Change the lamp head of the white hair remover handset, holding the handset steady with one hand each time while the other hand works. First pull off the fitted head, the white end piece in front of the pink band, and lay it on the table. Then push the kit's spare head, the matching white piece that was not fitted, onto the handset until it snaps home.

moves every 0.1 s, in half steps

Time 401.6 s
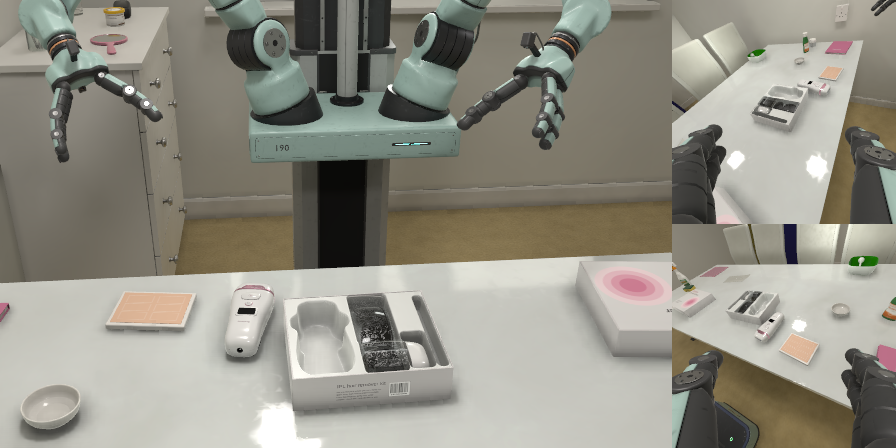C527 R394617579550563440415522452152t500408677i515590678m485590678e405519675 L575609566441559445442516580152t500592677i515409678m485409678e608518677

hold
R505502498t500504500i500497500m500497500 L499502497t500496500i500504500m500504500
R513504496502500501500t500507500i500493500m500493500 L497504494502498501500t500493500i500508500m500508500
R525506490503500504500t500510500i500490500m500490500 L492506489504494500500t500490500i500510500m500510500
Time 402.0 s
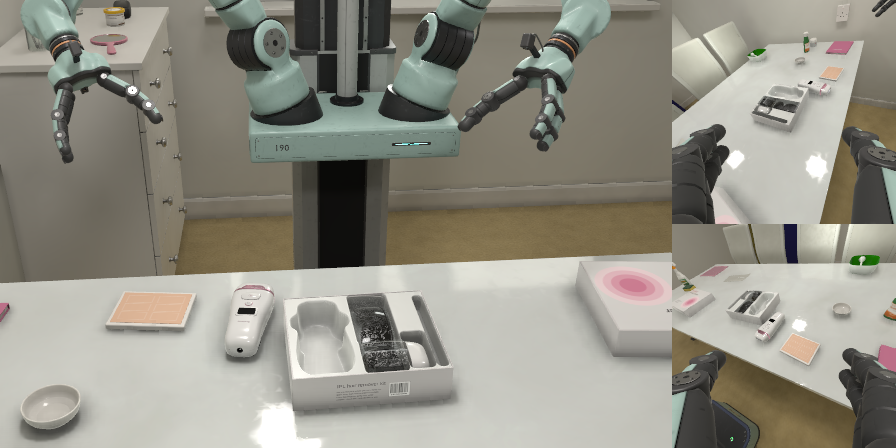C527 R396617579550564441415522452149t500414677i515585679m485585679e405519675 L575610565441560445441515580149t500587677i515416678m485416678e608518676

R537508485504500505500t500510500i500489500m500489500 L489510486506492501500t500489500i500510500m500510500
R549510483506500505500t500509500i500490500m500490500 L488512480507490499500t500491500i500510500m500510500
R558514478505500507500t500507500i500490500m500490500 L488516476509488500500t500493500i500511500m500511500
R567516474507500508500t500506499i500490499m500490499 L483520471511486501500t500494500i500511500m500511500
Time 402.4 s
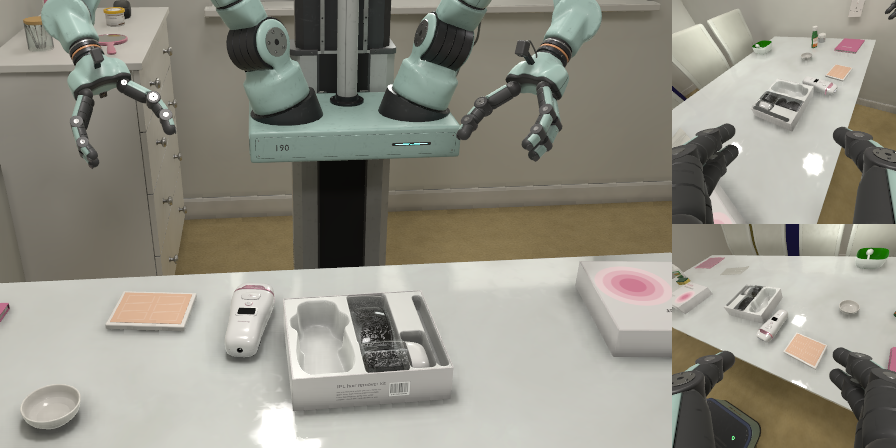C527 R407620575547568443414520453125t500425677i515572679m485572679e408518675 L572613561445563445436510576125t500575677i515428678m485428678e606518673

R578518471509502509500t500506499i500490499m500490499 L481522468512482502500t500494500i500511500m500511500
R584518469508502511500t500507500i500490500m500490500 L476524463513480500500t500493500i500511500m500511500
R585518470508500511500t500507500i500496500m500496500 L475526460515480501500t500493500i500511500m500511500
R584520469509500509500t500508500i500496500m500496500 L475526458515480501500t500492500i500511500m500511500
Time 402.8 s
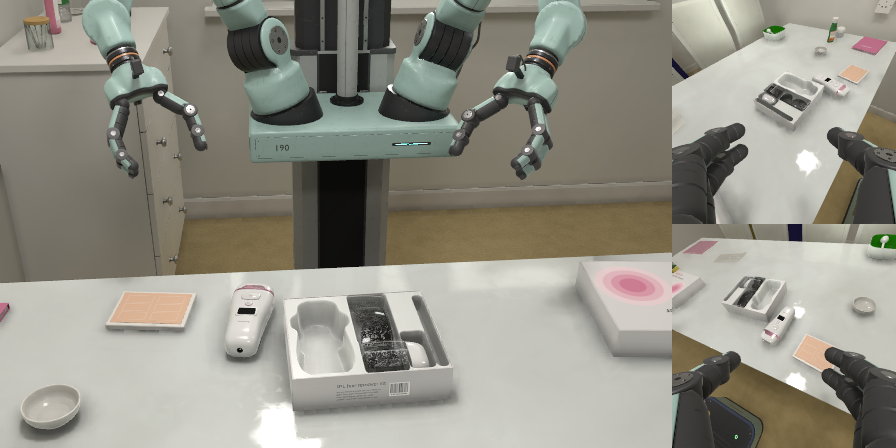C527 R422624569542574447413517454109t500431677i515563678m485563678e411517672 L568618554451567445427503568106t500568677i515440678m485440678e602520665

R584520469509502509500t500501500i500496500m500496500 L476528456516478499500t500492500i500511500m500511500
R585520470506502510500t500513501i500485500m500485500 L474528459514480498500t500491500i500512500m500512500
R586518472506502510500t500499500i500499500m500499500 L475526460513480500500t500491500i500512500m500512500
R584518473504502509500t500502500i500503500m500503500 L478526459515480501500t500491500i500512500m500512500
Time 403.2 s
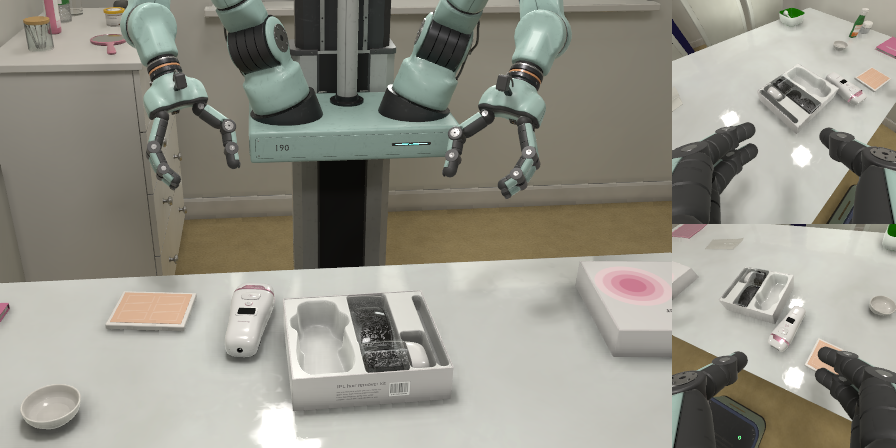C527 R442629562535580451411513457094t500439677i515555678m485555678e414517666 L563625544460574446417495555079t500557677i515455678m485455678e594522656

R582518472505502507500i500507500m500507500 L475526460515480501500t500491500i500512500m500512500
R579518473505502507500e529504457 L475526460513480500500t500491500i500512500m500512500
R581516474503502508500e532506456 L477526461513480500500t500490500i500505500m500505500
R583516475503502508500e541504456 L477526461515480501500t500489500i500505500m500505500
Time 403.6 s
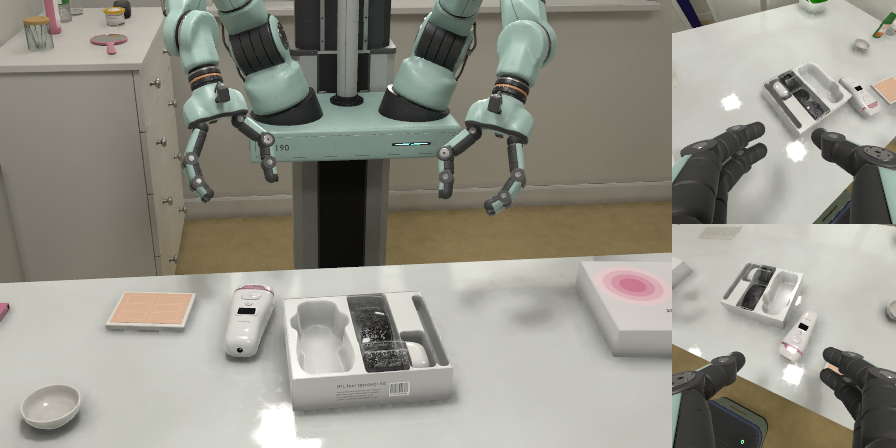C527 R459633556530583453410509458100t500438677i515560678m485560678e420518657 L558630536466579450410488542057t500546677i515466678m485466678e582525646

R585516474503502508500e553504453 L476526459515480501500t500489500
R585518474503502508500e562504453 L475528458515480501500t500489500
R585518474501502507500e570504455 L475528458516478499500t500493498i500506498m500506498
R585516474501504507500e578504457 L475528458514478498500t500498500i500500499m500500499
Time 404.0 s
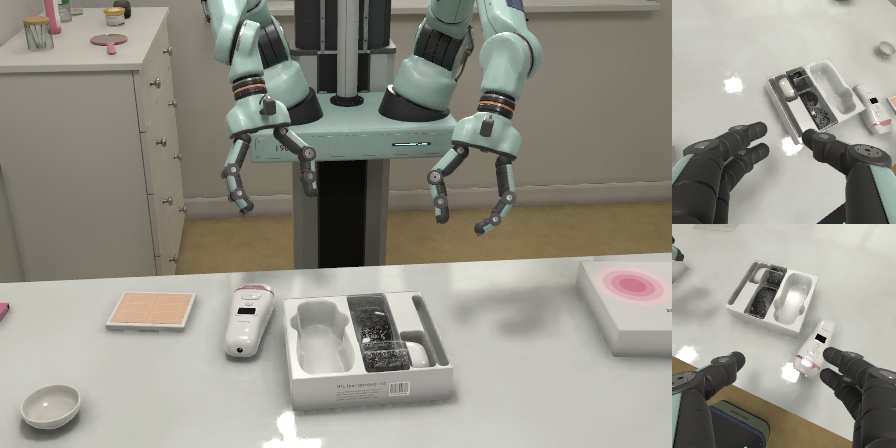C527 R476636551525585454409505459100t500438677i515560678m485560678e433519647 L553636527473585455405484526041t500534676i515470678m485470678e567532637

R583516475501504507500e585504463 L475526458513480500500t500498500i500500499m500500499
R582516477501504507500e591506468 L478528459513482500500i500497501m500497501
R584516476501502507500 L479530458513482500500
R585516474500502509500 L479530458512482502500
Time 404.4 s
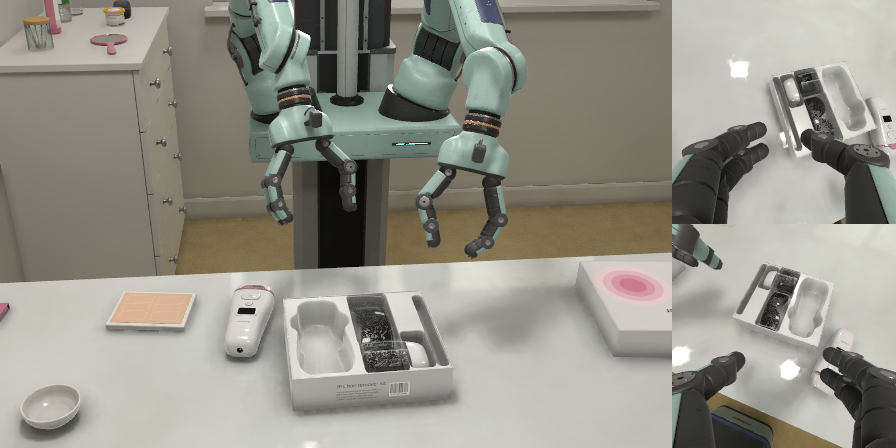C527 R494640546520587455408500460100t500438677i515560678m485560678e451521639 L548642518479589461402481511042t500533677i515468678m485468678e555542628

R585520474500504509500 L481530459511482501500
R583522475499504506500 L484530460511484501500
R574522475499502506500 L485530463509488500500
R562524476499500506500 L489530465507490499500
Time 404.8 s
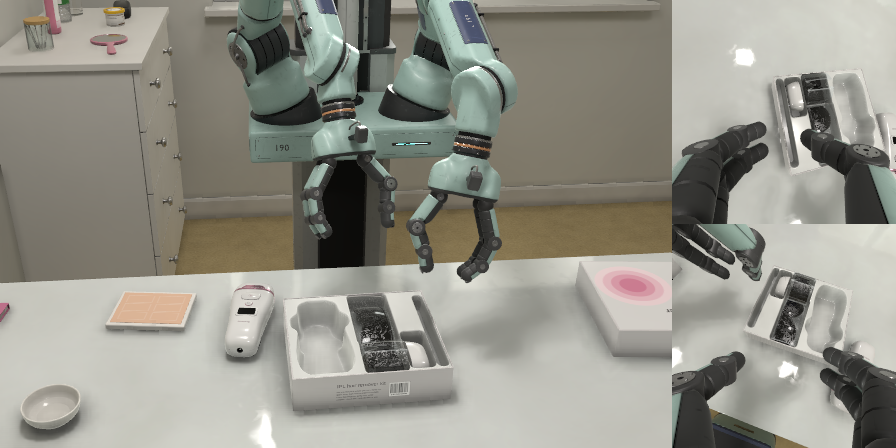C527 R508644541515588454408496462100t500438677i515560678m485560678e471525635 L546648511482592465402480500042t500533677i515468678m485468678e549556619

R553528476500502504500 L491530466504492500500
R543532477 L497532467504494502500
R533538476499500502500 L499534470502496501500
R522542475499500502500 L501534471
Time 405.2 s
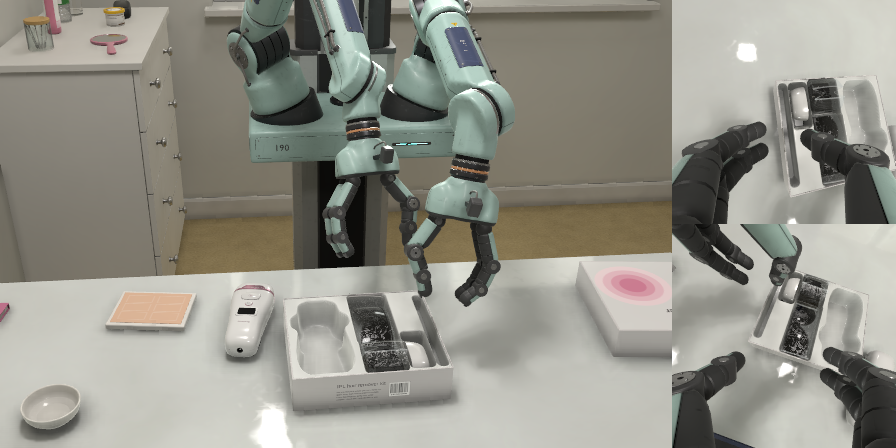C527 R518651536512588454407494463100t500438677i515560678m485560678e482533630 L545655505483593468402480495042t500533677i515468678m485468678e549569613

R512542477 L501530476
R507540479 L502526479
R504532484 L502520483
R501522489 L502512488
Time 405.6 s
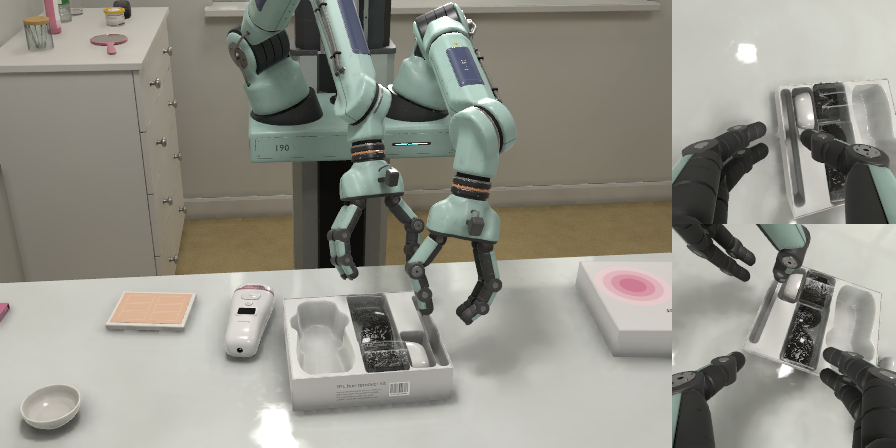C527 R520659531512588454407493463100t500438677i515560678m485560678e485539625 L545661500483593468402480495042t500533677i515468678m485468678e552579610

L500506496
R501502498
hold
hold
L498502499
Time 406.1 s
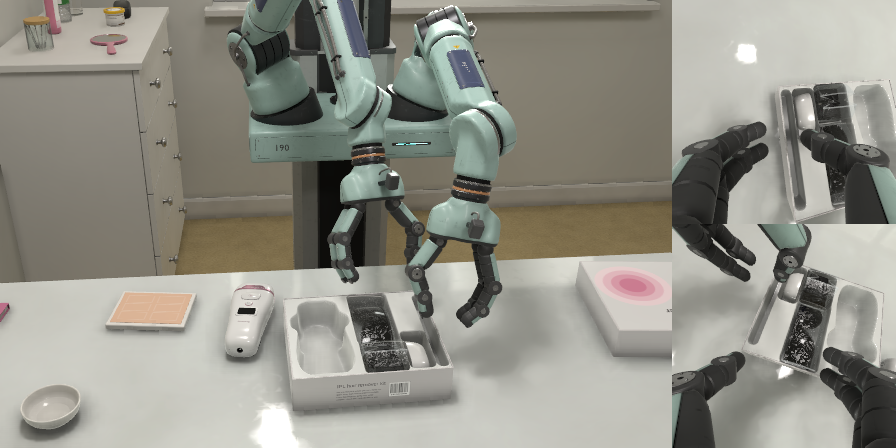C527 R520660531512588454407493463100t500438677i515560678m485560678e486540624 L545661499483593468402480495042t500533677i515468678m485468678e552580609

R497500501 L488518496502500501500
L480536492504500500500
R496502498 L485544494
R496504498 L494540499
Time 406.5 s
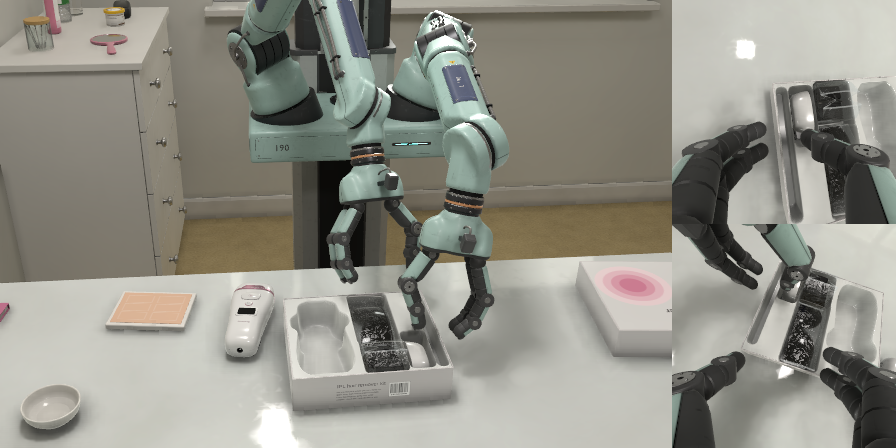C527 R520661531512588454407493463100t500438677i515560678m485560678e485540624 L542666498483594470402480494042t500533677i515468678m485468678e552589608

R496502500 L502534501
R496504500 L503534504500498500500
R495506497 L506524514506494501500
L509512531512490502500
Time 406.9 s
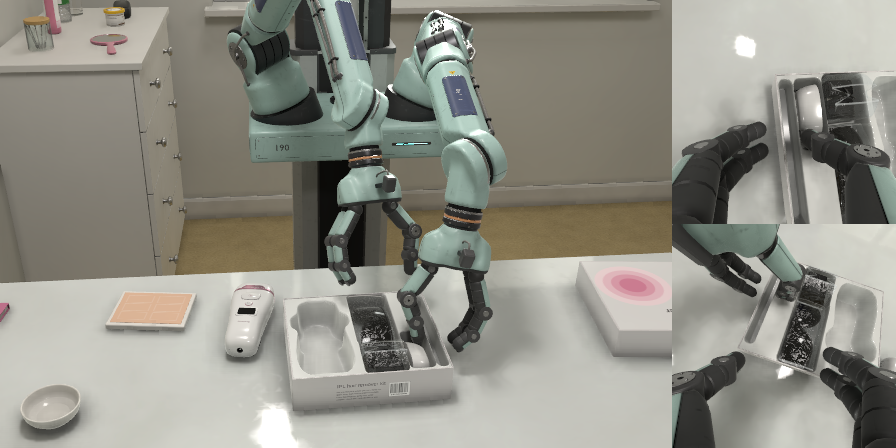C527 R519662530512588454407493463100t500438677i515560678m485560678e485541623 L542673500483594470402480492043t500534677i515468678m485468678e552590607

R495504497 L515508541517486502500
R494504499 L515506549521486504500
R494504499 L515506553522484505500t500498499
R496504498 L515504553523484503500
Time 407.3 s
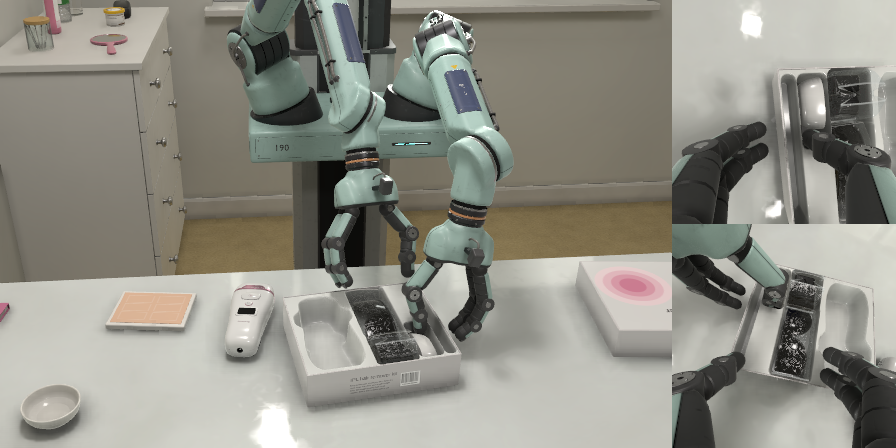C527 R517662530512588454407493463100t500438677i515560678m485560678e484541622 L544674507482596479404479481044t500535677i515468678m485468678e552585608

R498504499 L515502550523484503500t500497499
R496502500 L514502548522484505500
R497502501 L512502542520486506500t500497500
R498502499 L511500535515490506500
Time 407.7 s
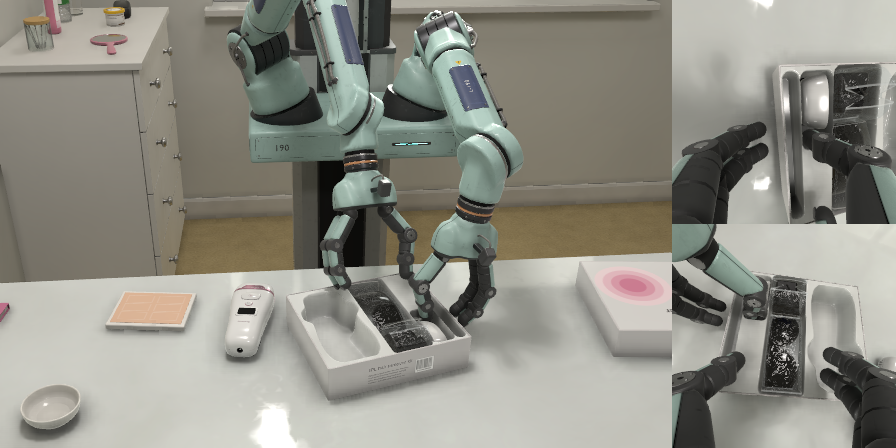C527 R517663530512588454407493463100t500438677i515560678m485560678e484542622 L547675518481598492408479466044t500534676i515468678m485468678e552583609

L507500522510496503500
R498500499
L499500502502500501500
hold
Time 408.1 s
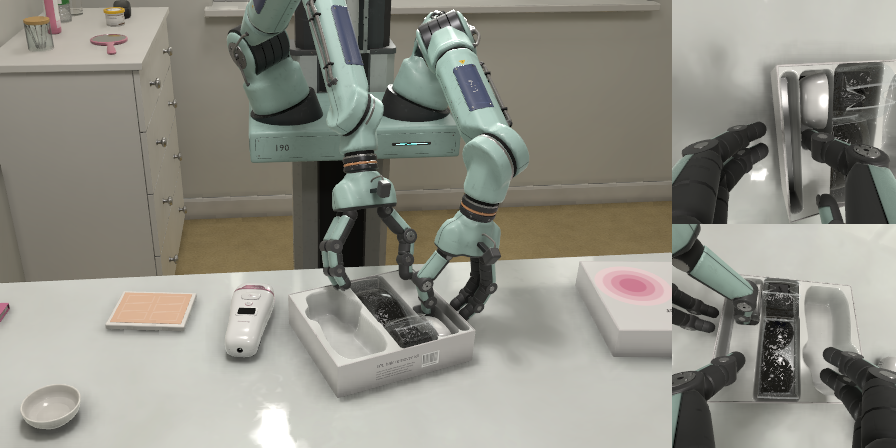C527 R517663530512588454407493463100t500438677i515560678m485560678e484542622 L548675521479598497410479462042t500533677i515468678m485468678e553582609

hold
hold
R503510499500498500500 L502500501
R503522499500496500500 L502502501502498501500
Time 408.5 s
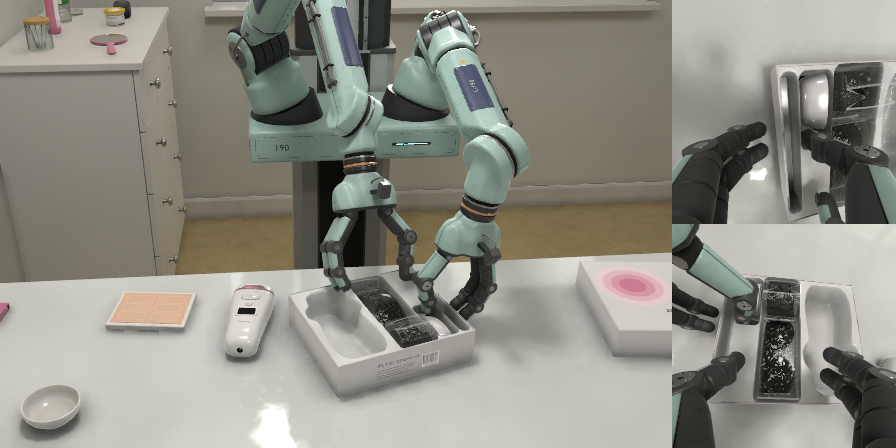C527 R517665530512588454408493462100t500438677i515560678m485560678e484542622 L548675521479598497410479462042t500533677i515468678m485468678e553583609

R501524498500496500500 L502502501
R501520498 L504504502503498499500
R500516500 L504512502
R499518502t500501500 L502524501
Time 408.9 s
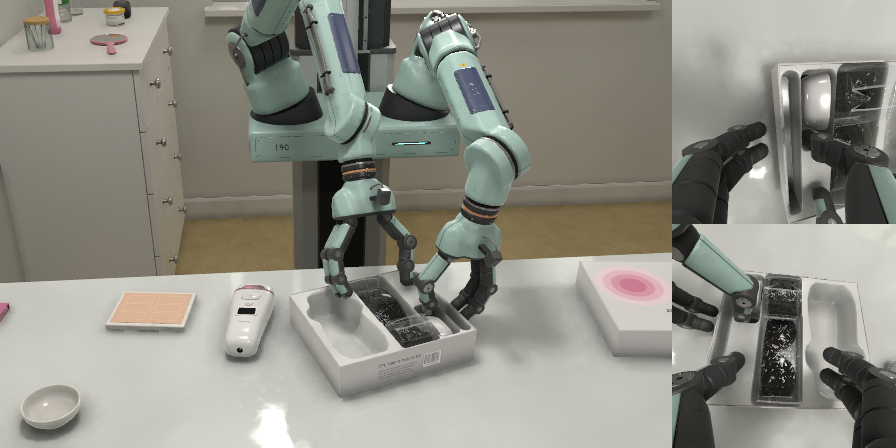C527 R517667529514588454408495461101t500437677i515560678m485560678e483544619 L549676522479598498410480460042t500532677i515468678m485468678e554584608

R497518501 L501530498
L498526499
L498506499
Rt500502500 L499488497500500500500t500500499
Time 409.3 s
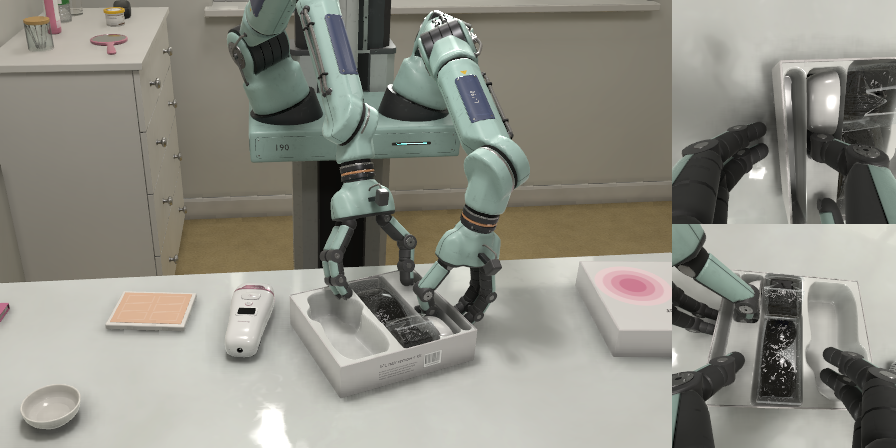C527 R517667529515588455408496461101t500437676i515560678m485560678e481544619 L549679522479598498410480460042t500532677i515468678m485468678e554586608

L497478496496500498500
L496472495492500498500t500501500e476464512
Rt500502501 L496476498483500494500e460440520
Rt500502501 L497482496476500490500
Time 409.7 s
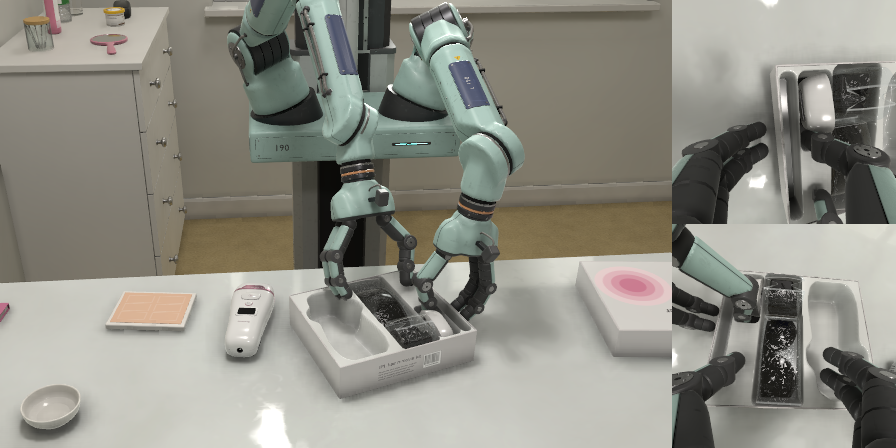C527 R517667529515588454408496461100t500438676i515560678m485560678e481544619 L548675521481598492410479462042t500532676i515468678m485468678e550579610

L496484498471500487500
L496484498467500485500
Rt500501501 L498486499465500484500
L498488499469498486500t500501500
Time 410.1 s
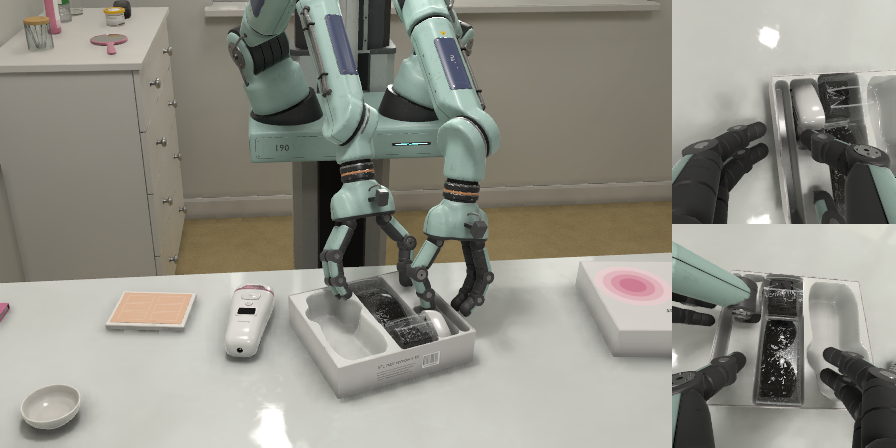C527 R517667529515588454408496461099t500439677i515560678m485560678e482544619 L548672520491594467408480467042t500532676i515468678m485468678e541563618

L499494502482498491500
Rt500500501 L497502501
L496508500503500499500
L496508500
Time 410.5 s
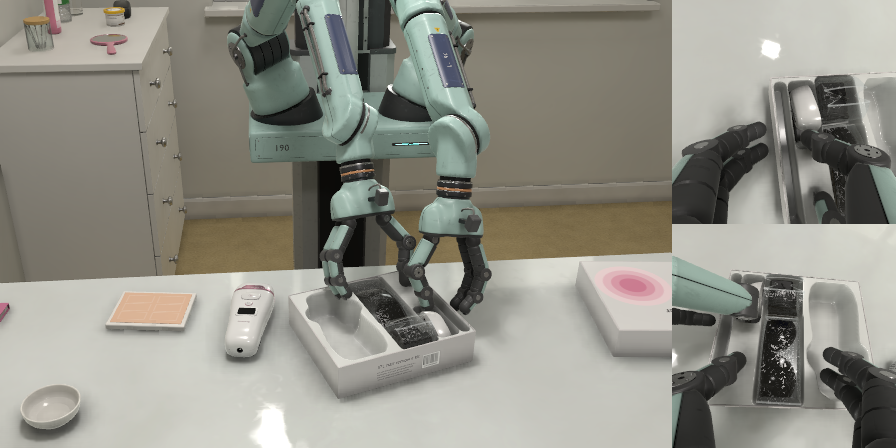C527 R517667529515588454408496461099t500439677i515560678m485560678e481544619 L547671521493593463407481468042t500533676i515468678m485468678e538560620

L499500497498500499500
L502490496492500498500
L504482493488500496500
Rt500499500 L506478489488500494500
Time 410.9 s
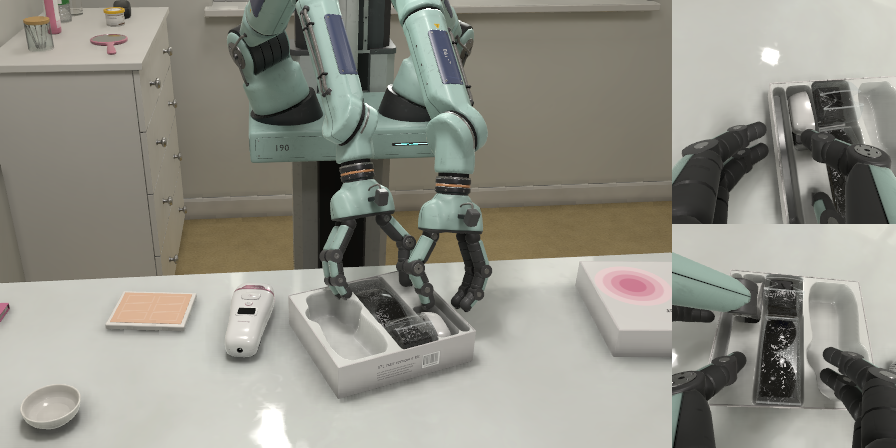C527 R517667529515588454408496461099t500439677i515560678m485560678e481544619 L548669520495591458407481469042t500533676i515468678m485468678e538558622

L507480486488500494500
L506482483489500494500
Rt500499500 L507486481491500495500
L509486478490500497500
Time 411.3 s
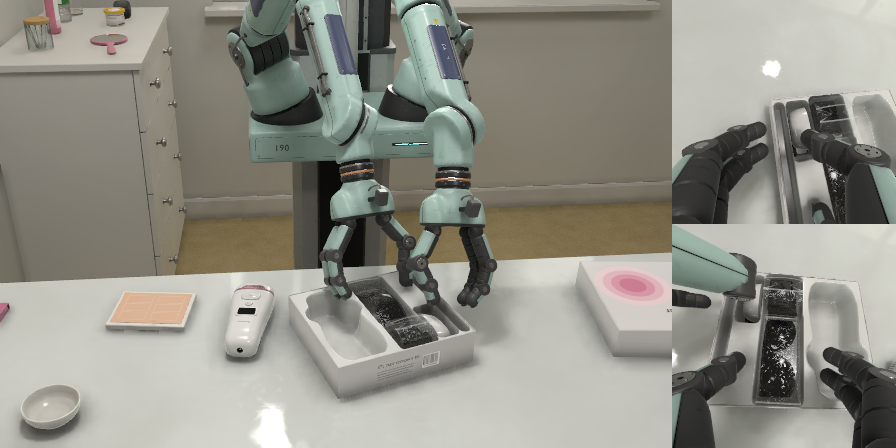C527 R517667529515588454408496461099t500438677i515560678m485560678e481544619 L549665516498587451406482470042t500533676i515468678m485468678e537556623

L511490474492500498500
Rt500499500 L512492472495500497500
L512496472496500498500
L512496472496500498500
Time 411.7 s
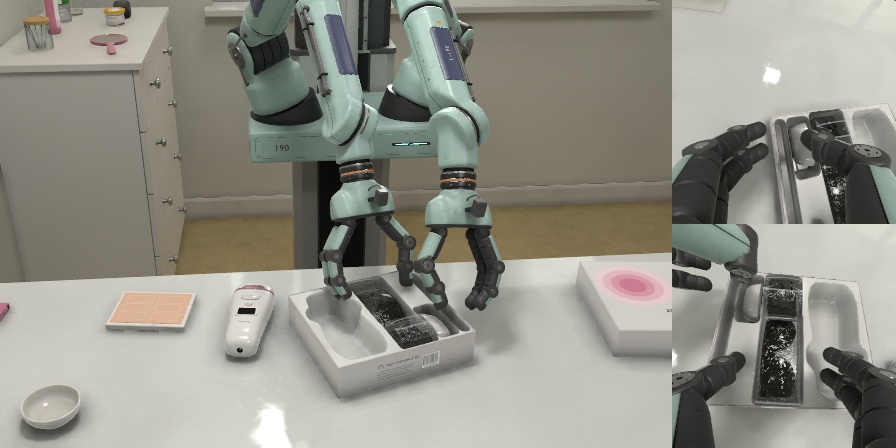C527 R517667529515588454408496461100t500438676i515560678m485560678e481544619 L552664510500585448406482471042t500533676i515468678m485468678e538558622

L510500480
hold
hold
hold
L498502504502500501500
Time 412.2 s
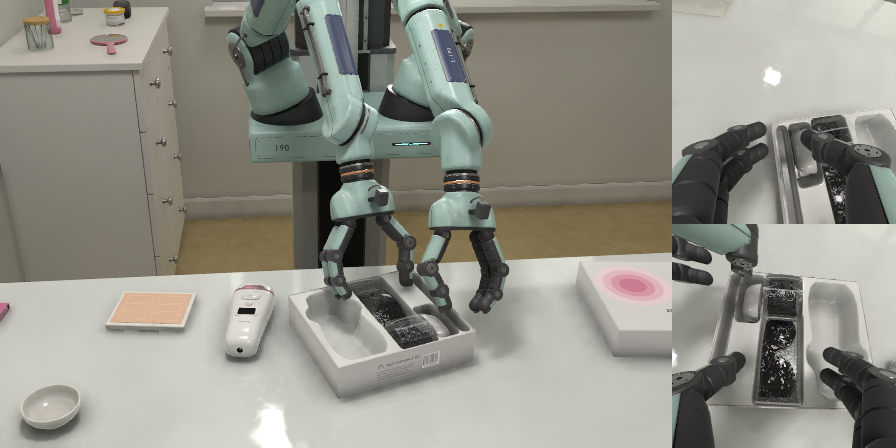C527 R517667529515588454408496461100t500438676i515560678m485560678e482544619 L553663509500585447406482471042t500533676i515468678m485468678e539559621

L496504507507500504500
L494506512512500506500
L494508517519500507500
L490512524524500510500
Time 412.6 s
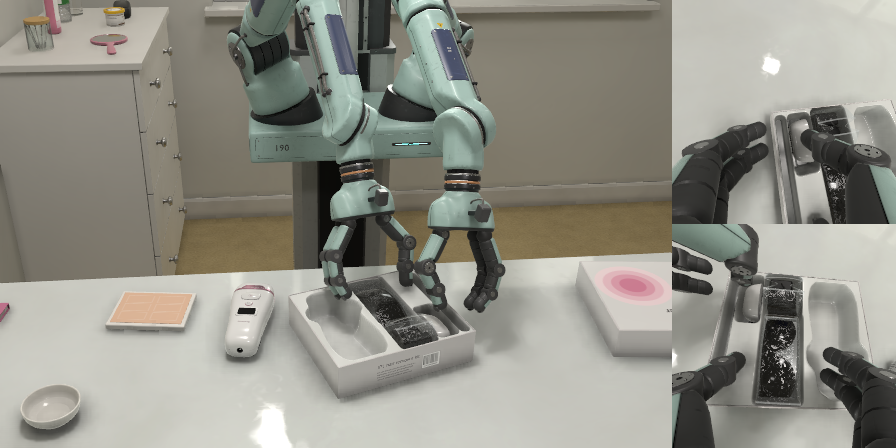C527 R517667529515588454408496461100t500438676i515560678m485560678e482544619 L551665512496590456407481469042t500533676i515468678m485468678e539560620

L488514528528500512500
L487516529529500513500
L488514528529500513500
L491514522526500511500
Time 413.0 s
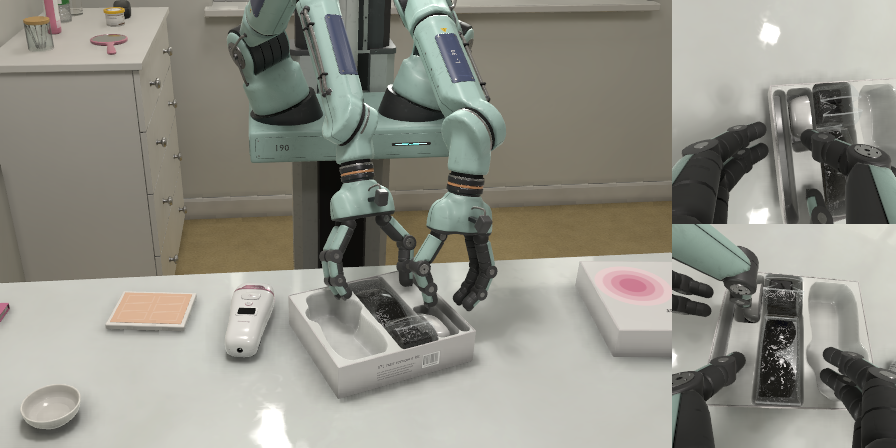C527 R517667529515588454408496461100t500438676i515560678m485560678e482544619 L548667518489596473408480466042t500533676i515468678m485468678e542565617

L494518517522500509500
L495520509517500506500
L497520501511500506500
L502516496507500504500
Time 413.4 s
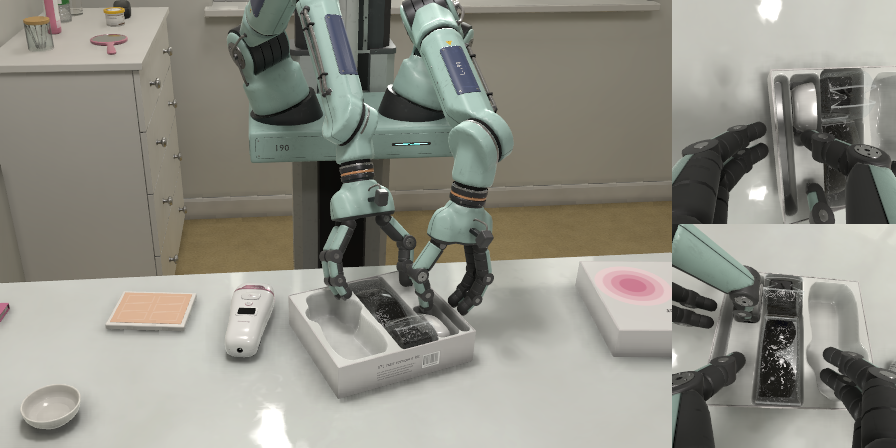C527 R517667529515588454408496461100t500438676i515560678m485560678e482544619 L547672521484598485410479463042t500533676i515468678m485468678e545572613

L504510493505500503500
L506508492504500502500
L506508492505500503500
L507510499508500502500t500500501
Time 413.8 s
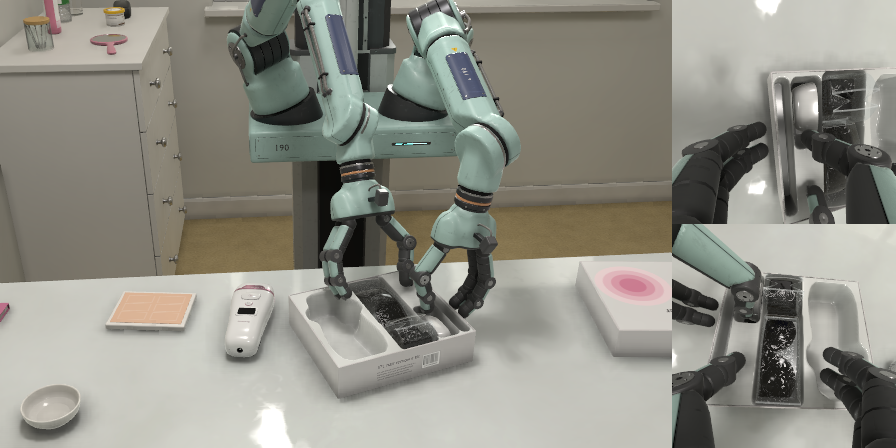C527 R517667529515588454408496461100t500438676i515560678m485560678e482544619 L548672520481598489410478462043t500533676i515468678m485468678e549576611

Rt500499501 L508512506512500504500
hold
L504510502504498500500
L503508499t500498500
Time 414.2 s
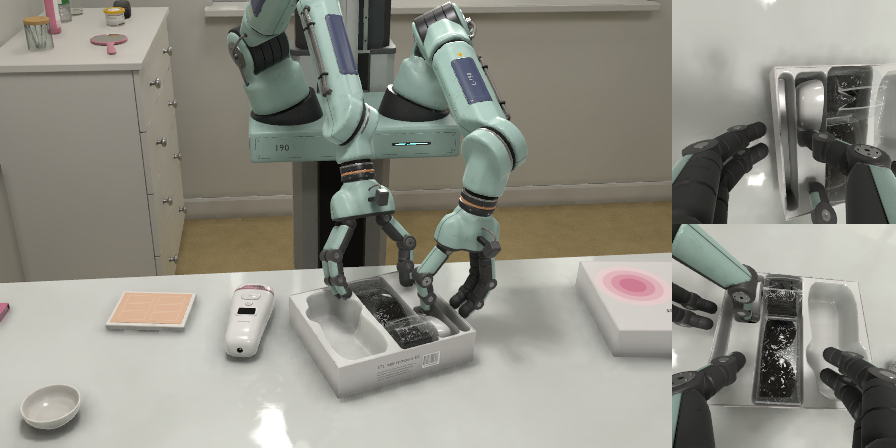C527 R517667529515588454408496461100t500438677i515560678m485560678e482544619 L548673521479598493410478461044t500534677i515468678m485468678e551579610

hold
Rt500499500 Lt500497500
L502506496499500497500
L501502494496500495500
L503500490492498494500
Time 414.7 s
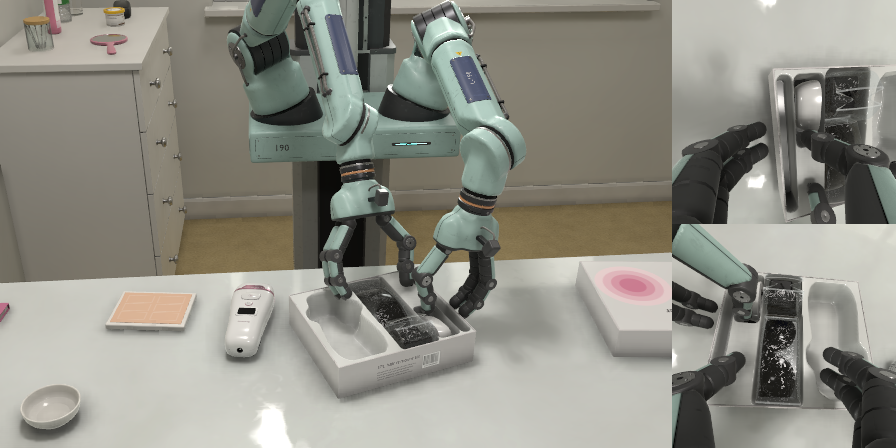C527 R517667529515588454408496461100t500438677i515560678m485560678e482544619 L548672520480598491410478462042t500533677i515468678m485468678e551578610

L506500485492498494500
L505498487492498494500t500499499
L505490494494500495500
L503488504
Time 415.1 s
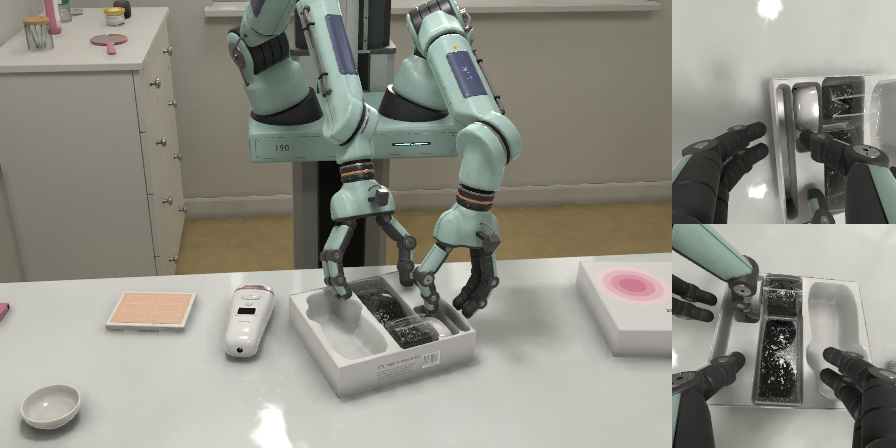C527 R517667529515588454408496461100t500438677i515560678m485560678e482544619 L549671518483598486410479463041t500532676i515468678m485468678e549575611

L500496513500500500500t500501500
L499504515502500501500
hold
hold
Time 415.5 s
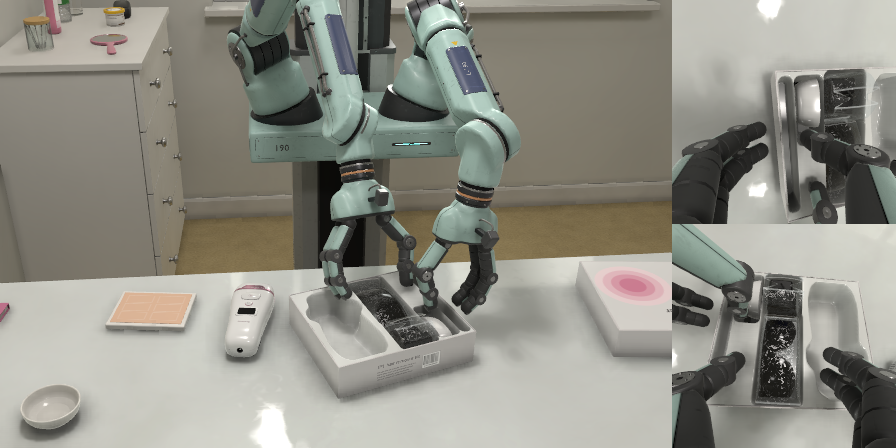C527 R517667529515588454408496461100t500438677i515560678m485560678e482544619 L549671521483598487410479463042t500532676i515468678m485468678e548572612

hold
Lt500501500
L500504500502500501500
L501512498508500502500
Rt500501500 L503524499515500506500
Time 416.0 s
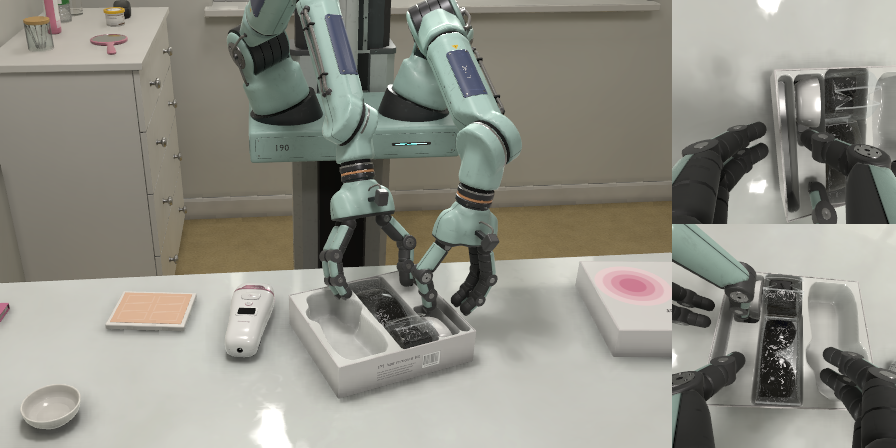C527 R517667529515588454408496461100t500438677i515560678m485560678e482544619 L549672521482598490410480462042t500533676i515468678m485468678e549575612

Rt500501500 L504536500517500506500
L504540502512500506500
L501536503507500504500
L502528501
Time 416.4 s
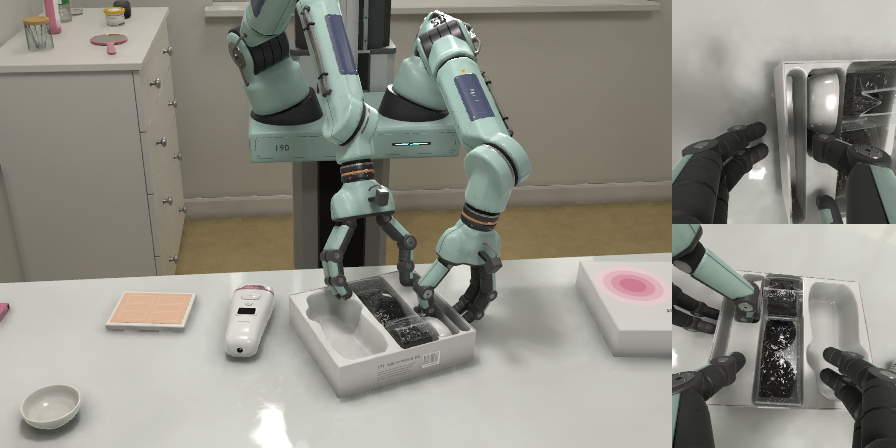C527 R517667529515588454408496461100t500438676i515560678m485560678e482544619 L549679521479598498411479460043t500534676i515468678m485468678e554586608

Rt500500501 L501508498
L499488497t500498501
L497478496496500498500
L497472496490500497500
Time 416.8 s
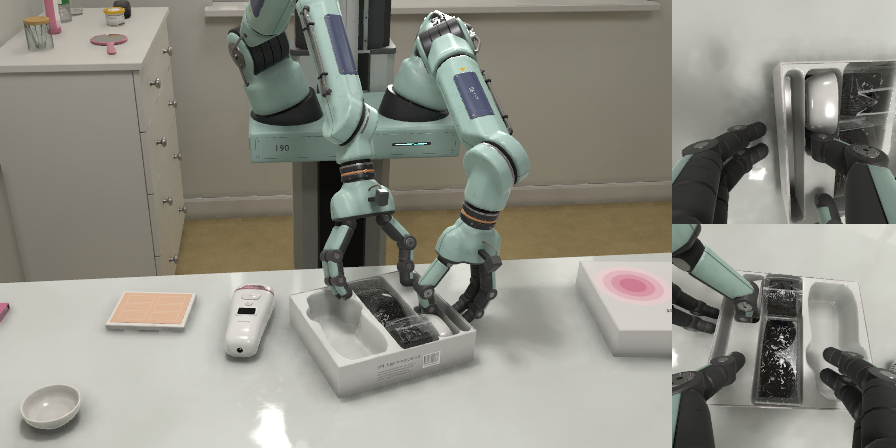C527 R517667529515588454408496461100t500437677i515560678m485560678e481544619 L549677521479598496410479461042t500532677i515468678m485468678e554585608

L497476496483500494500
L497482496478500491500
L497484496472498488500t500500499e445426537
Rt500501500 L498486499467498485500t500501499
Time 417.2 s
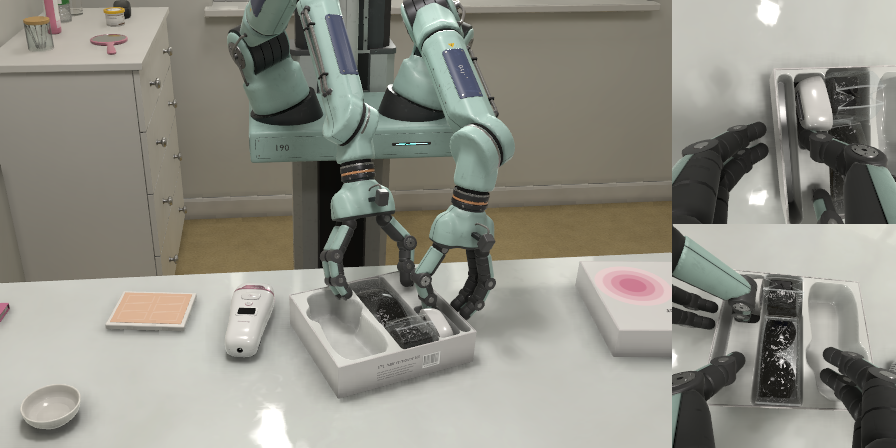C527 R517667529515588454408496462100t500438677i515560678m485560678e482544619 L548673520485597480409479464040t500531676i515468678m485468678e546571613

L500490500475498487500t500502500
Lt500503500
hold
L501502498500500500500
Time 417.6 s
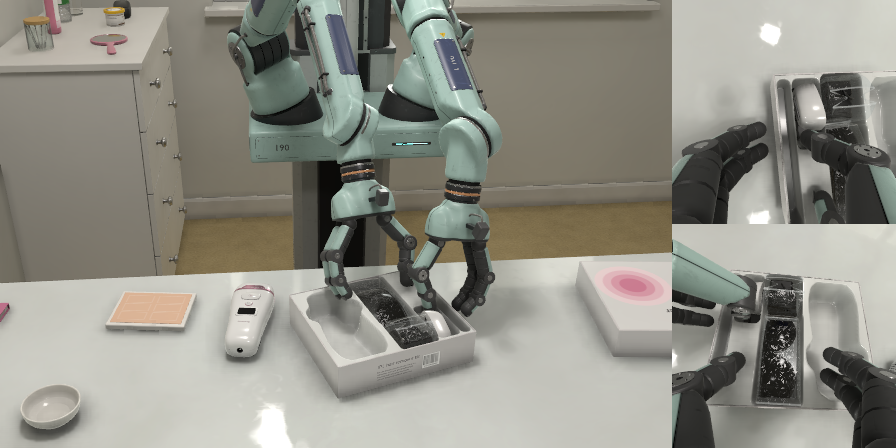C527 R517667529515588454408496462100t500438676i515560678m485560678e482544619 L548672520490595472408480466042t500532676i515468678m485468678e541565617

L499502497
Lt500501501
L499502497498500499500
L500498496491500495500
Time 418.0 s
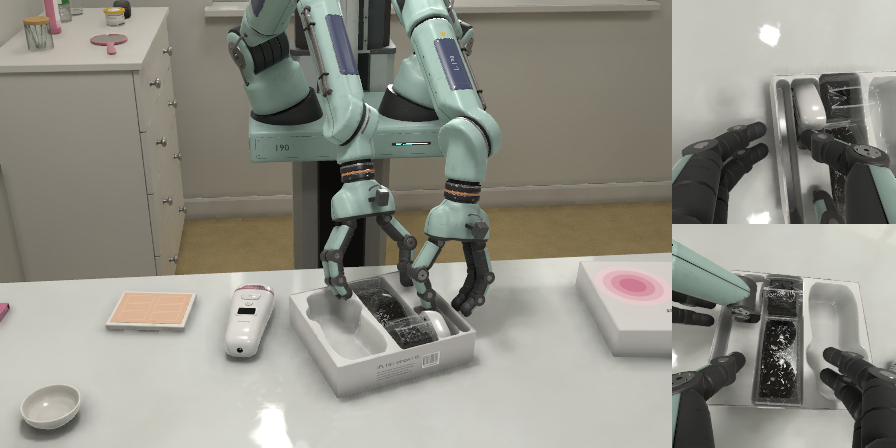C527 R517667529515588454408496462100t500438676i515560678m485560678e482544619 L548672520490595470408480466042t500532676i515468678m485468678e541564617

L500496496486500493500t500502501
L501494494483498494500
L501494494483498494500
L502492492486498493500
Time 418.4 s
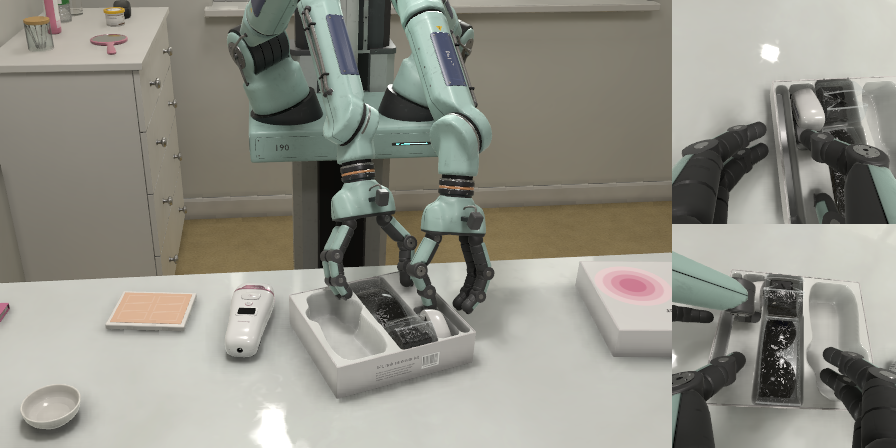C527 R517667529515588454408496462100t500438676i515560678m485560678e482544619 L548670520494592461407480468042t500532677i515468678m485468678e538559621

L500494491489498494500
L499496493
Lt500503500
hold
L502504496
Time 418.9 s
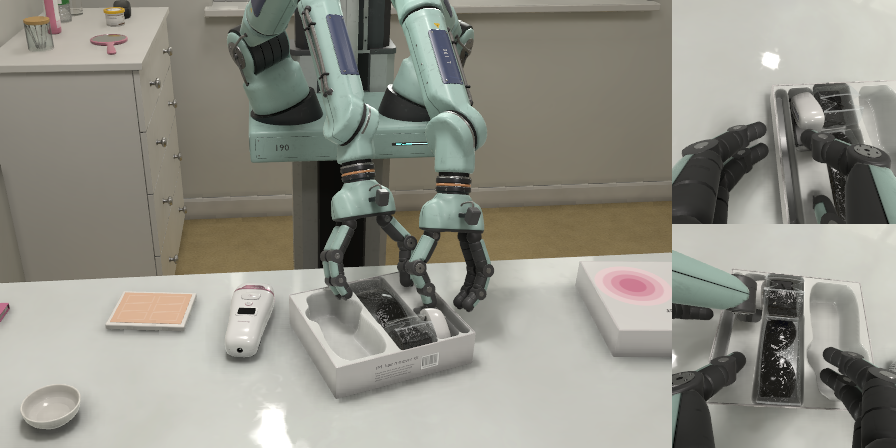C527 R517667529515587454408496462099t500438676i515560678m485560678e482544619 L548669519496590456407481469043t500533676i515468678m485468678e537557622

hold
L500500496500500500500t500502501
L499496497498502499500
L498498499496504498500
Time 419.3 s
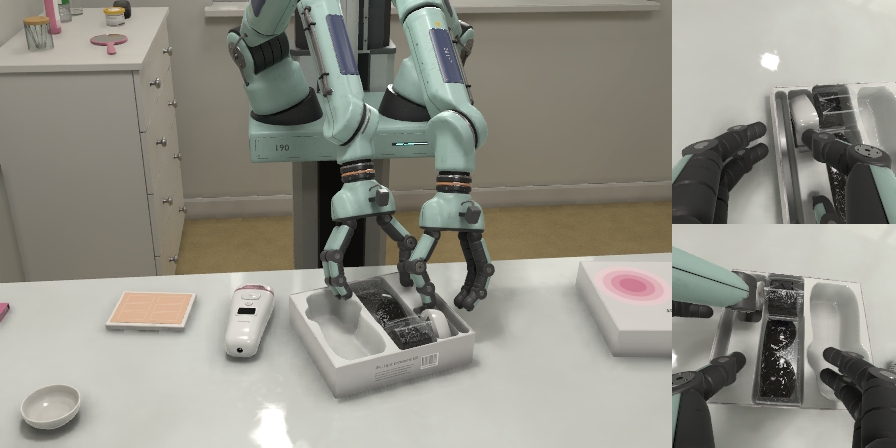C527 R517667529515588454408496462099t500439676i515560678m485560678e482544619 L548668519496589455406481471044t500535677i515468678m485468678e538557622

L496504503t500499500
L496506503
Rt500499501 L496504503
L500502500t500498500
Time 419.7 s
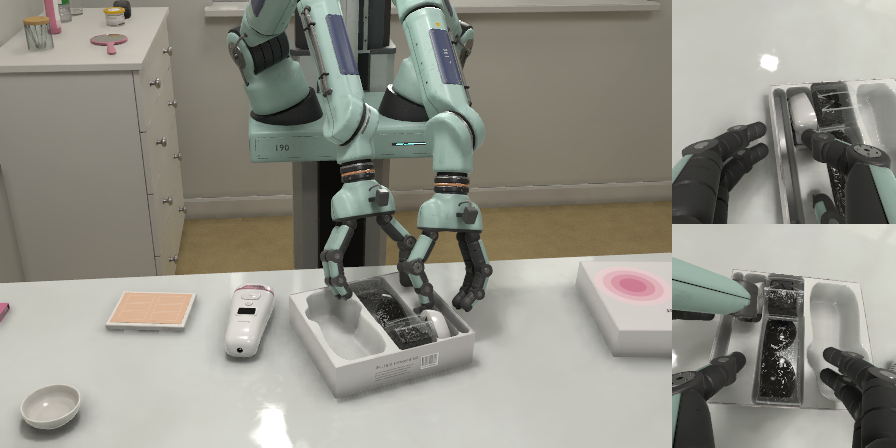C527 R517667529515588454408496462099t500438677i515560678m485560678e482544619 L548669519496589455406481471043t500534677i515468678m485468678e538556622

L502498496498500499500
L503496490496500498500t500499500
L502494488495500497500
Rt500499500 L505492487
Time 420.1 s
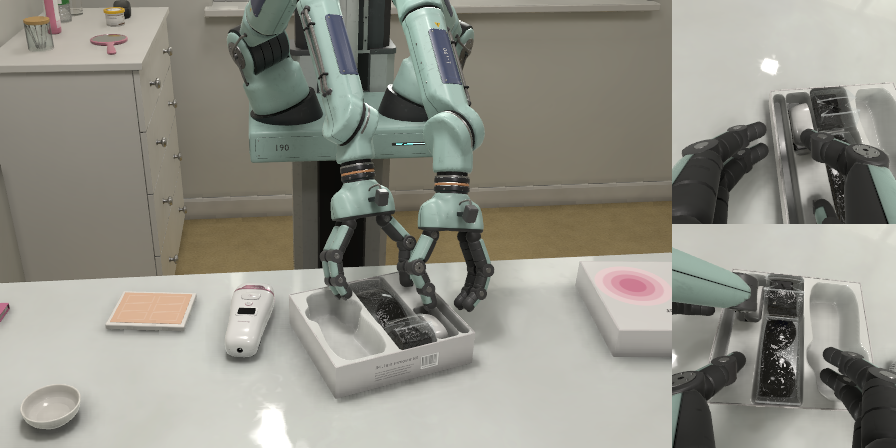C527 R517667529515588454408496462100t500438677i515560678m485560678e482544619 L548668517497588453406481472042t500533677i515468678m485468678e538556622

L505490487496500498500
L507488486495500497500
L506488488
L505492491
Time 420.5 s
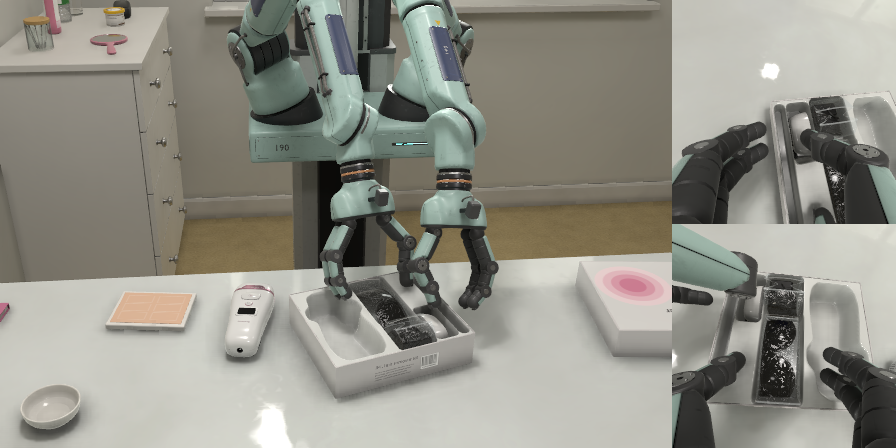C527 R517667529515588454408496462100t500438677i515560678m485560678e482544619 L549665515498587450406482472042t500533677i515468678m485468678e538556622

L503498495498498499500
hold
Rt500499500
hold
L497502501502502501500
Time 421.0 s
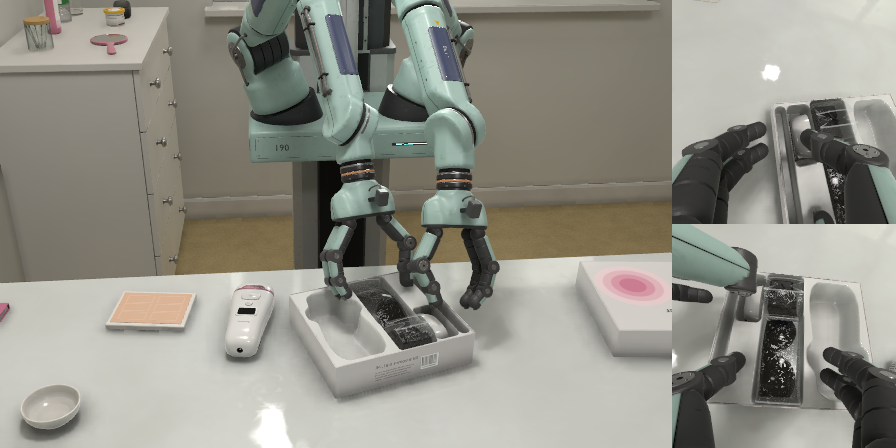C527 R517667529515588454408496462100t500438677i515560678m485560678e482544619 L550665514499586450406482472042t500533677i515468678m485468678e537557622

L496502503505502503500
L498504504509500505500
L498506508515500506500
L494508511520500508500
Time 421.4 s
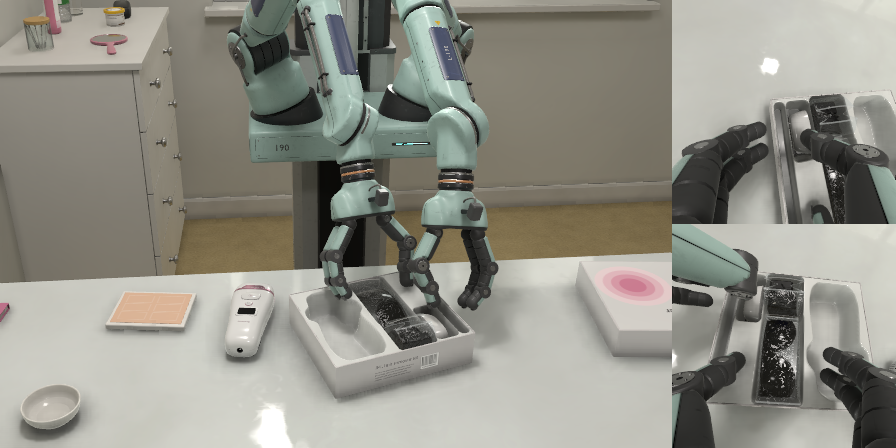C527 R517667529515588454408496462100t500438677i515560678m485560678e482544619 L549666515496589454406481471042t500533677i515468678m485468678e538558621

L494510512524500510500
L494512512526500511500
L494512512524500510500
L497514510520500508500
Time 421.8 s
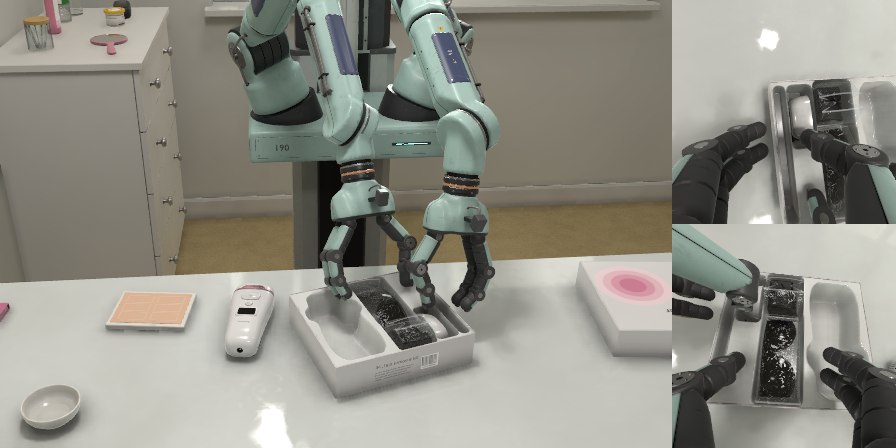C527 R517667529515588454408496462100t500438676i515560678m485560678e482544619 L547668519489595471408480468042t500533677i515468678m485468678e540564618

L497516505517500506500
L500518500512500506500
L504512488507502504500
L506508483505502503500
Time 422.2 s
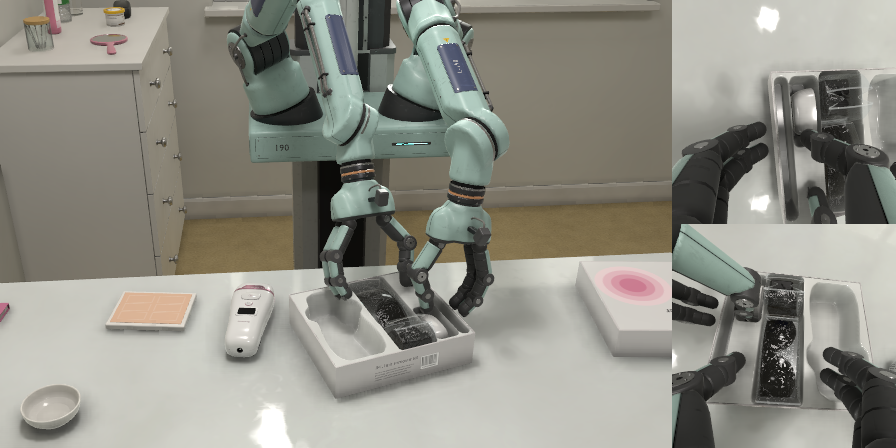C527 R517667529515588454408496462100t500438676i515560678m485560678e482544619 L547671519486597480408480466042t500532677i515468678m485468678e544570614

L508506480504500502500
L506502483504500502500t500501500
L506494492504500500500
L504488500506500501500
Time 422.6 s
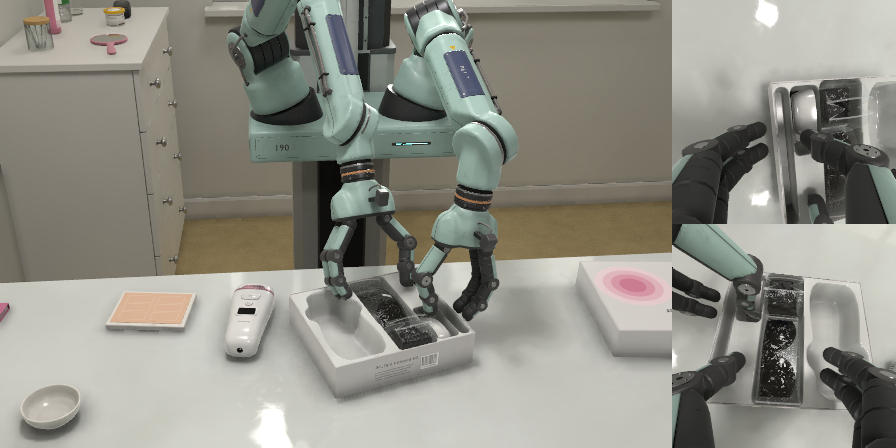C527 R517667529515588454408496462100t500438676i515560678m485560678e482544619 L549671516484597483408479466042t500533677i515468678m485468678e548575612

L500494513512500504500
L499504520512498506500
L498508512509500505500
hold
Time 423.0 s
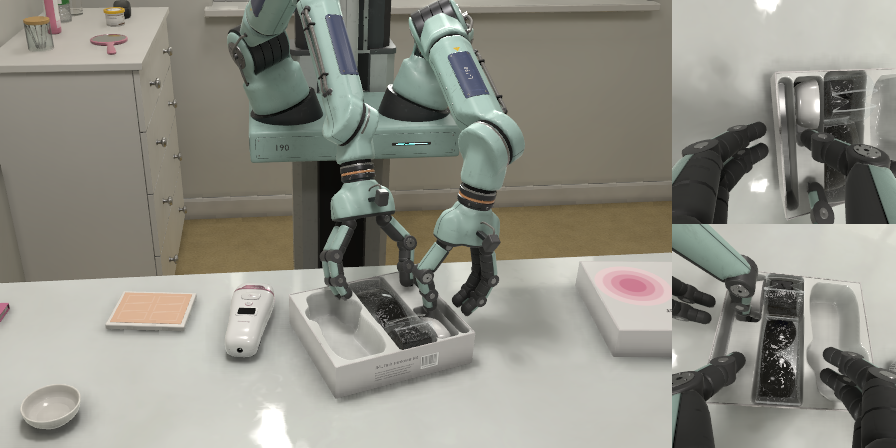C527 R517667529515588454408496462100t500438676i515560678m485560678e482544619 L548670519481598490409479464042t500533677i515468678m485468678e550577611

hold
hold
L502512501508500502500
L504524502513500505500
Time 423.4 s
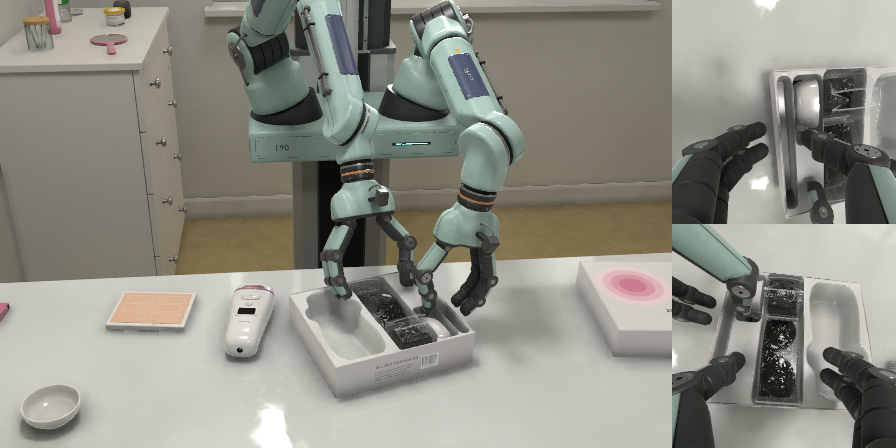C527 R517667529515588454408496462100t500438676i515560678m485560678e482544619 L548671520481598492409479464043t500533677i515468678m485468678e551579610

L504532502512498506500
L502530501507500504500
L501528503504500502500
Rt500500501 L502526501
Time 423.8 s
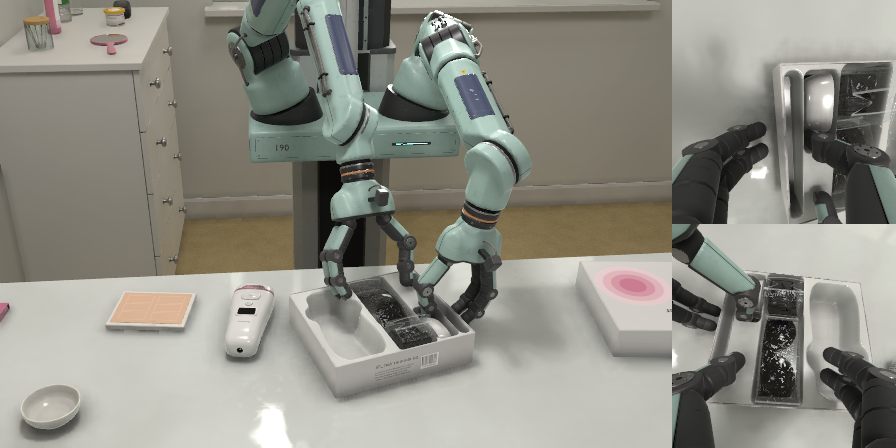C527 R517667529515588454408496461100t500438676i515560678m485560678e482544619 L549677520478598499410479462043t500534677i515468678m485468678e555588607

L501518498t500499500
L501510498
hold
hold
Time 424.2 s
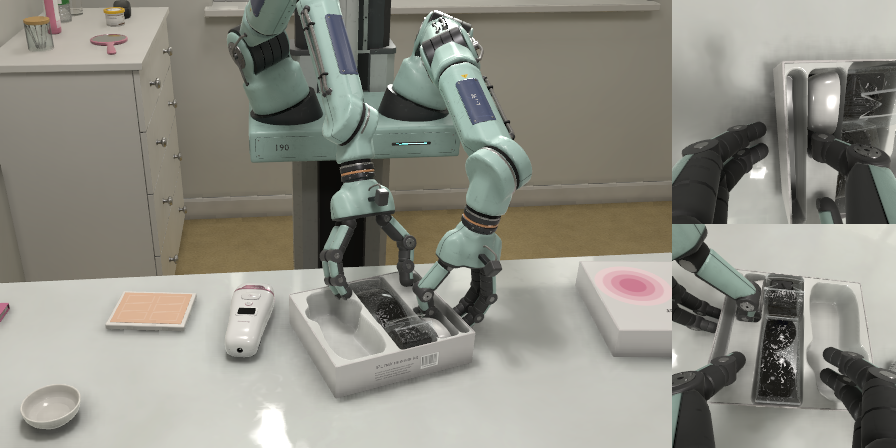C527 R517667529515588454408496461100t500438677i515560678m485560678e482544619 L549679520478597498410479462043t500533677i515468678m485468678e555590607

L500506496
hold
L501496494499500497500
L501488494496500495500
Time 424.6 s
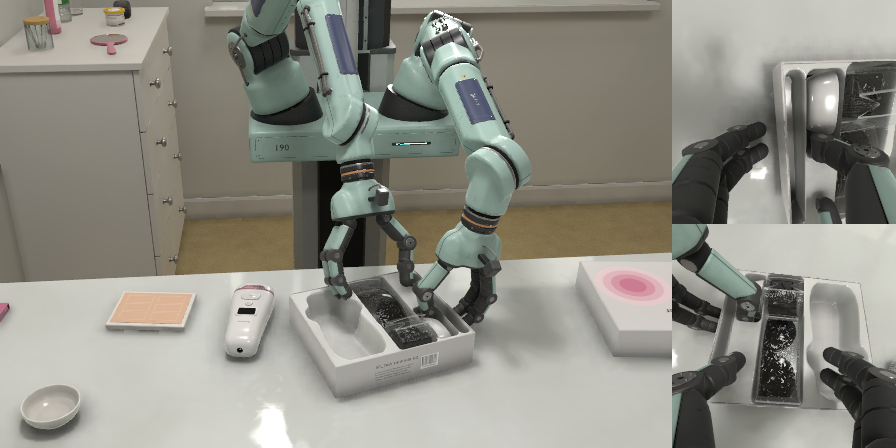C527 R517667529515588454408496461100t500438677i515560678m485560678e482544619 L548678520478598498410479463042t500532677i515468678m485468678e555590607

L500480496488498494500
L499472497481498493500
L496472498476498490500t500501500
Rt500500499 L496478498472500488500
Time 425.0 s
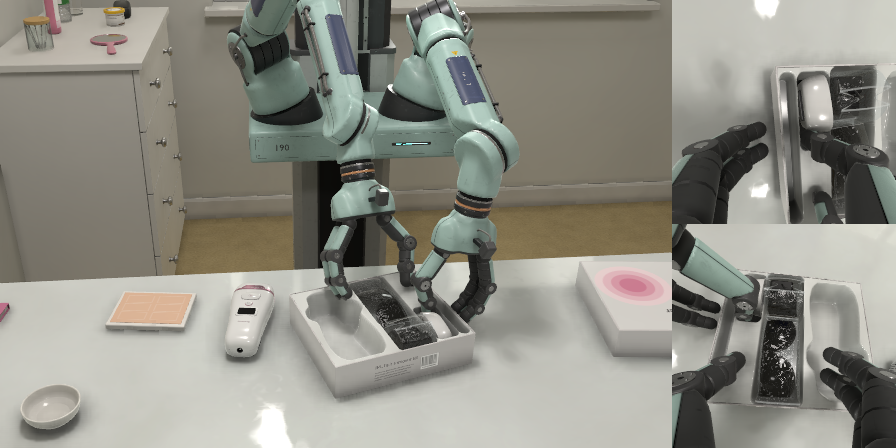C527 R517667529515588454408496462100t500438677i515560678m485560678e482544619 L548674520484597485409479465041t500532676i515468678m485468678e548576611

L496480498469500486500
L498484499471498487500t500502500
L500490500478498491500
Rt500500501 Lt500502500
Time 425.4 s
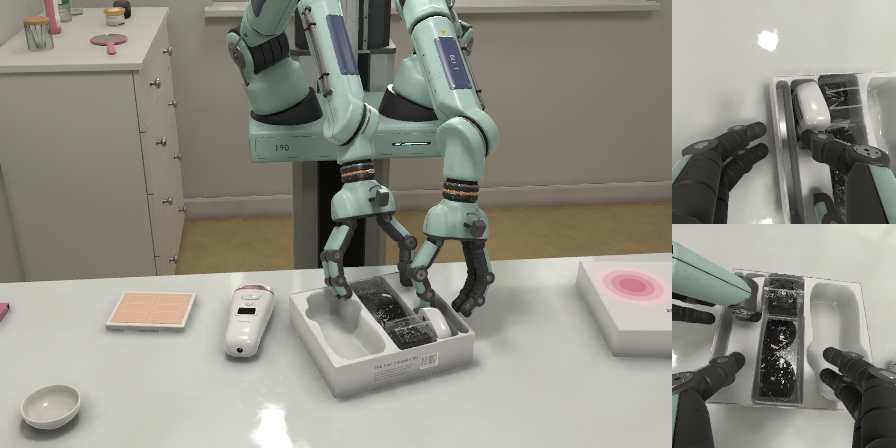C527 R517667529515588454408496462100t500438676i515560678m485560678e482544619 L548671519490594467407480469042t500533676i515468678m485468678e541563618

hold
hold
L500508496515500506500t500502501
L502518496528500510500
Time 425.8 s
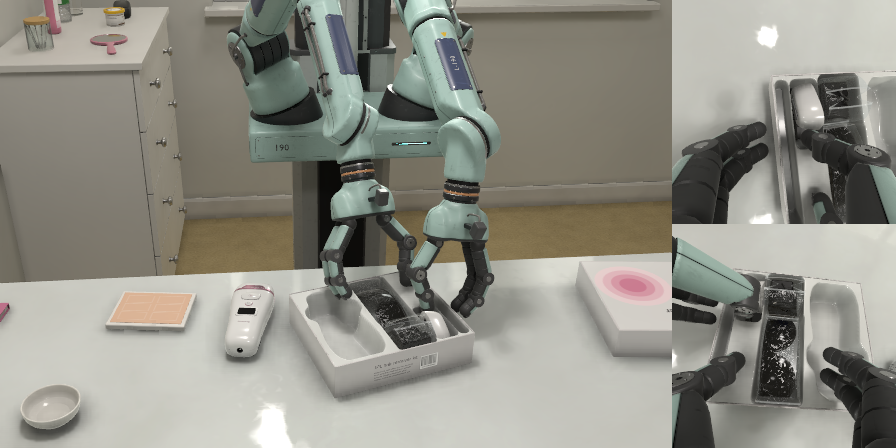C527 R517667529515588454408496462100t500438676i515560678m485560678e482544619 L548672519488596473407480468043t500534677i515468678m485468678e542564617

L505524498534500513500
L504522500531500514500
L504518497526498511500t500500501
L504514497520498508500t500499500
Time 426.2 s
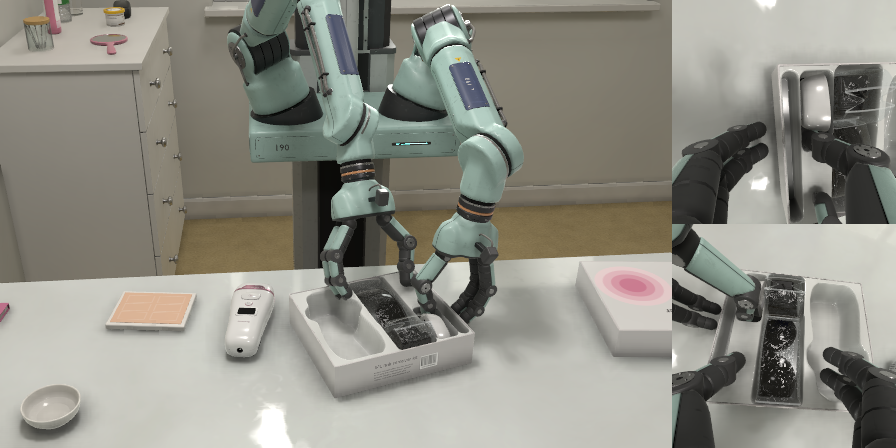C527 R517667529515588454408496462100t500438676i515560678m485560678e482544619 L548676520480598493409479463043t500533677i515468678m485468678e551580610

L501506498
Rt500500501 L501496498502500501500t500501500
L499490497491500495500
L497486496480500492500
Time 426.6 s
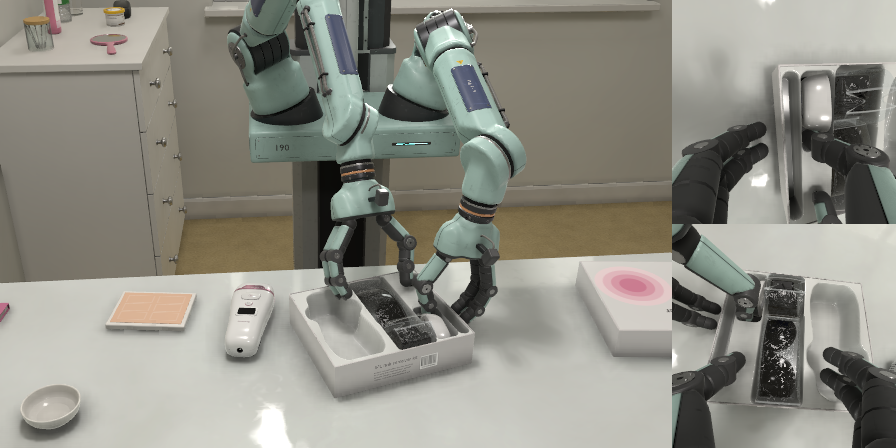C527 R517667529515588454408496461100t500438677i515560678m485560678e482544619 L548675520481598492409479464042t500533677i515468678m485468678e552582609

L497486496472500490500
L497486496468498488500t500501500e447424538
L499488497471498487500
L500488496475498487500
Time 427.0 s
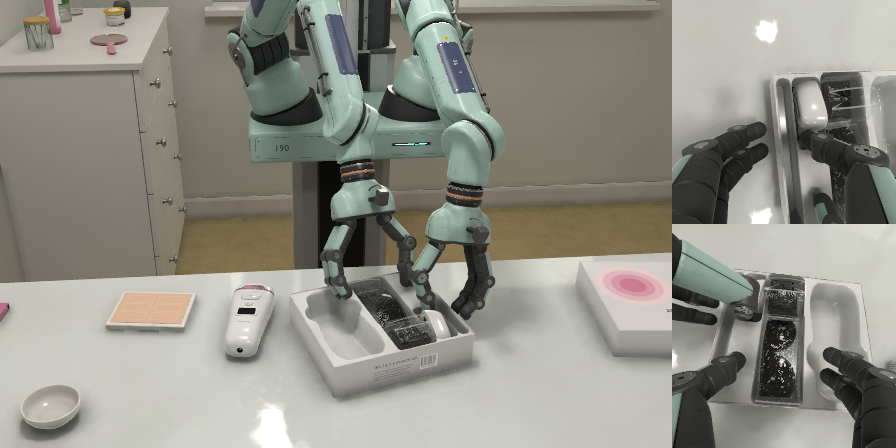C527 R517667529515588454408496462100t500438677i515560678m485560678e482544619 L548672519489595471407479469042t500532676i515468678m485468678e543567616

L501490494480498490500
L499492493481498493500t500502500
Rt500500499 L500492491483498494500
L501492489486498493500
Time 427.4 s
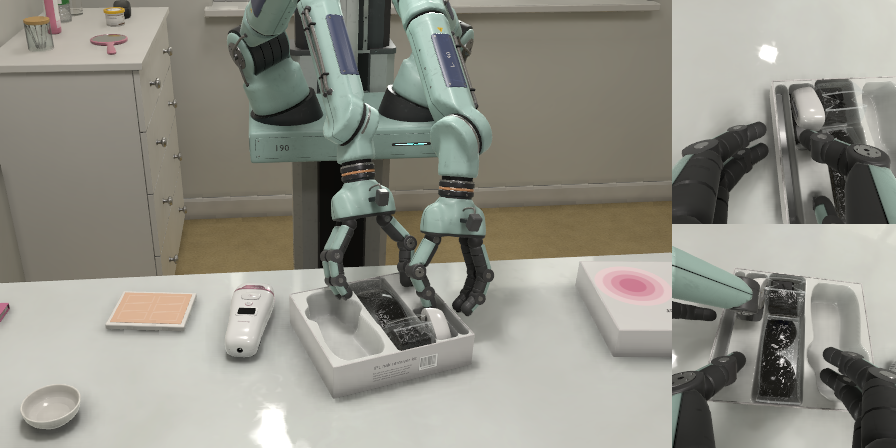C527 R517667529515587454408496462099t500438677i515560678m485560678e482544619 L548670518493591460406480471041t500531676i515468678m485468678e539560620

L503494490491498495500t500503501
L502496492t500504501
hold
Rt500499501 Lt500504501
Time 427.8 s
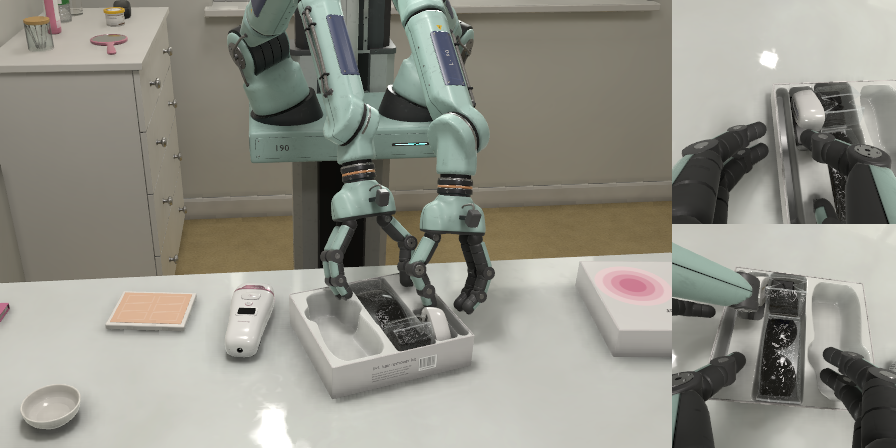C527 R517667529515587454408496462099t500439676i515560678m485560678e482544619 L548669518495590457406481471042t500533676i515468678m485468678e539559621

hold
Lt500503502
hold
L501500494498502499500
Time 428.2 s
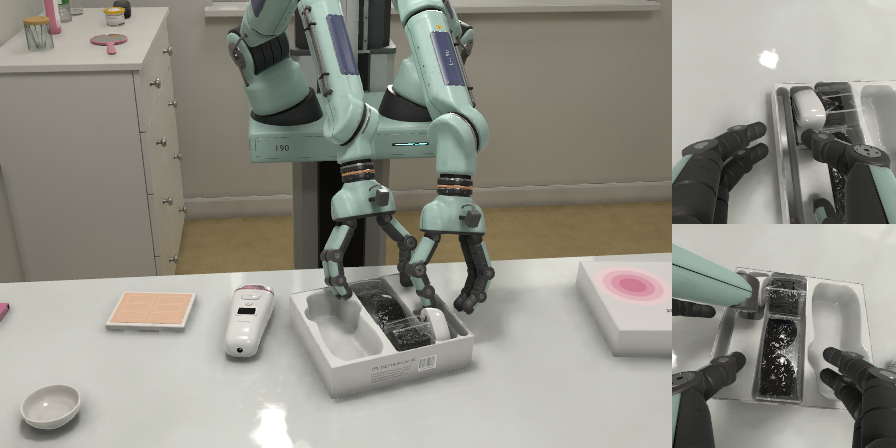C527 R517667529515587454408496462099t500438677i515560678m485560678e482544619 L548669518495590457406481472043t500534677i515468678m485468678e539559621

L501496489496504498500
L502494488495504497500
L501494485t500502500
L503496486496498498500
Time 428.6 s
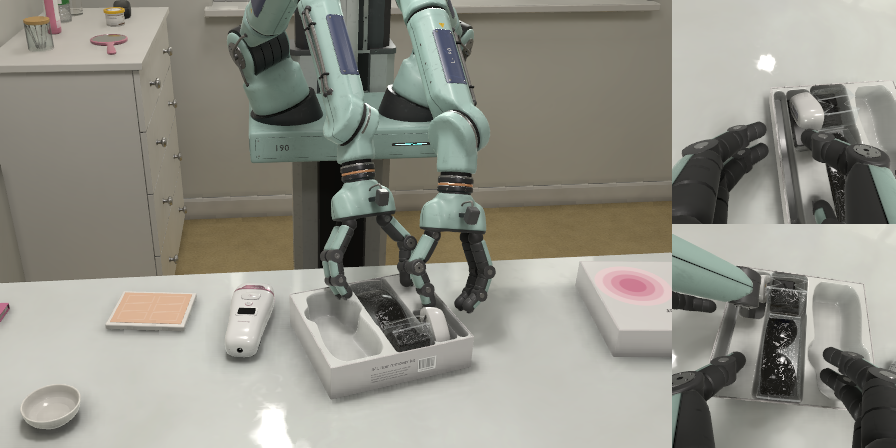C527 R517667529515587454408496462100t500438677i515560678m485560678e482544619 L548668516494589455405481475043t500533677i515468678m485468678e540558621

L504496484495498497500
L505494482495498497500t500502501
L506494480495496497500t500502501
L504498484
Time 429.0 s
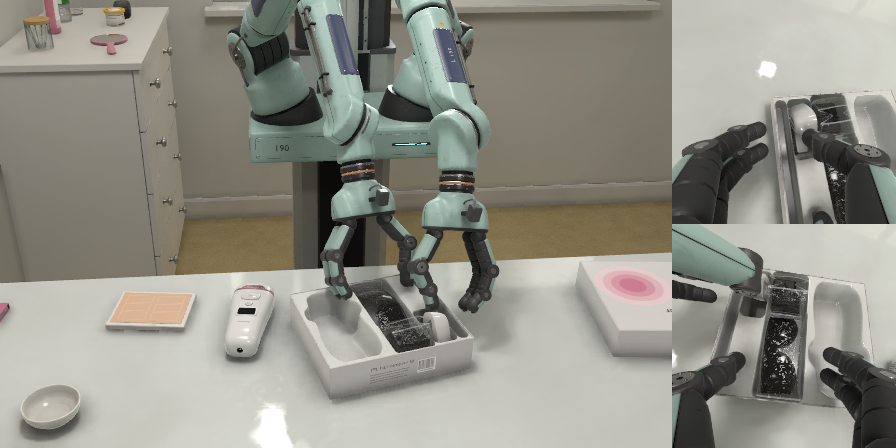C527 R517667529515588454408496462100t500438677i515560678m485560678e482544619 L549666513496587452405482475044t500535677i515468678m485468678e540558621

Lt500499500
L498500499500500500500t500498499
hold
hold
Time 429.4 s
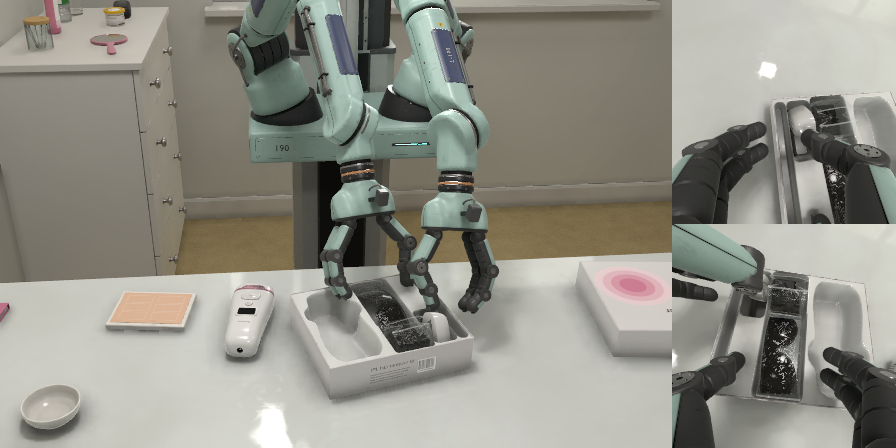C527 R517667529515588454408496462100t500438677i515560678m485560678e482544619 L549666513496587451405481475043t500533676i515468678m485468678e539558621

hold
hold
L500500496498502499500
L502500492498504499500
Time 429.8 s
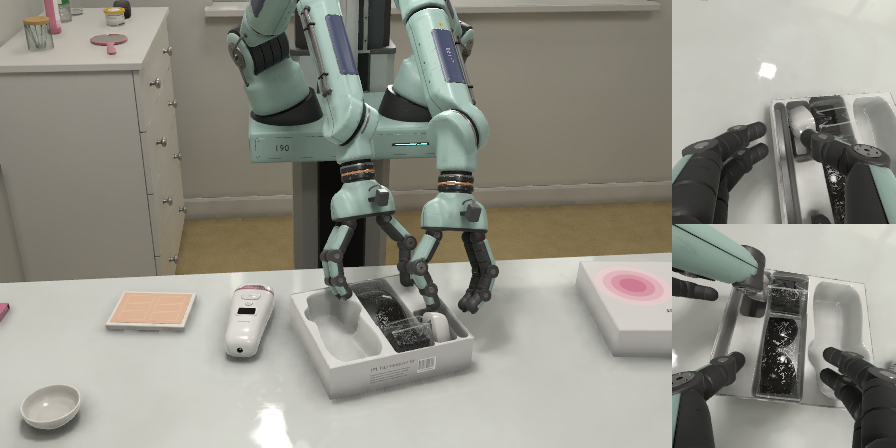C527 R517667529515588454408496462100t500438677i515560678m485560678e482544619 L549666512496587451405482476042t500533676i515468678m485468678e539558621

L505498487498504499500
L506496483498502499500
L505496482496500498500
L506496480t500501501
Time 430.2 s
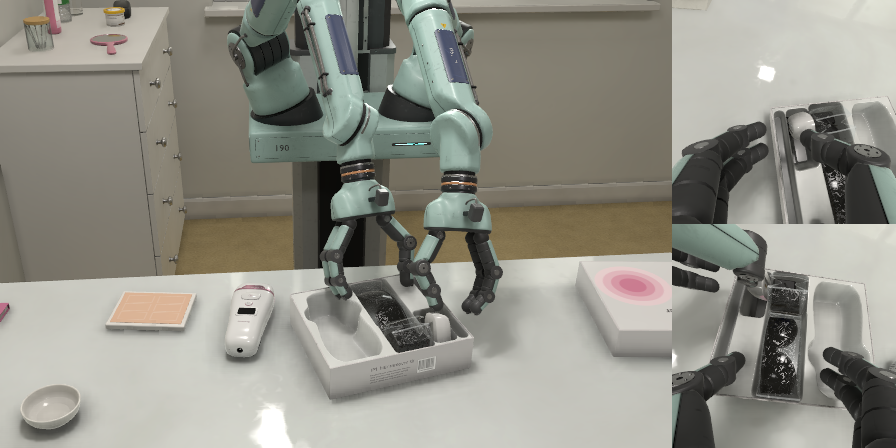C527 R517667529515588454408496462100t500438677i515560678m485560678e482544619 L549664509496586449404482478042t500532676i515468678m485468678e541559620

L507498479496498498500
Rt500501500 L509500478
L507502477498500499500
L507504479498500499500
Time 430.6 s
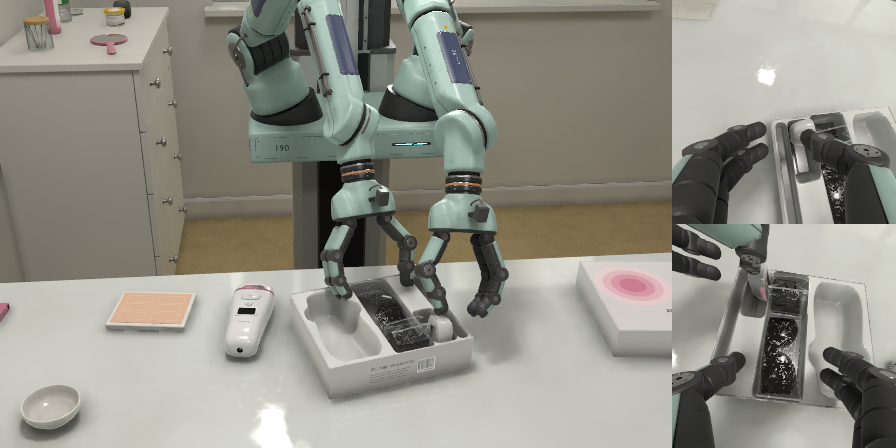C527 R517667529515588454408496462100t500438676i515560678m485560678e482544619 L551663505496585448404482478042t500533677i515468678m485468678e542561619

hold
hold
Rt500500501
Lt500502501
hold
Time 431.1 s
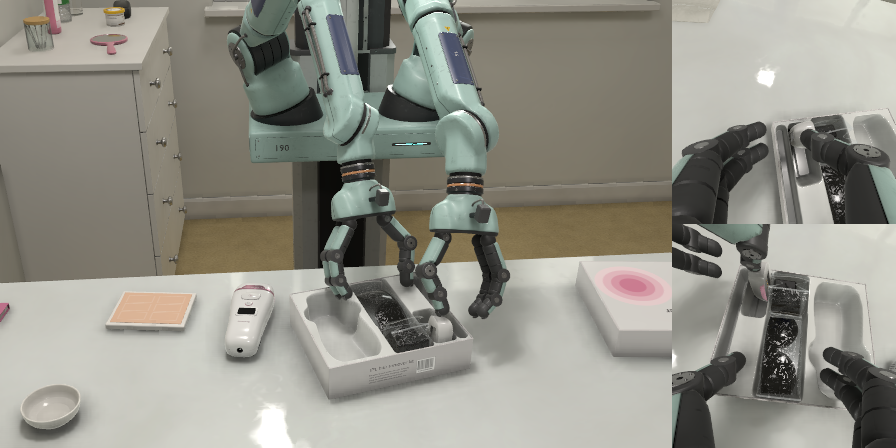C527 R517667529515587454408496462099t500438677i515560678m485560678e482544619 L551663504496585447404482478042t500533677i515468678m485468678e542562618

L501508494
L503508490
L503502490
Rt500499500 L505492491498500499500
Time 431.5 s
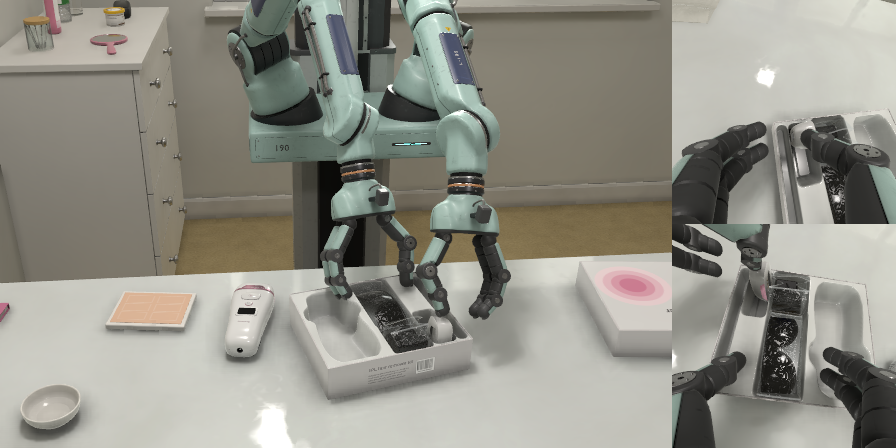C527 R517667529515587454408496462099t500439677i515560678m485560678e482544619 L551663504495585447404481479043t500533677i515468678m485468678e543562618

L500488496496504498500t500501500
L500490500492510498500
L500494500487518500500t500502499i500497500m500497500
L502498501484524501500t500504500i500496500m500495500
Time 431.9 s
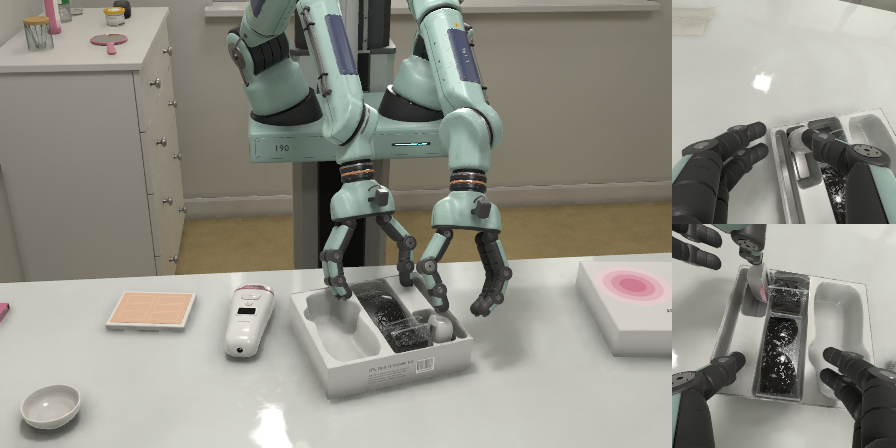C527 R517667529515588454408496462100t500438677i515560678m485560678e482544619 L551661503492582443403481487044t500535677i515468678m485468678e548558619

L502500501484528501500t500503500i500496500m500496500
L499500502482528500500t500502500e608484500
L500500500482528500500
L500500500484526501500
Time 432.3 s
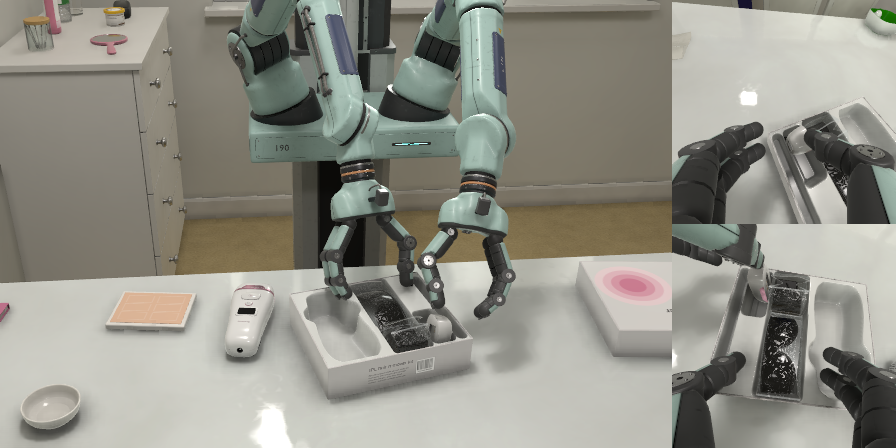C527 R517667529515588454408496462100t500438677i515560678m485560678e482544619 L551660503481574436402482508051t500538677i515464678m485464678e569555618

L503500499484526501500
L500500500483528502500e620534503
Rt500499500 L500502500483528502500
L500502500481532502500
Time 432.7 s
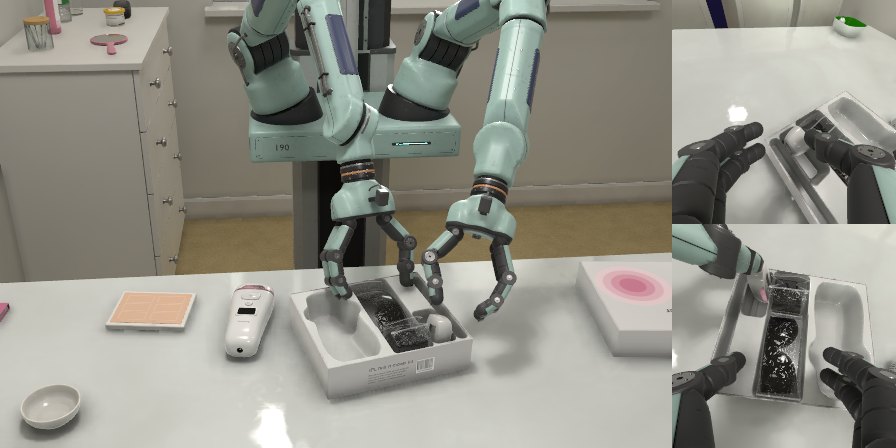C527 R517667529515588454408496462100t500438677i515560678m485560678e482544619 L550660503468567433405484528052t500538677i515464678m485464678e592561619

L504502497479532501500
L501502498479532501500
L501502498479532502500
L501504498479534502500
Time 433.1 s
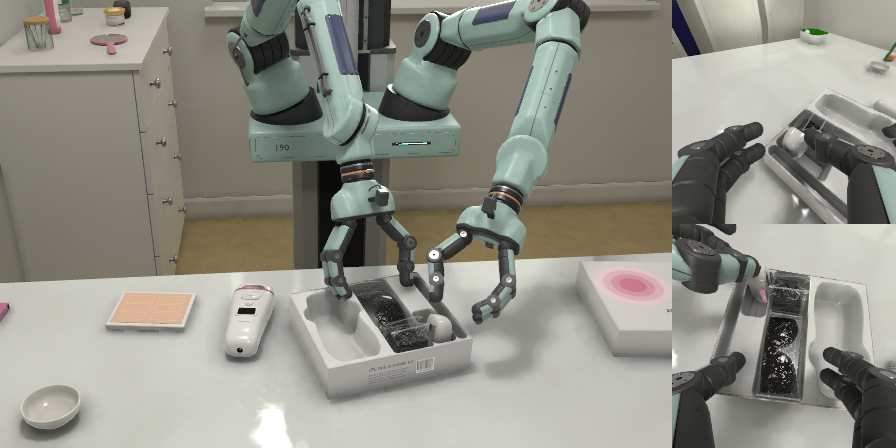C527 R517667529515588454408496462100t500438676i515560678m485560678e482544619 L550660503453557432414490551052t500538677i515464678m485464678e610573621

L501504498479534501500
L501504498479532501500
L501504498479532501500
L501504498481532502500
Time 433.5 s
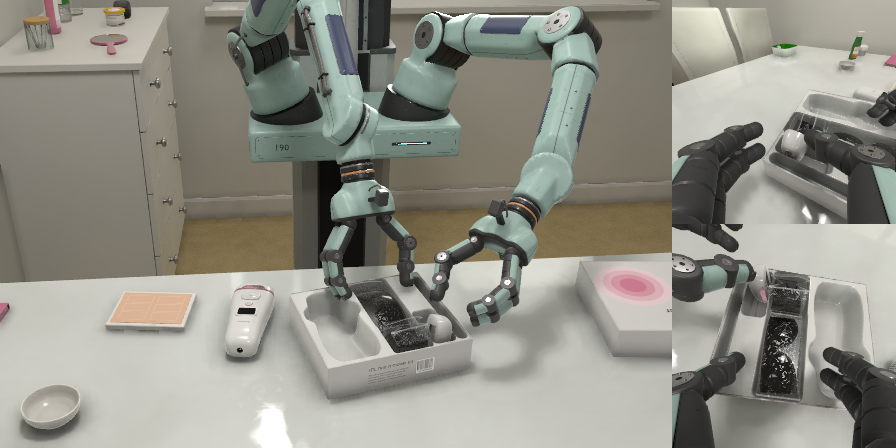C527 R517667529515588454408496462100t500438676i515560678m485560678e482544619 L550660503438547438429499570052t500538677i515464678m485464678e616584621

L499502497481532502500
L499502497479532501500
Rt500499501 L499504497479532501500
L499504497479532501500
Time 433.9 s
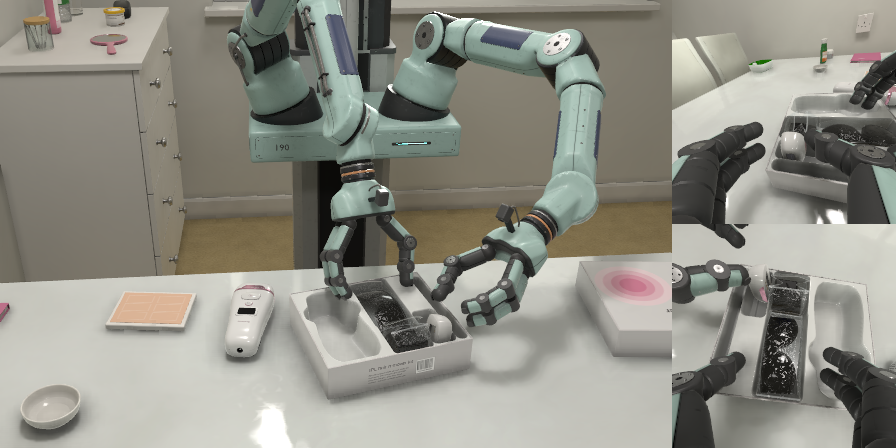C527 R517667529515588454408496462100t500438676i515560678m485560678e482544619 L550660503424539448447511584052t500538677i515464678m485464678e616595619

L497502496481530502500
L500502496484526501500
L499502497486522502500
L498502499488518501500
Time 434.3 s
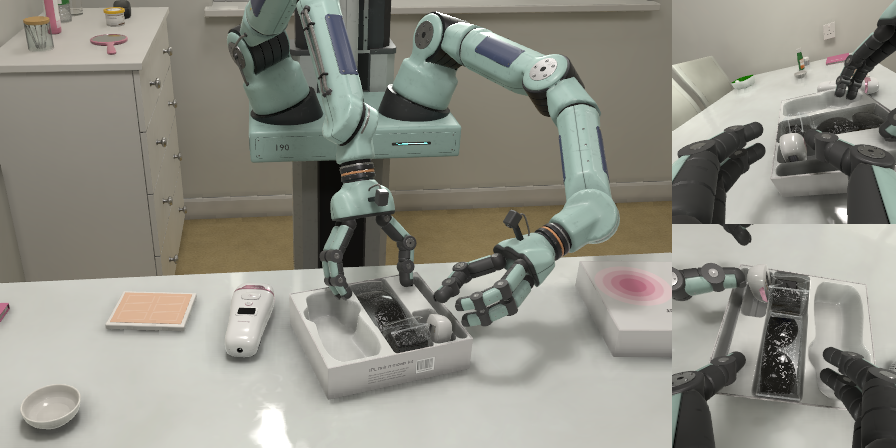C527 R517667529515588454408496461100t500438677i515560678m485560678e482544619 L550660503415533459464522591052t500538677i515464678m485464678e608606614

L498502499491514500500
L499502497496508500500
Rt500499500
L501500498
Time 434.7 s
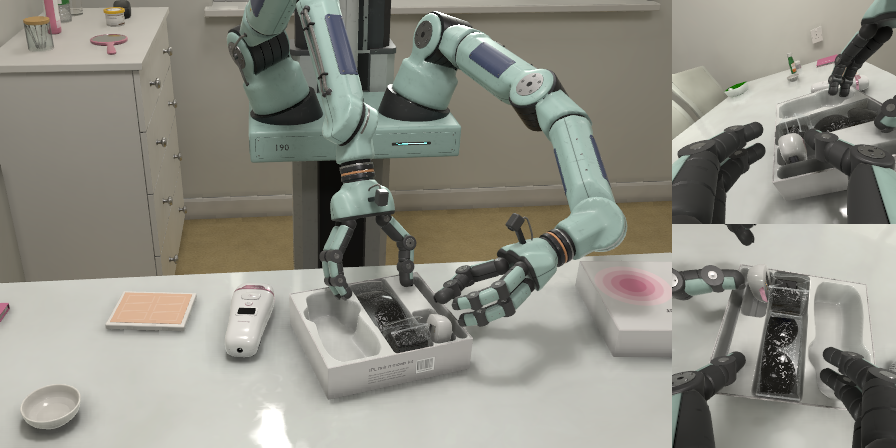C527 R517667529515588454408496461100t500438677i515560678m485560678e482544619 L550660503412531463471525592052t500538677i515464678m485464678e603612612

hold
hold
L492510498
L486518497498502499500
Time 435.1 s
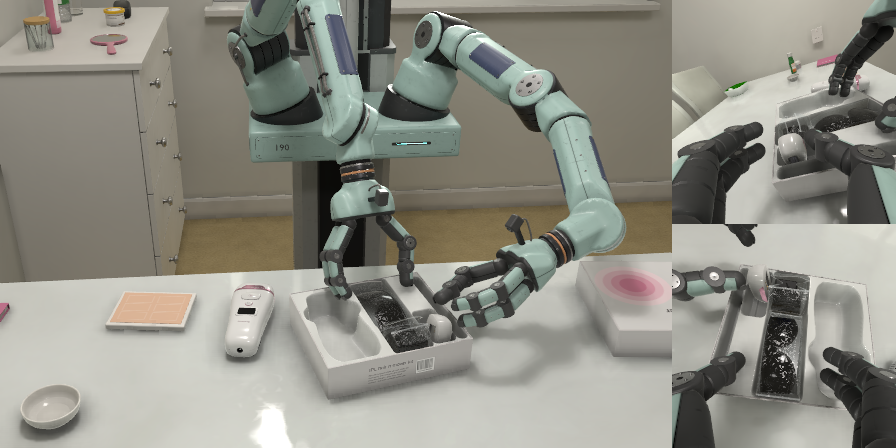C527 R517667529515588454408496462100t500438677i515560678m485560678e482544619 L549661503412531463471525592052t500538677i515464678m485464678e603612612

L479526493
L480526492499502497500
L479526493
L482520495
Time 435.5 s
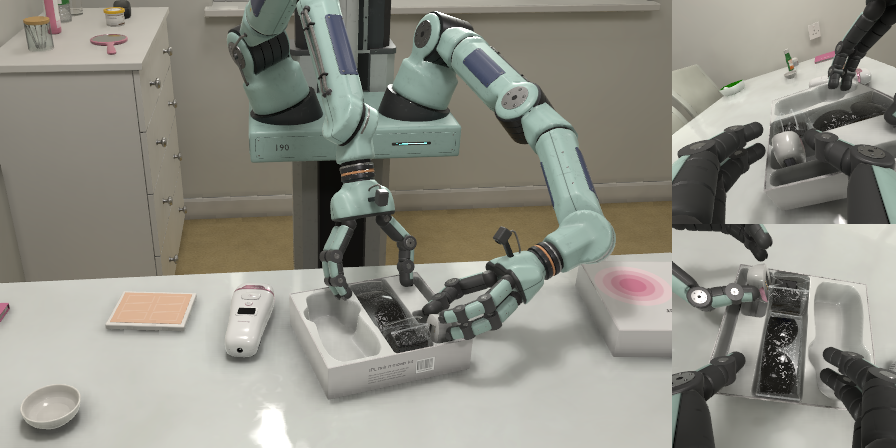C527 R517667529515588454408496462100t500438677i515560678m485560678e482544619 L544667502412532465472526592052t500538677i515464678m485464678e596618611

L490514497
hold
L501502498
Lt500498500i500502500m500502500
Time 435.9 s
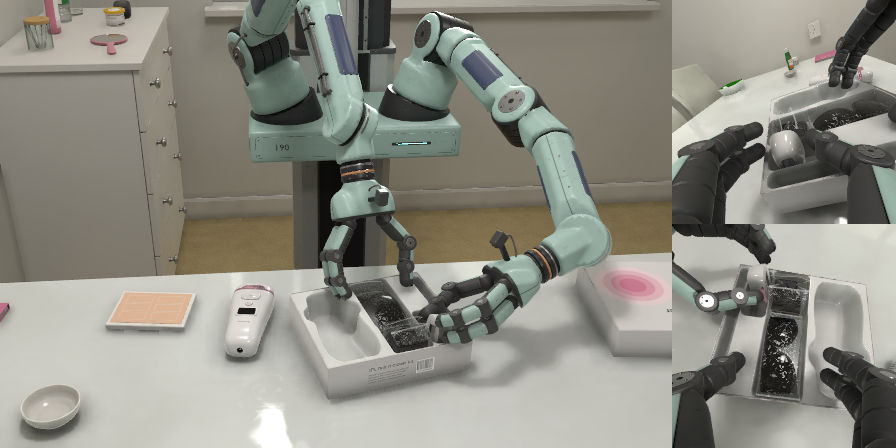C527 R517667529515588454408496462100t500438677i515560678m485560678e482544619 L543668501412532464472526592052t500538677i515464678m485464678e595620610

Lt500494500i500506500m500506500
Lt500491500i500509500m500509500
Lt500489500i500511500m500511500
Lt500498500i500501500m500501500
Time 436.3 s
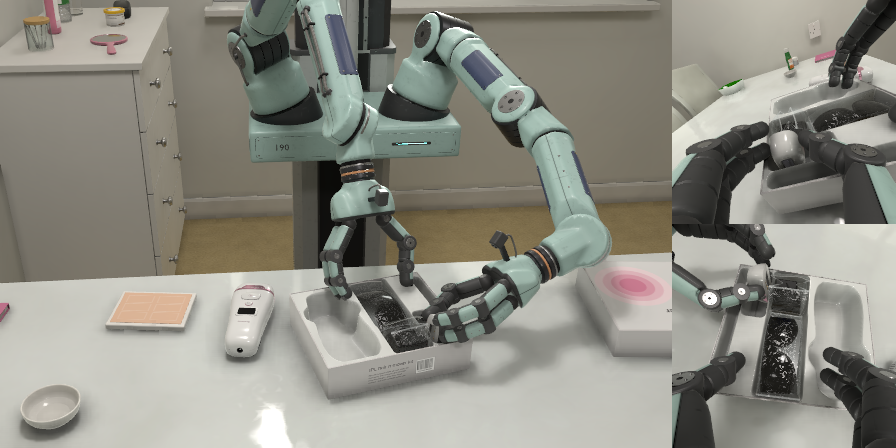C527 R517667529515588454408496462100t500438677i515560678m485560678e482544619 L543668501412532464472526592036t500530677i515472678m485471678e594620610

Lt500495499i500504499m500504499
Lt500491497i500505498m500507498
Lt500488496i500509497m500510497
Lm500510497
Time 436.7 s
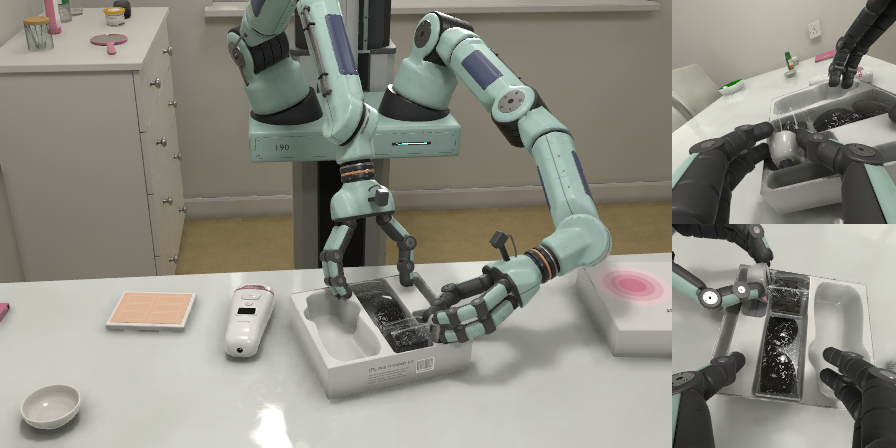C527 R517667529515588454408496461100t500438677i515560678m485560678e482544619 L543668501412532464472526592029t500526676i515479676m485471678e595620610

Lt500490497i500505499m500512497
Rt500499500 Lm500513497
Rt500500501
Rt500500501 Lt500490497m500514496
Rt500500501
Rt500499500
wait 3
L500488500
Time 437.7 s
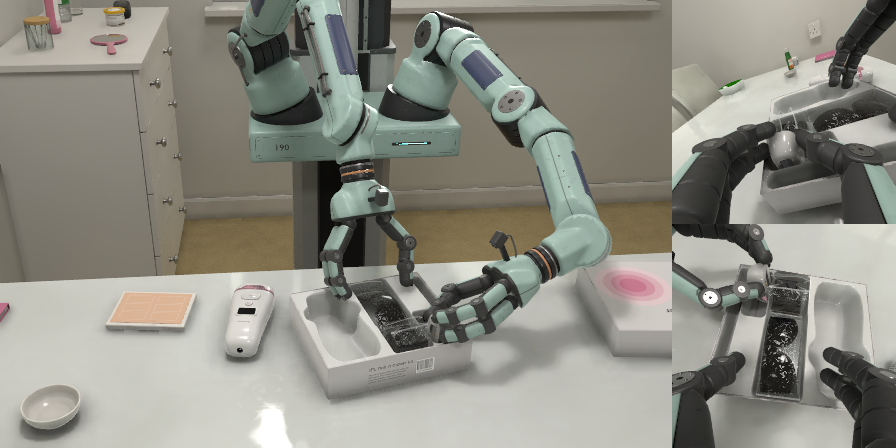C527 R517667529515588454408496461100t500438677i515560678m485560678e482544619 L543668501412532464472526592027t500526676i515481676m485472678e594620610

L499474502
Rt500500499 L500460504
R500514504t500500499 L500452504
R501508503499500511500t500501500 L499436506501500498500
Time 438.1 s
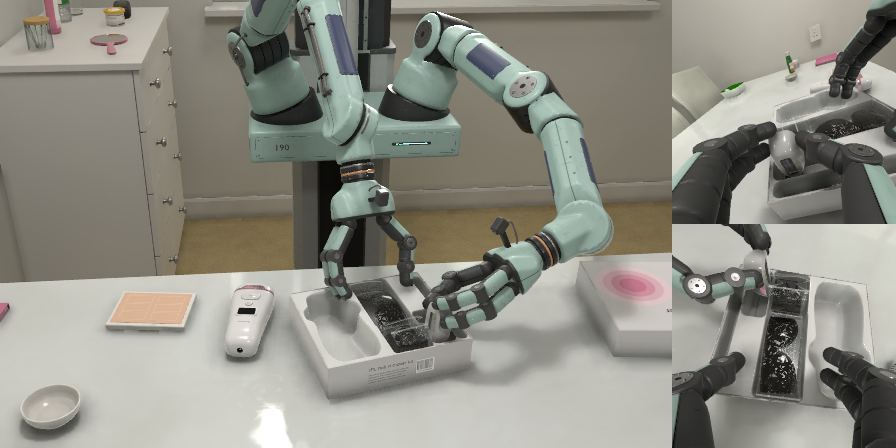C527 R517667529515588454408496462100t500438676i515560678m485560678e482544619 L543660502412532464472526592026t500526676i515481676m485472678e600611611

R499498502498504512500t500500501 L498428508502500496500
R500492500497506514500 L503438520507496490500
R503486499495506513500 L509460530514492487500
R505482496495506513500 L512474538518488482500
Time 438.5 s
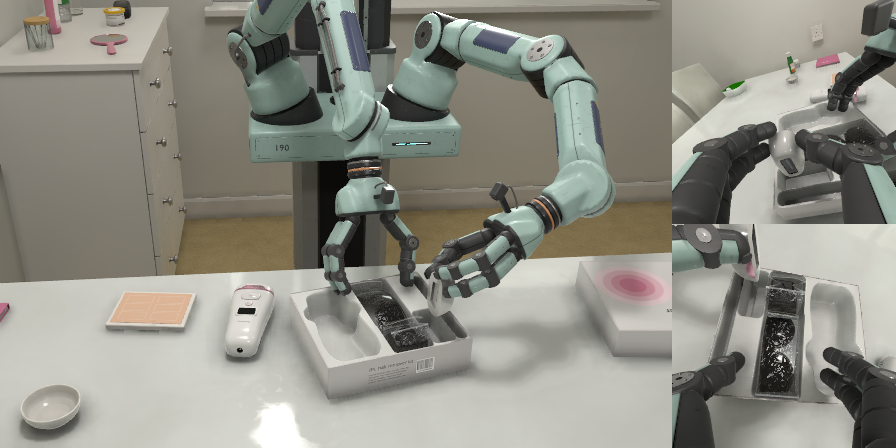C527 R517666529508588453407489465100t500438677i515560678m485560678e490544623 L544648506416539463470523593026t500526676i515482676m485472678e608593615

R506478492496506512500e537502519 L512490542522488480500
R508480484497504510500 L514498543524486476500
R511488470 L516506544526484475500
R515498458499502502500 L516506544526484475500
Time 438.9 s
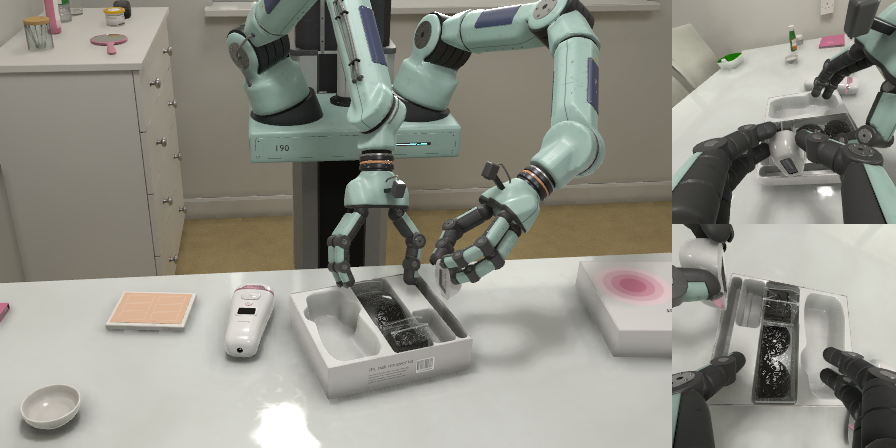C527 R518662526501587451407483468100t500438677i515560678m485560678e495545624 L547648513425555463464515592026t500526676i515482676m485472678e610572621

R515502449 L516508544524486474500
R516500447 L514506543524486474500
R516500447 L515504546526484475500
R518502448 L514504543527484474500
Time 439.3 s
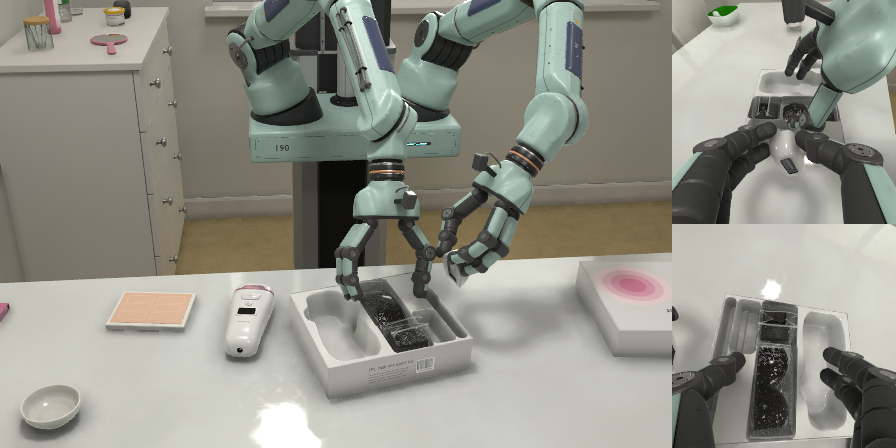C527 R522662514500587451407482468100t500438677i515560678m485560678e495553618 L551650524443575467454504589026t500526676i515482676m485472678e602556625

R515508449 L514506543525484473500
R514516451 L514506543524486474500
R515532454 L514508543526486475500
R513542453 L515508541526484475500
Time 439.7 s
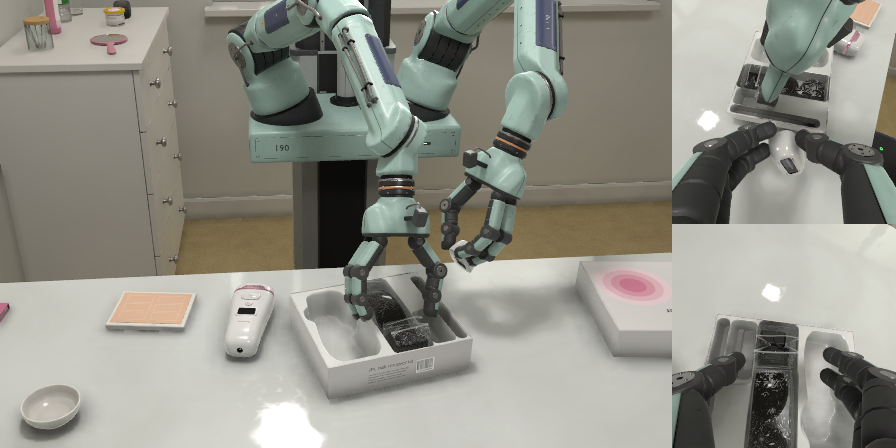C527 R525665504500587451407483468100t500438677i515560678m485560678e496565612 L555651533460589476444498583026t500526676i515482676m485472678e589546627

R510540455 L512510542527484474500
R507528456 L512508542527486474500
R504514457496500498500 L510508541527486474500
R501506455494504499500 L510512541526484475500
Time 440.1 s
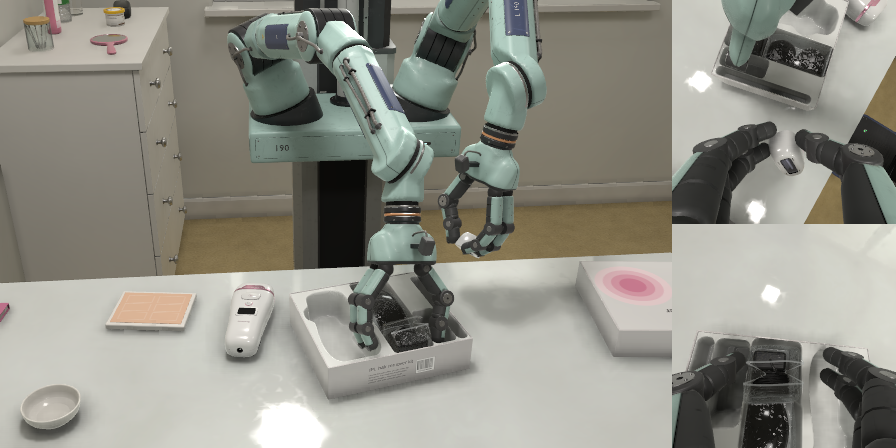C527 R527672495500587451407483469100t500438677i515560678m485560678e496581606 L559653543479597490434494575026t500525676i515482676m485472678e577542628

R498500456488510498500 L510516541524484474500
R494500459482514495500 L513520540525484473500t500491498i500502500m500514496
R492500458480514494500 L510528537527486474500
R492502462482514495500 L509538530526486475500
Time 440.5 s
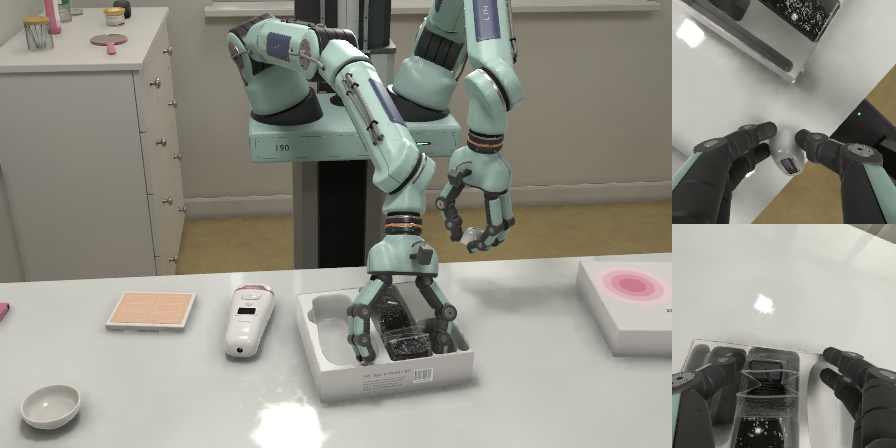C527 R526672486498582442404482478100t500438677i515560678m485560678e497589605 L562657551497600506425494565026t500526676i515482676m485472678e565545625

R495500470486512497500 L506552523523486478500
R498500481 L503560515521488481500t500493498i500499500m500513497
R498500490496504500500 L501564507517492484500
Rt500501500 L499560502511494488500
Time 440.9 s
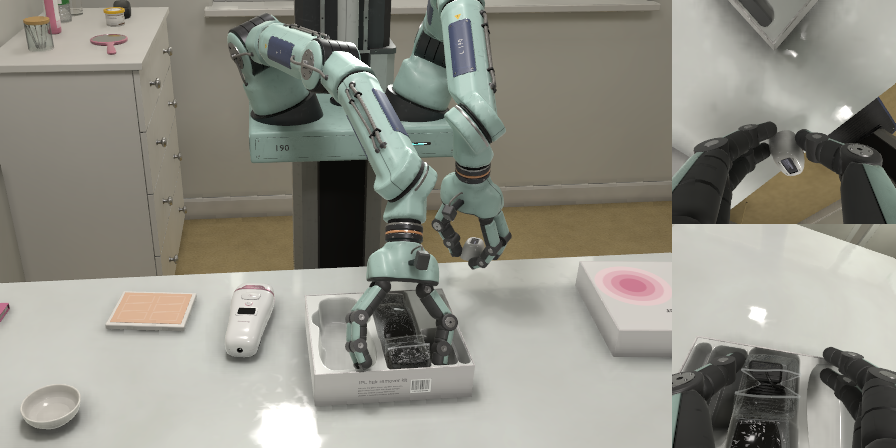C527 R525672481496578437403483485100t500438677i515560678m485560678e498594605 L563669555510597521418496558026t500526677i515482676m485472679e556557618

L500548500506496492500m500512496
R500498500500500500500 L498530499505496496500
R500500500 L498514499
hold
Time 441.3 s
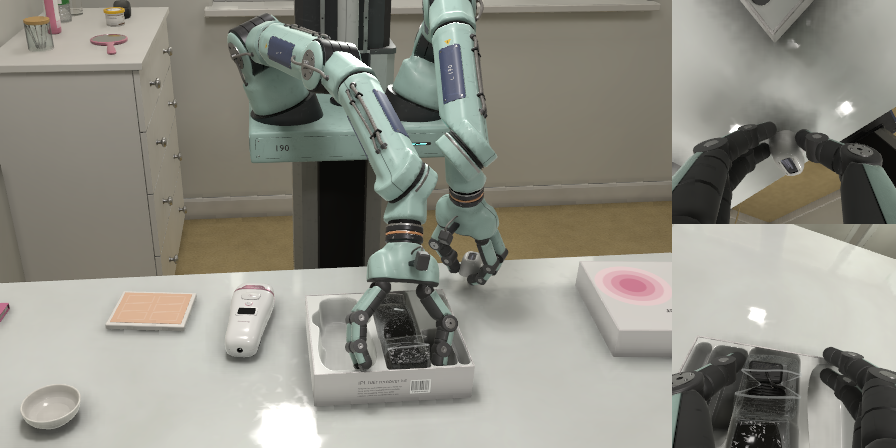C527 R525672481496578437403483485100t500438677i515560678m485560678e498594605 L563676555513596525417497555027t500526677i515482676m485472678e554564615

hold
hold
R500488500 L499506502498502499500
R500474500 L499514502
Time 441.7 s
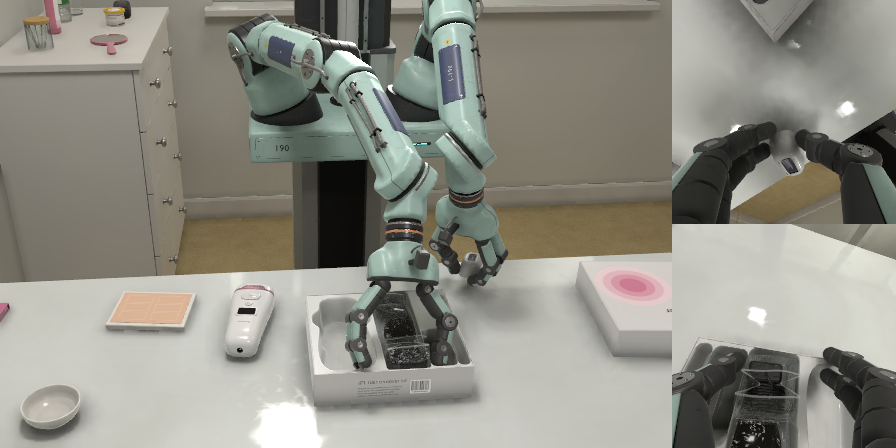C527 R525670481496578437403483485100t500438677i515560678m485560678e498593605 L563677555514596524417498556027t500526677i515482676m485472678e554564615

R500456500 L500518504496502498500
R499444502t500499500 L501518503
R496426503 L498516504496502498500
R491418509t500502500i500498500m500498500 L498516504t500495499m500509498
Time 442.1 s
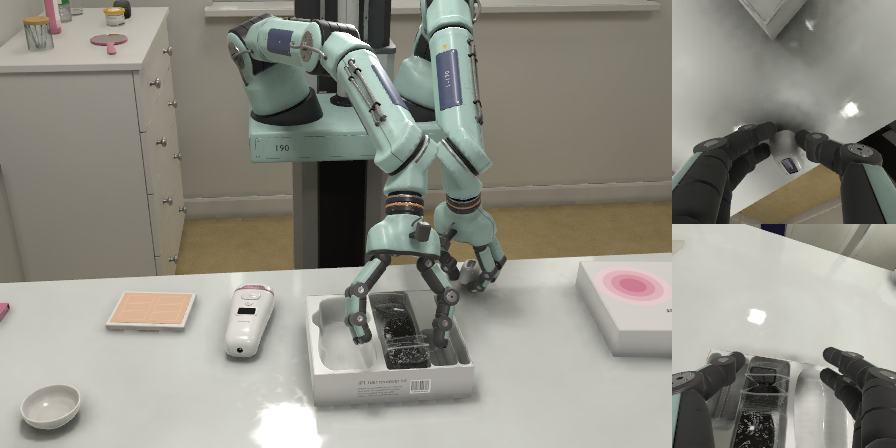C527 R525658481496578437403483485100t500438677i515560678m485560678e498585606 L563681556515596522418500557027t500526677i515482676m485472678e553564615

R473428522504504497500t500505500i500495500m500495500 L499510502t500498499m500503499
R457446536506506497500t500509500i500491500m500491500 L500502500498500499500t500501500m500499500
R442466547506506497500t500510500i500490500m500490500 Li500499500
R432484553507508495500i500494500m500494500 Lt500501500i500498500m500499500
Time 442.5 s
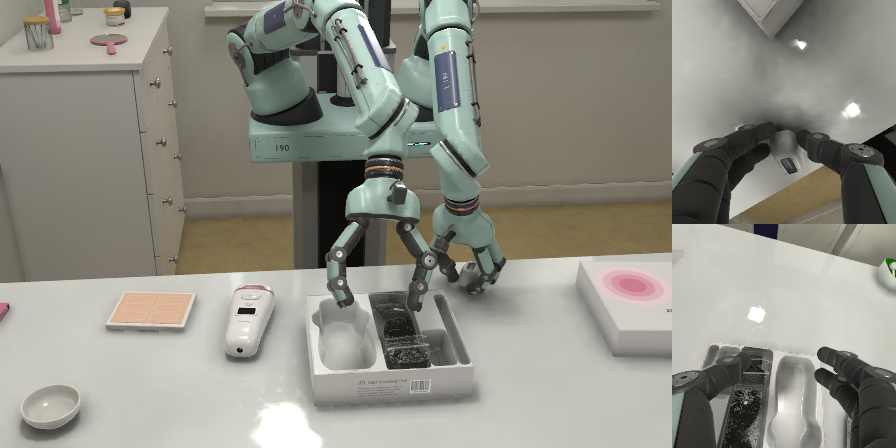C527 R515648489496580440402486488082t500447677i515551678m485551678e494566611 L563682556515597521418501557029t500527677i515481676m485470679e552564615

R425496558508508493500t500496500i500499500m500499500 Lt500501500
R420502562510510494500t500497500i500498500m500498500e453424525 Lt500503500i500496500m500497500
R419502566509510496500t500501500 Lt500507500i500490501m500494500
R419502566510510494500t500508500i500495500m500495500 Lt500509500i500486502m500491500
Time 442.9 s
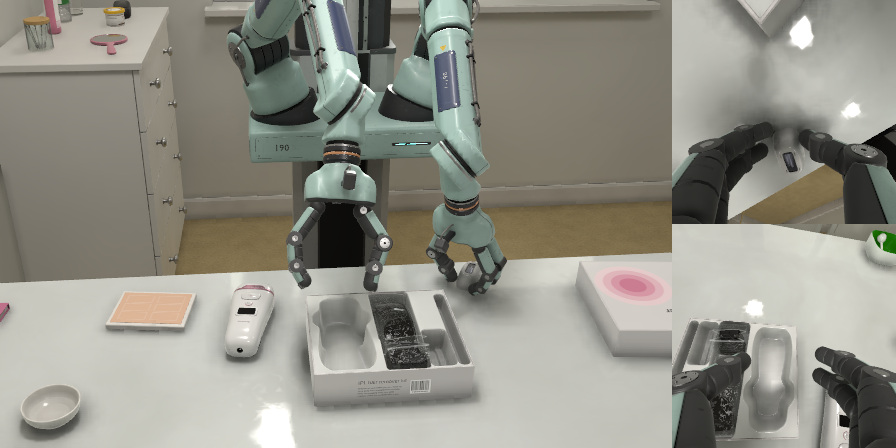C527 R500648501496583444401490493082t500445677i515550678m485550678e485549617 L563682556515597521418501557036t500531677i515477676m485468679e552564615

R417504565510510494500t500522497i500485498m500485498 L500496500t500509500i500486502
R416504562510508494500t500501500i500499500m500499500 L500484500m500496500
R418504563510508494500t500498500i500502500m500502500 L500468500m500500499
R417504565510510494500t500491501i500508501m500508501 L502450501
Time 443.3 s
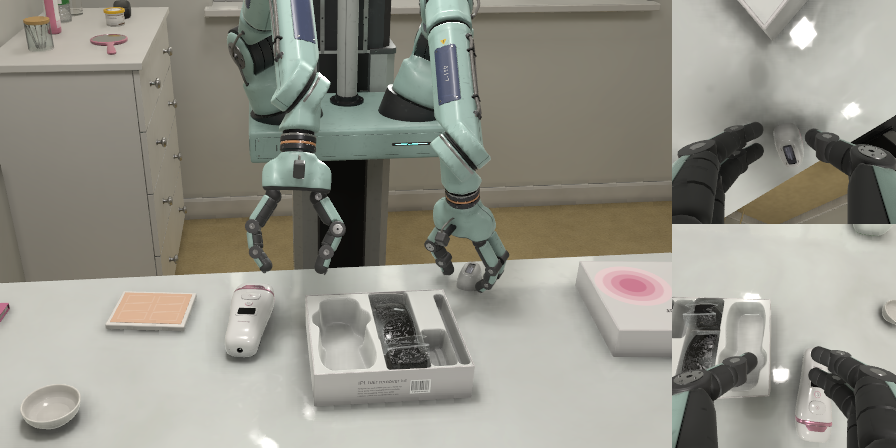C527 R481649516497586450400496500070t500453676i515545678m485545678e474538622 L563677556515597521418501557054t500539677i515464678m485462678e552562616

R419508562510510494500 L500440500
R423516553509508496500 L500436500i500499500
R434530536509508496500 L500442500
R452548514506506497500 L502454501
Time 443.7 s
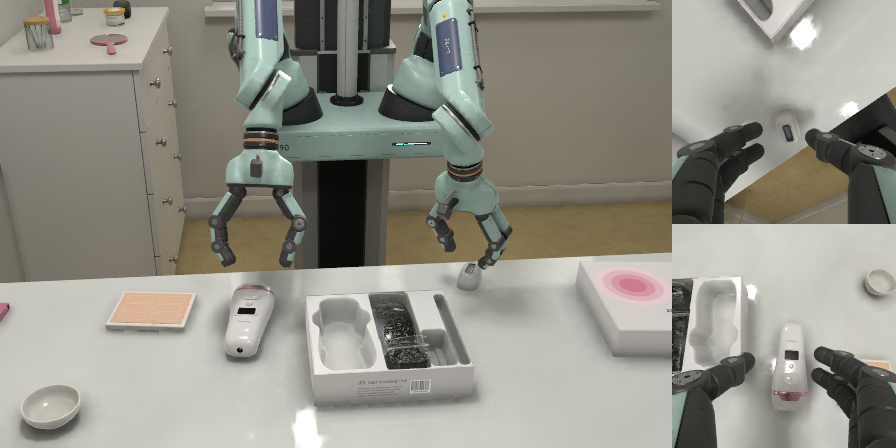C527 R466653526497589455400500506075t500451676i515548678m485548678e463533625 L563664556515597521418501557054t500539677i515463678m485462678e553555619

R469558495 L500470500
R484560483 L500486500
R496550478502500501500
R500538482
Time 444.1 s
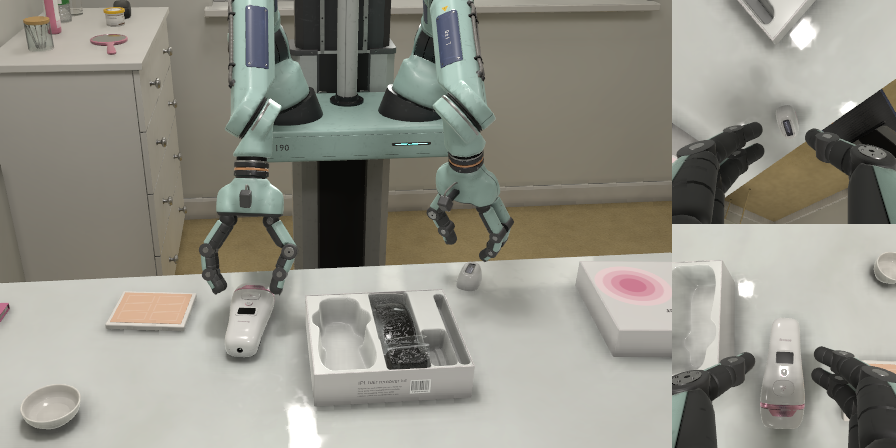C527 R463665522497590457400500507075t500451676i515548678m485548678e461540618 L563662556515597521418501557054t500539677i515463678m485462678e553553620

R499524488
R498510495
R501502498
hold
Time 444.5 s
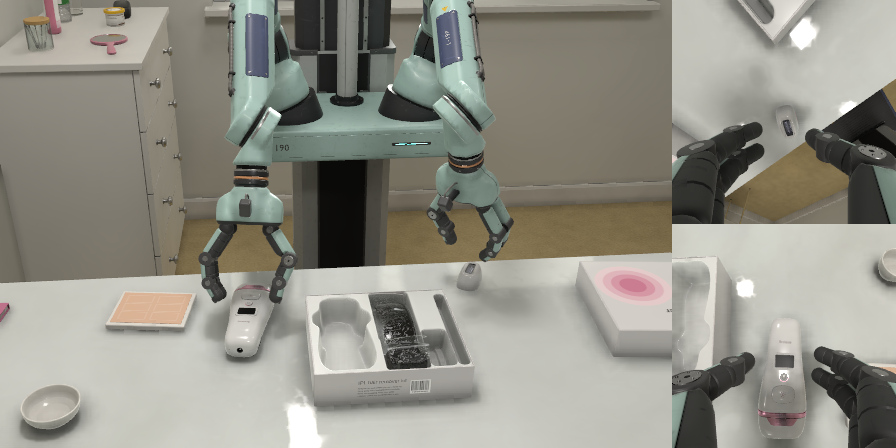C527 R463667521497590457400500507075t500451676i515548678m485548678e462543616 L563662556515597521418501557054t500539677i515463678m485462678e553553620

hold
R500510496
R498520490
R497530485
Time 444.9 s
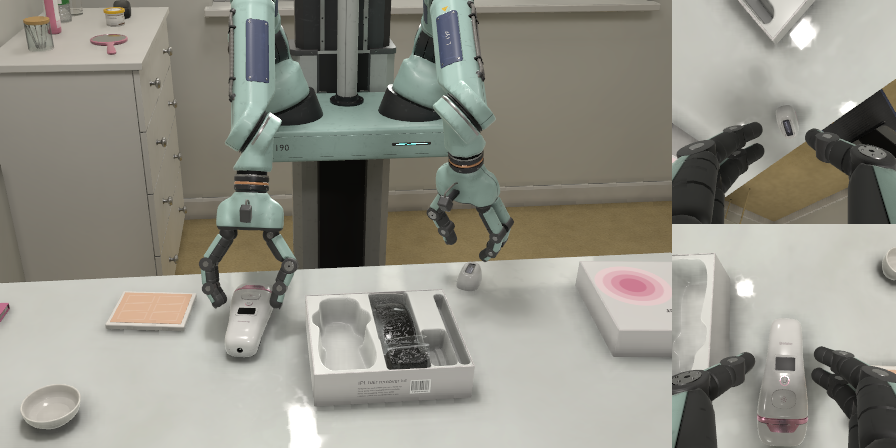C527 R463670520497590456400499507075t500451676i515548678m485548678e462545614 L563662556515597521418501557054t500539677i515463678m485462678e553553620

R496536482
R497542480
R498540479498498499500
R498534483
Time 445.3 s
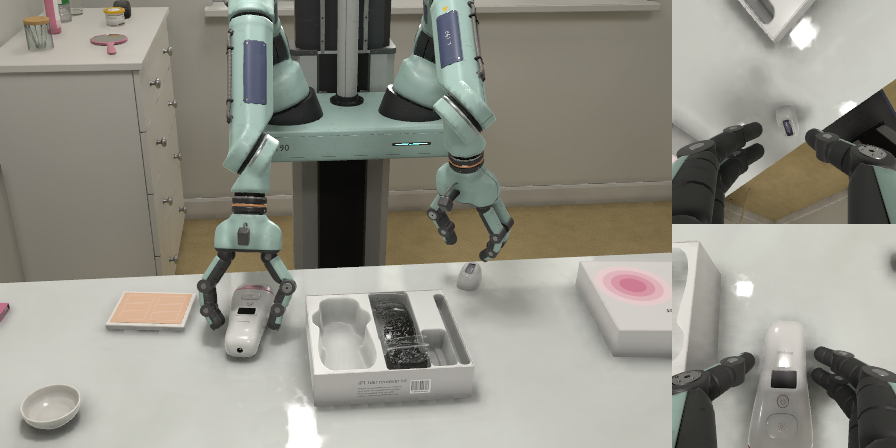C527 R462678516497590456400500506075t500451676i515548678m485548678e461552609 L563662556515597521418501557054t500539677i515463678m485462678e553553620

R498524490
R498512495
hold
R500500500
Rt500502500i500498500m500498500
Rt500505500i500495500m500495500
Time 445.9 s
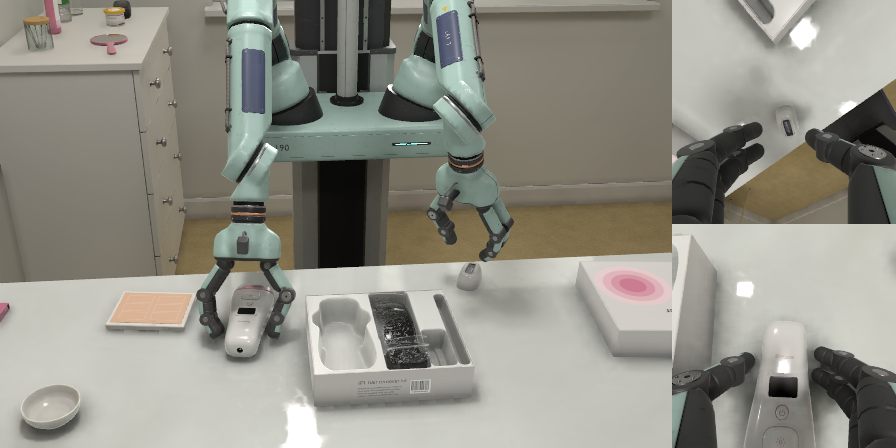C527 R462681515497590456400500506075t500451676i515548678m485548678e461555607 L563662556515597521418501557054t500539677i515463678m485462678e553553620

hold
Rt500505500i500495500m500495500
Rt500505500i500495500m500495500
R500500500t500505500i500495500m500495500
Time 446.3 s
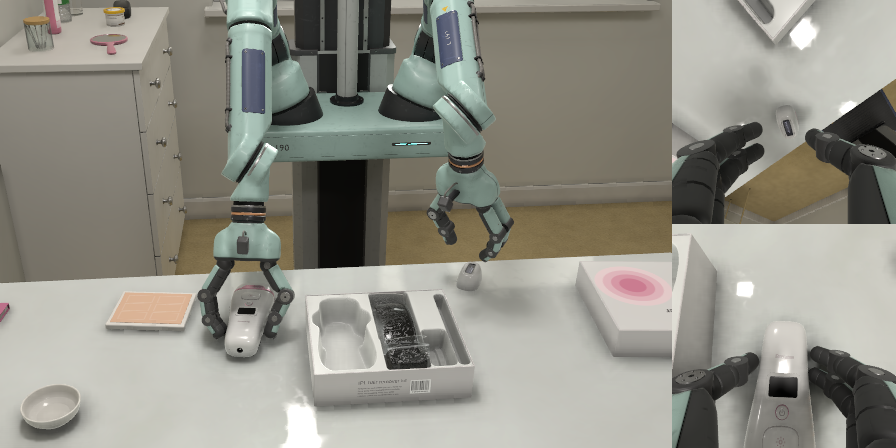C527 R462681515497590456400500506065t500456676i515543678m485543678e461555607 L563662556515597521418501557054t500539677i515463678m485462678e553553620

Rt500505500i500495500m500495500
Rt500505500i500495500m500495500
Rt500499500i500495500m500500499
Rt500506499i500495499m500495499
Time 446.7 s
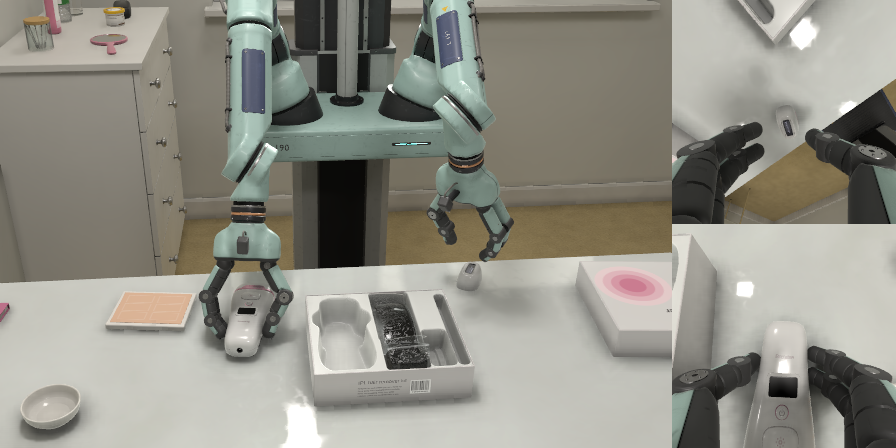C527 R462681515497590456400500506058t500459677i515538678m485540678e461555607 L563662556515597521418501557054t500539677i515463678m485462678e553553620

Rt500521495i500485497m500484497
Rt500535488i500476493m500474493
Rt500538486i500472492m500471492
Ri500471491m500469491
Ri500470491
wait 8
R500496500
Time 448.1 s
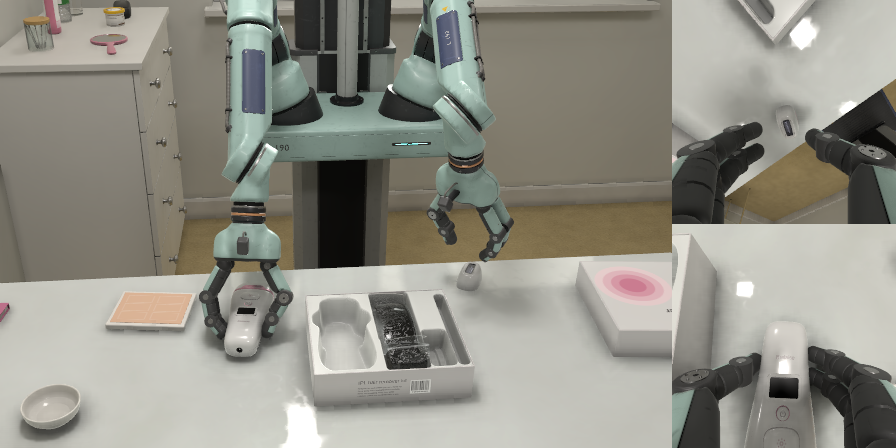C527 R462681514497590456400500506054t500462676i515537678m485539678e461555607 L563662556515597521418501557054t500539677i515463678m485462678e553553620

hold
hold
hold
R501486503501502498500 L493494501499498502500
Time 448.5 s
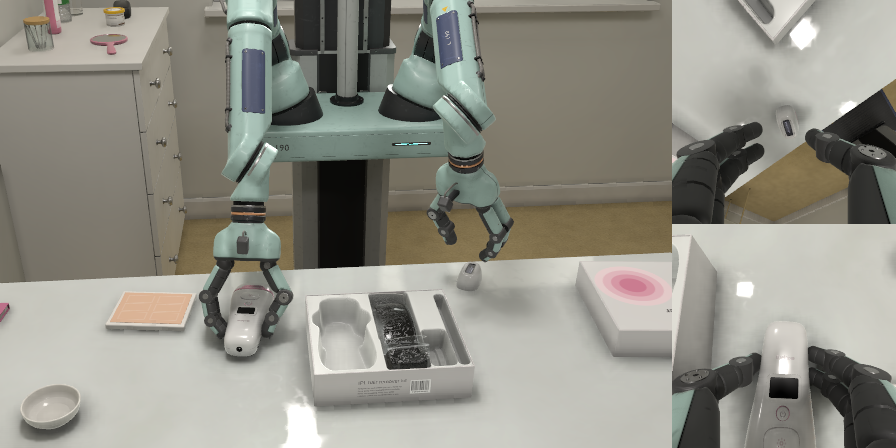C527 R462681514497590456400500506054t500462676i515537678m485539678e461555607 L563662556515597521418501557054t500539677i515463678m485462678e553553620

R500470504505504496500e479482510 L485486503498496504500
R500450504505506494500e471470517 L476476508495492506500
R499432506506508492500e470462523 L470470509493488510500
R501416512509512487500e467456530 L460462511491486513500
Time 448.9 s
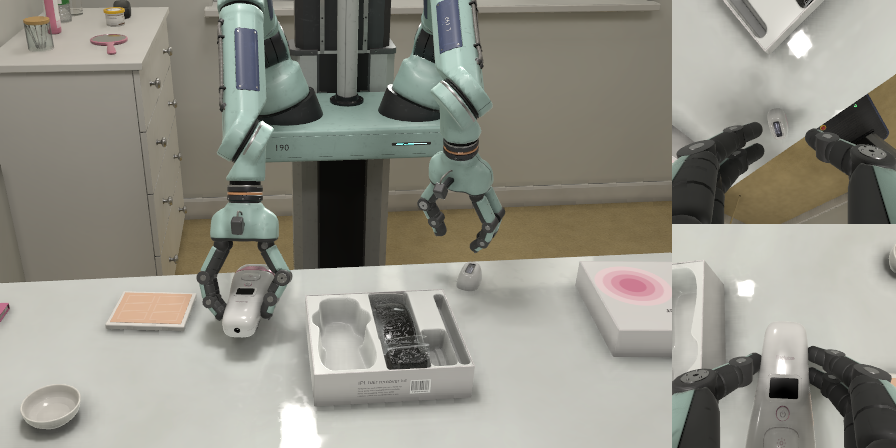C527 R462669516500591459401505511054t500462676i515537678m485539678e457549611 L557657557509598518414498551054t500539677i515463678m485462678e553549623

R502406514511516483500 L452454514487482516500
R501418521514520478500 L444446516486480518500
R505438525517524475500 L440442516485478519500
R507458526518524473500 L438442515485478519500
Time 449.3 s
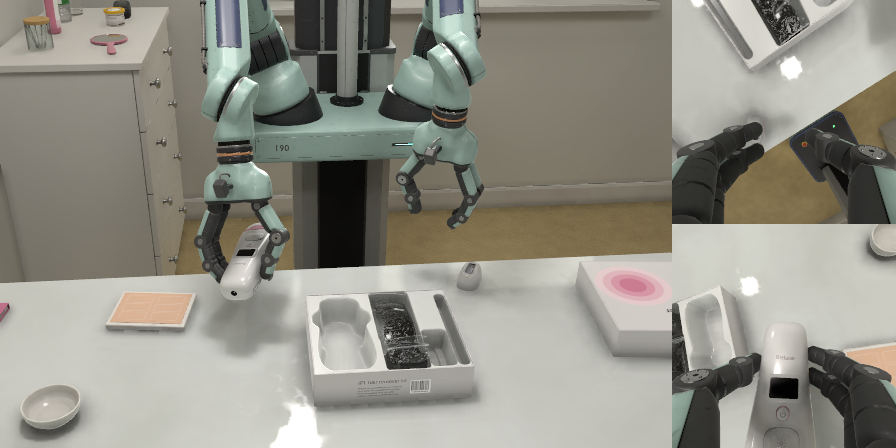C527 R462655520507594466405516525054t500462676i515537678m485539678e449541617 L547647560496599509409493540054t500539677i515463678m485462678e555537632

R509470527518524473500 L437442517485478519500
R504478527518526473500 L436442519485478521500
R506484528518526473500 L436442519485478521500
R506490528518524473500 L437442517485476519500
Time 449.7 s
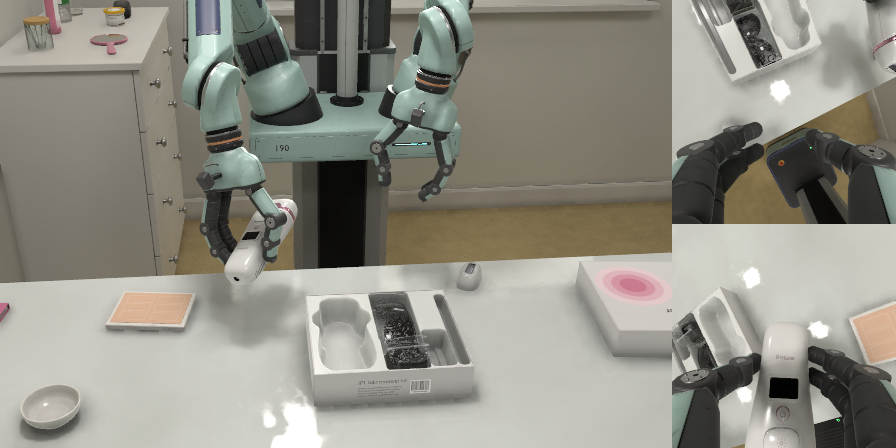C527 R465650526522595477417531547054t500462676i515537678m485539678e443540619 L531634563480598494405482525054t500539677i515463678m485462678e558526644

R507494531518524473500 L437442517485476519500
R507496531518524473500 L437442517485478521500
R505496530517526475500 L439442518485478521500
R505498530516526474500 L439442518485478519500
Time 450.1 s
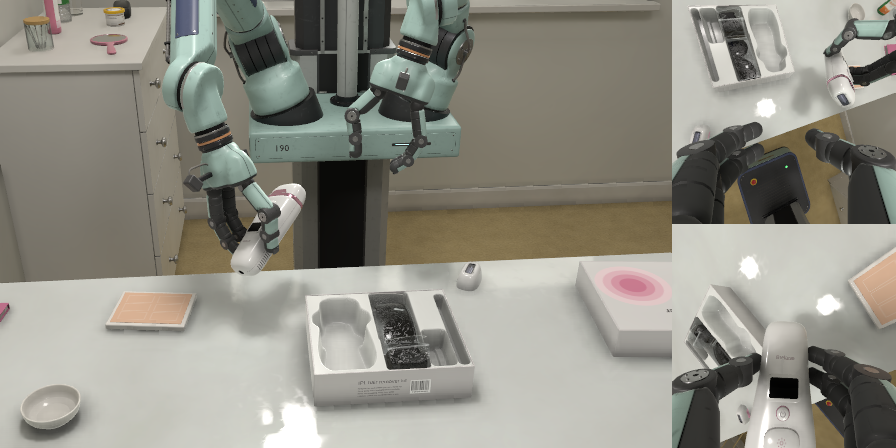C527 R466650533535592483434538565054t500462676i515537678m485539678e437540620 L518621566468592479405470511054t500539677i515463678m485462678e560517656

R507500531516524472500 L436444519485478519500
R505500530518524473500 L435446516485478519500
R507498531518524473500 L435450513485478519500
R507498531517524475500 L435462509485480519500
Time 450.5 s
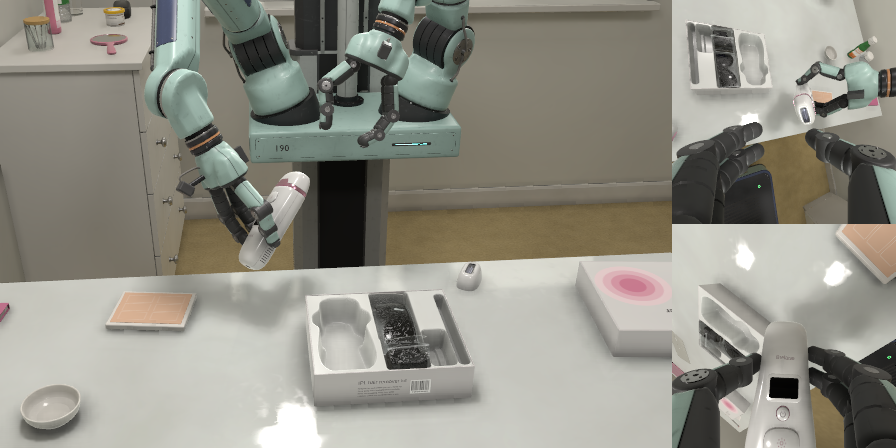C527 R468650539550586486454539580054t500462676i515537678m485539678e431540622 L504610569460584464410457500054t500539677i515463678m485462678e560512667

R506500528515522476500 L434480502487482516500
R506500523513520480500 L443508489492488512500
R503500520512516481500 L453532478495494506500
R503500515509512487500 L468542475
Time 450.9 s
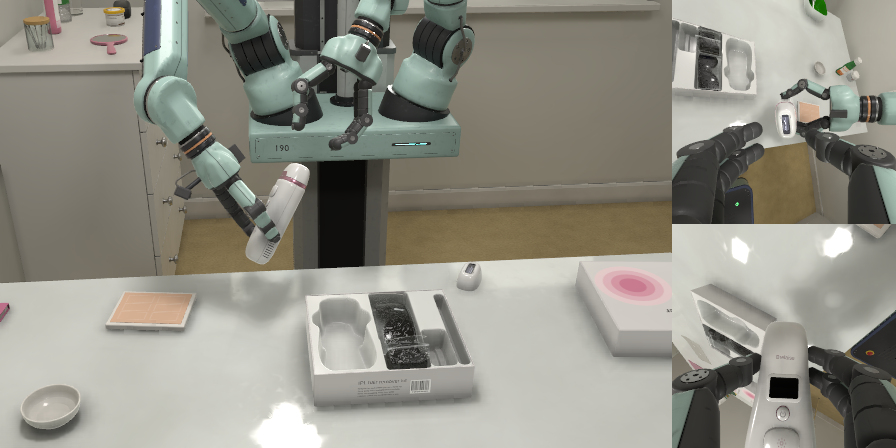C527 R469650544559579486471537588054t500462676i515537678m485539678e426540624 L492613566458580457413451496054t500539677i515463678m485462678e555512667

R503500511506508492500 L476540476
R502498505503504495500 L482532482499500502500
L489522487
L494510495
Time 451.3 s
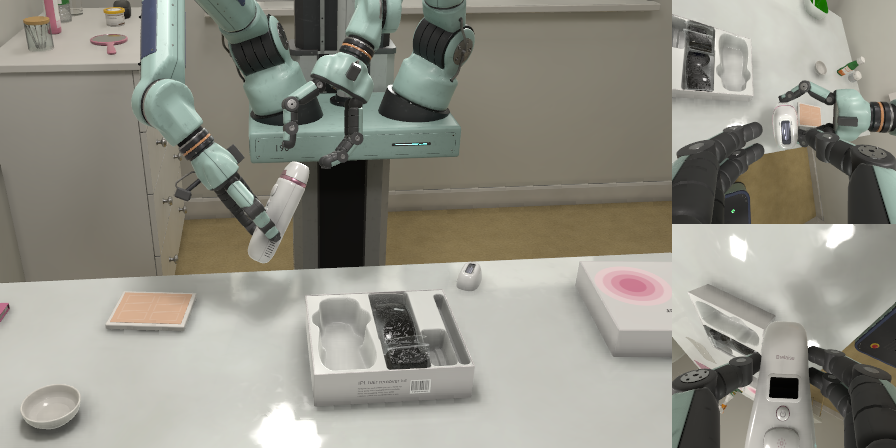C527 R470650545561578485475536590054t500462676i515537678m485539678e424540624 L489619563457579456413451496054t500539677i515463678m485462678e552516661

hold
hold
hold
hold
L496510495t500497500i500502500m500503501
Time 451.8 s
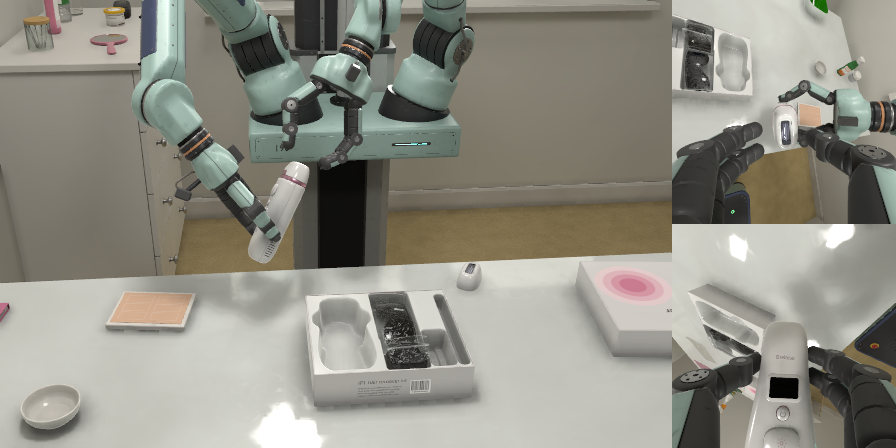C527 R470650545561578486475536590054t500462676i515537678m485539678e424540624 L489619562457579456413451496054t500539677i515463678m485462678e552516660

L489520490501498498500t500494499i500504499m500503500
L481530484t500498500i500501500m500501500
L478532482t500499500i500501500m500501500
L481530484498498499500t500501500
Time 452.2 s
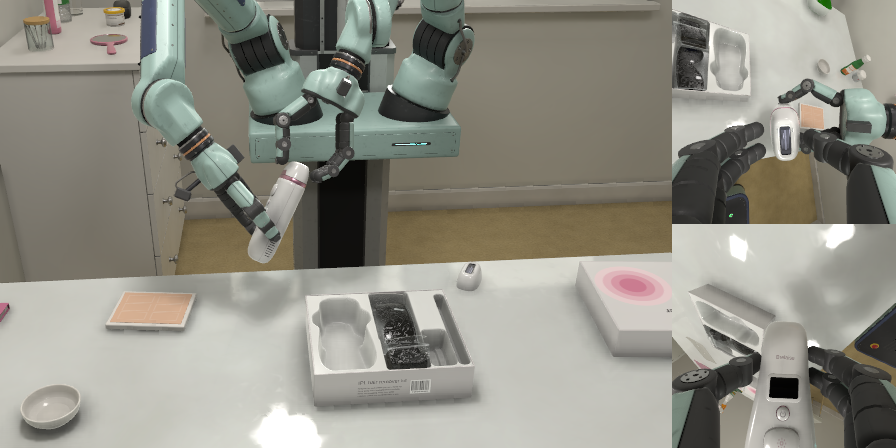C527 R470650545561578485475536590054t500462676i515537678m485539678e424540624 L485625559458580456413451495049t500536677i515465678m485464678e548519656

L486522488
L491512495
hold
hold
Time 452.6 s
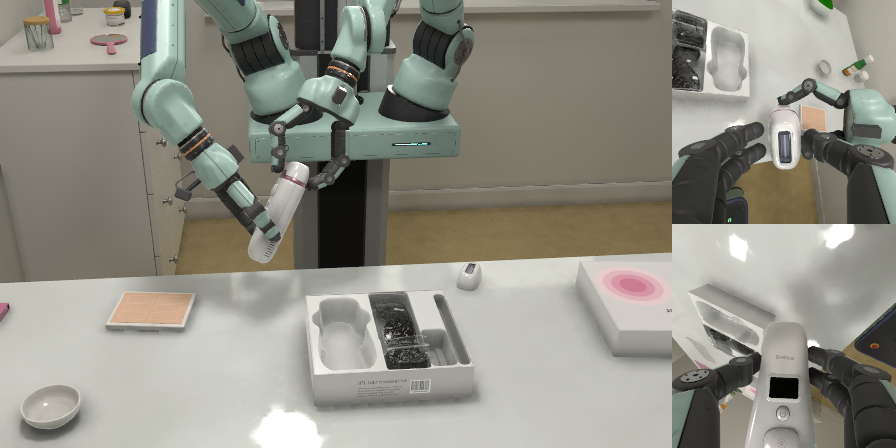C527 R470650545561578486475536590054t500462676i515537678m485539678e424540624 L484628558459580455413452494049t500536677i515465678m485465678e545521654

Lt500498500i500502500m500502500
L500498500501500498500t500495500i500505500m500505500
L500500500m500505500
Lt500495500i500505500m500505500
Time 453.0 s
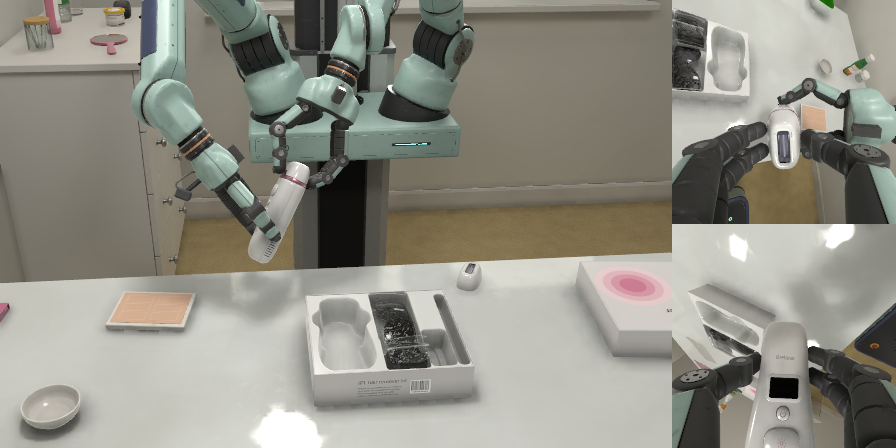C527 R470650545561578486475536590054t500462676i515537678m485539678e424540624 L484628558459580456412452494042t500533677i515469678m485468678e545521654

Lt500495500i500505500m500505500
Lt500501500i500505500m500505500
Lt500487496i500509497m500510497
Lt500474490i500519494m500519494
Lt500462483i500526490m500526490
Lt500464484
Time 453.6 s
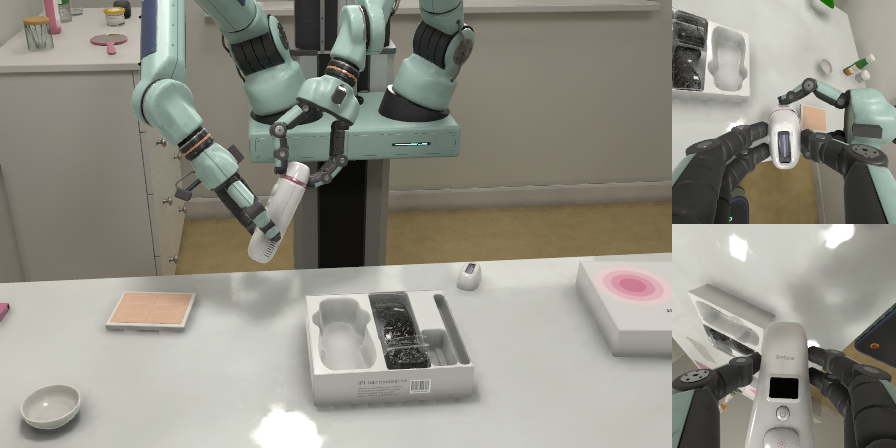C527 R470650545561578486475536590054t500462676i515537678m485539678e424540624 L484628558460580456412452494035t500530676i515472678m485472678e544521654

Lt500464484i500527490m500528490
hold
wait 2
L504490505
L509482509
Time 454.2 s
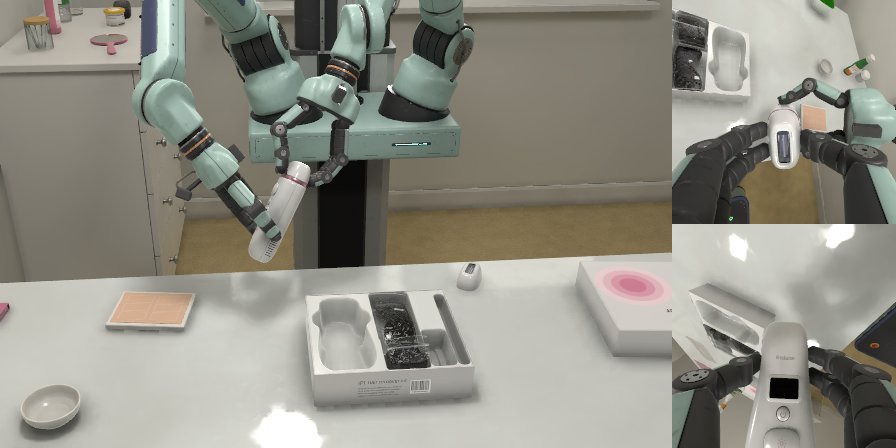C527 R470649545562577486475536590054t500462676i515537678m485539678e424540624 L484627558460580456412453494035t500529676i515472678m485472678e544521654

L511474513
R494504499 L514470516
L514472516
L513476514
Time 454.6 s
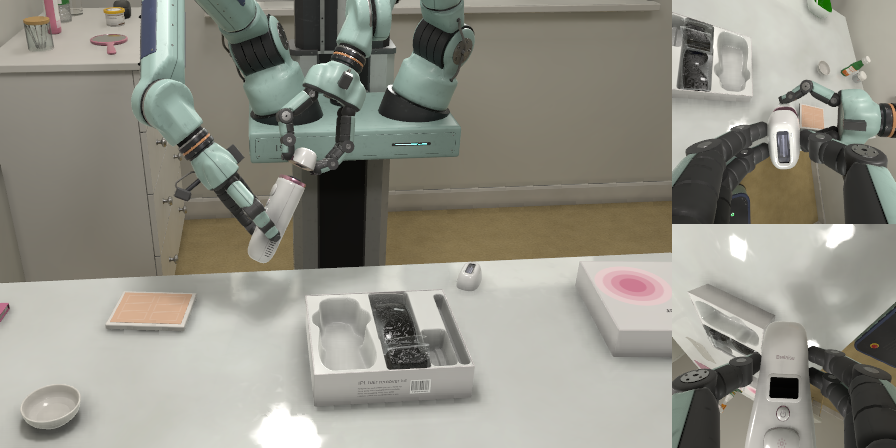C527 R470650545561578486475536590054t500462676i515537678m485539678e424540624 L487622561459580456412452494035t500529676i515472678m485472678e547518659

L511478513
L508482511
L505488507
hold
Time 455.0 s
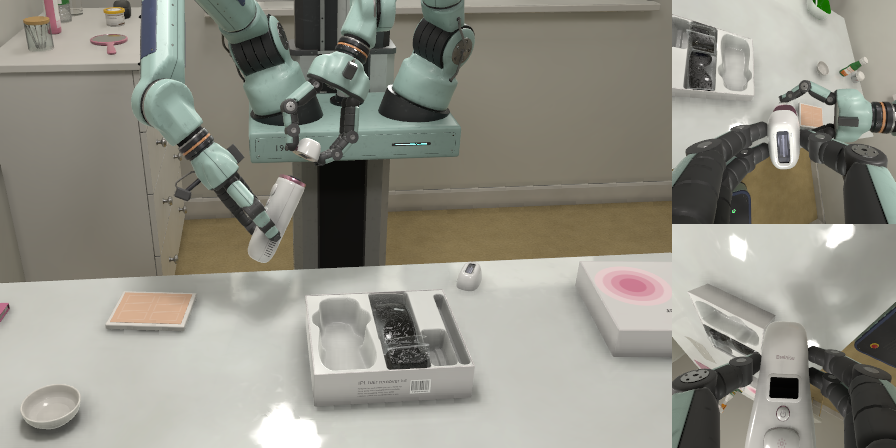C527 R470650545561578486475536590054t500462676i515537678m485539678e424540624 L488618563460580456412452494035t500529676i515472678m485472678e549516662

hold
hold
L506490505
L512478511
L528470516501502498500
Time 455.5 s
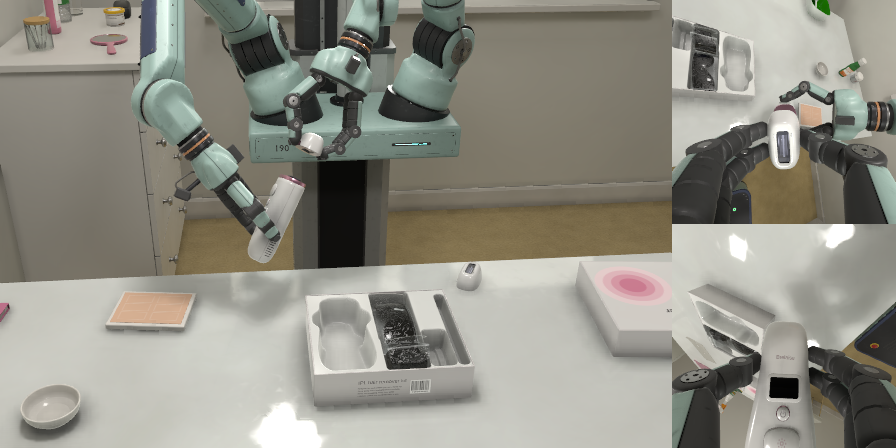C527 R470650545561578486475536590054t500462676i515537678m485539678e424540624 L490616564459580456412452494035t500529676i515472678m485472678e550515664

L545472514503504495500
L565496495507508490500
L582524477512512486500
L593542465514512482500
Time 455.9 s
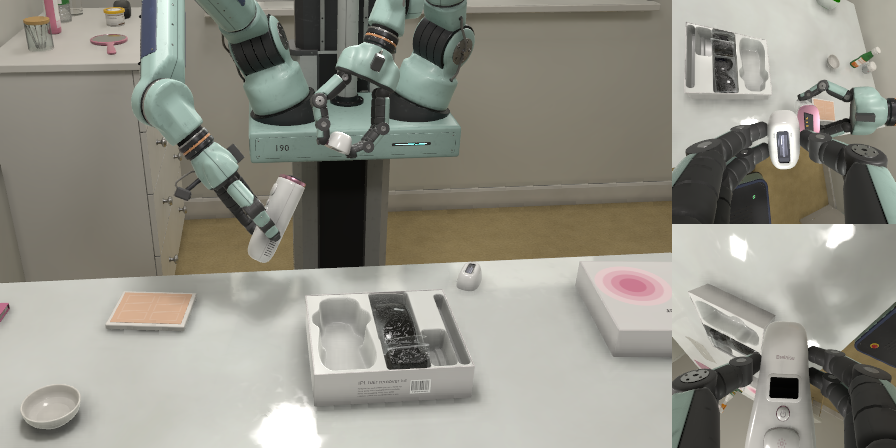C527 R470650545561578486475536590054t500462676i515537678m485539678e424540624 L505617563463585463408460498035t500529676i515472678m485472678e555514664

L594544463513514480500
L593546465513514480500
L595546464512514481500
L596548462514514482500
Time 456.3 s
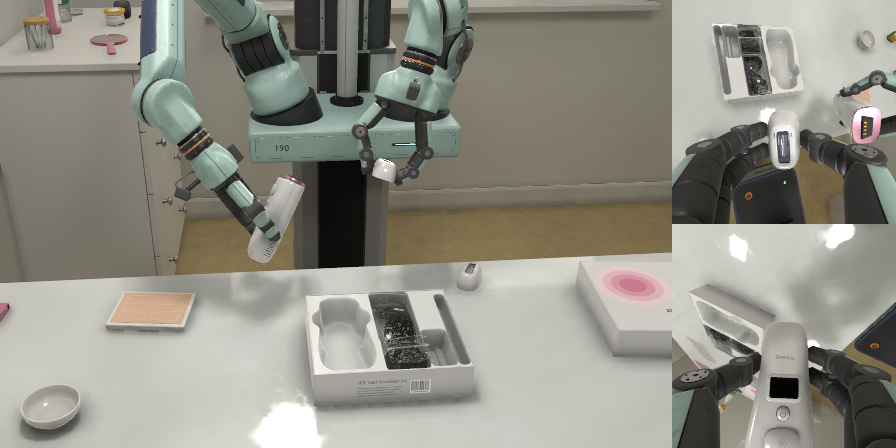C527 R470650545561578485475536590054t500462676i515537678m485539678e424540624 L525627555473593475404473504035t500529676i515472678m485472678e557520652

L595548464513514480500
L594546463513512480500
L594546463513512480500
L594548463512514481500
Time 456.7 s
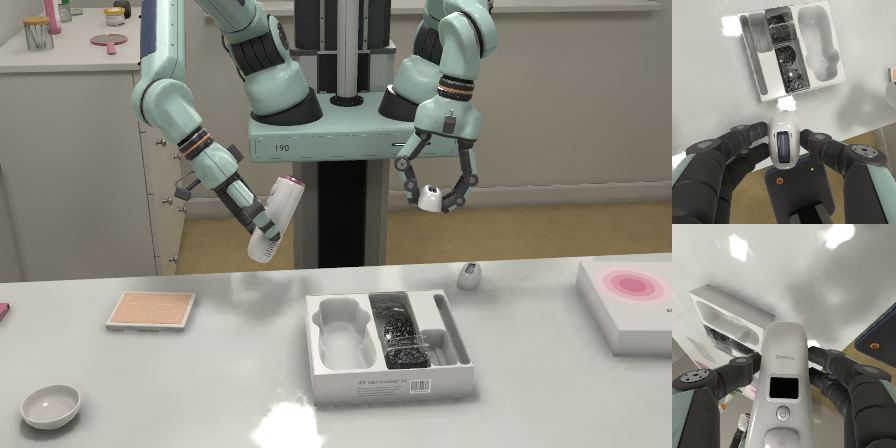C527 R470650545561578485475537590054t500462676i515537678m485539678e424540624 L545637548484598486402486512035t500529676i515472678m485472678e558530640

L594550463512514481500
L591554464512512481500
L585562467512512481500
L576572470509512482500
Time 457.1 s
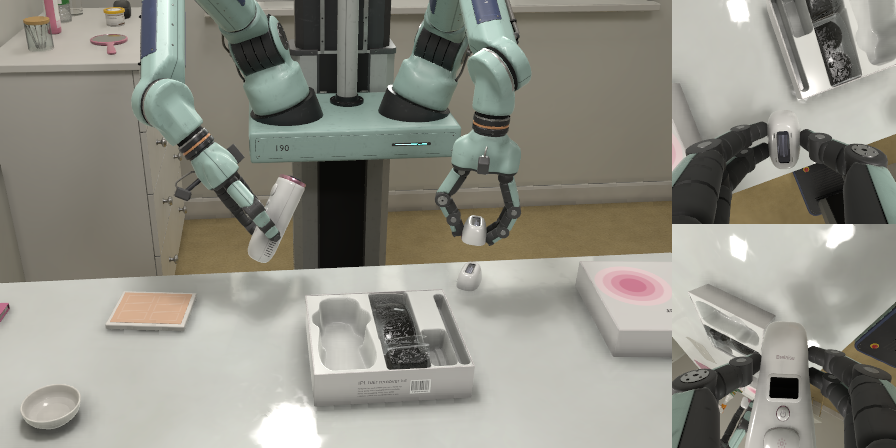C527 R470650545561578485475537590054t500462676i515537678m485539678e424540624 L564649541496600496402497521035t500529676i515472678m485472678e561543627

L565582475507510486500
L545592483505506491500
L525598490503504495500
L509590496
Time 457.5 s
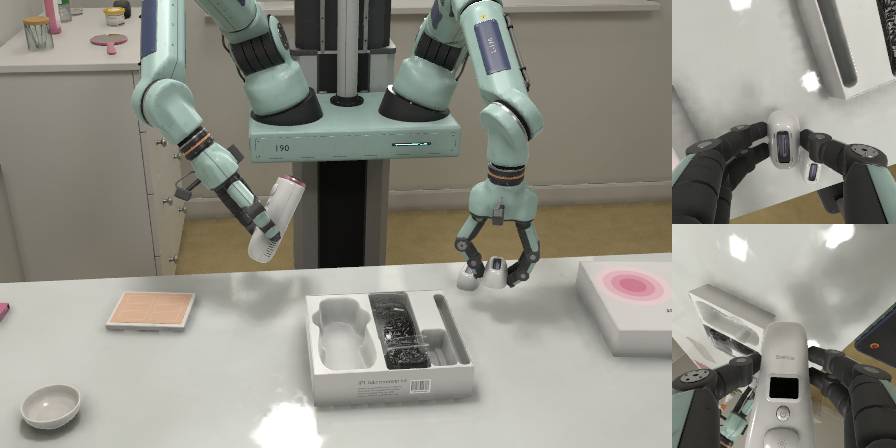C527 R470650545561578486475536590054t500462676i515537678m485539678e424540624 L573669538502600501403502525035t500529676i515472678m485472678e562558617

L501576498
L499558502
L499544502
L500530500
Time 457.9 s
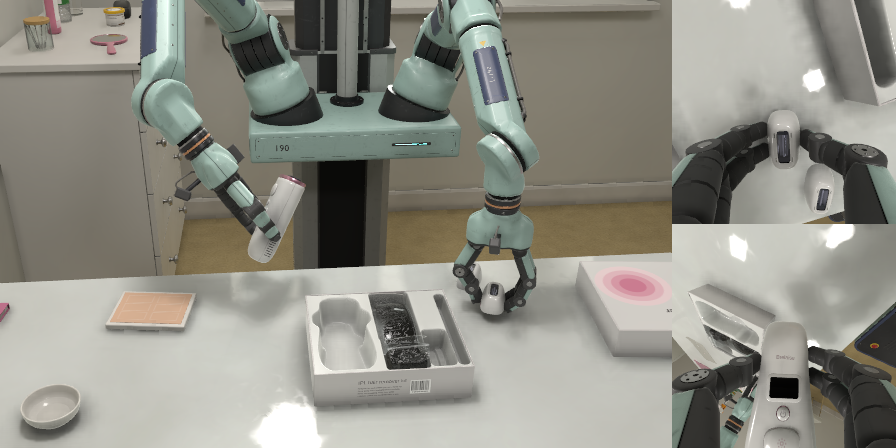C527 R470650545561578486475536590054t500462676i515537678m485539678e424540624 L573681538502600500403502525035t500529676i515472678m485472678e562565614

L500524500t500473490i500521493m500522492
L500514500t500491497i500507498m500508498
Lt500501500i500499500m500499500
hold
Lm500499500
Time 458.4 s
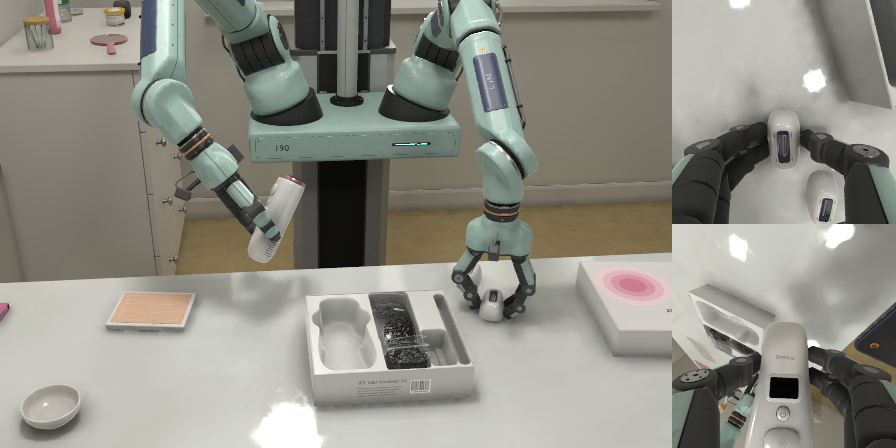C527 R470650545561578486475536590054t500462676i515537678m485539678e424540624 L573683537502600500403502525039t500531676i515470678m485470678e562567613

Lt500501500i500499500
Lt500503500i500498500m500498500
Lt500507500i500493500m500492500
Lt500509500i500493500m500491499
Lt500509501m500494500
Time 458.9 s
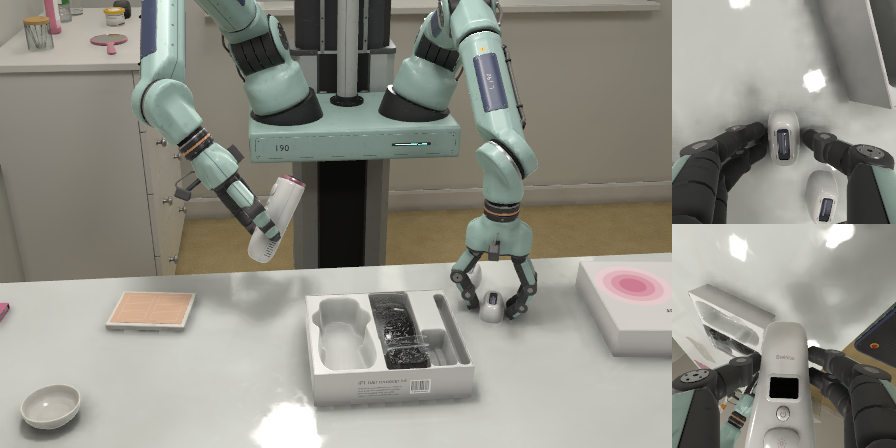C527 R470650545561578486475536590054t500462676i515537678m485539678e424540624 L572683537502600500403502525050t500537676i515465678m485464678e562567613

Lt500507501i500498500m500498500
hold
Lt500503500m500501500
hold
Lt500501500
Lt500499500
hold
Lt500498500
L500494500t500498500
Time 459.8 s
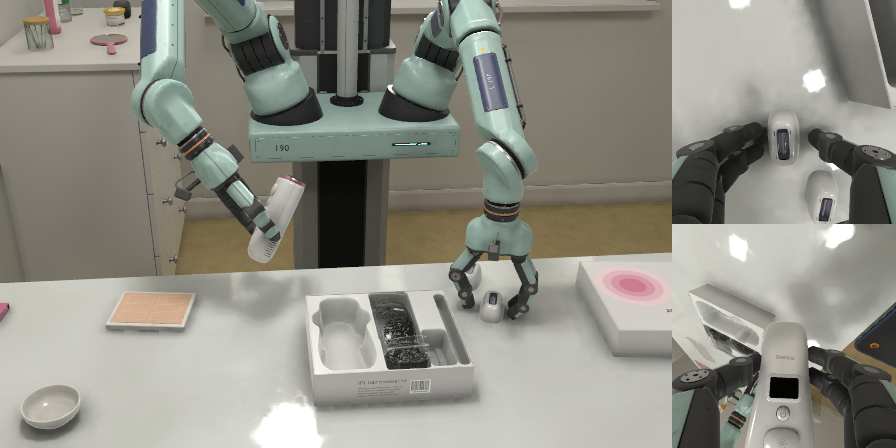C527 R470650545561578486475536590054t500462676i515537678m485539678e424540624 L572683538502600500403502525058t500543677i515463678m485462678e562567613

L500484500t500497500
L500468500t500497500
L499452502
L497446514
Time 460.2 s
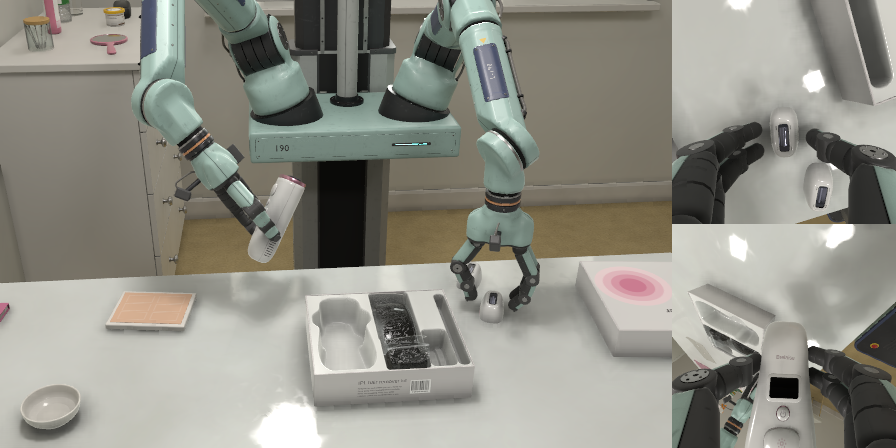C527 R470650545561578486475536590054t500462676i515537678m485539678e424540624 L572677538502600500403502525055t500540677i515463678m485462678e562563614

L490450537500504500500
L484468562501506503500
L478490577501508503500
L480506578502508501500
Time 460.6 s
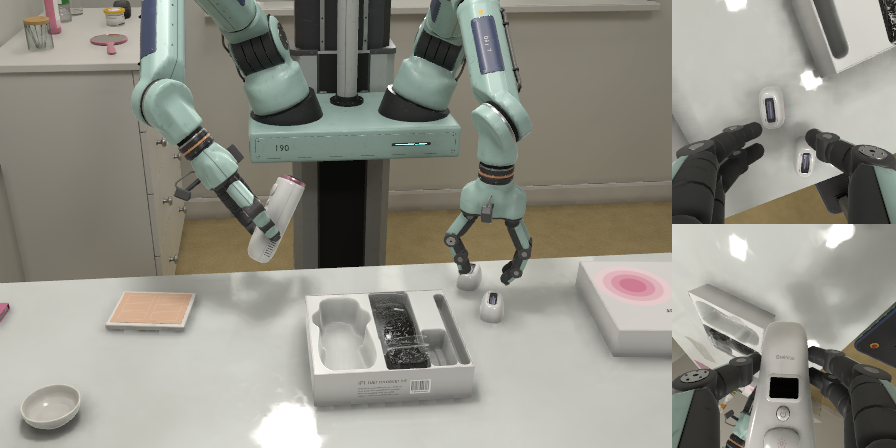C527 R470650545561578486475536590054t500462676i515537678m485539678e424540624 L569670549501600499404501528055t500539677i515463678m485462678e562550622

L480510569502508501500
L486508553502506501500
L491506538502504501500
L493502521
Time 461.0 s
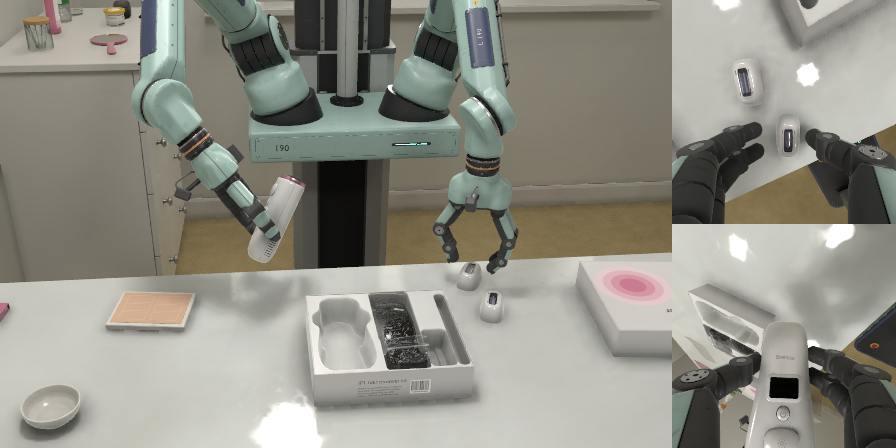C527 R470650545561578486475536590054t500462676i515537678m485539678e424540624 L567672560501600499405501532054t500539677i515463678m485462678e561543627

L495502509
hold
L502500501
hold
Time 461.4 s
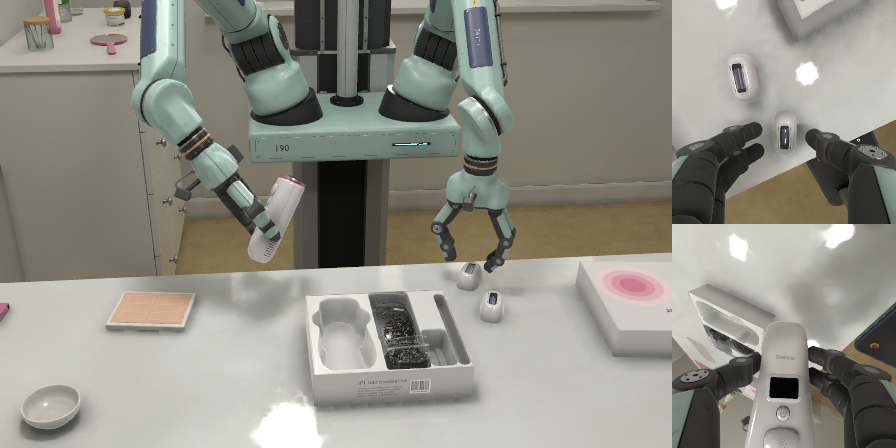C527 R470650545561578486475536590054t500462676i515537678m485539678e424540624 L566672562500600500406500533054t500539677i515463678m485462678e561543627

hold
L501502503500504500500
L503506506500508500500t500498500i500502500m500502500
L504516509500508500500t500497500
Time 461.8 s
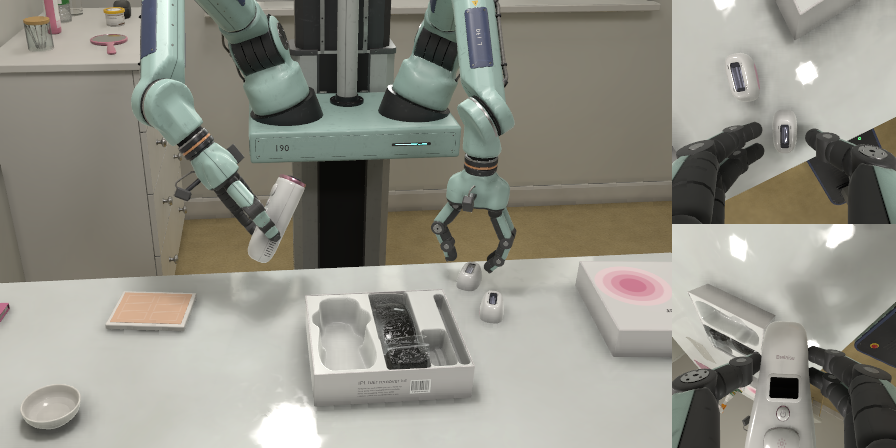C527 R470650545561578486475536590054t500462676i515537678m485539678e424540624 L566673562500600500407500536054t500539677i515463678m485462678e561542627

L503526511500508500500t500490498i500508499m500508499
L503534508t500499500i500501500m500501500
L501536503t500501500m500501500
L500532500m500498500
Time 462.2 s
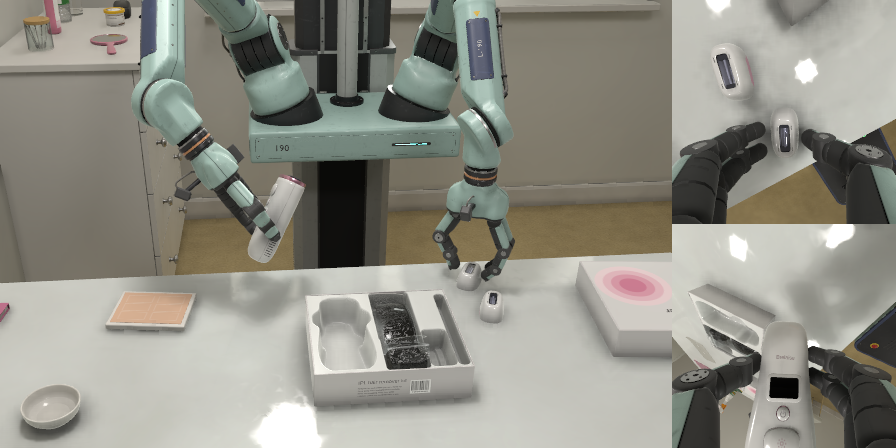C527 R470650545561578486475536590054t500462676i515537678m485539678e424540624 L567679564500600500408500539046t500535676i515466678m485466678e562545625

L500524500i500499500
L500514500
hold
hold
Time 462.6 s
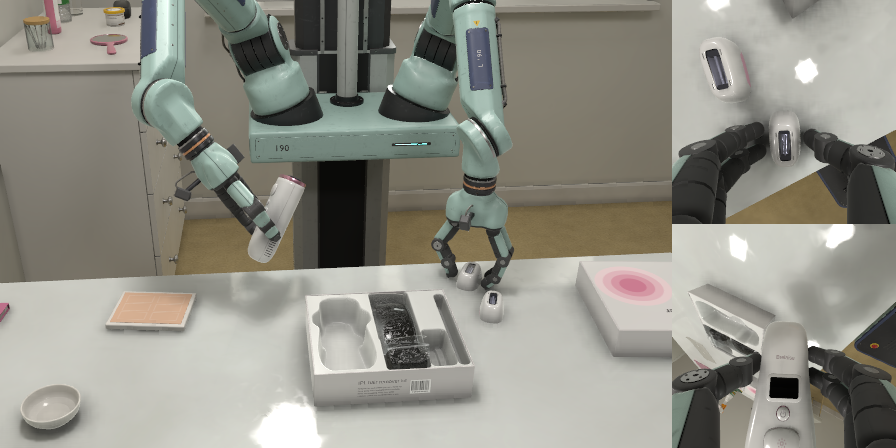C527 R470650545561578486475536590054t500462676i515537678m485539678e424540624 L567683563500600500408500539049t500537676i515465678m485465678e562548623

Lt500499500i500502500m500501500
Lt500496500i500505500m500505500
hold
Lt500496500i500505500m500505500
Lt500496500i500505500m500505500
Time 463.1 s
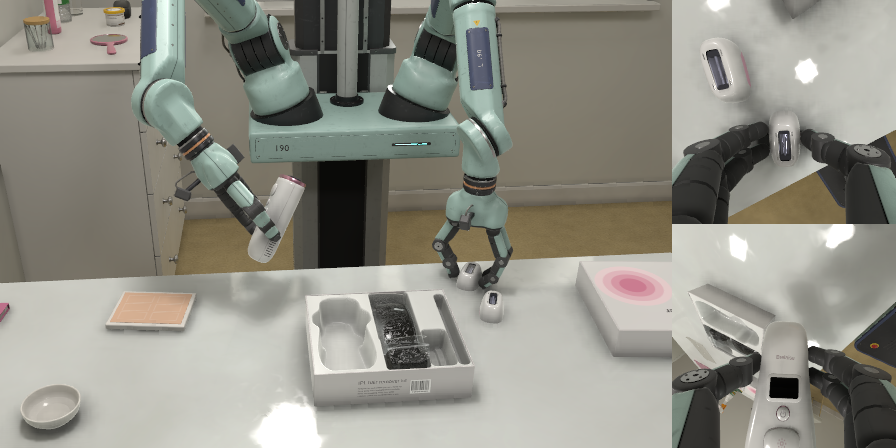C527 R470650545561578486475536590054t500462676i515537678m485539678e424540624 L567683564500600500408500539040t500532676i515471678m485470678e562547623

Lt500496500i500505500m500504500
Lt500501500i500505500m500505500
Lt500488496i500509497m500509497
Lt500474490i500518493m500518493
Lt500463484i500525490m500525490
hold
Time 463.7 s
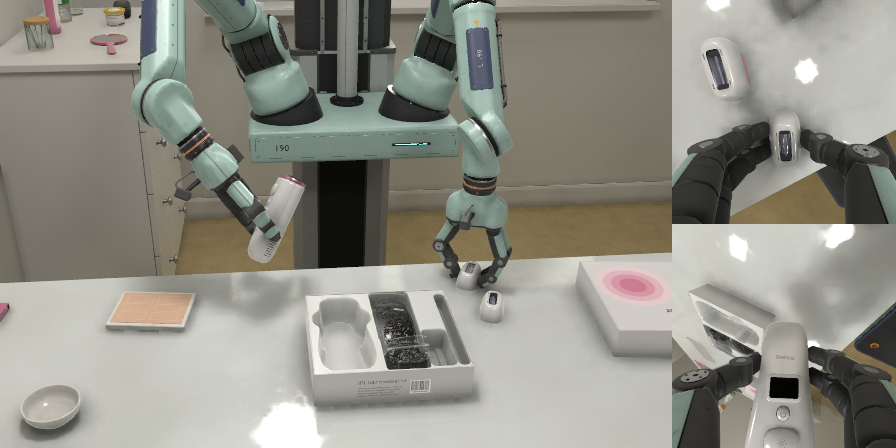C527 R470650545561578486475536590054t500462676i515537678m485539678e424540624 L567683564500600500408500539033t500530676i515474677m485474677e562547623

Li500526490m500526490
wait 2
L500486500
L500472500
L499452502
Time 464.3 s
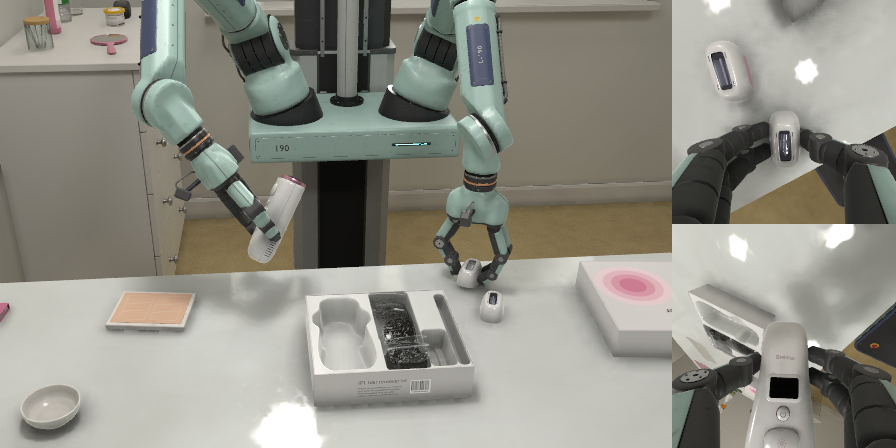C527 R470650545561578486475536590054t500462676i515537678m485539678e424540624 L567680563500600500408500539033t500530676i515474677m485474677e562546625

L499438502
L496418500499500502500
L488406501498498504500
L469400504496492507500
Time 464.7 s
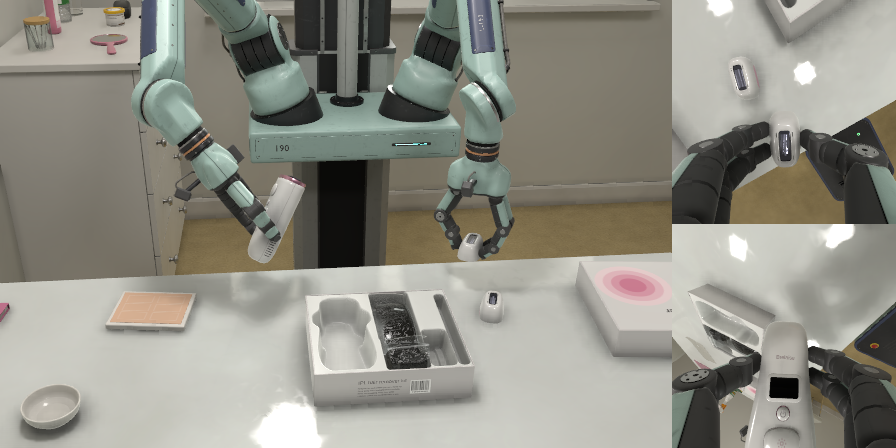C527 R470650545561578486475536590054t500462676i515537678m485539678e424540624 L566664564499600499408500538033t500530676i515474677m485474677e563537632

L450404506494488511500
L434414506492486516500
L423426510490482520500
L414432510489480521500
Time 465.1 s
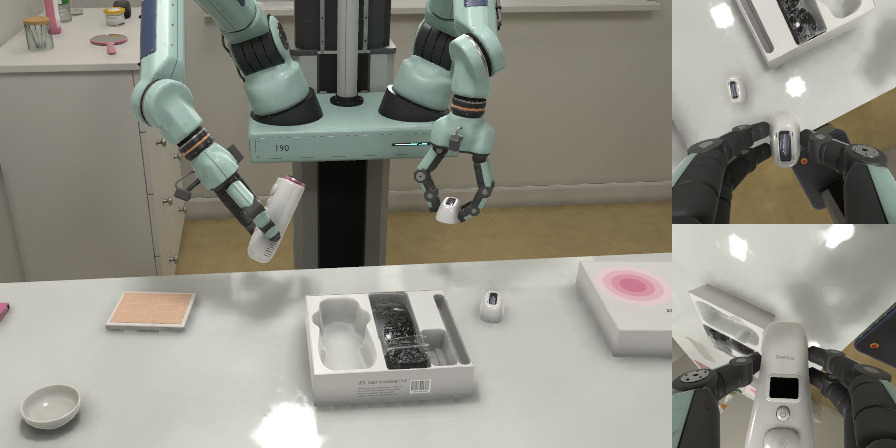C527 R470650545561578486475536590054t500462676i515537678m485539678e424540624 L552646565489599492405492529033t500530676i515474677m485474677e563526643

L410436510489480521500
L409438507489480521500
L410438508488480523500
L410438510488480523500
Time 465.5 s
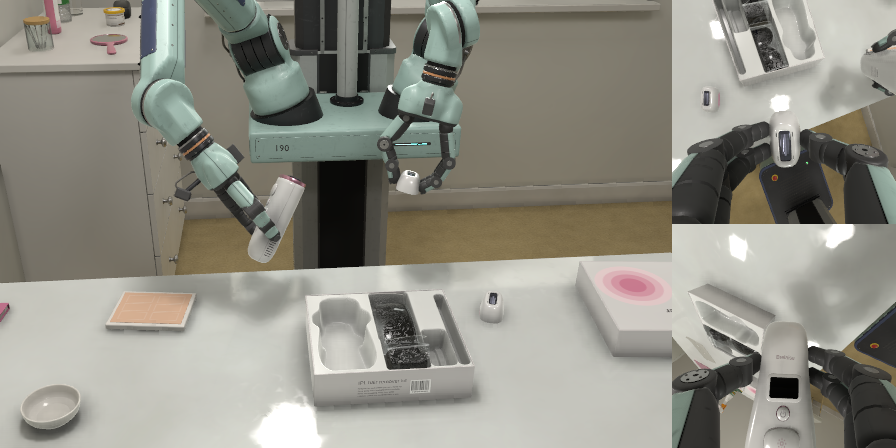C527 R470650545561578486475536590054t500462676i515537678m485539678e424540624 L533632566476595481404479516033t500530676i515474677m485474677e562519654

L410438510488480523500
L410438510489480521500
L410438510487480520500
L411440510486482522500
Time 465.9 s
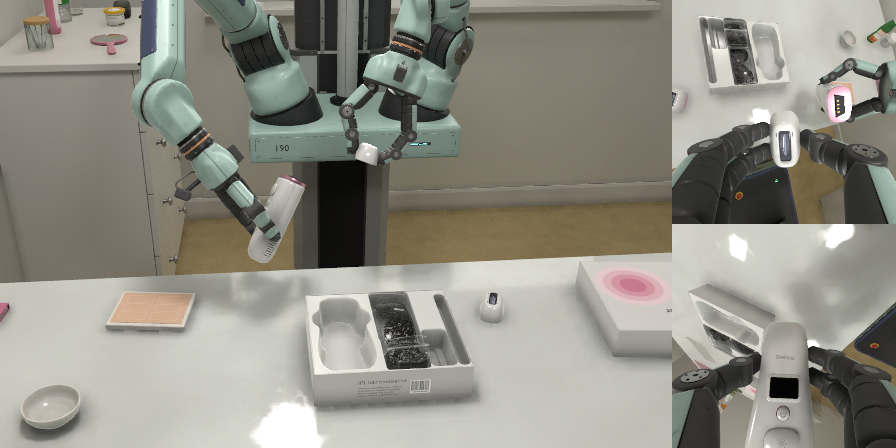C527 R470650545561578486475536590054t500462676i515537678m485539678e424540624 L513619568466588469406465504033t500530676i515474677m485474677e560514663

L412444509486482522500
L420460502490484520500
L427480494493486514500
L443510484495492509500
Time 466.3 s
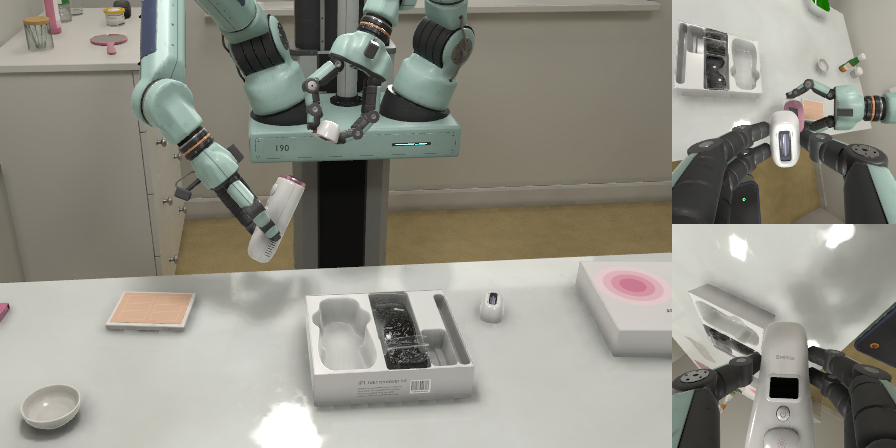C527 R470650545561578486475536590054t500462676i515537678m485539678e424540624 L496611568459581458412453496033t500530676i515474677m485474677e556512669

L459532479497496505500
L478536477
L486528484
L492514494
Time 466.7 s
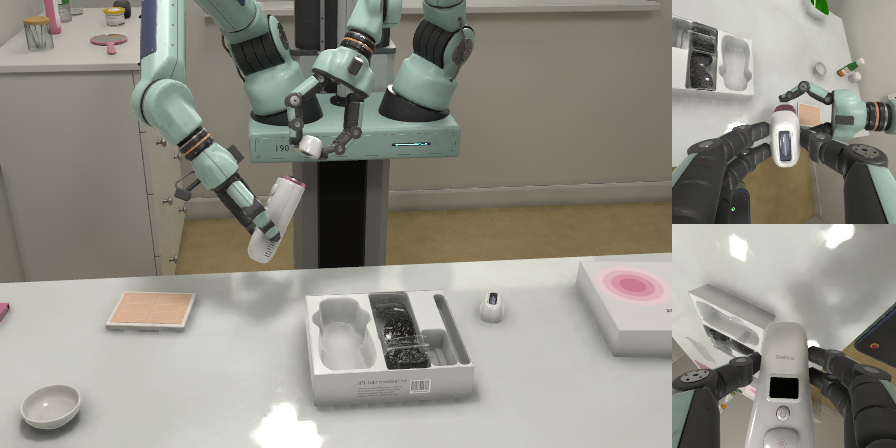C527 R470650545561578486475536590054t500462676i515537678m485539678e424540624 L490617564458579456413451495033t500530676i515474677m485474677e552515663

hold
hold
L502500501
hold
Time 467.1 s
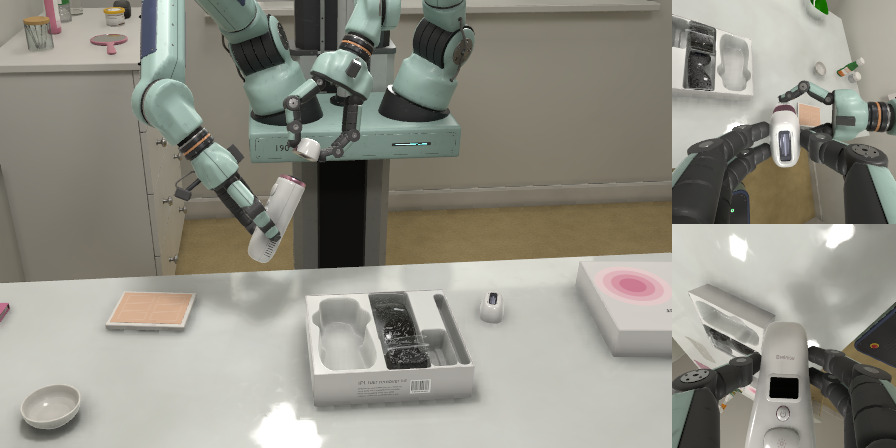C527 R470650545561578486475536590054t500462676i515537678m485539678e424540624 L489618563458579456413451495033t500530676i515474677m485474677e552515662

L496508495
L488520489
L484528483
L484528483
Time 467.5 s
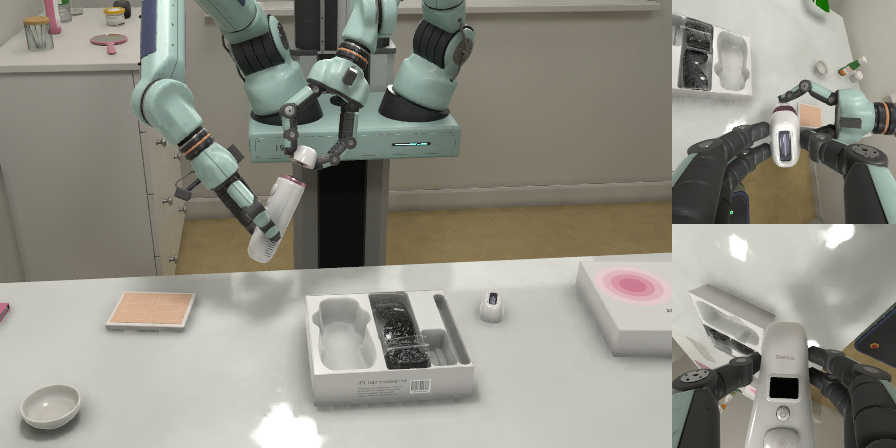C527 R470650545561578486475536590054t500462676i515537678m485539678e424540624 L487621561458579456413451495033t500530676i515474677m485474677e550517659

L487522486
L489518490
L493514492
L494512495
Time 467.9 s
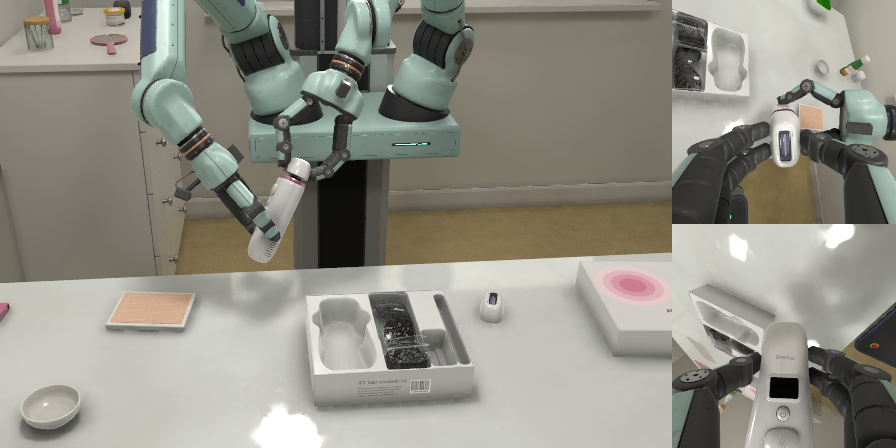C527 R470650545561578486475536590054t500462676i515537678m485539678e424540624 L485626559458579456413451495033t500530676i515474677m485474677e548520655

L496510495498500499500
L494510495
L493514492
L489520490
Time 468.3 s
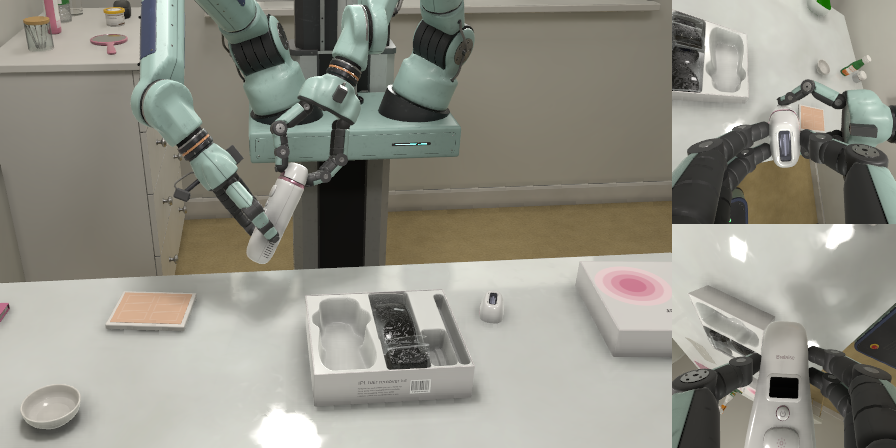C527 R469650544561578485475536590054t500462676i515537678m485539678e424540624 L484627558458579456413451495033t500529676i515474677m485474677e546521653

L489526487
R509490505501498498500 L486530484
L484532483
L485532485
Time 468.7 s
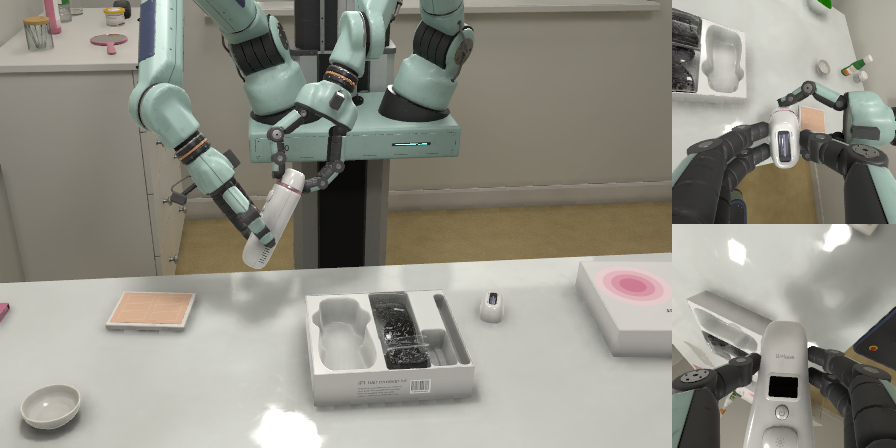C527 R467652544560579485475535590054t500461676i515537678m485538678e425541623 L482630556458579456413451495033t500529675i515473677m485473677e545523651

L488530489
hold
L494518495
L500508500
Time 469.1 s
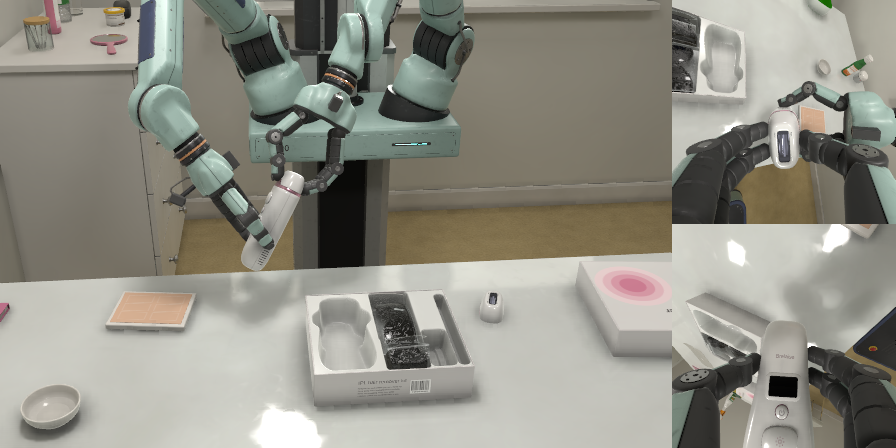C527 R467653544560579486476535590054t500461676i515537678m485538678e425541623 L482630556458579456413451495033t500528675i515473677m485473676e545523651

L503498506
L506490510
L506488510
R505490503 L507488508
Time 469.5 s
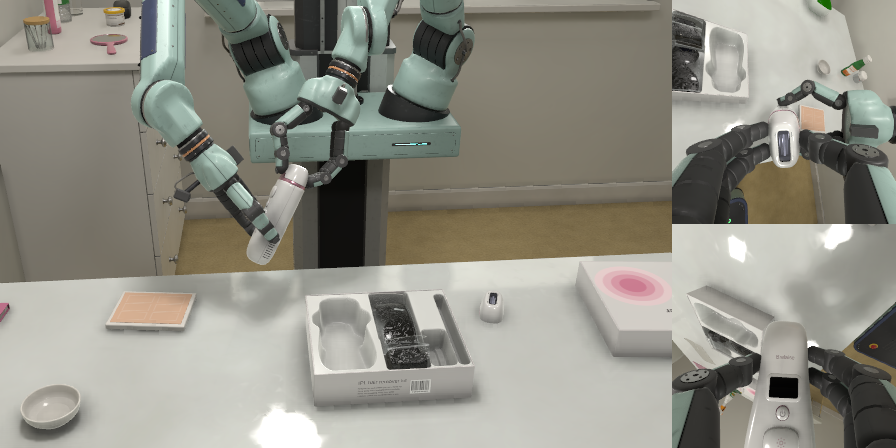C527 R469651544561578486475536590054t500462676i515537678m485539678e425540624 L484628557458579456413451495033t500528675i515473677m485473677e546521654

L505490507
hold
L501496503
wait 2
L499498502t500482494i500514496m500514496
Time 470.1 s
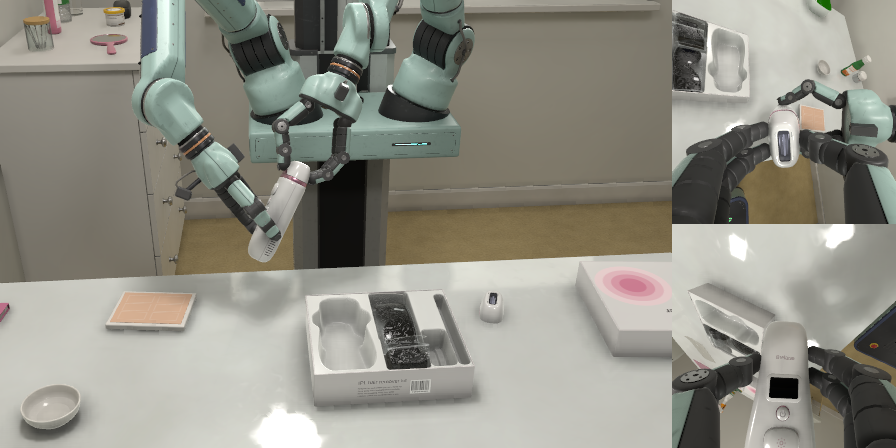C527 R470650545561578486475536590054t500462676i515537678m485539678e424540624 L484626558458579456413451495033t500529675i515473677m485473677e547521654

L498500499t500499500i500501500m500501500
L498502499t500501500i500499500m500499500
hold
Lt500500499i500499500m500499500
L501498503m500499500
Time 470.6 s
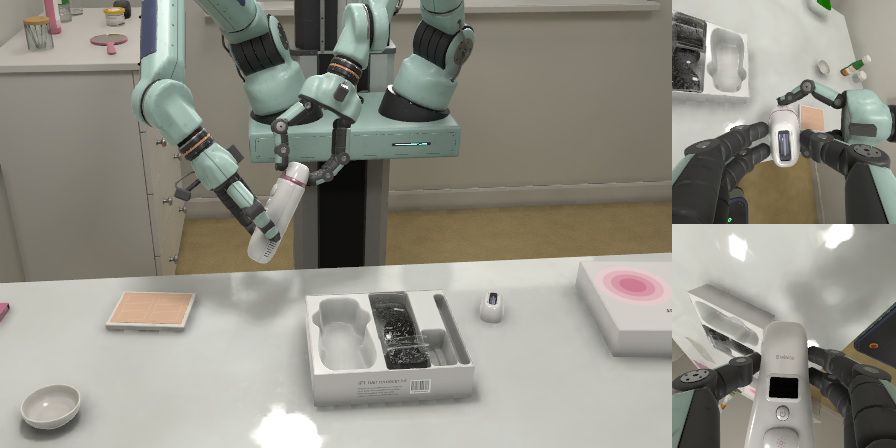C527 R470650545561578486475536590054t500462676i515537678m485539678e424540624 L484627558458579456413451495038t500531676i515471678m485471677e547521654

L505490507t500504500i500495500m500495500
L511480513t500510501i500488500m500490500
L518466518t500511501i500488500m500490500
R500498500 L526454524t500507501i500492500m500493501
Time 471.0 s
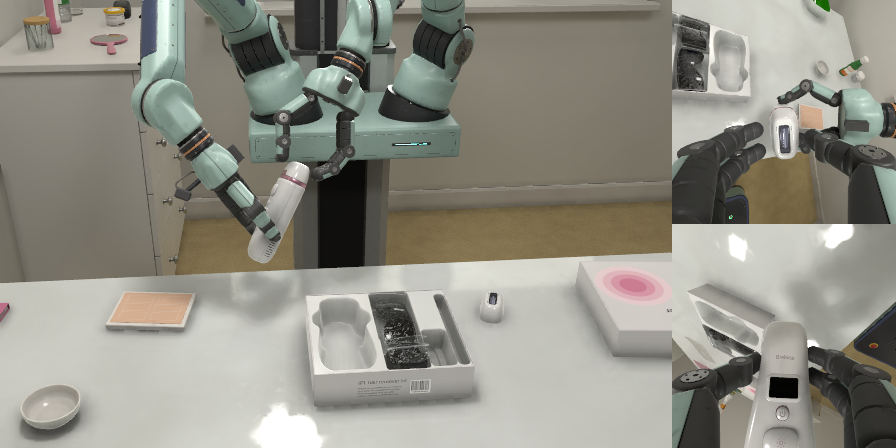C527 R470650545561578486475536590054t500462676i515537678m485539678e425540624 L486624560458579456413451495050t500537676i515464678m485465677e549518658

R499498497499498502500 L537442533501500498500i500497500
R498498495497494505500 L549438536502500496500
R497498489493490510500 L569446536502498488500
R496498482490486515500 L585460531503496481500
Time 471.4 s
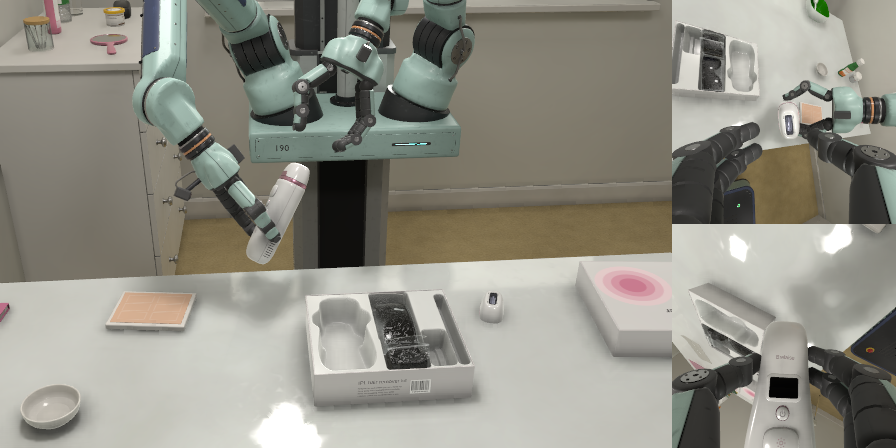C527 R469650543559580486470537588054t500462676i515537678m485539678e426540623 L497611567461581456411454495060t500542676i515459678m485460678e554512670

R496498478488482519500 L591476524503496477500
R495496475486480522500 L590488517504496475500
R494498472485478524500 L581494513503496477500
R492496471483476525500 L566496512501496480500
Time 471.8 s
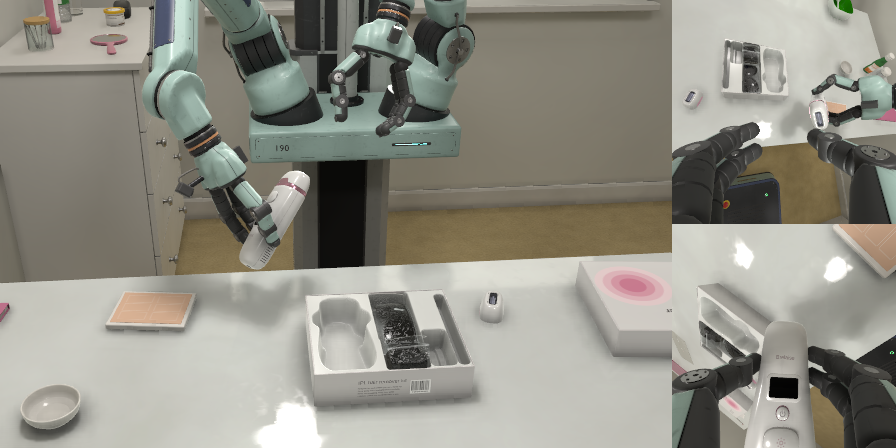C527 R468650538548587486452539578054t500462676i515537678m485539678e431540621 L515607572475586456406468492060t500542676i515459678m485460678e555508679

R494496472483474525500 L548498507501496485500
R492496471483474525500 L534498504501496489500
R495498470484476526500 L517498502501498494500
R495500470484476526500 L506500501
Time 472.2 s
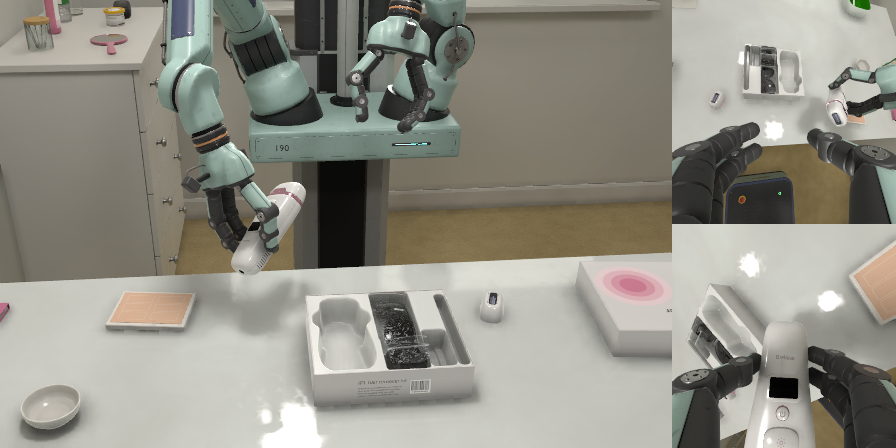C527 R466650532534592483431537562054t500462676i515537678m485539678e437540620 L523607573482588456404476490060t500542676i515459678m485460678e555508682

R494500472484476526500
R492500471483476525500e522500496 L500500500
R493504474483476525500e522500496
R493508474484476526500e525502495
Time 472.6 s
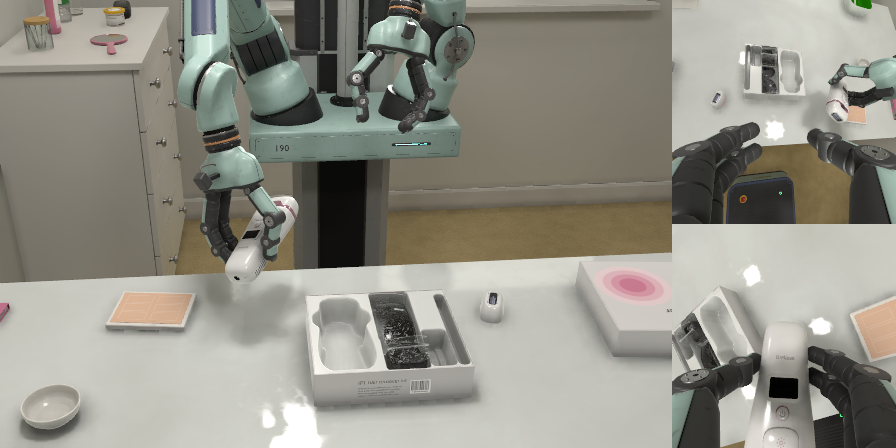C527 R464651525521595476415530544054t500462676i515537678m485539678e443540619 L523607573483588456404476490060t500542676i515459678m485460678e554508682

R495512475484476526500
R496518473483476525500
R495528475483476525500
R495538475484476526500
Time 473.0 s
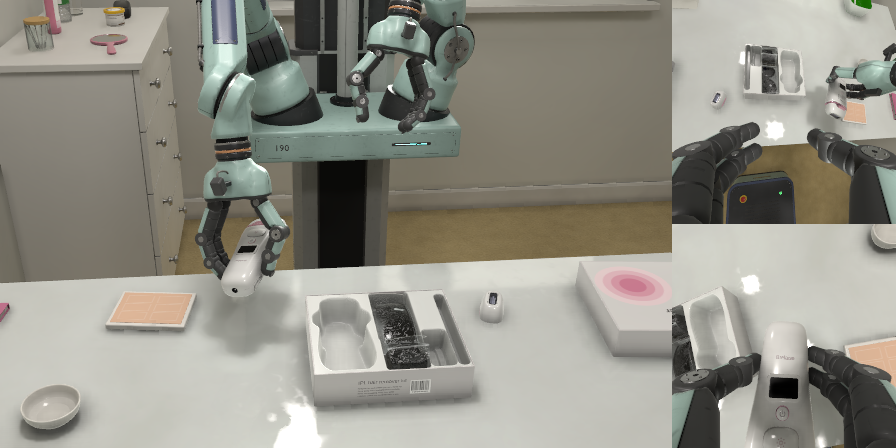C527 R463654520510594468406519527054t500462676i515537678m485539678e449542617 L523607573483588456403476490060t500542676i515459678m485460678e554508682

R498558479485478524500
R498578483487480520500
R498580490489484517500
R499570493492488512500
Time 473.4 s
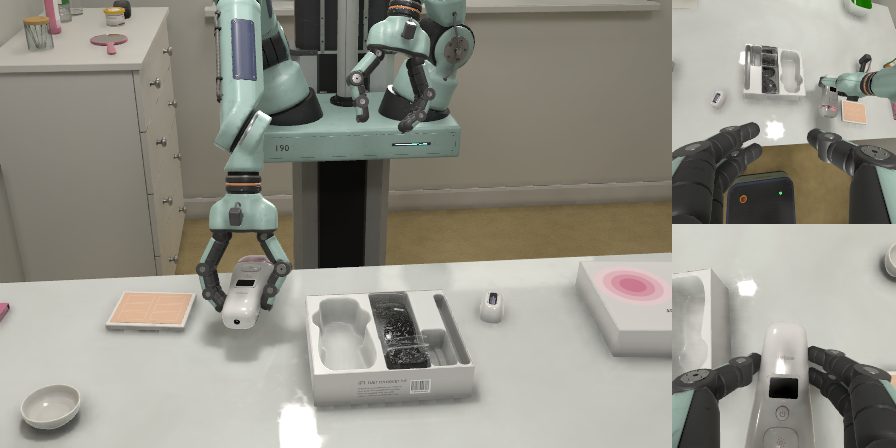C527 R462669515500591459401504509054t500462676i515537678m485539678e456548611 L523607573483588456403476490060t500542676i515459678m485460678e554508682

R500552496494494508500
R498538499497496505500
R500528500
R500524500t500528491i500478494m500477494
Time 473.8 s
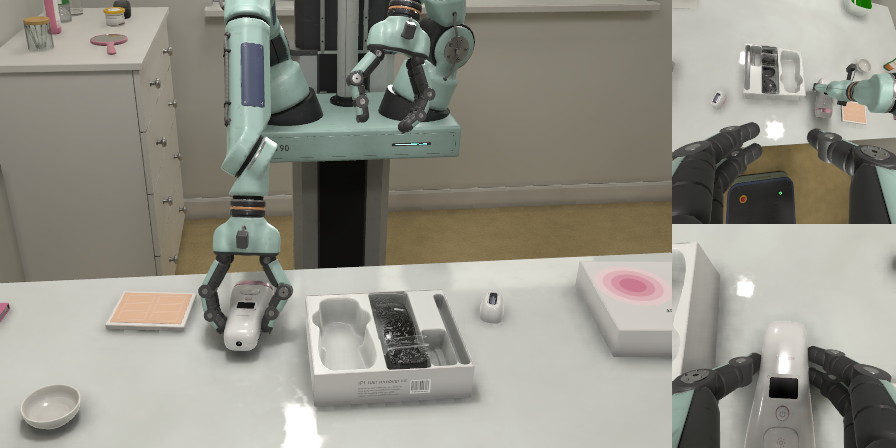C527 R462679514497590456400500505054t500462676i515537678m485539678e460554608 L523607573483588456403476490060t500542676i515459678m485460678e554508682

R500514500t500510498i500492499m500492499
Rt500499500i500500501m500500501
Ri500501500m500501500
hold
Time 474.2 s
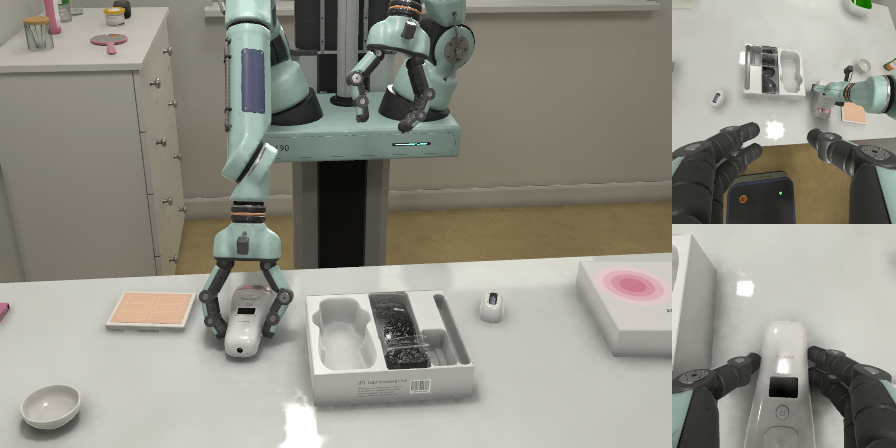C527 R462681514497590456400500505058t500459676i515539679m485540679e460555607 L523607573483588456404476490060t500542676i515459678m485460678e554508682

Rt500500499i500501499m500501499
Rt500498500i500502500m500502500
Rt500494500i500507500m500507500
Rt500489500i500510500m500509500
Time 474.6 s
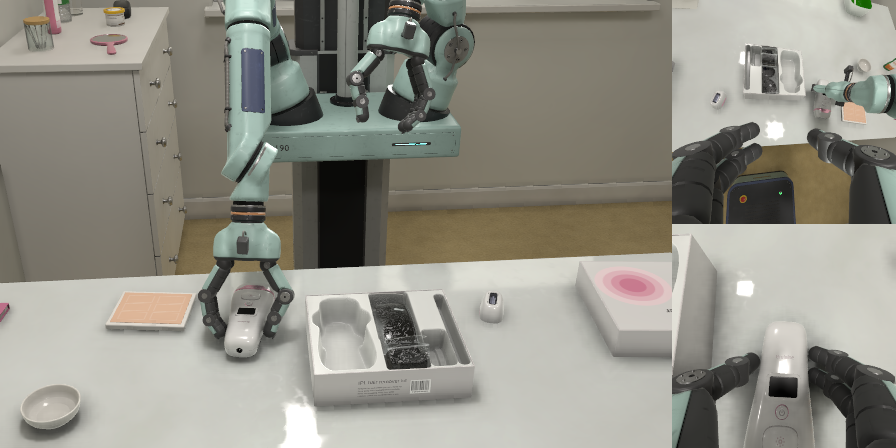C527 R462680514497590457400500506065t500456676i515543678m485544678e460555607 L523607573483588456404476490060t500542676i515459678m485460678e554508682

Rt500488500i500511500m500511500
Rt500492500i500508500m500507500
hold
Rm500501500
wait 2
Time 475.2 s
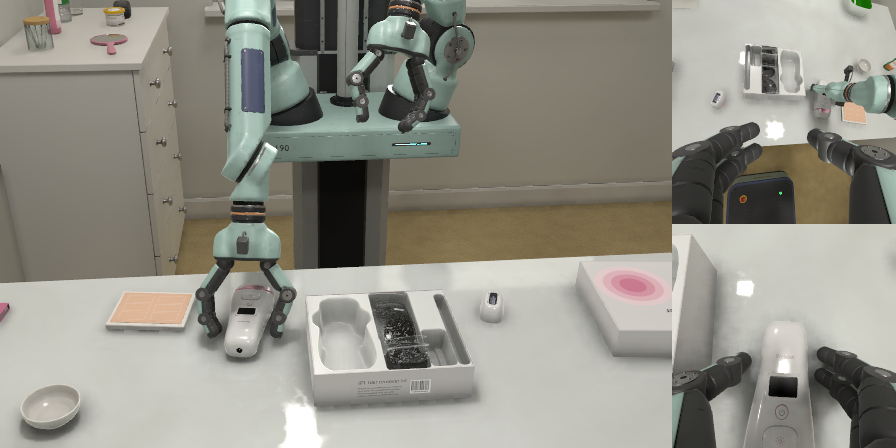C527 R462681514497590457400500506084t500446676i515552678m485552678e460555607 L523607573483588456404476490060t500542676i515459678m485460678e554508682

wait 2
R501498503
R501488507
R501476512
R502458519
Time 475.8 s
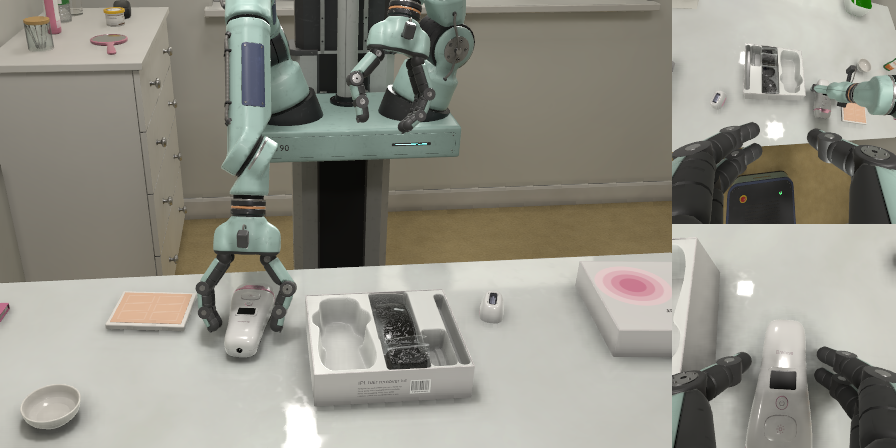C527 R462678516497590457400500506084t500446676i515552678m485552678e460553609 L523607573483588456404476490060t500542676i515459678m485460678e554508682

R502444526
R501430532
R501424537500500500500
R501428537
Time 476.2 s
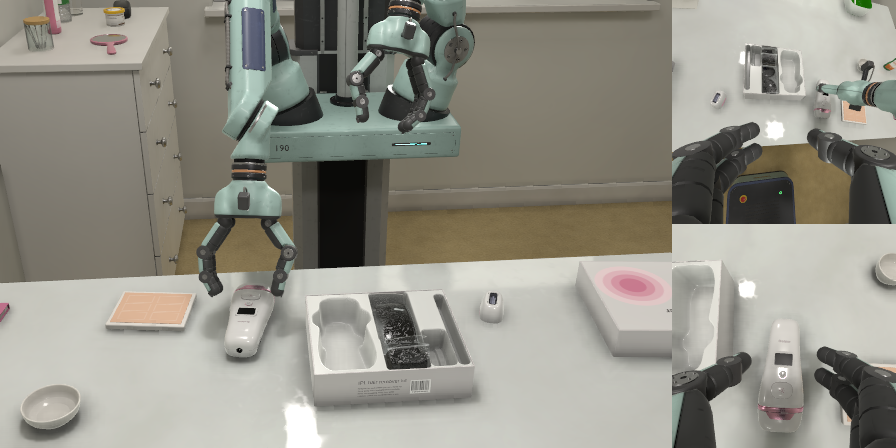C527 R462663523498590456400500505084t500446676i515552678m485552678e460541617 L523607573483588456403476490060t500542676i515459678m485460678e554508682

R502438530
R502454521
R501468516
R500484509
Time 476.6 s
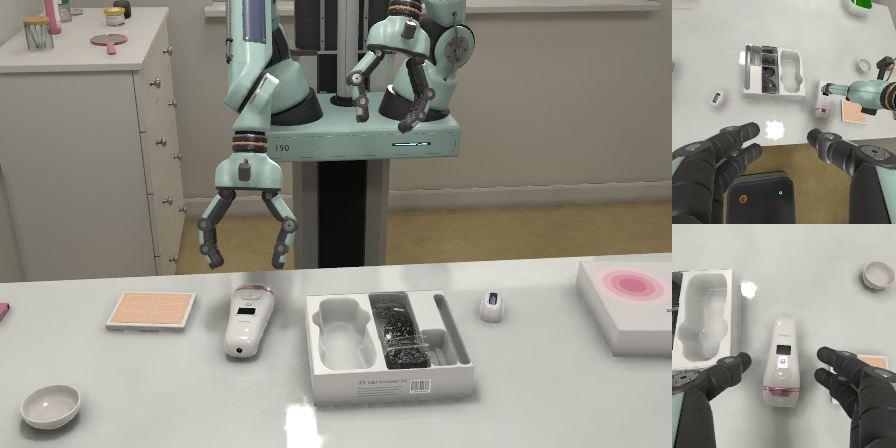C527 R463654528498590456400500505084t500446676i515552678m485552678e459533624 L523607573483588456403476490060t500542676i515459678m485460678e554508682

R501494503
hold
hold
hold
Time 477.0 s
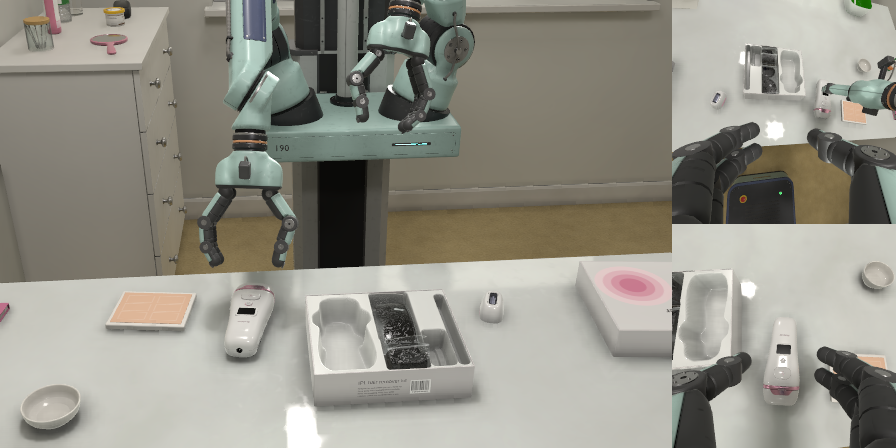C527 R463654528498590456400500505084t500446676i515552678m485552678e459533625 L523607573483588456403476490060t500542676i515459678m485460678e554508682

hold
hold
hold
hold
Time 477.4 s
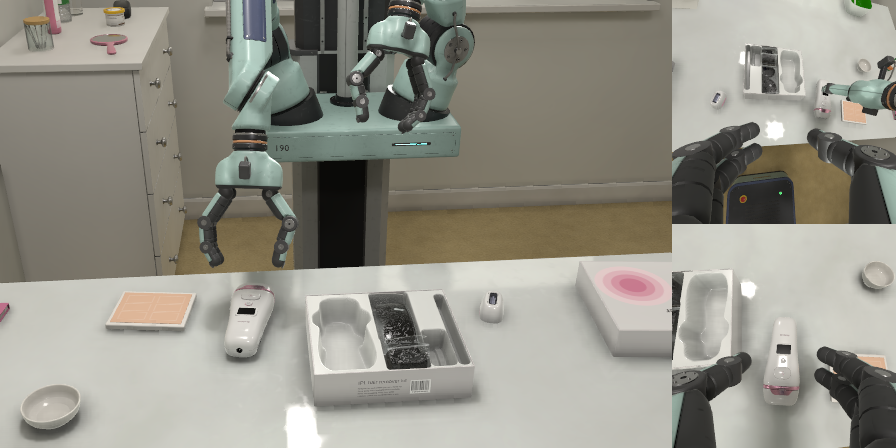C527 R463654528498590456400500505084t500446676i515552678m485552678e459533625 L523607573483588456404476490060t500542676i515459678m485460678e554508682

hold
hold
hold
hold
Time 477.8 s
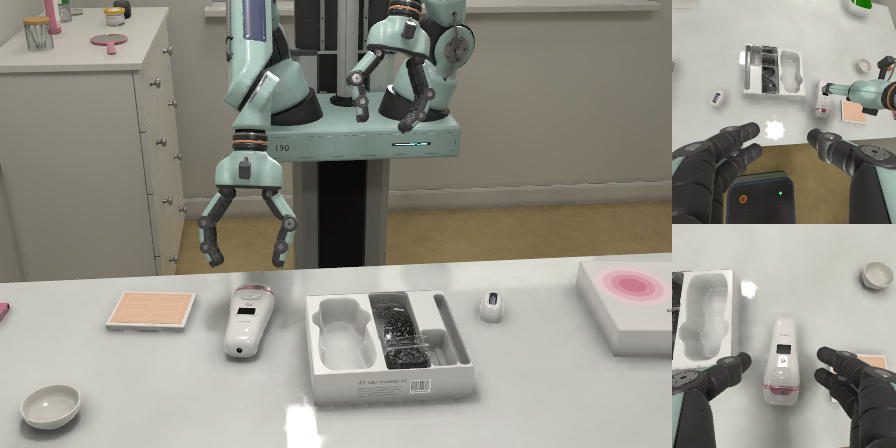C527 R463654528498590456400500505084t500446676i515552678m485552678e459533625 L523607573483588456404476490060t500542676i515459678m485460678e554508682

done
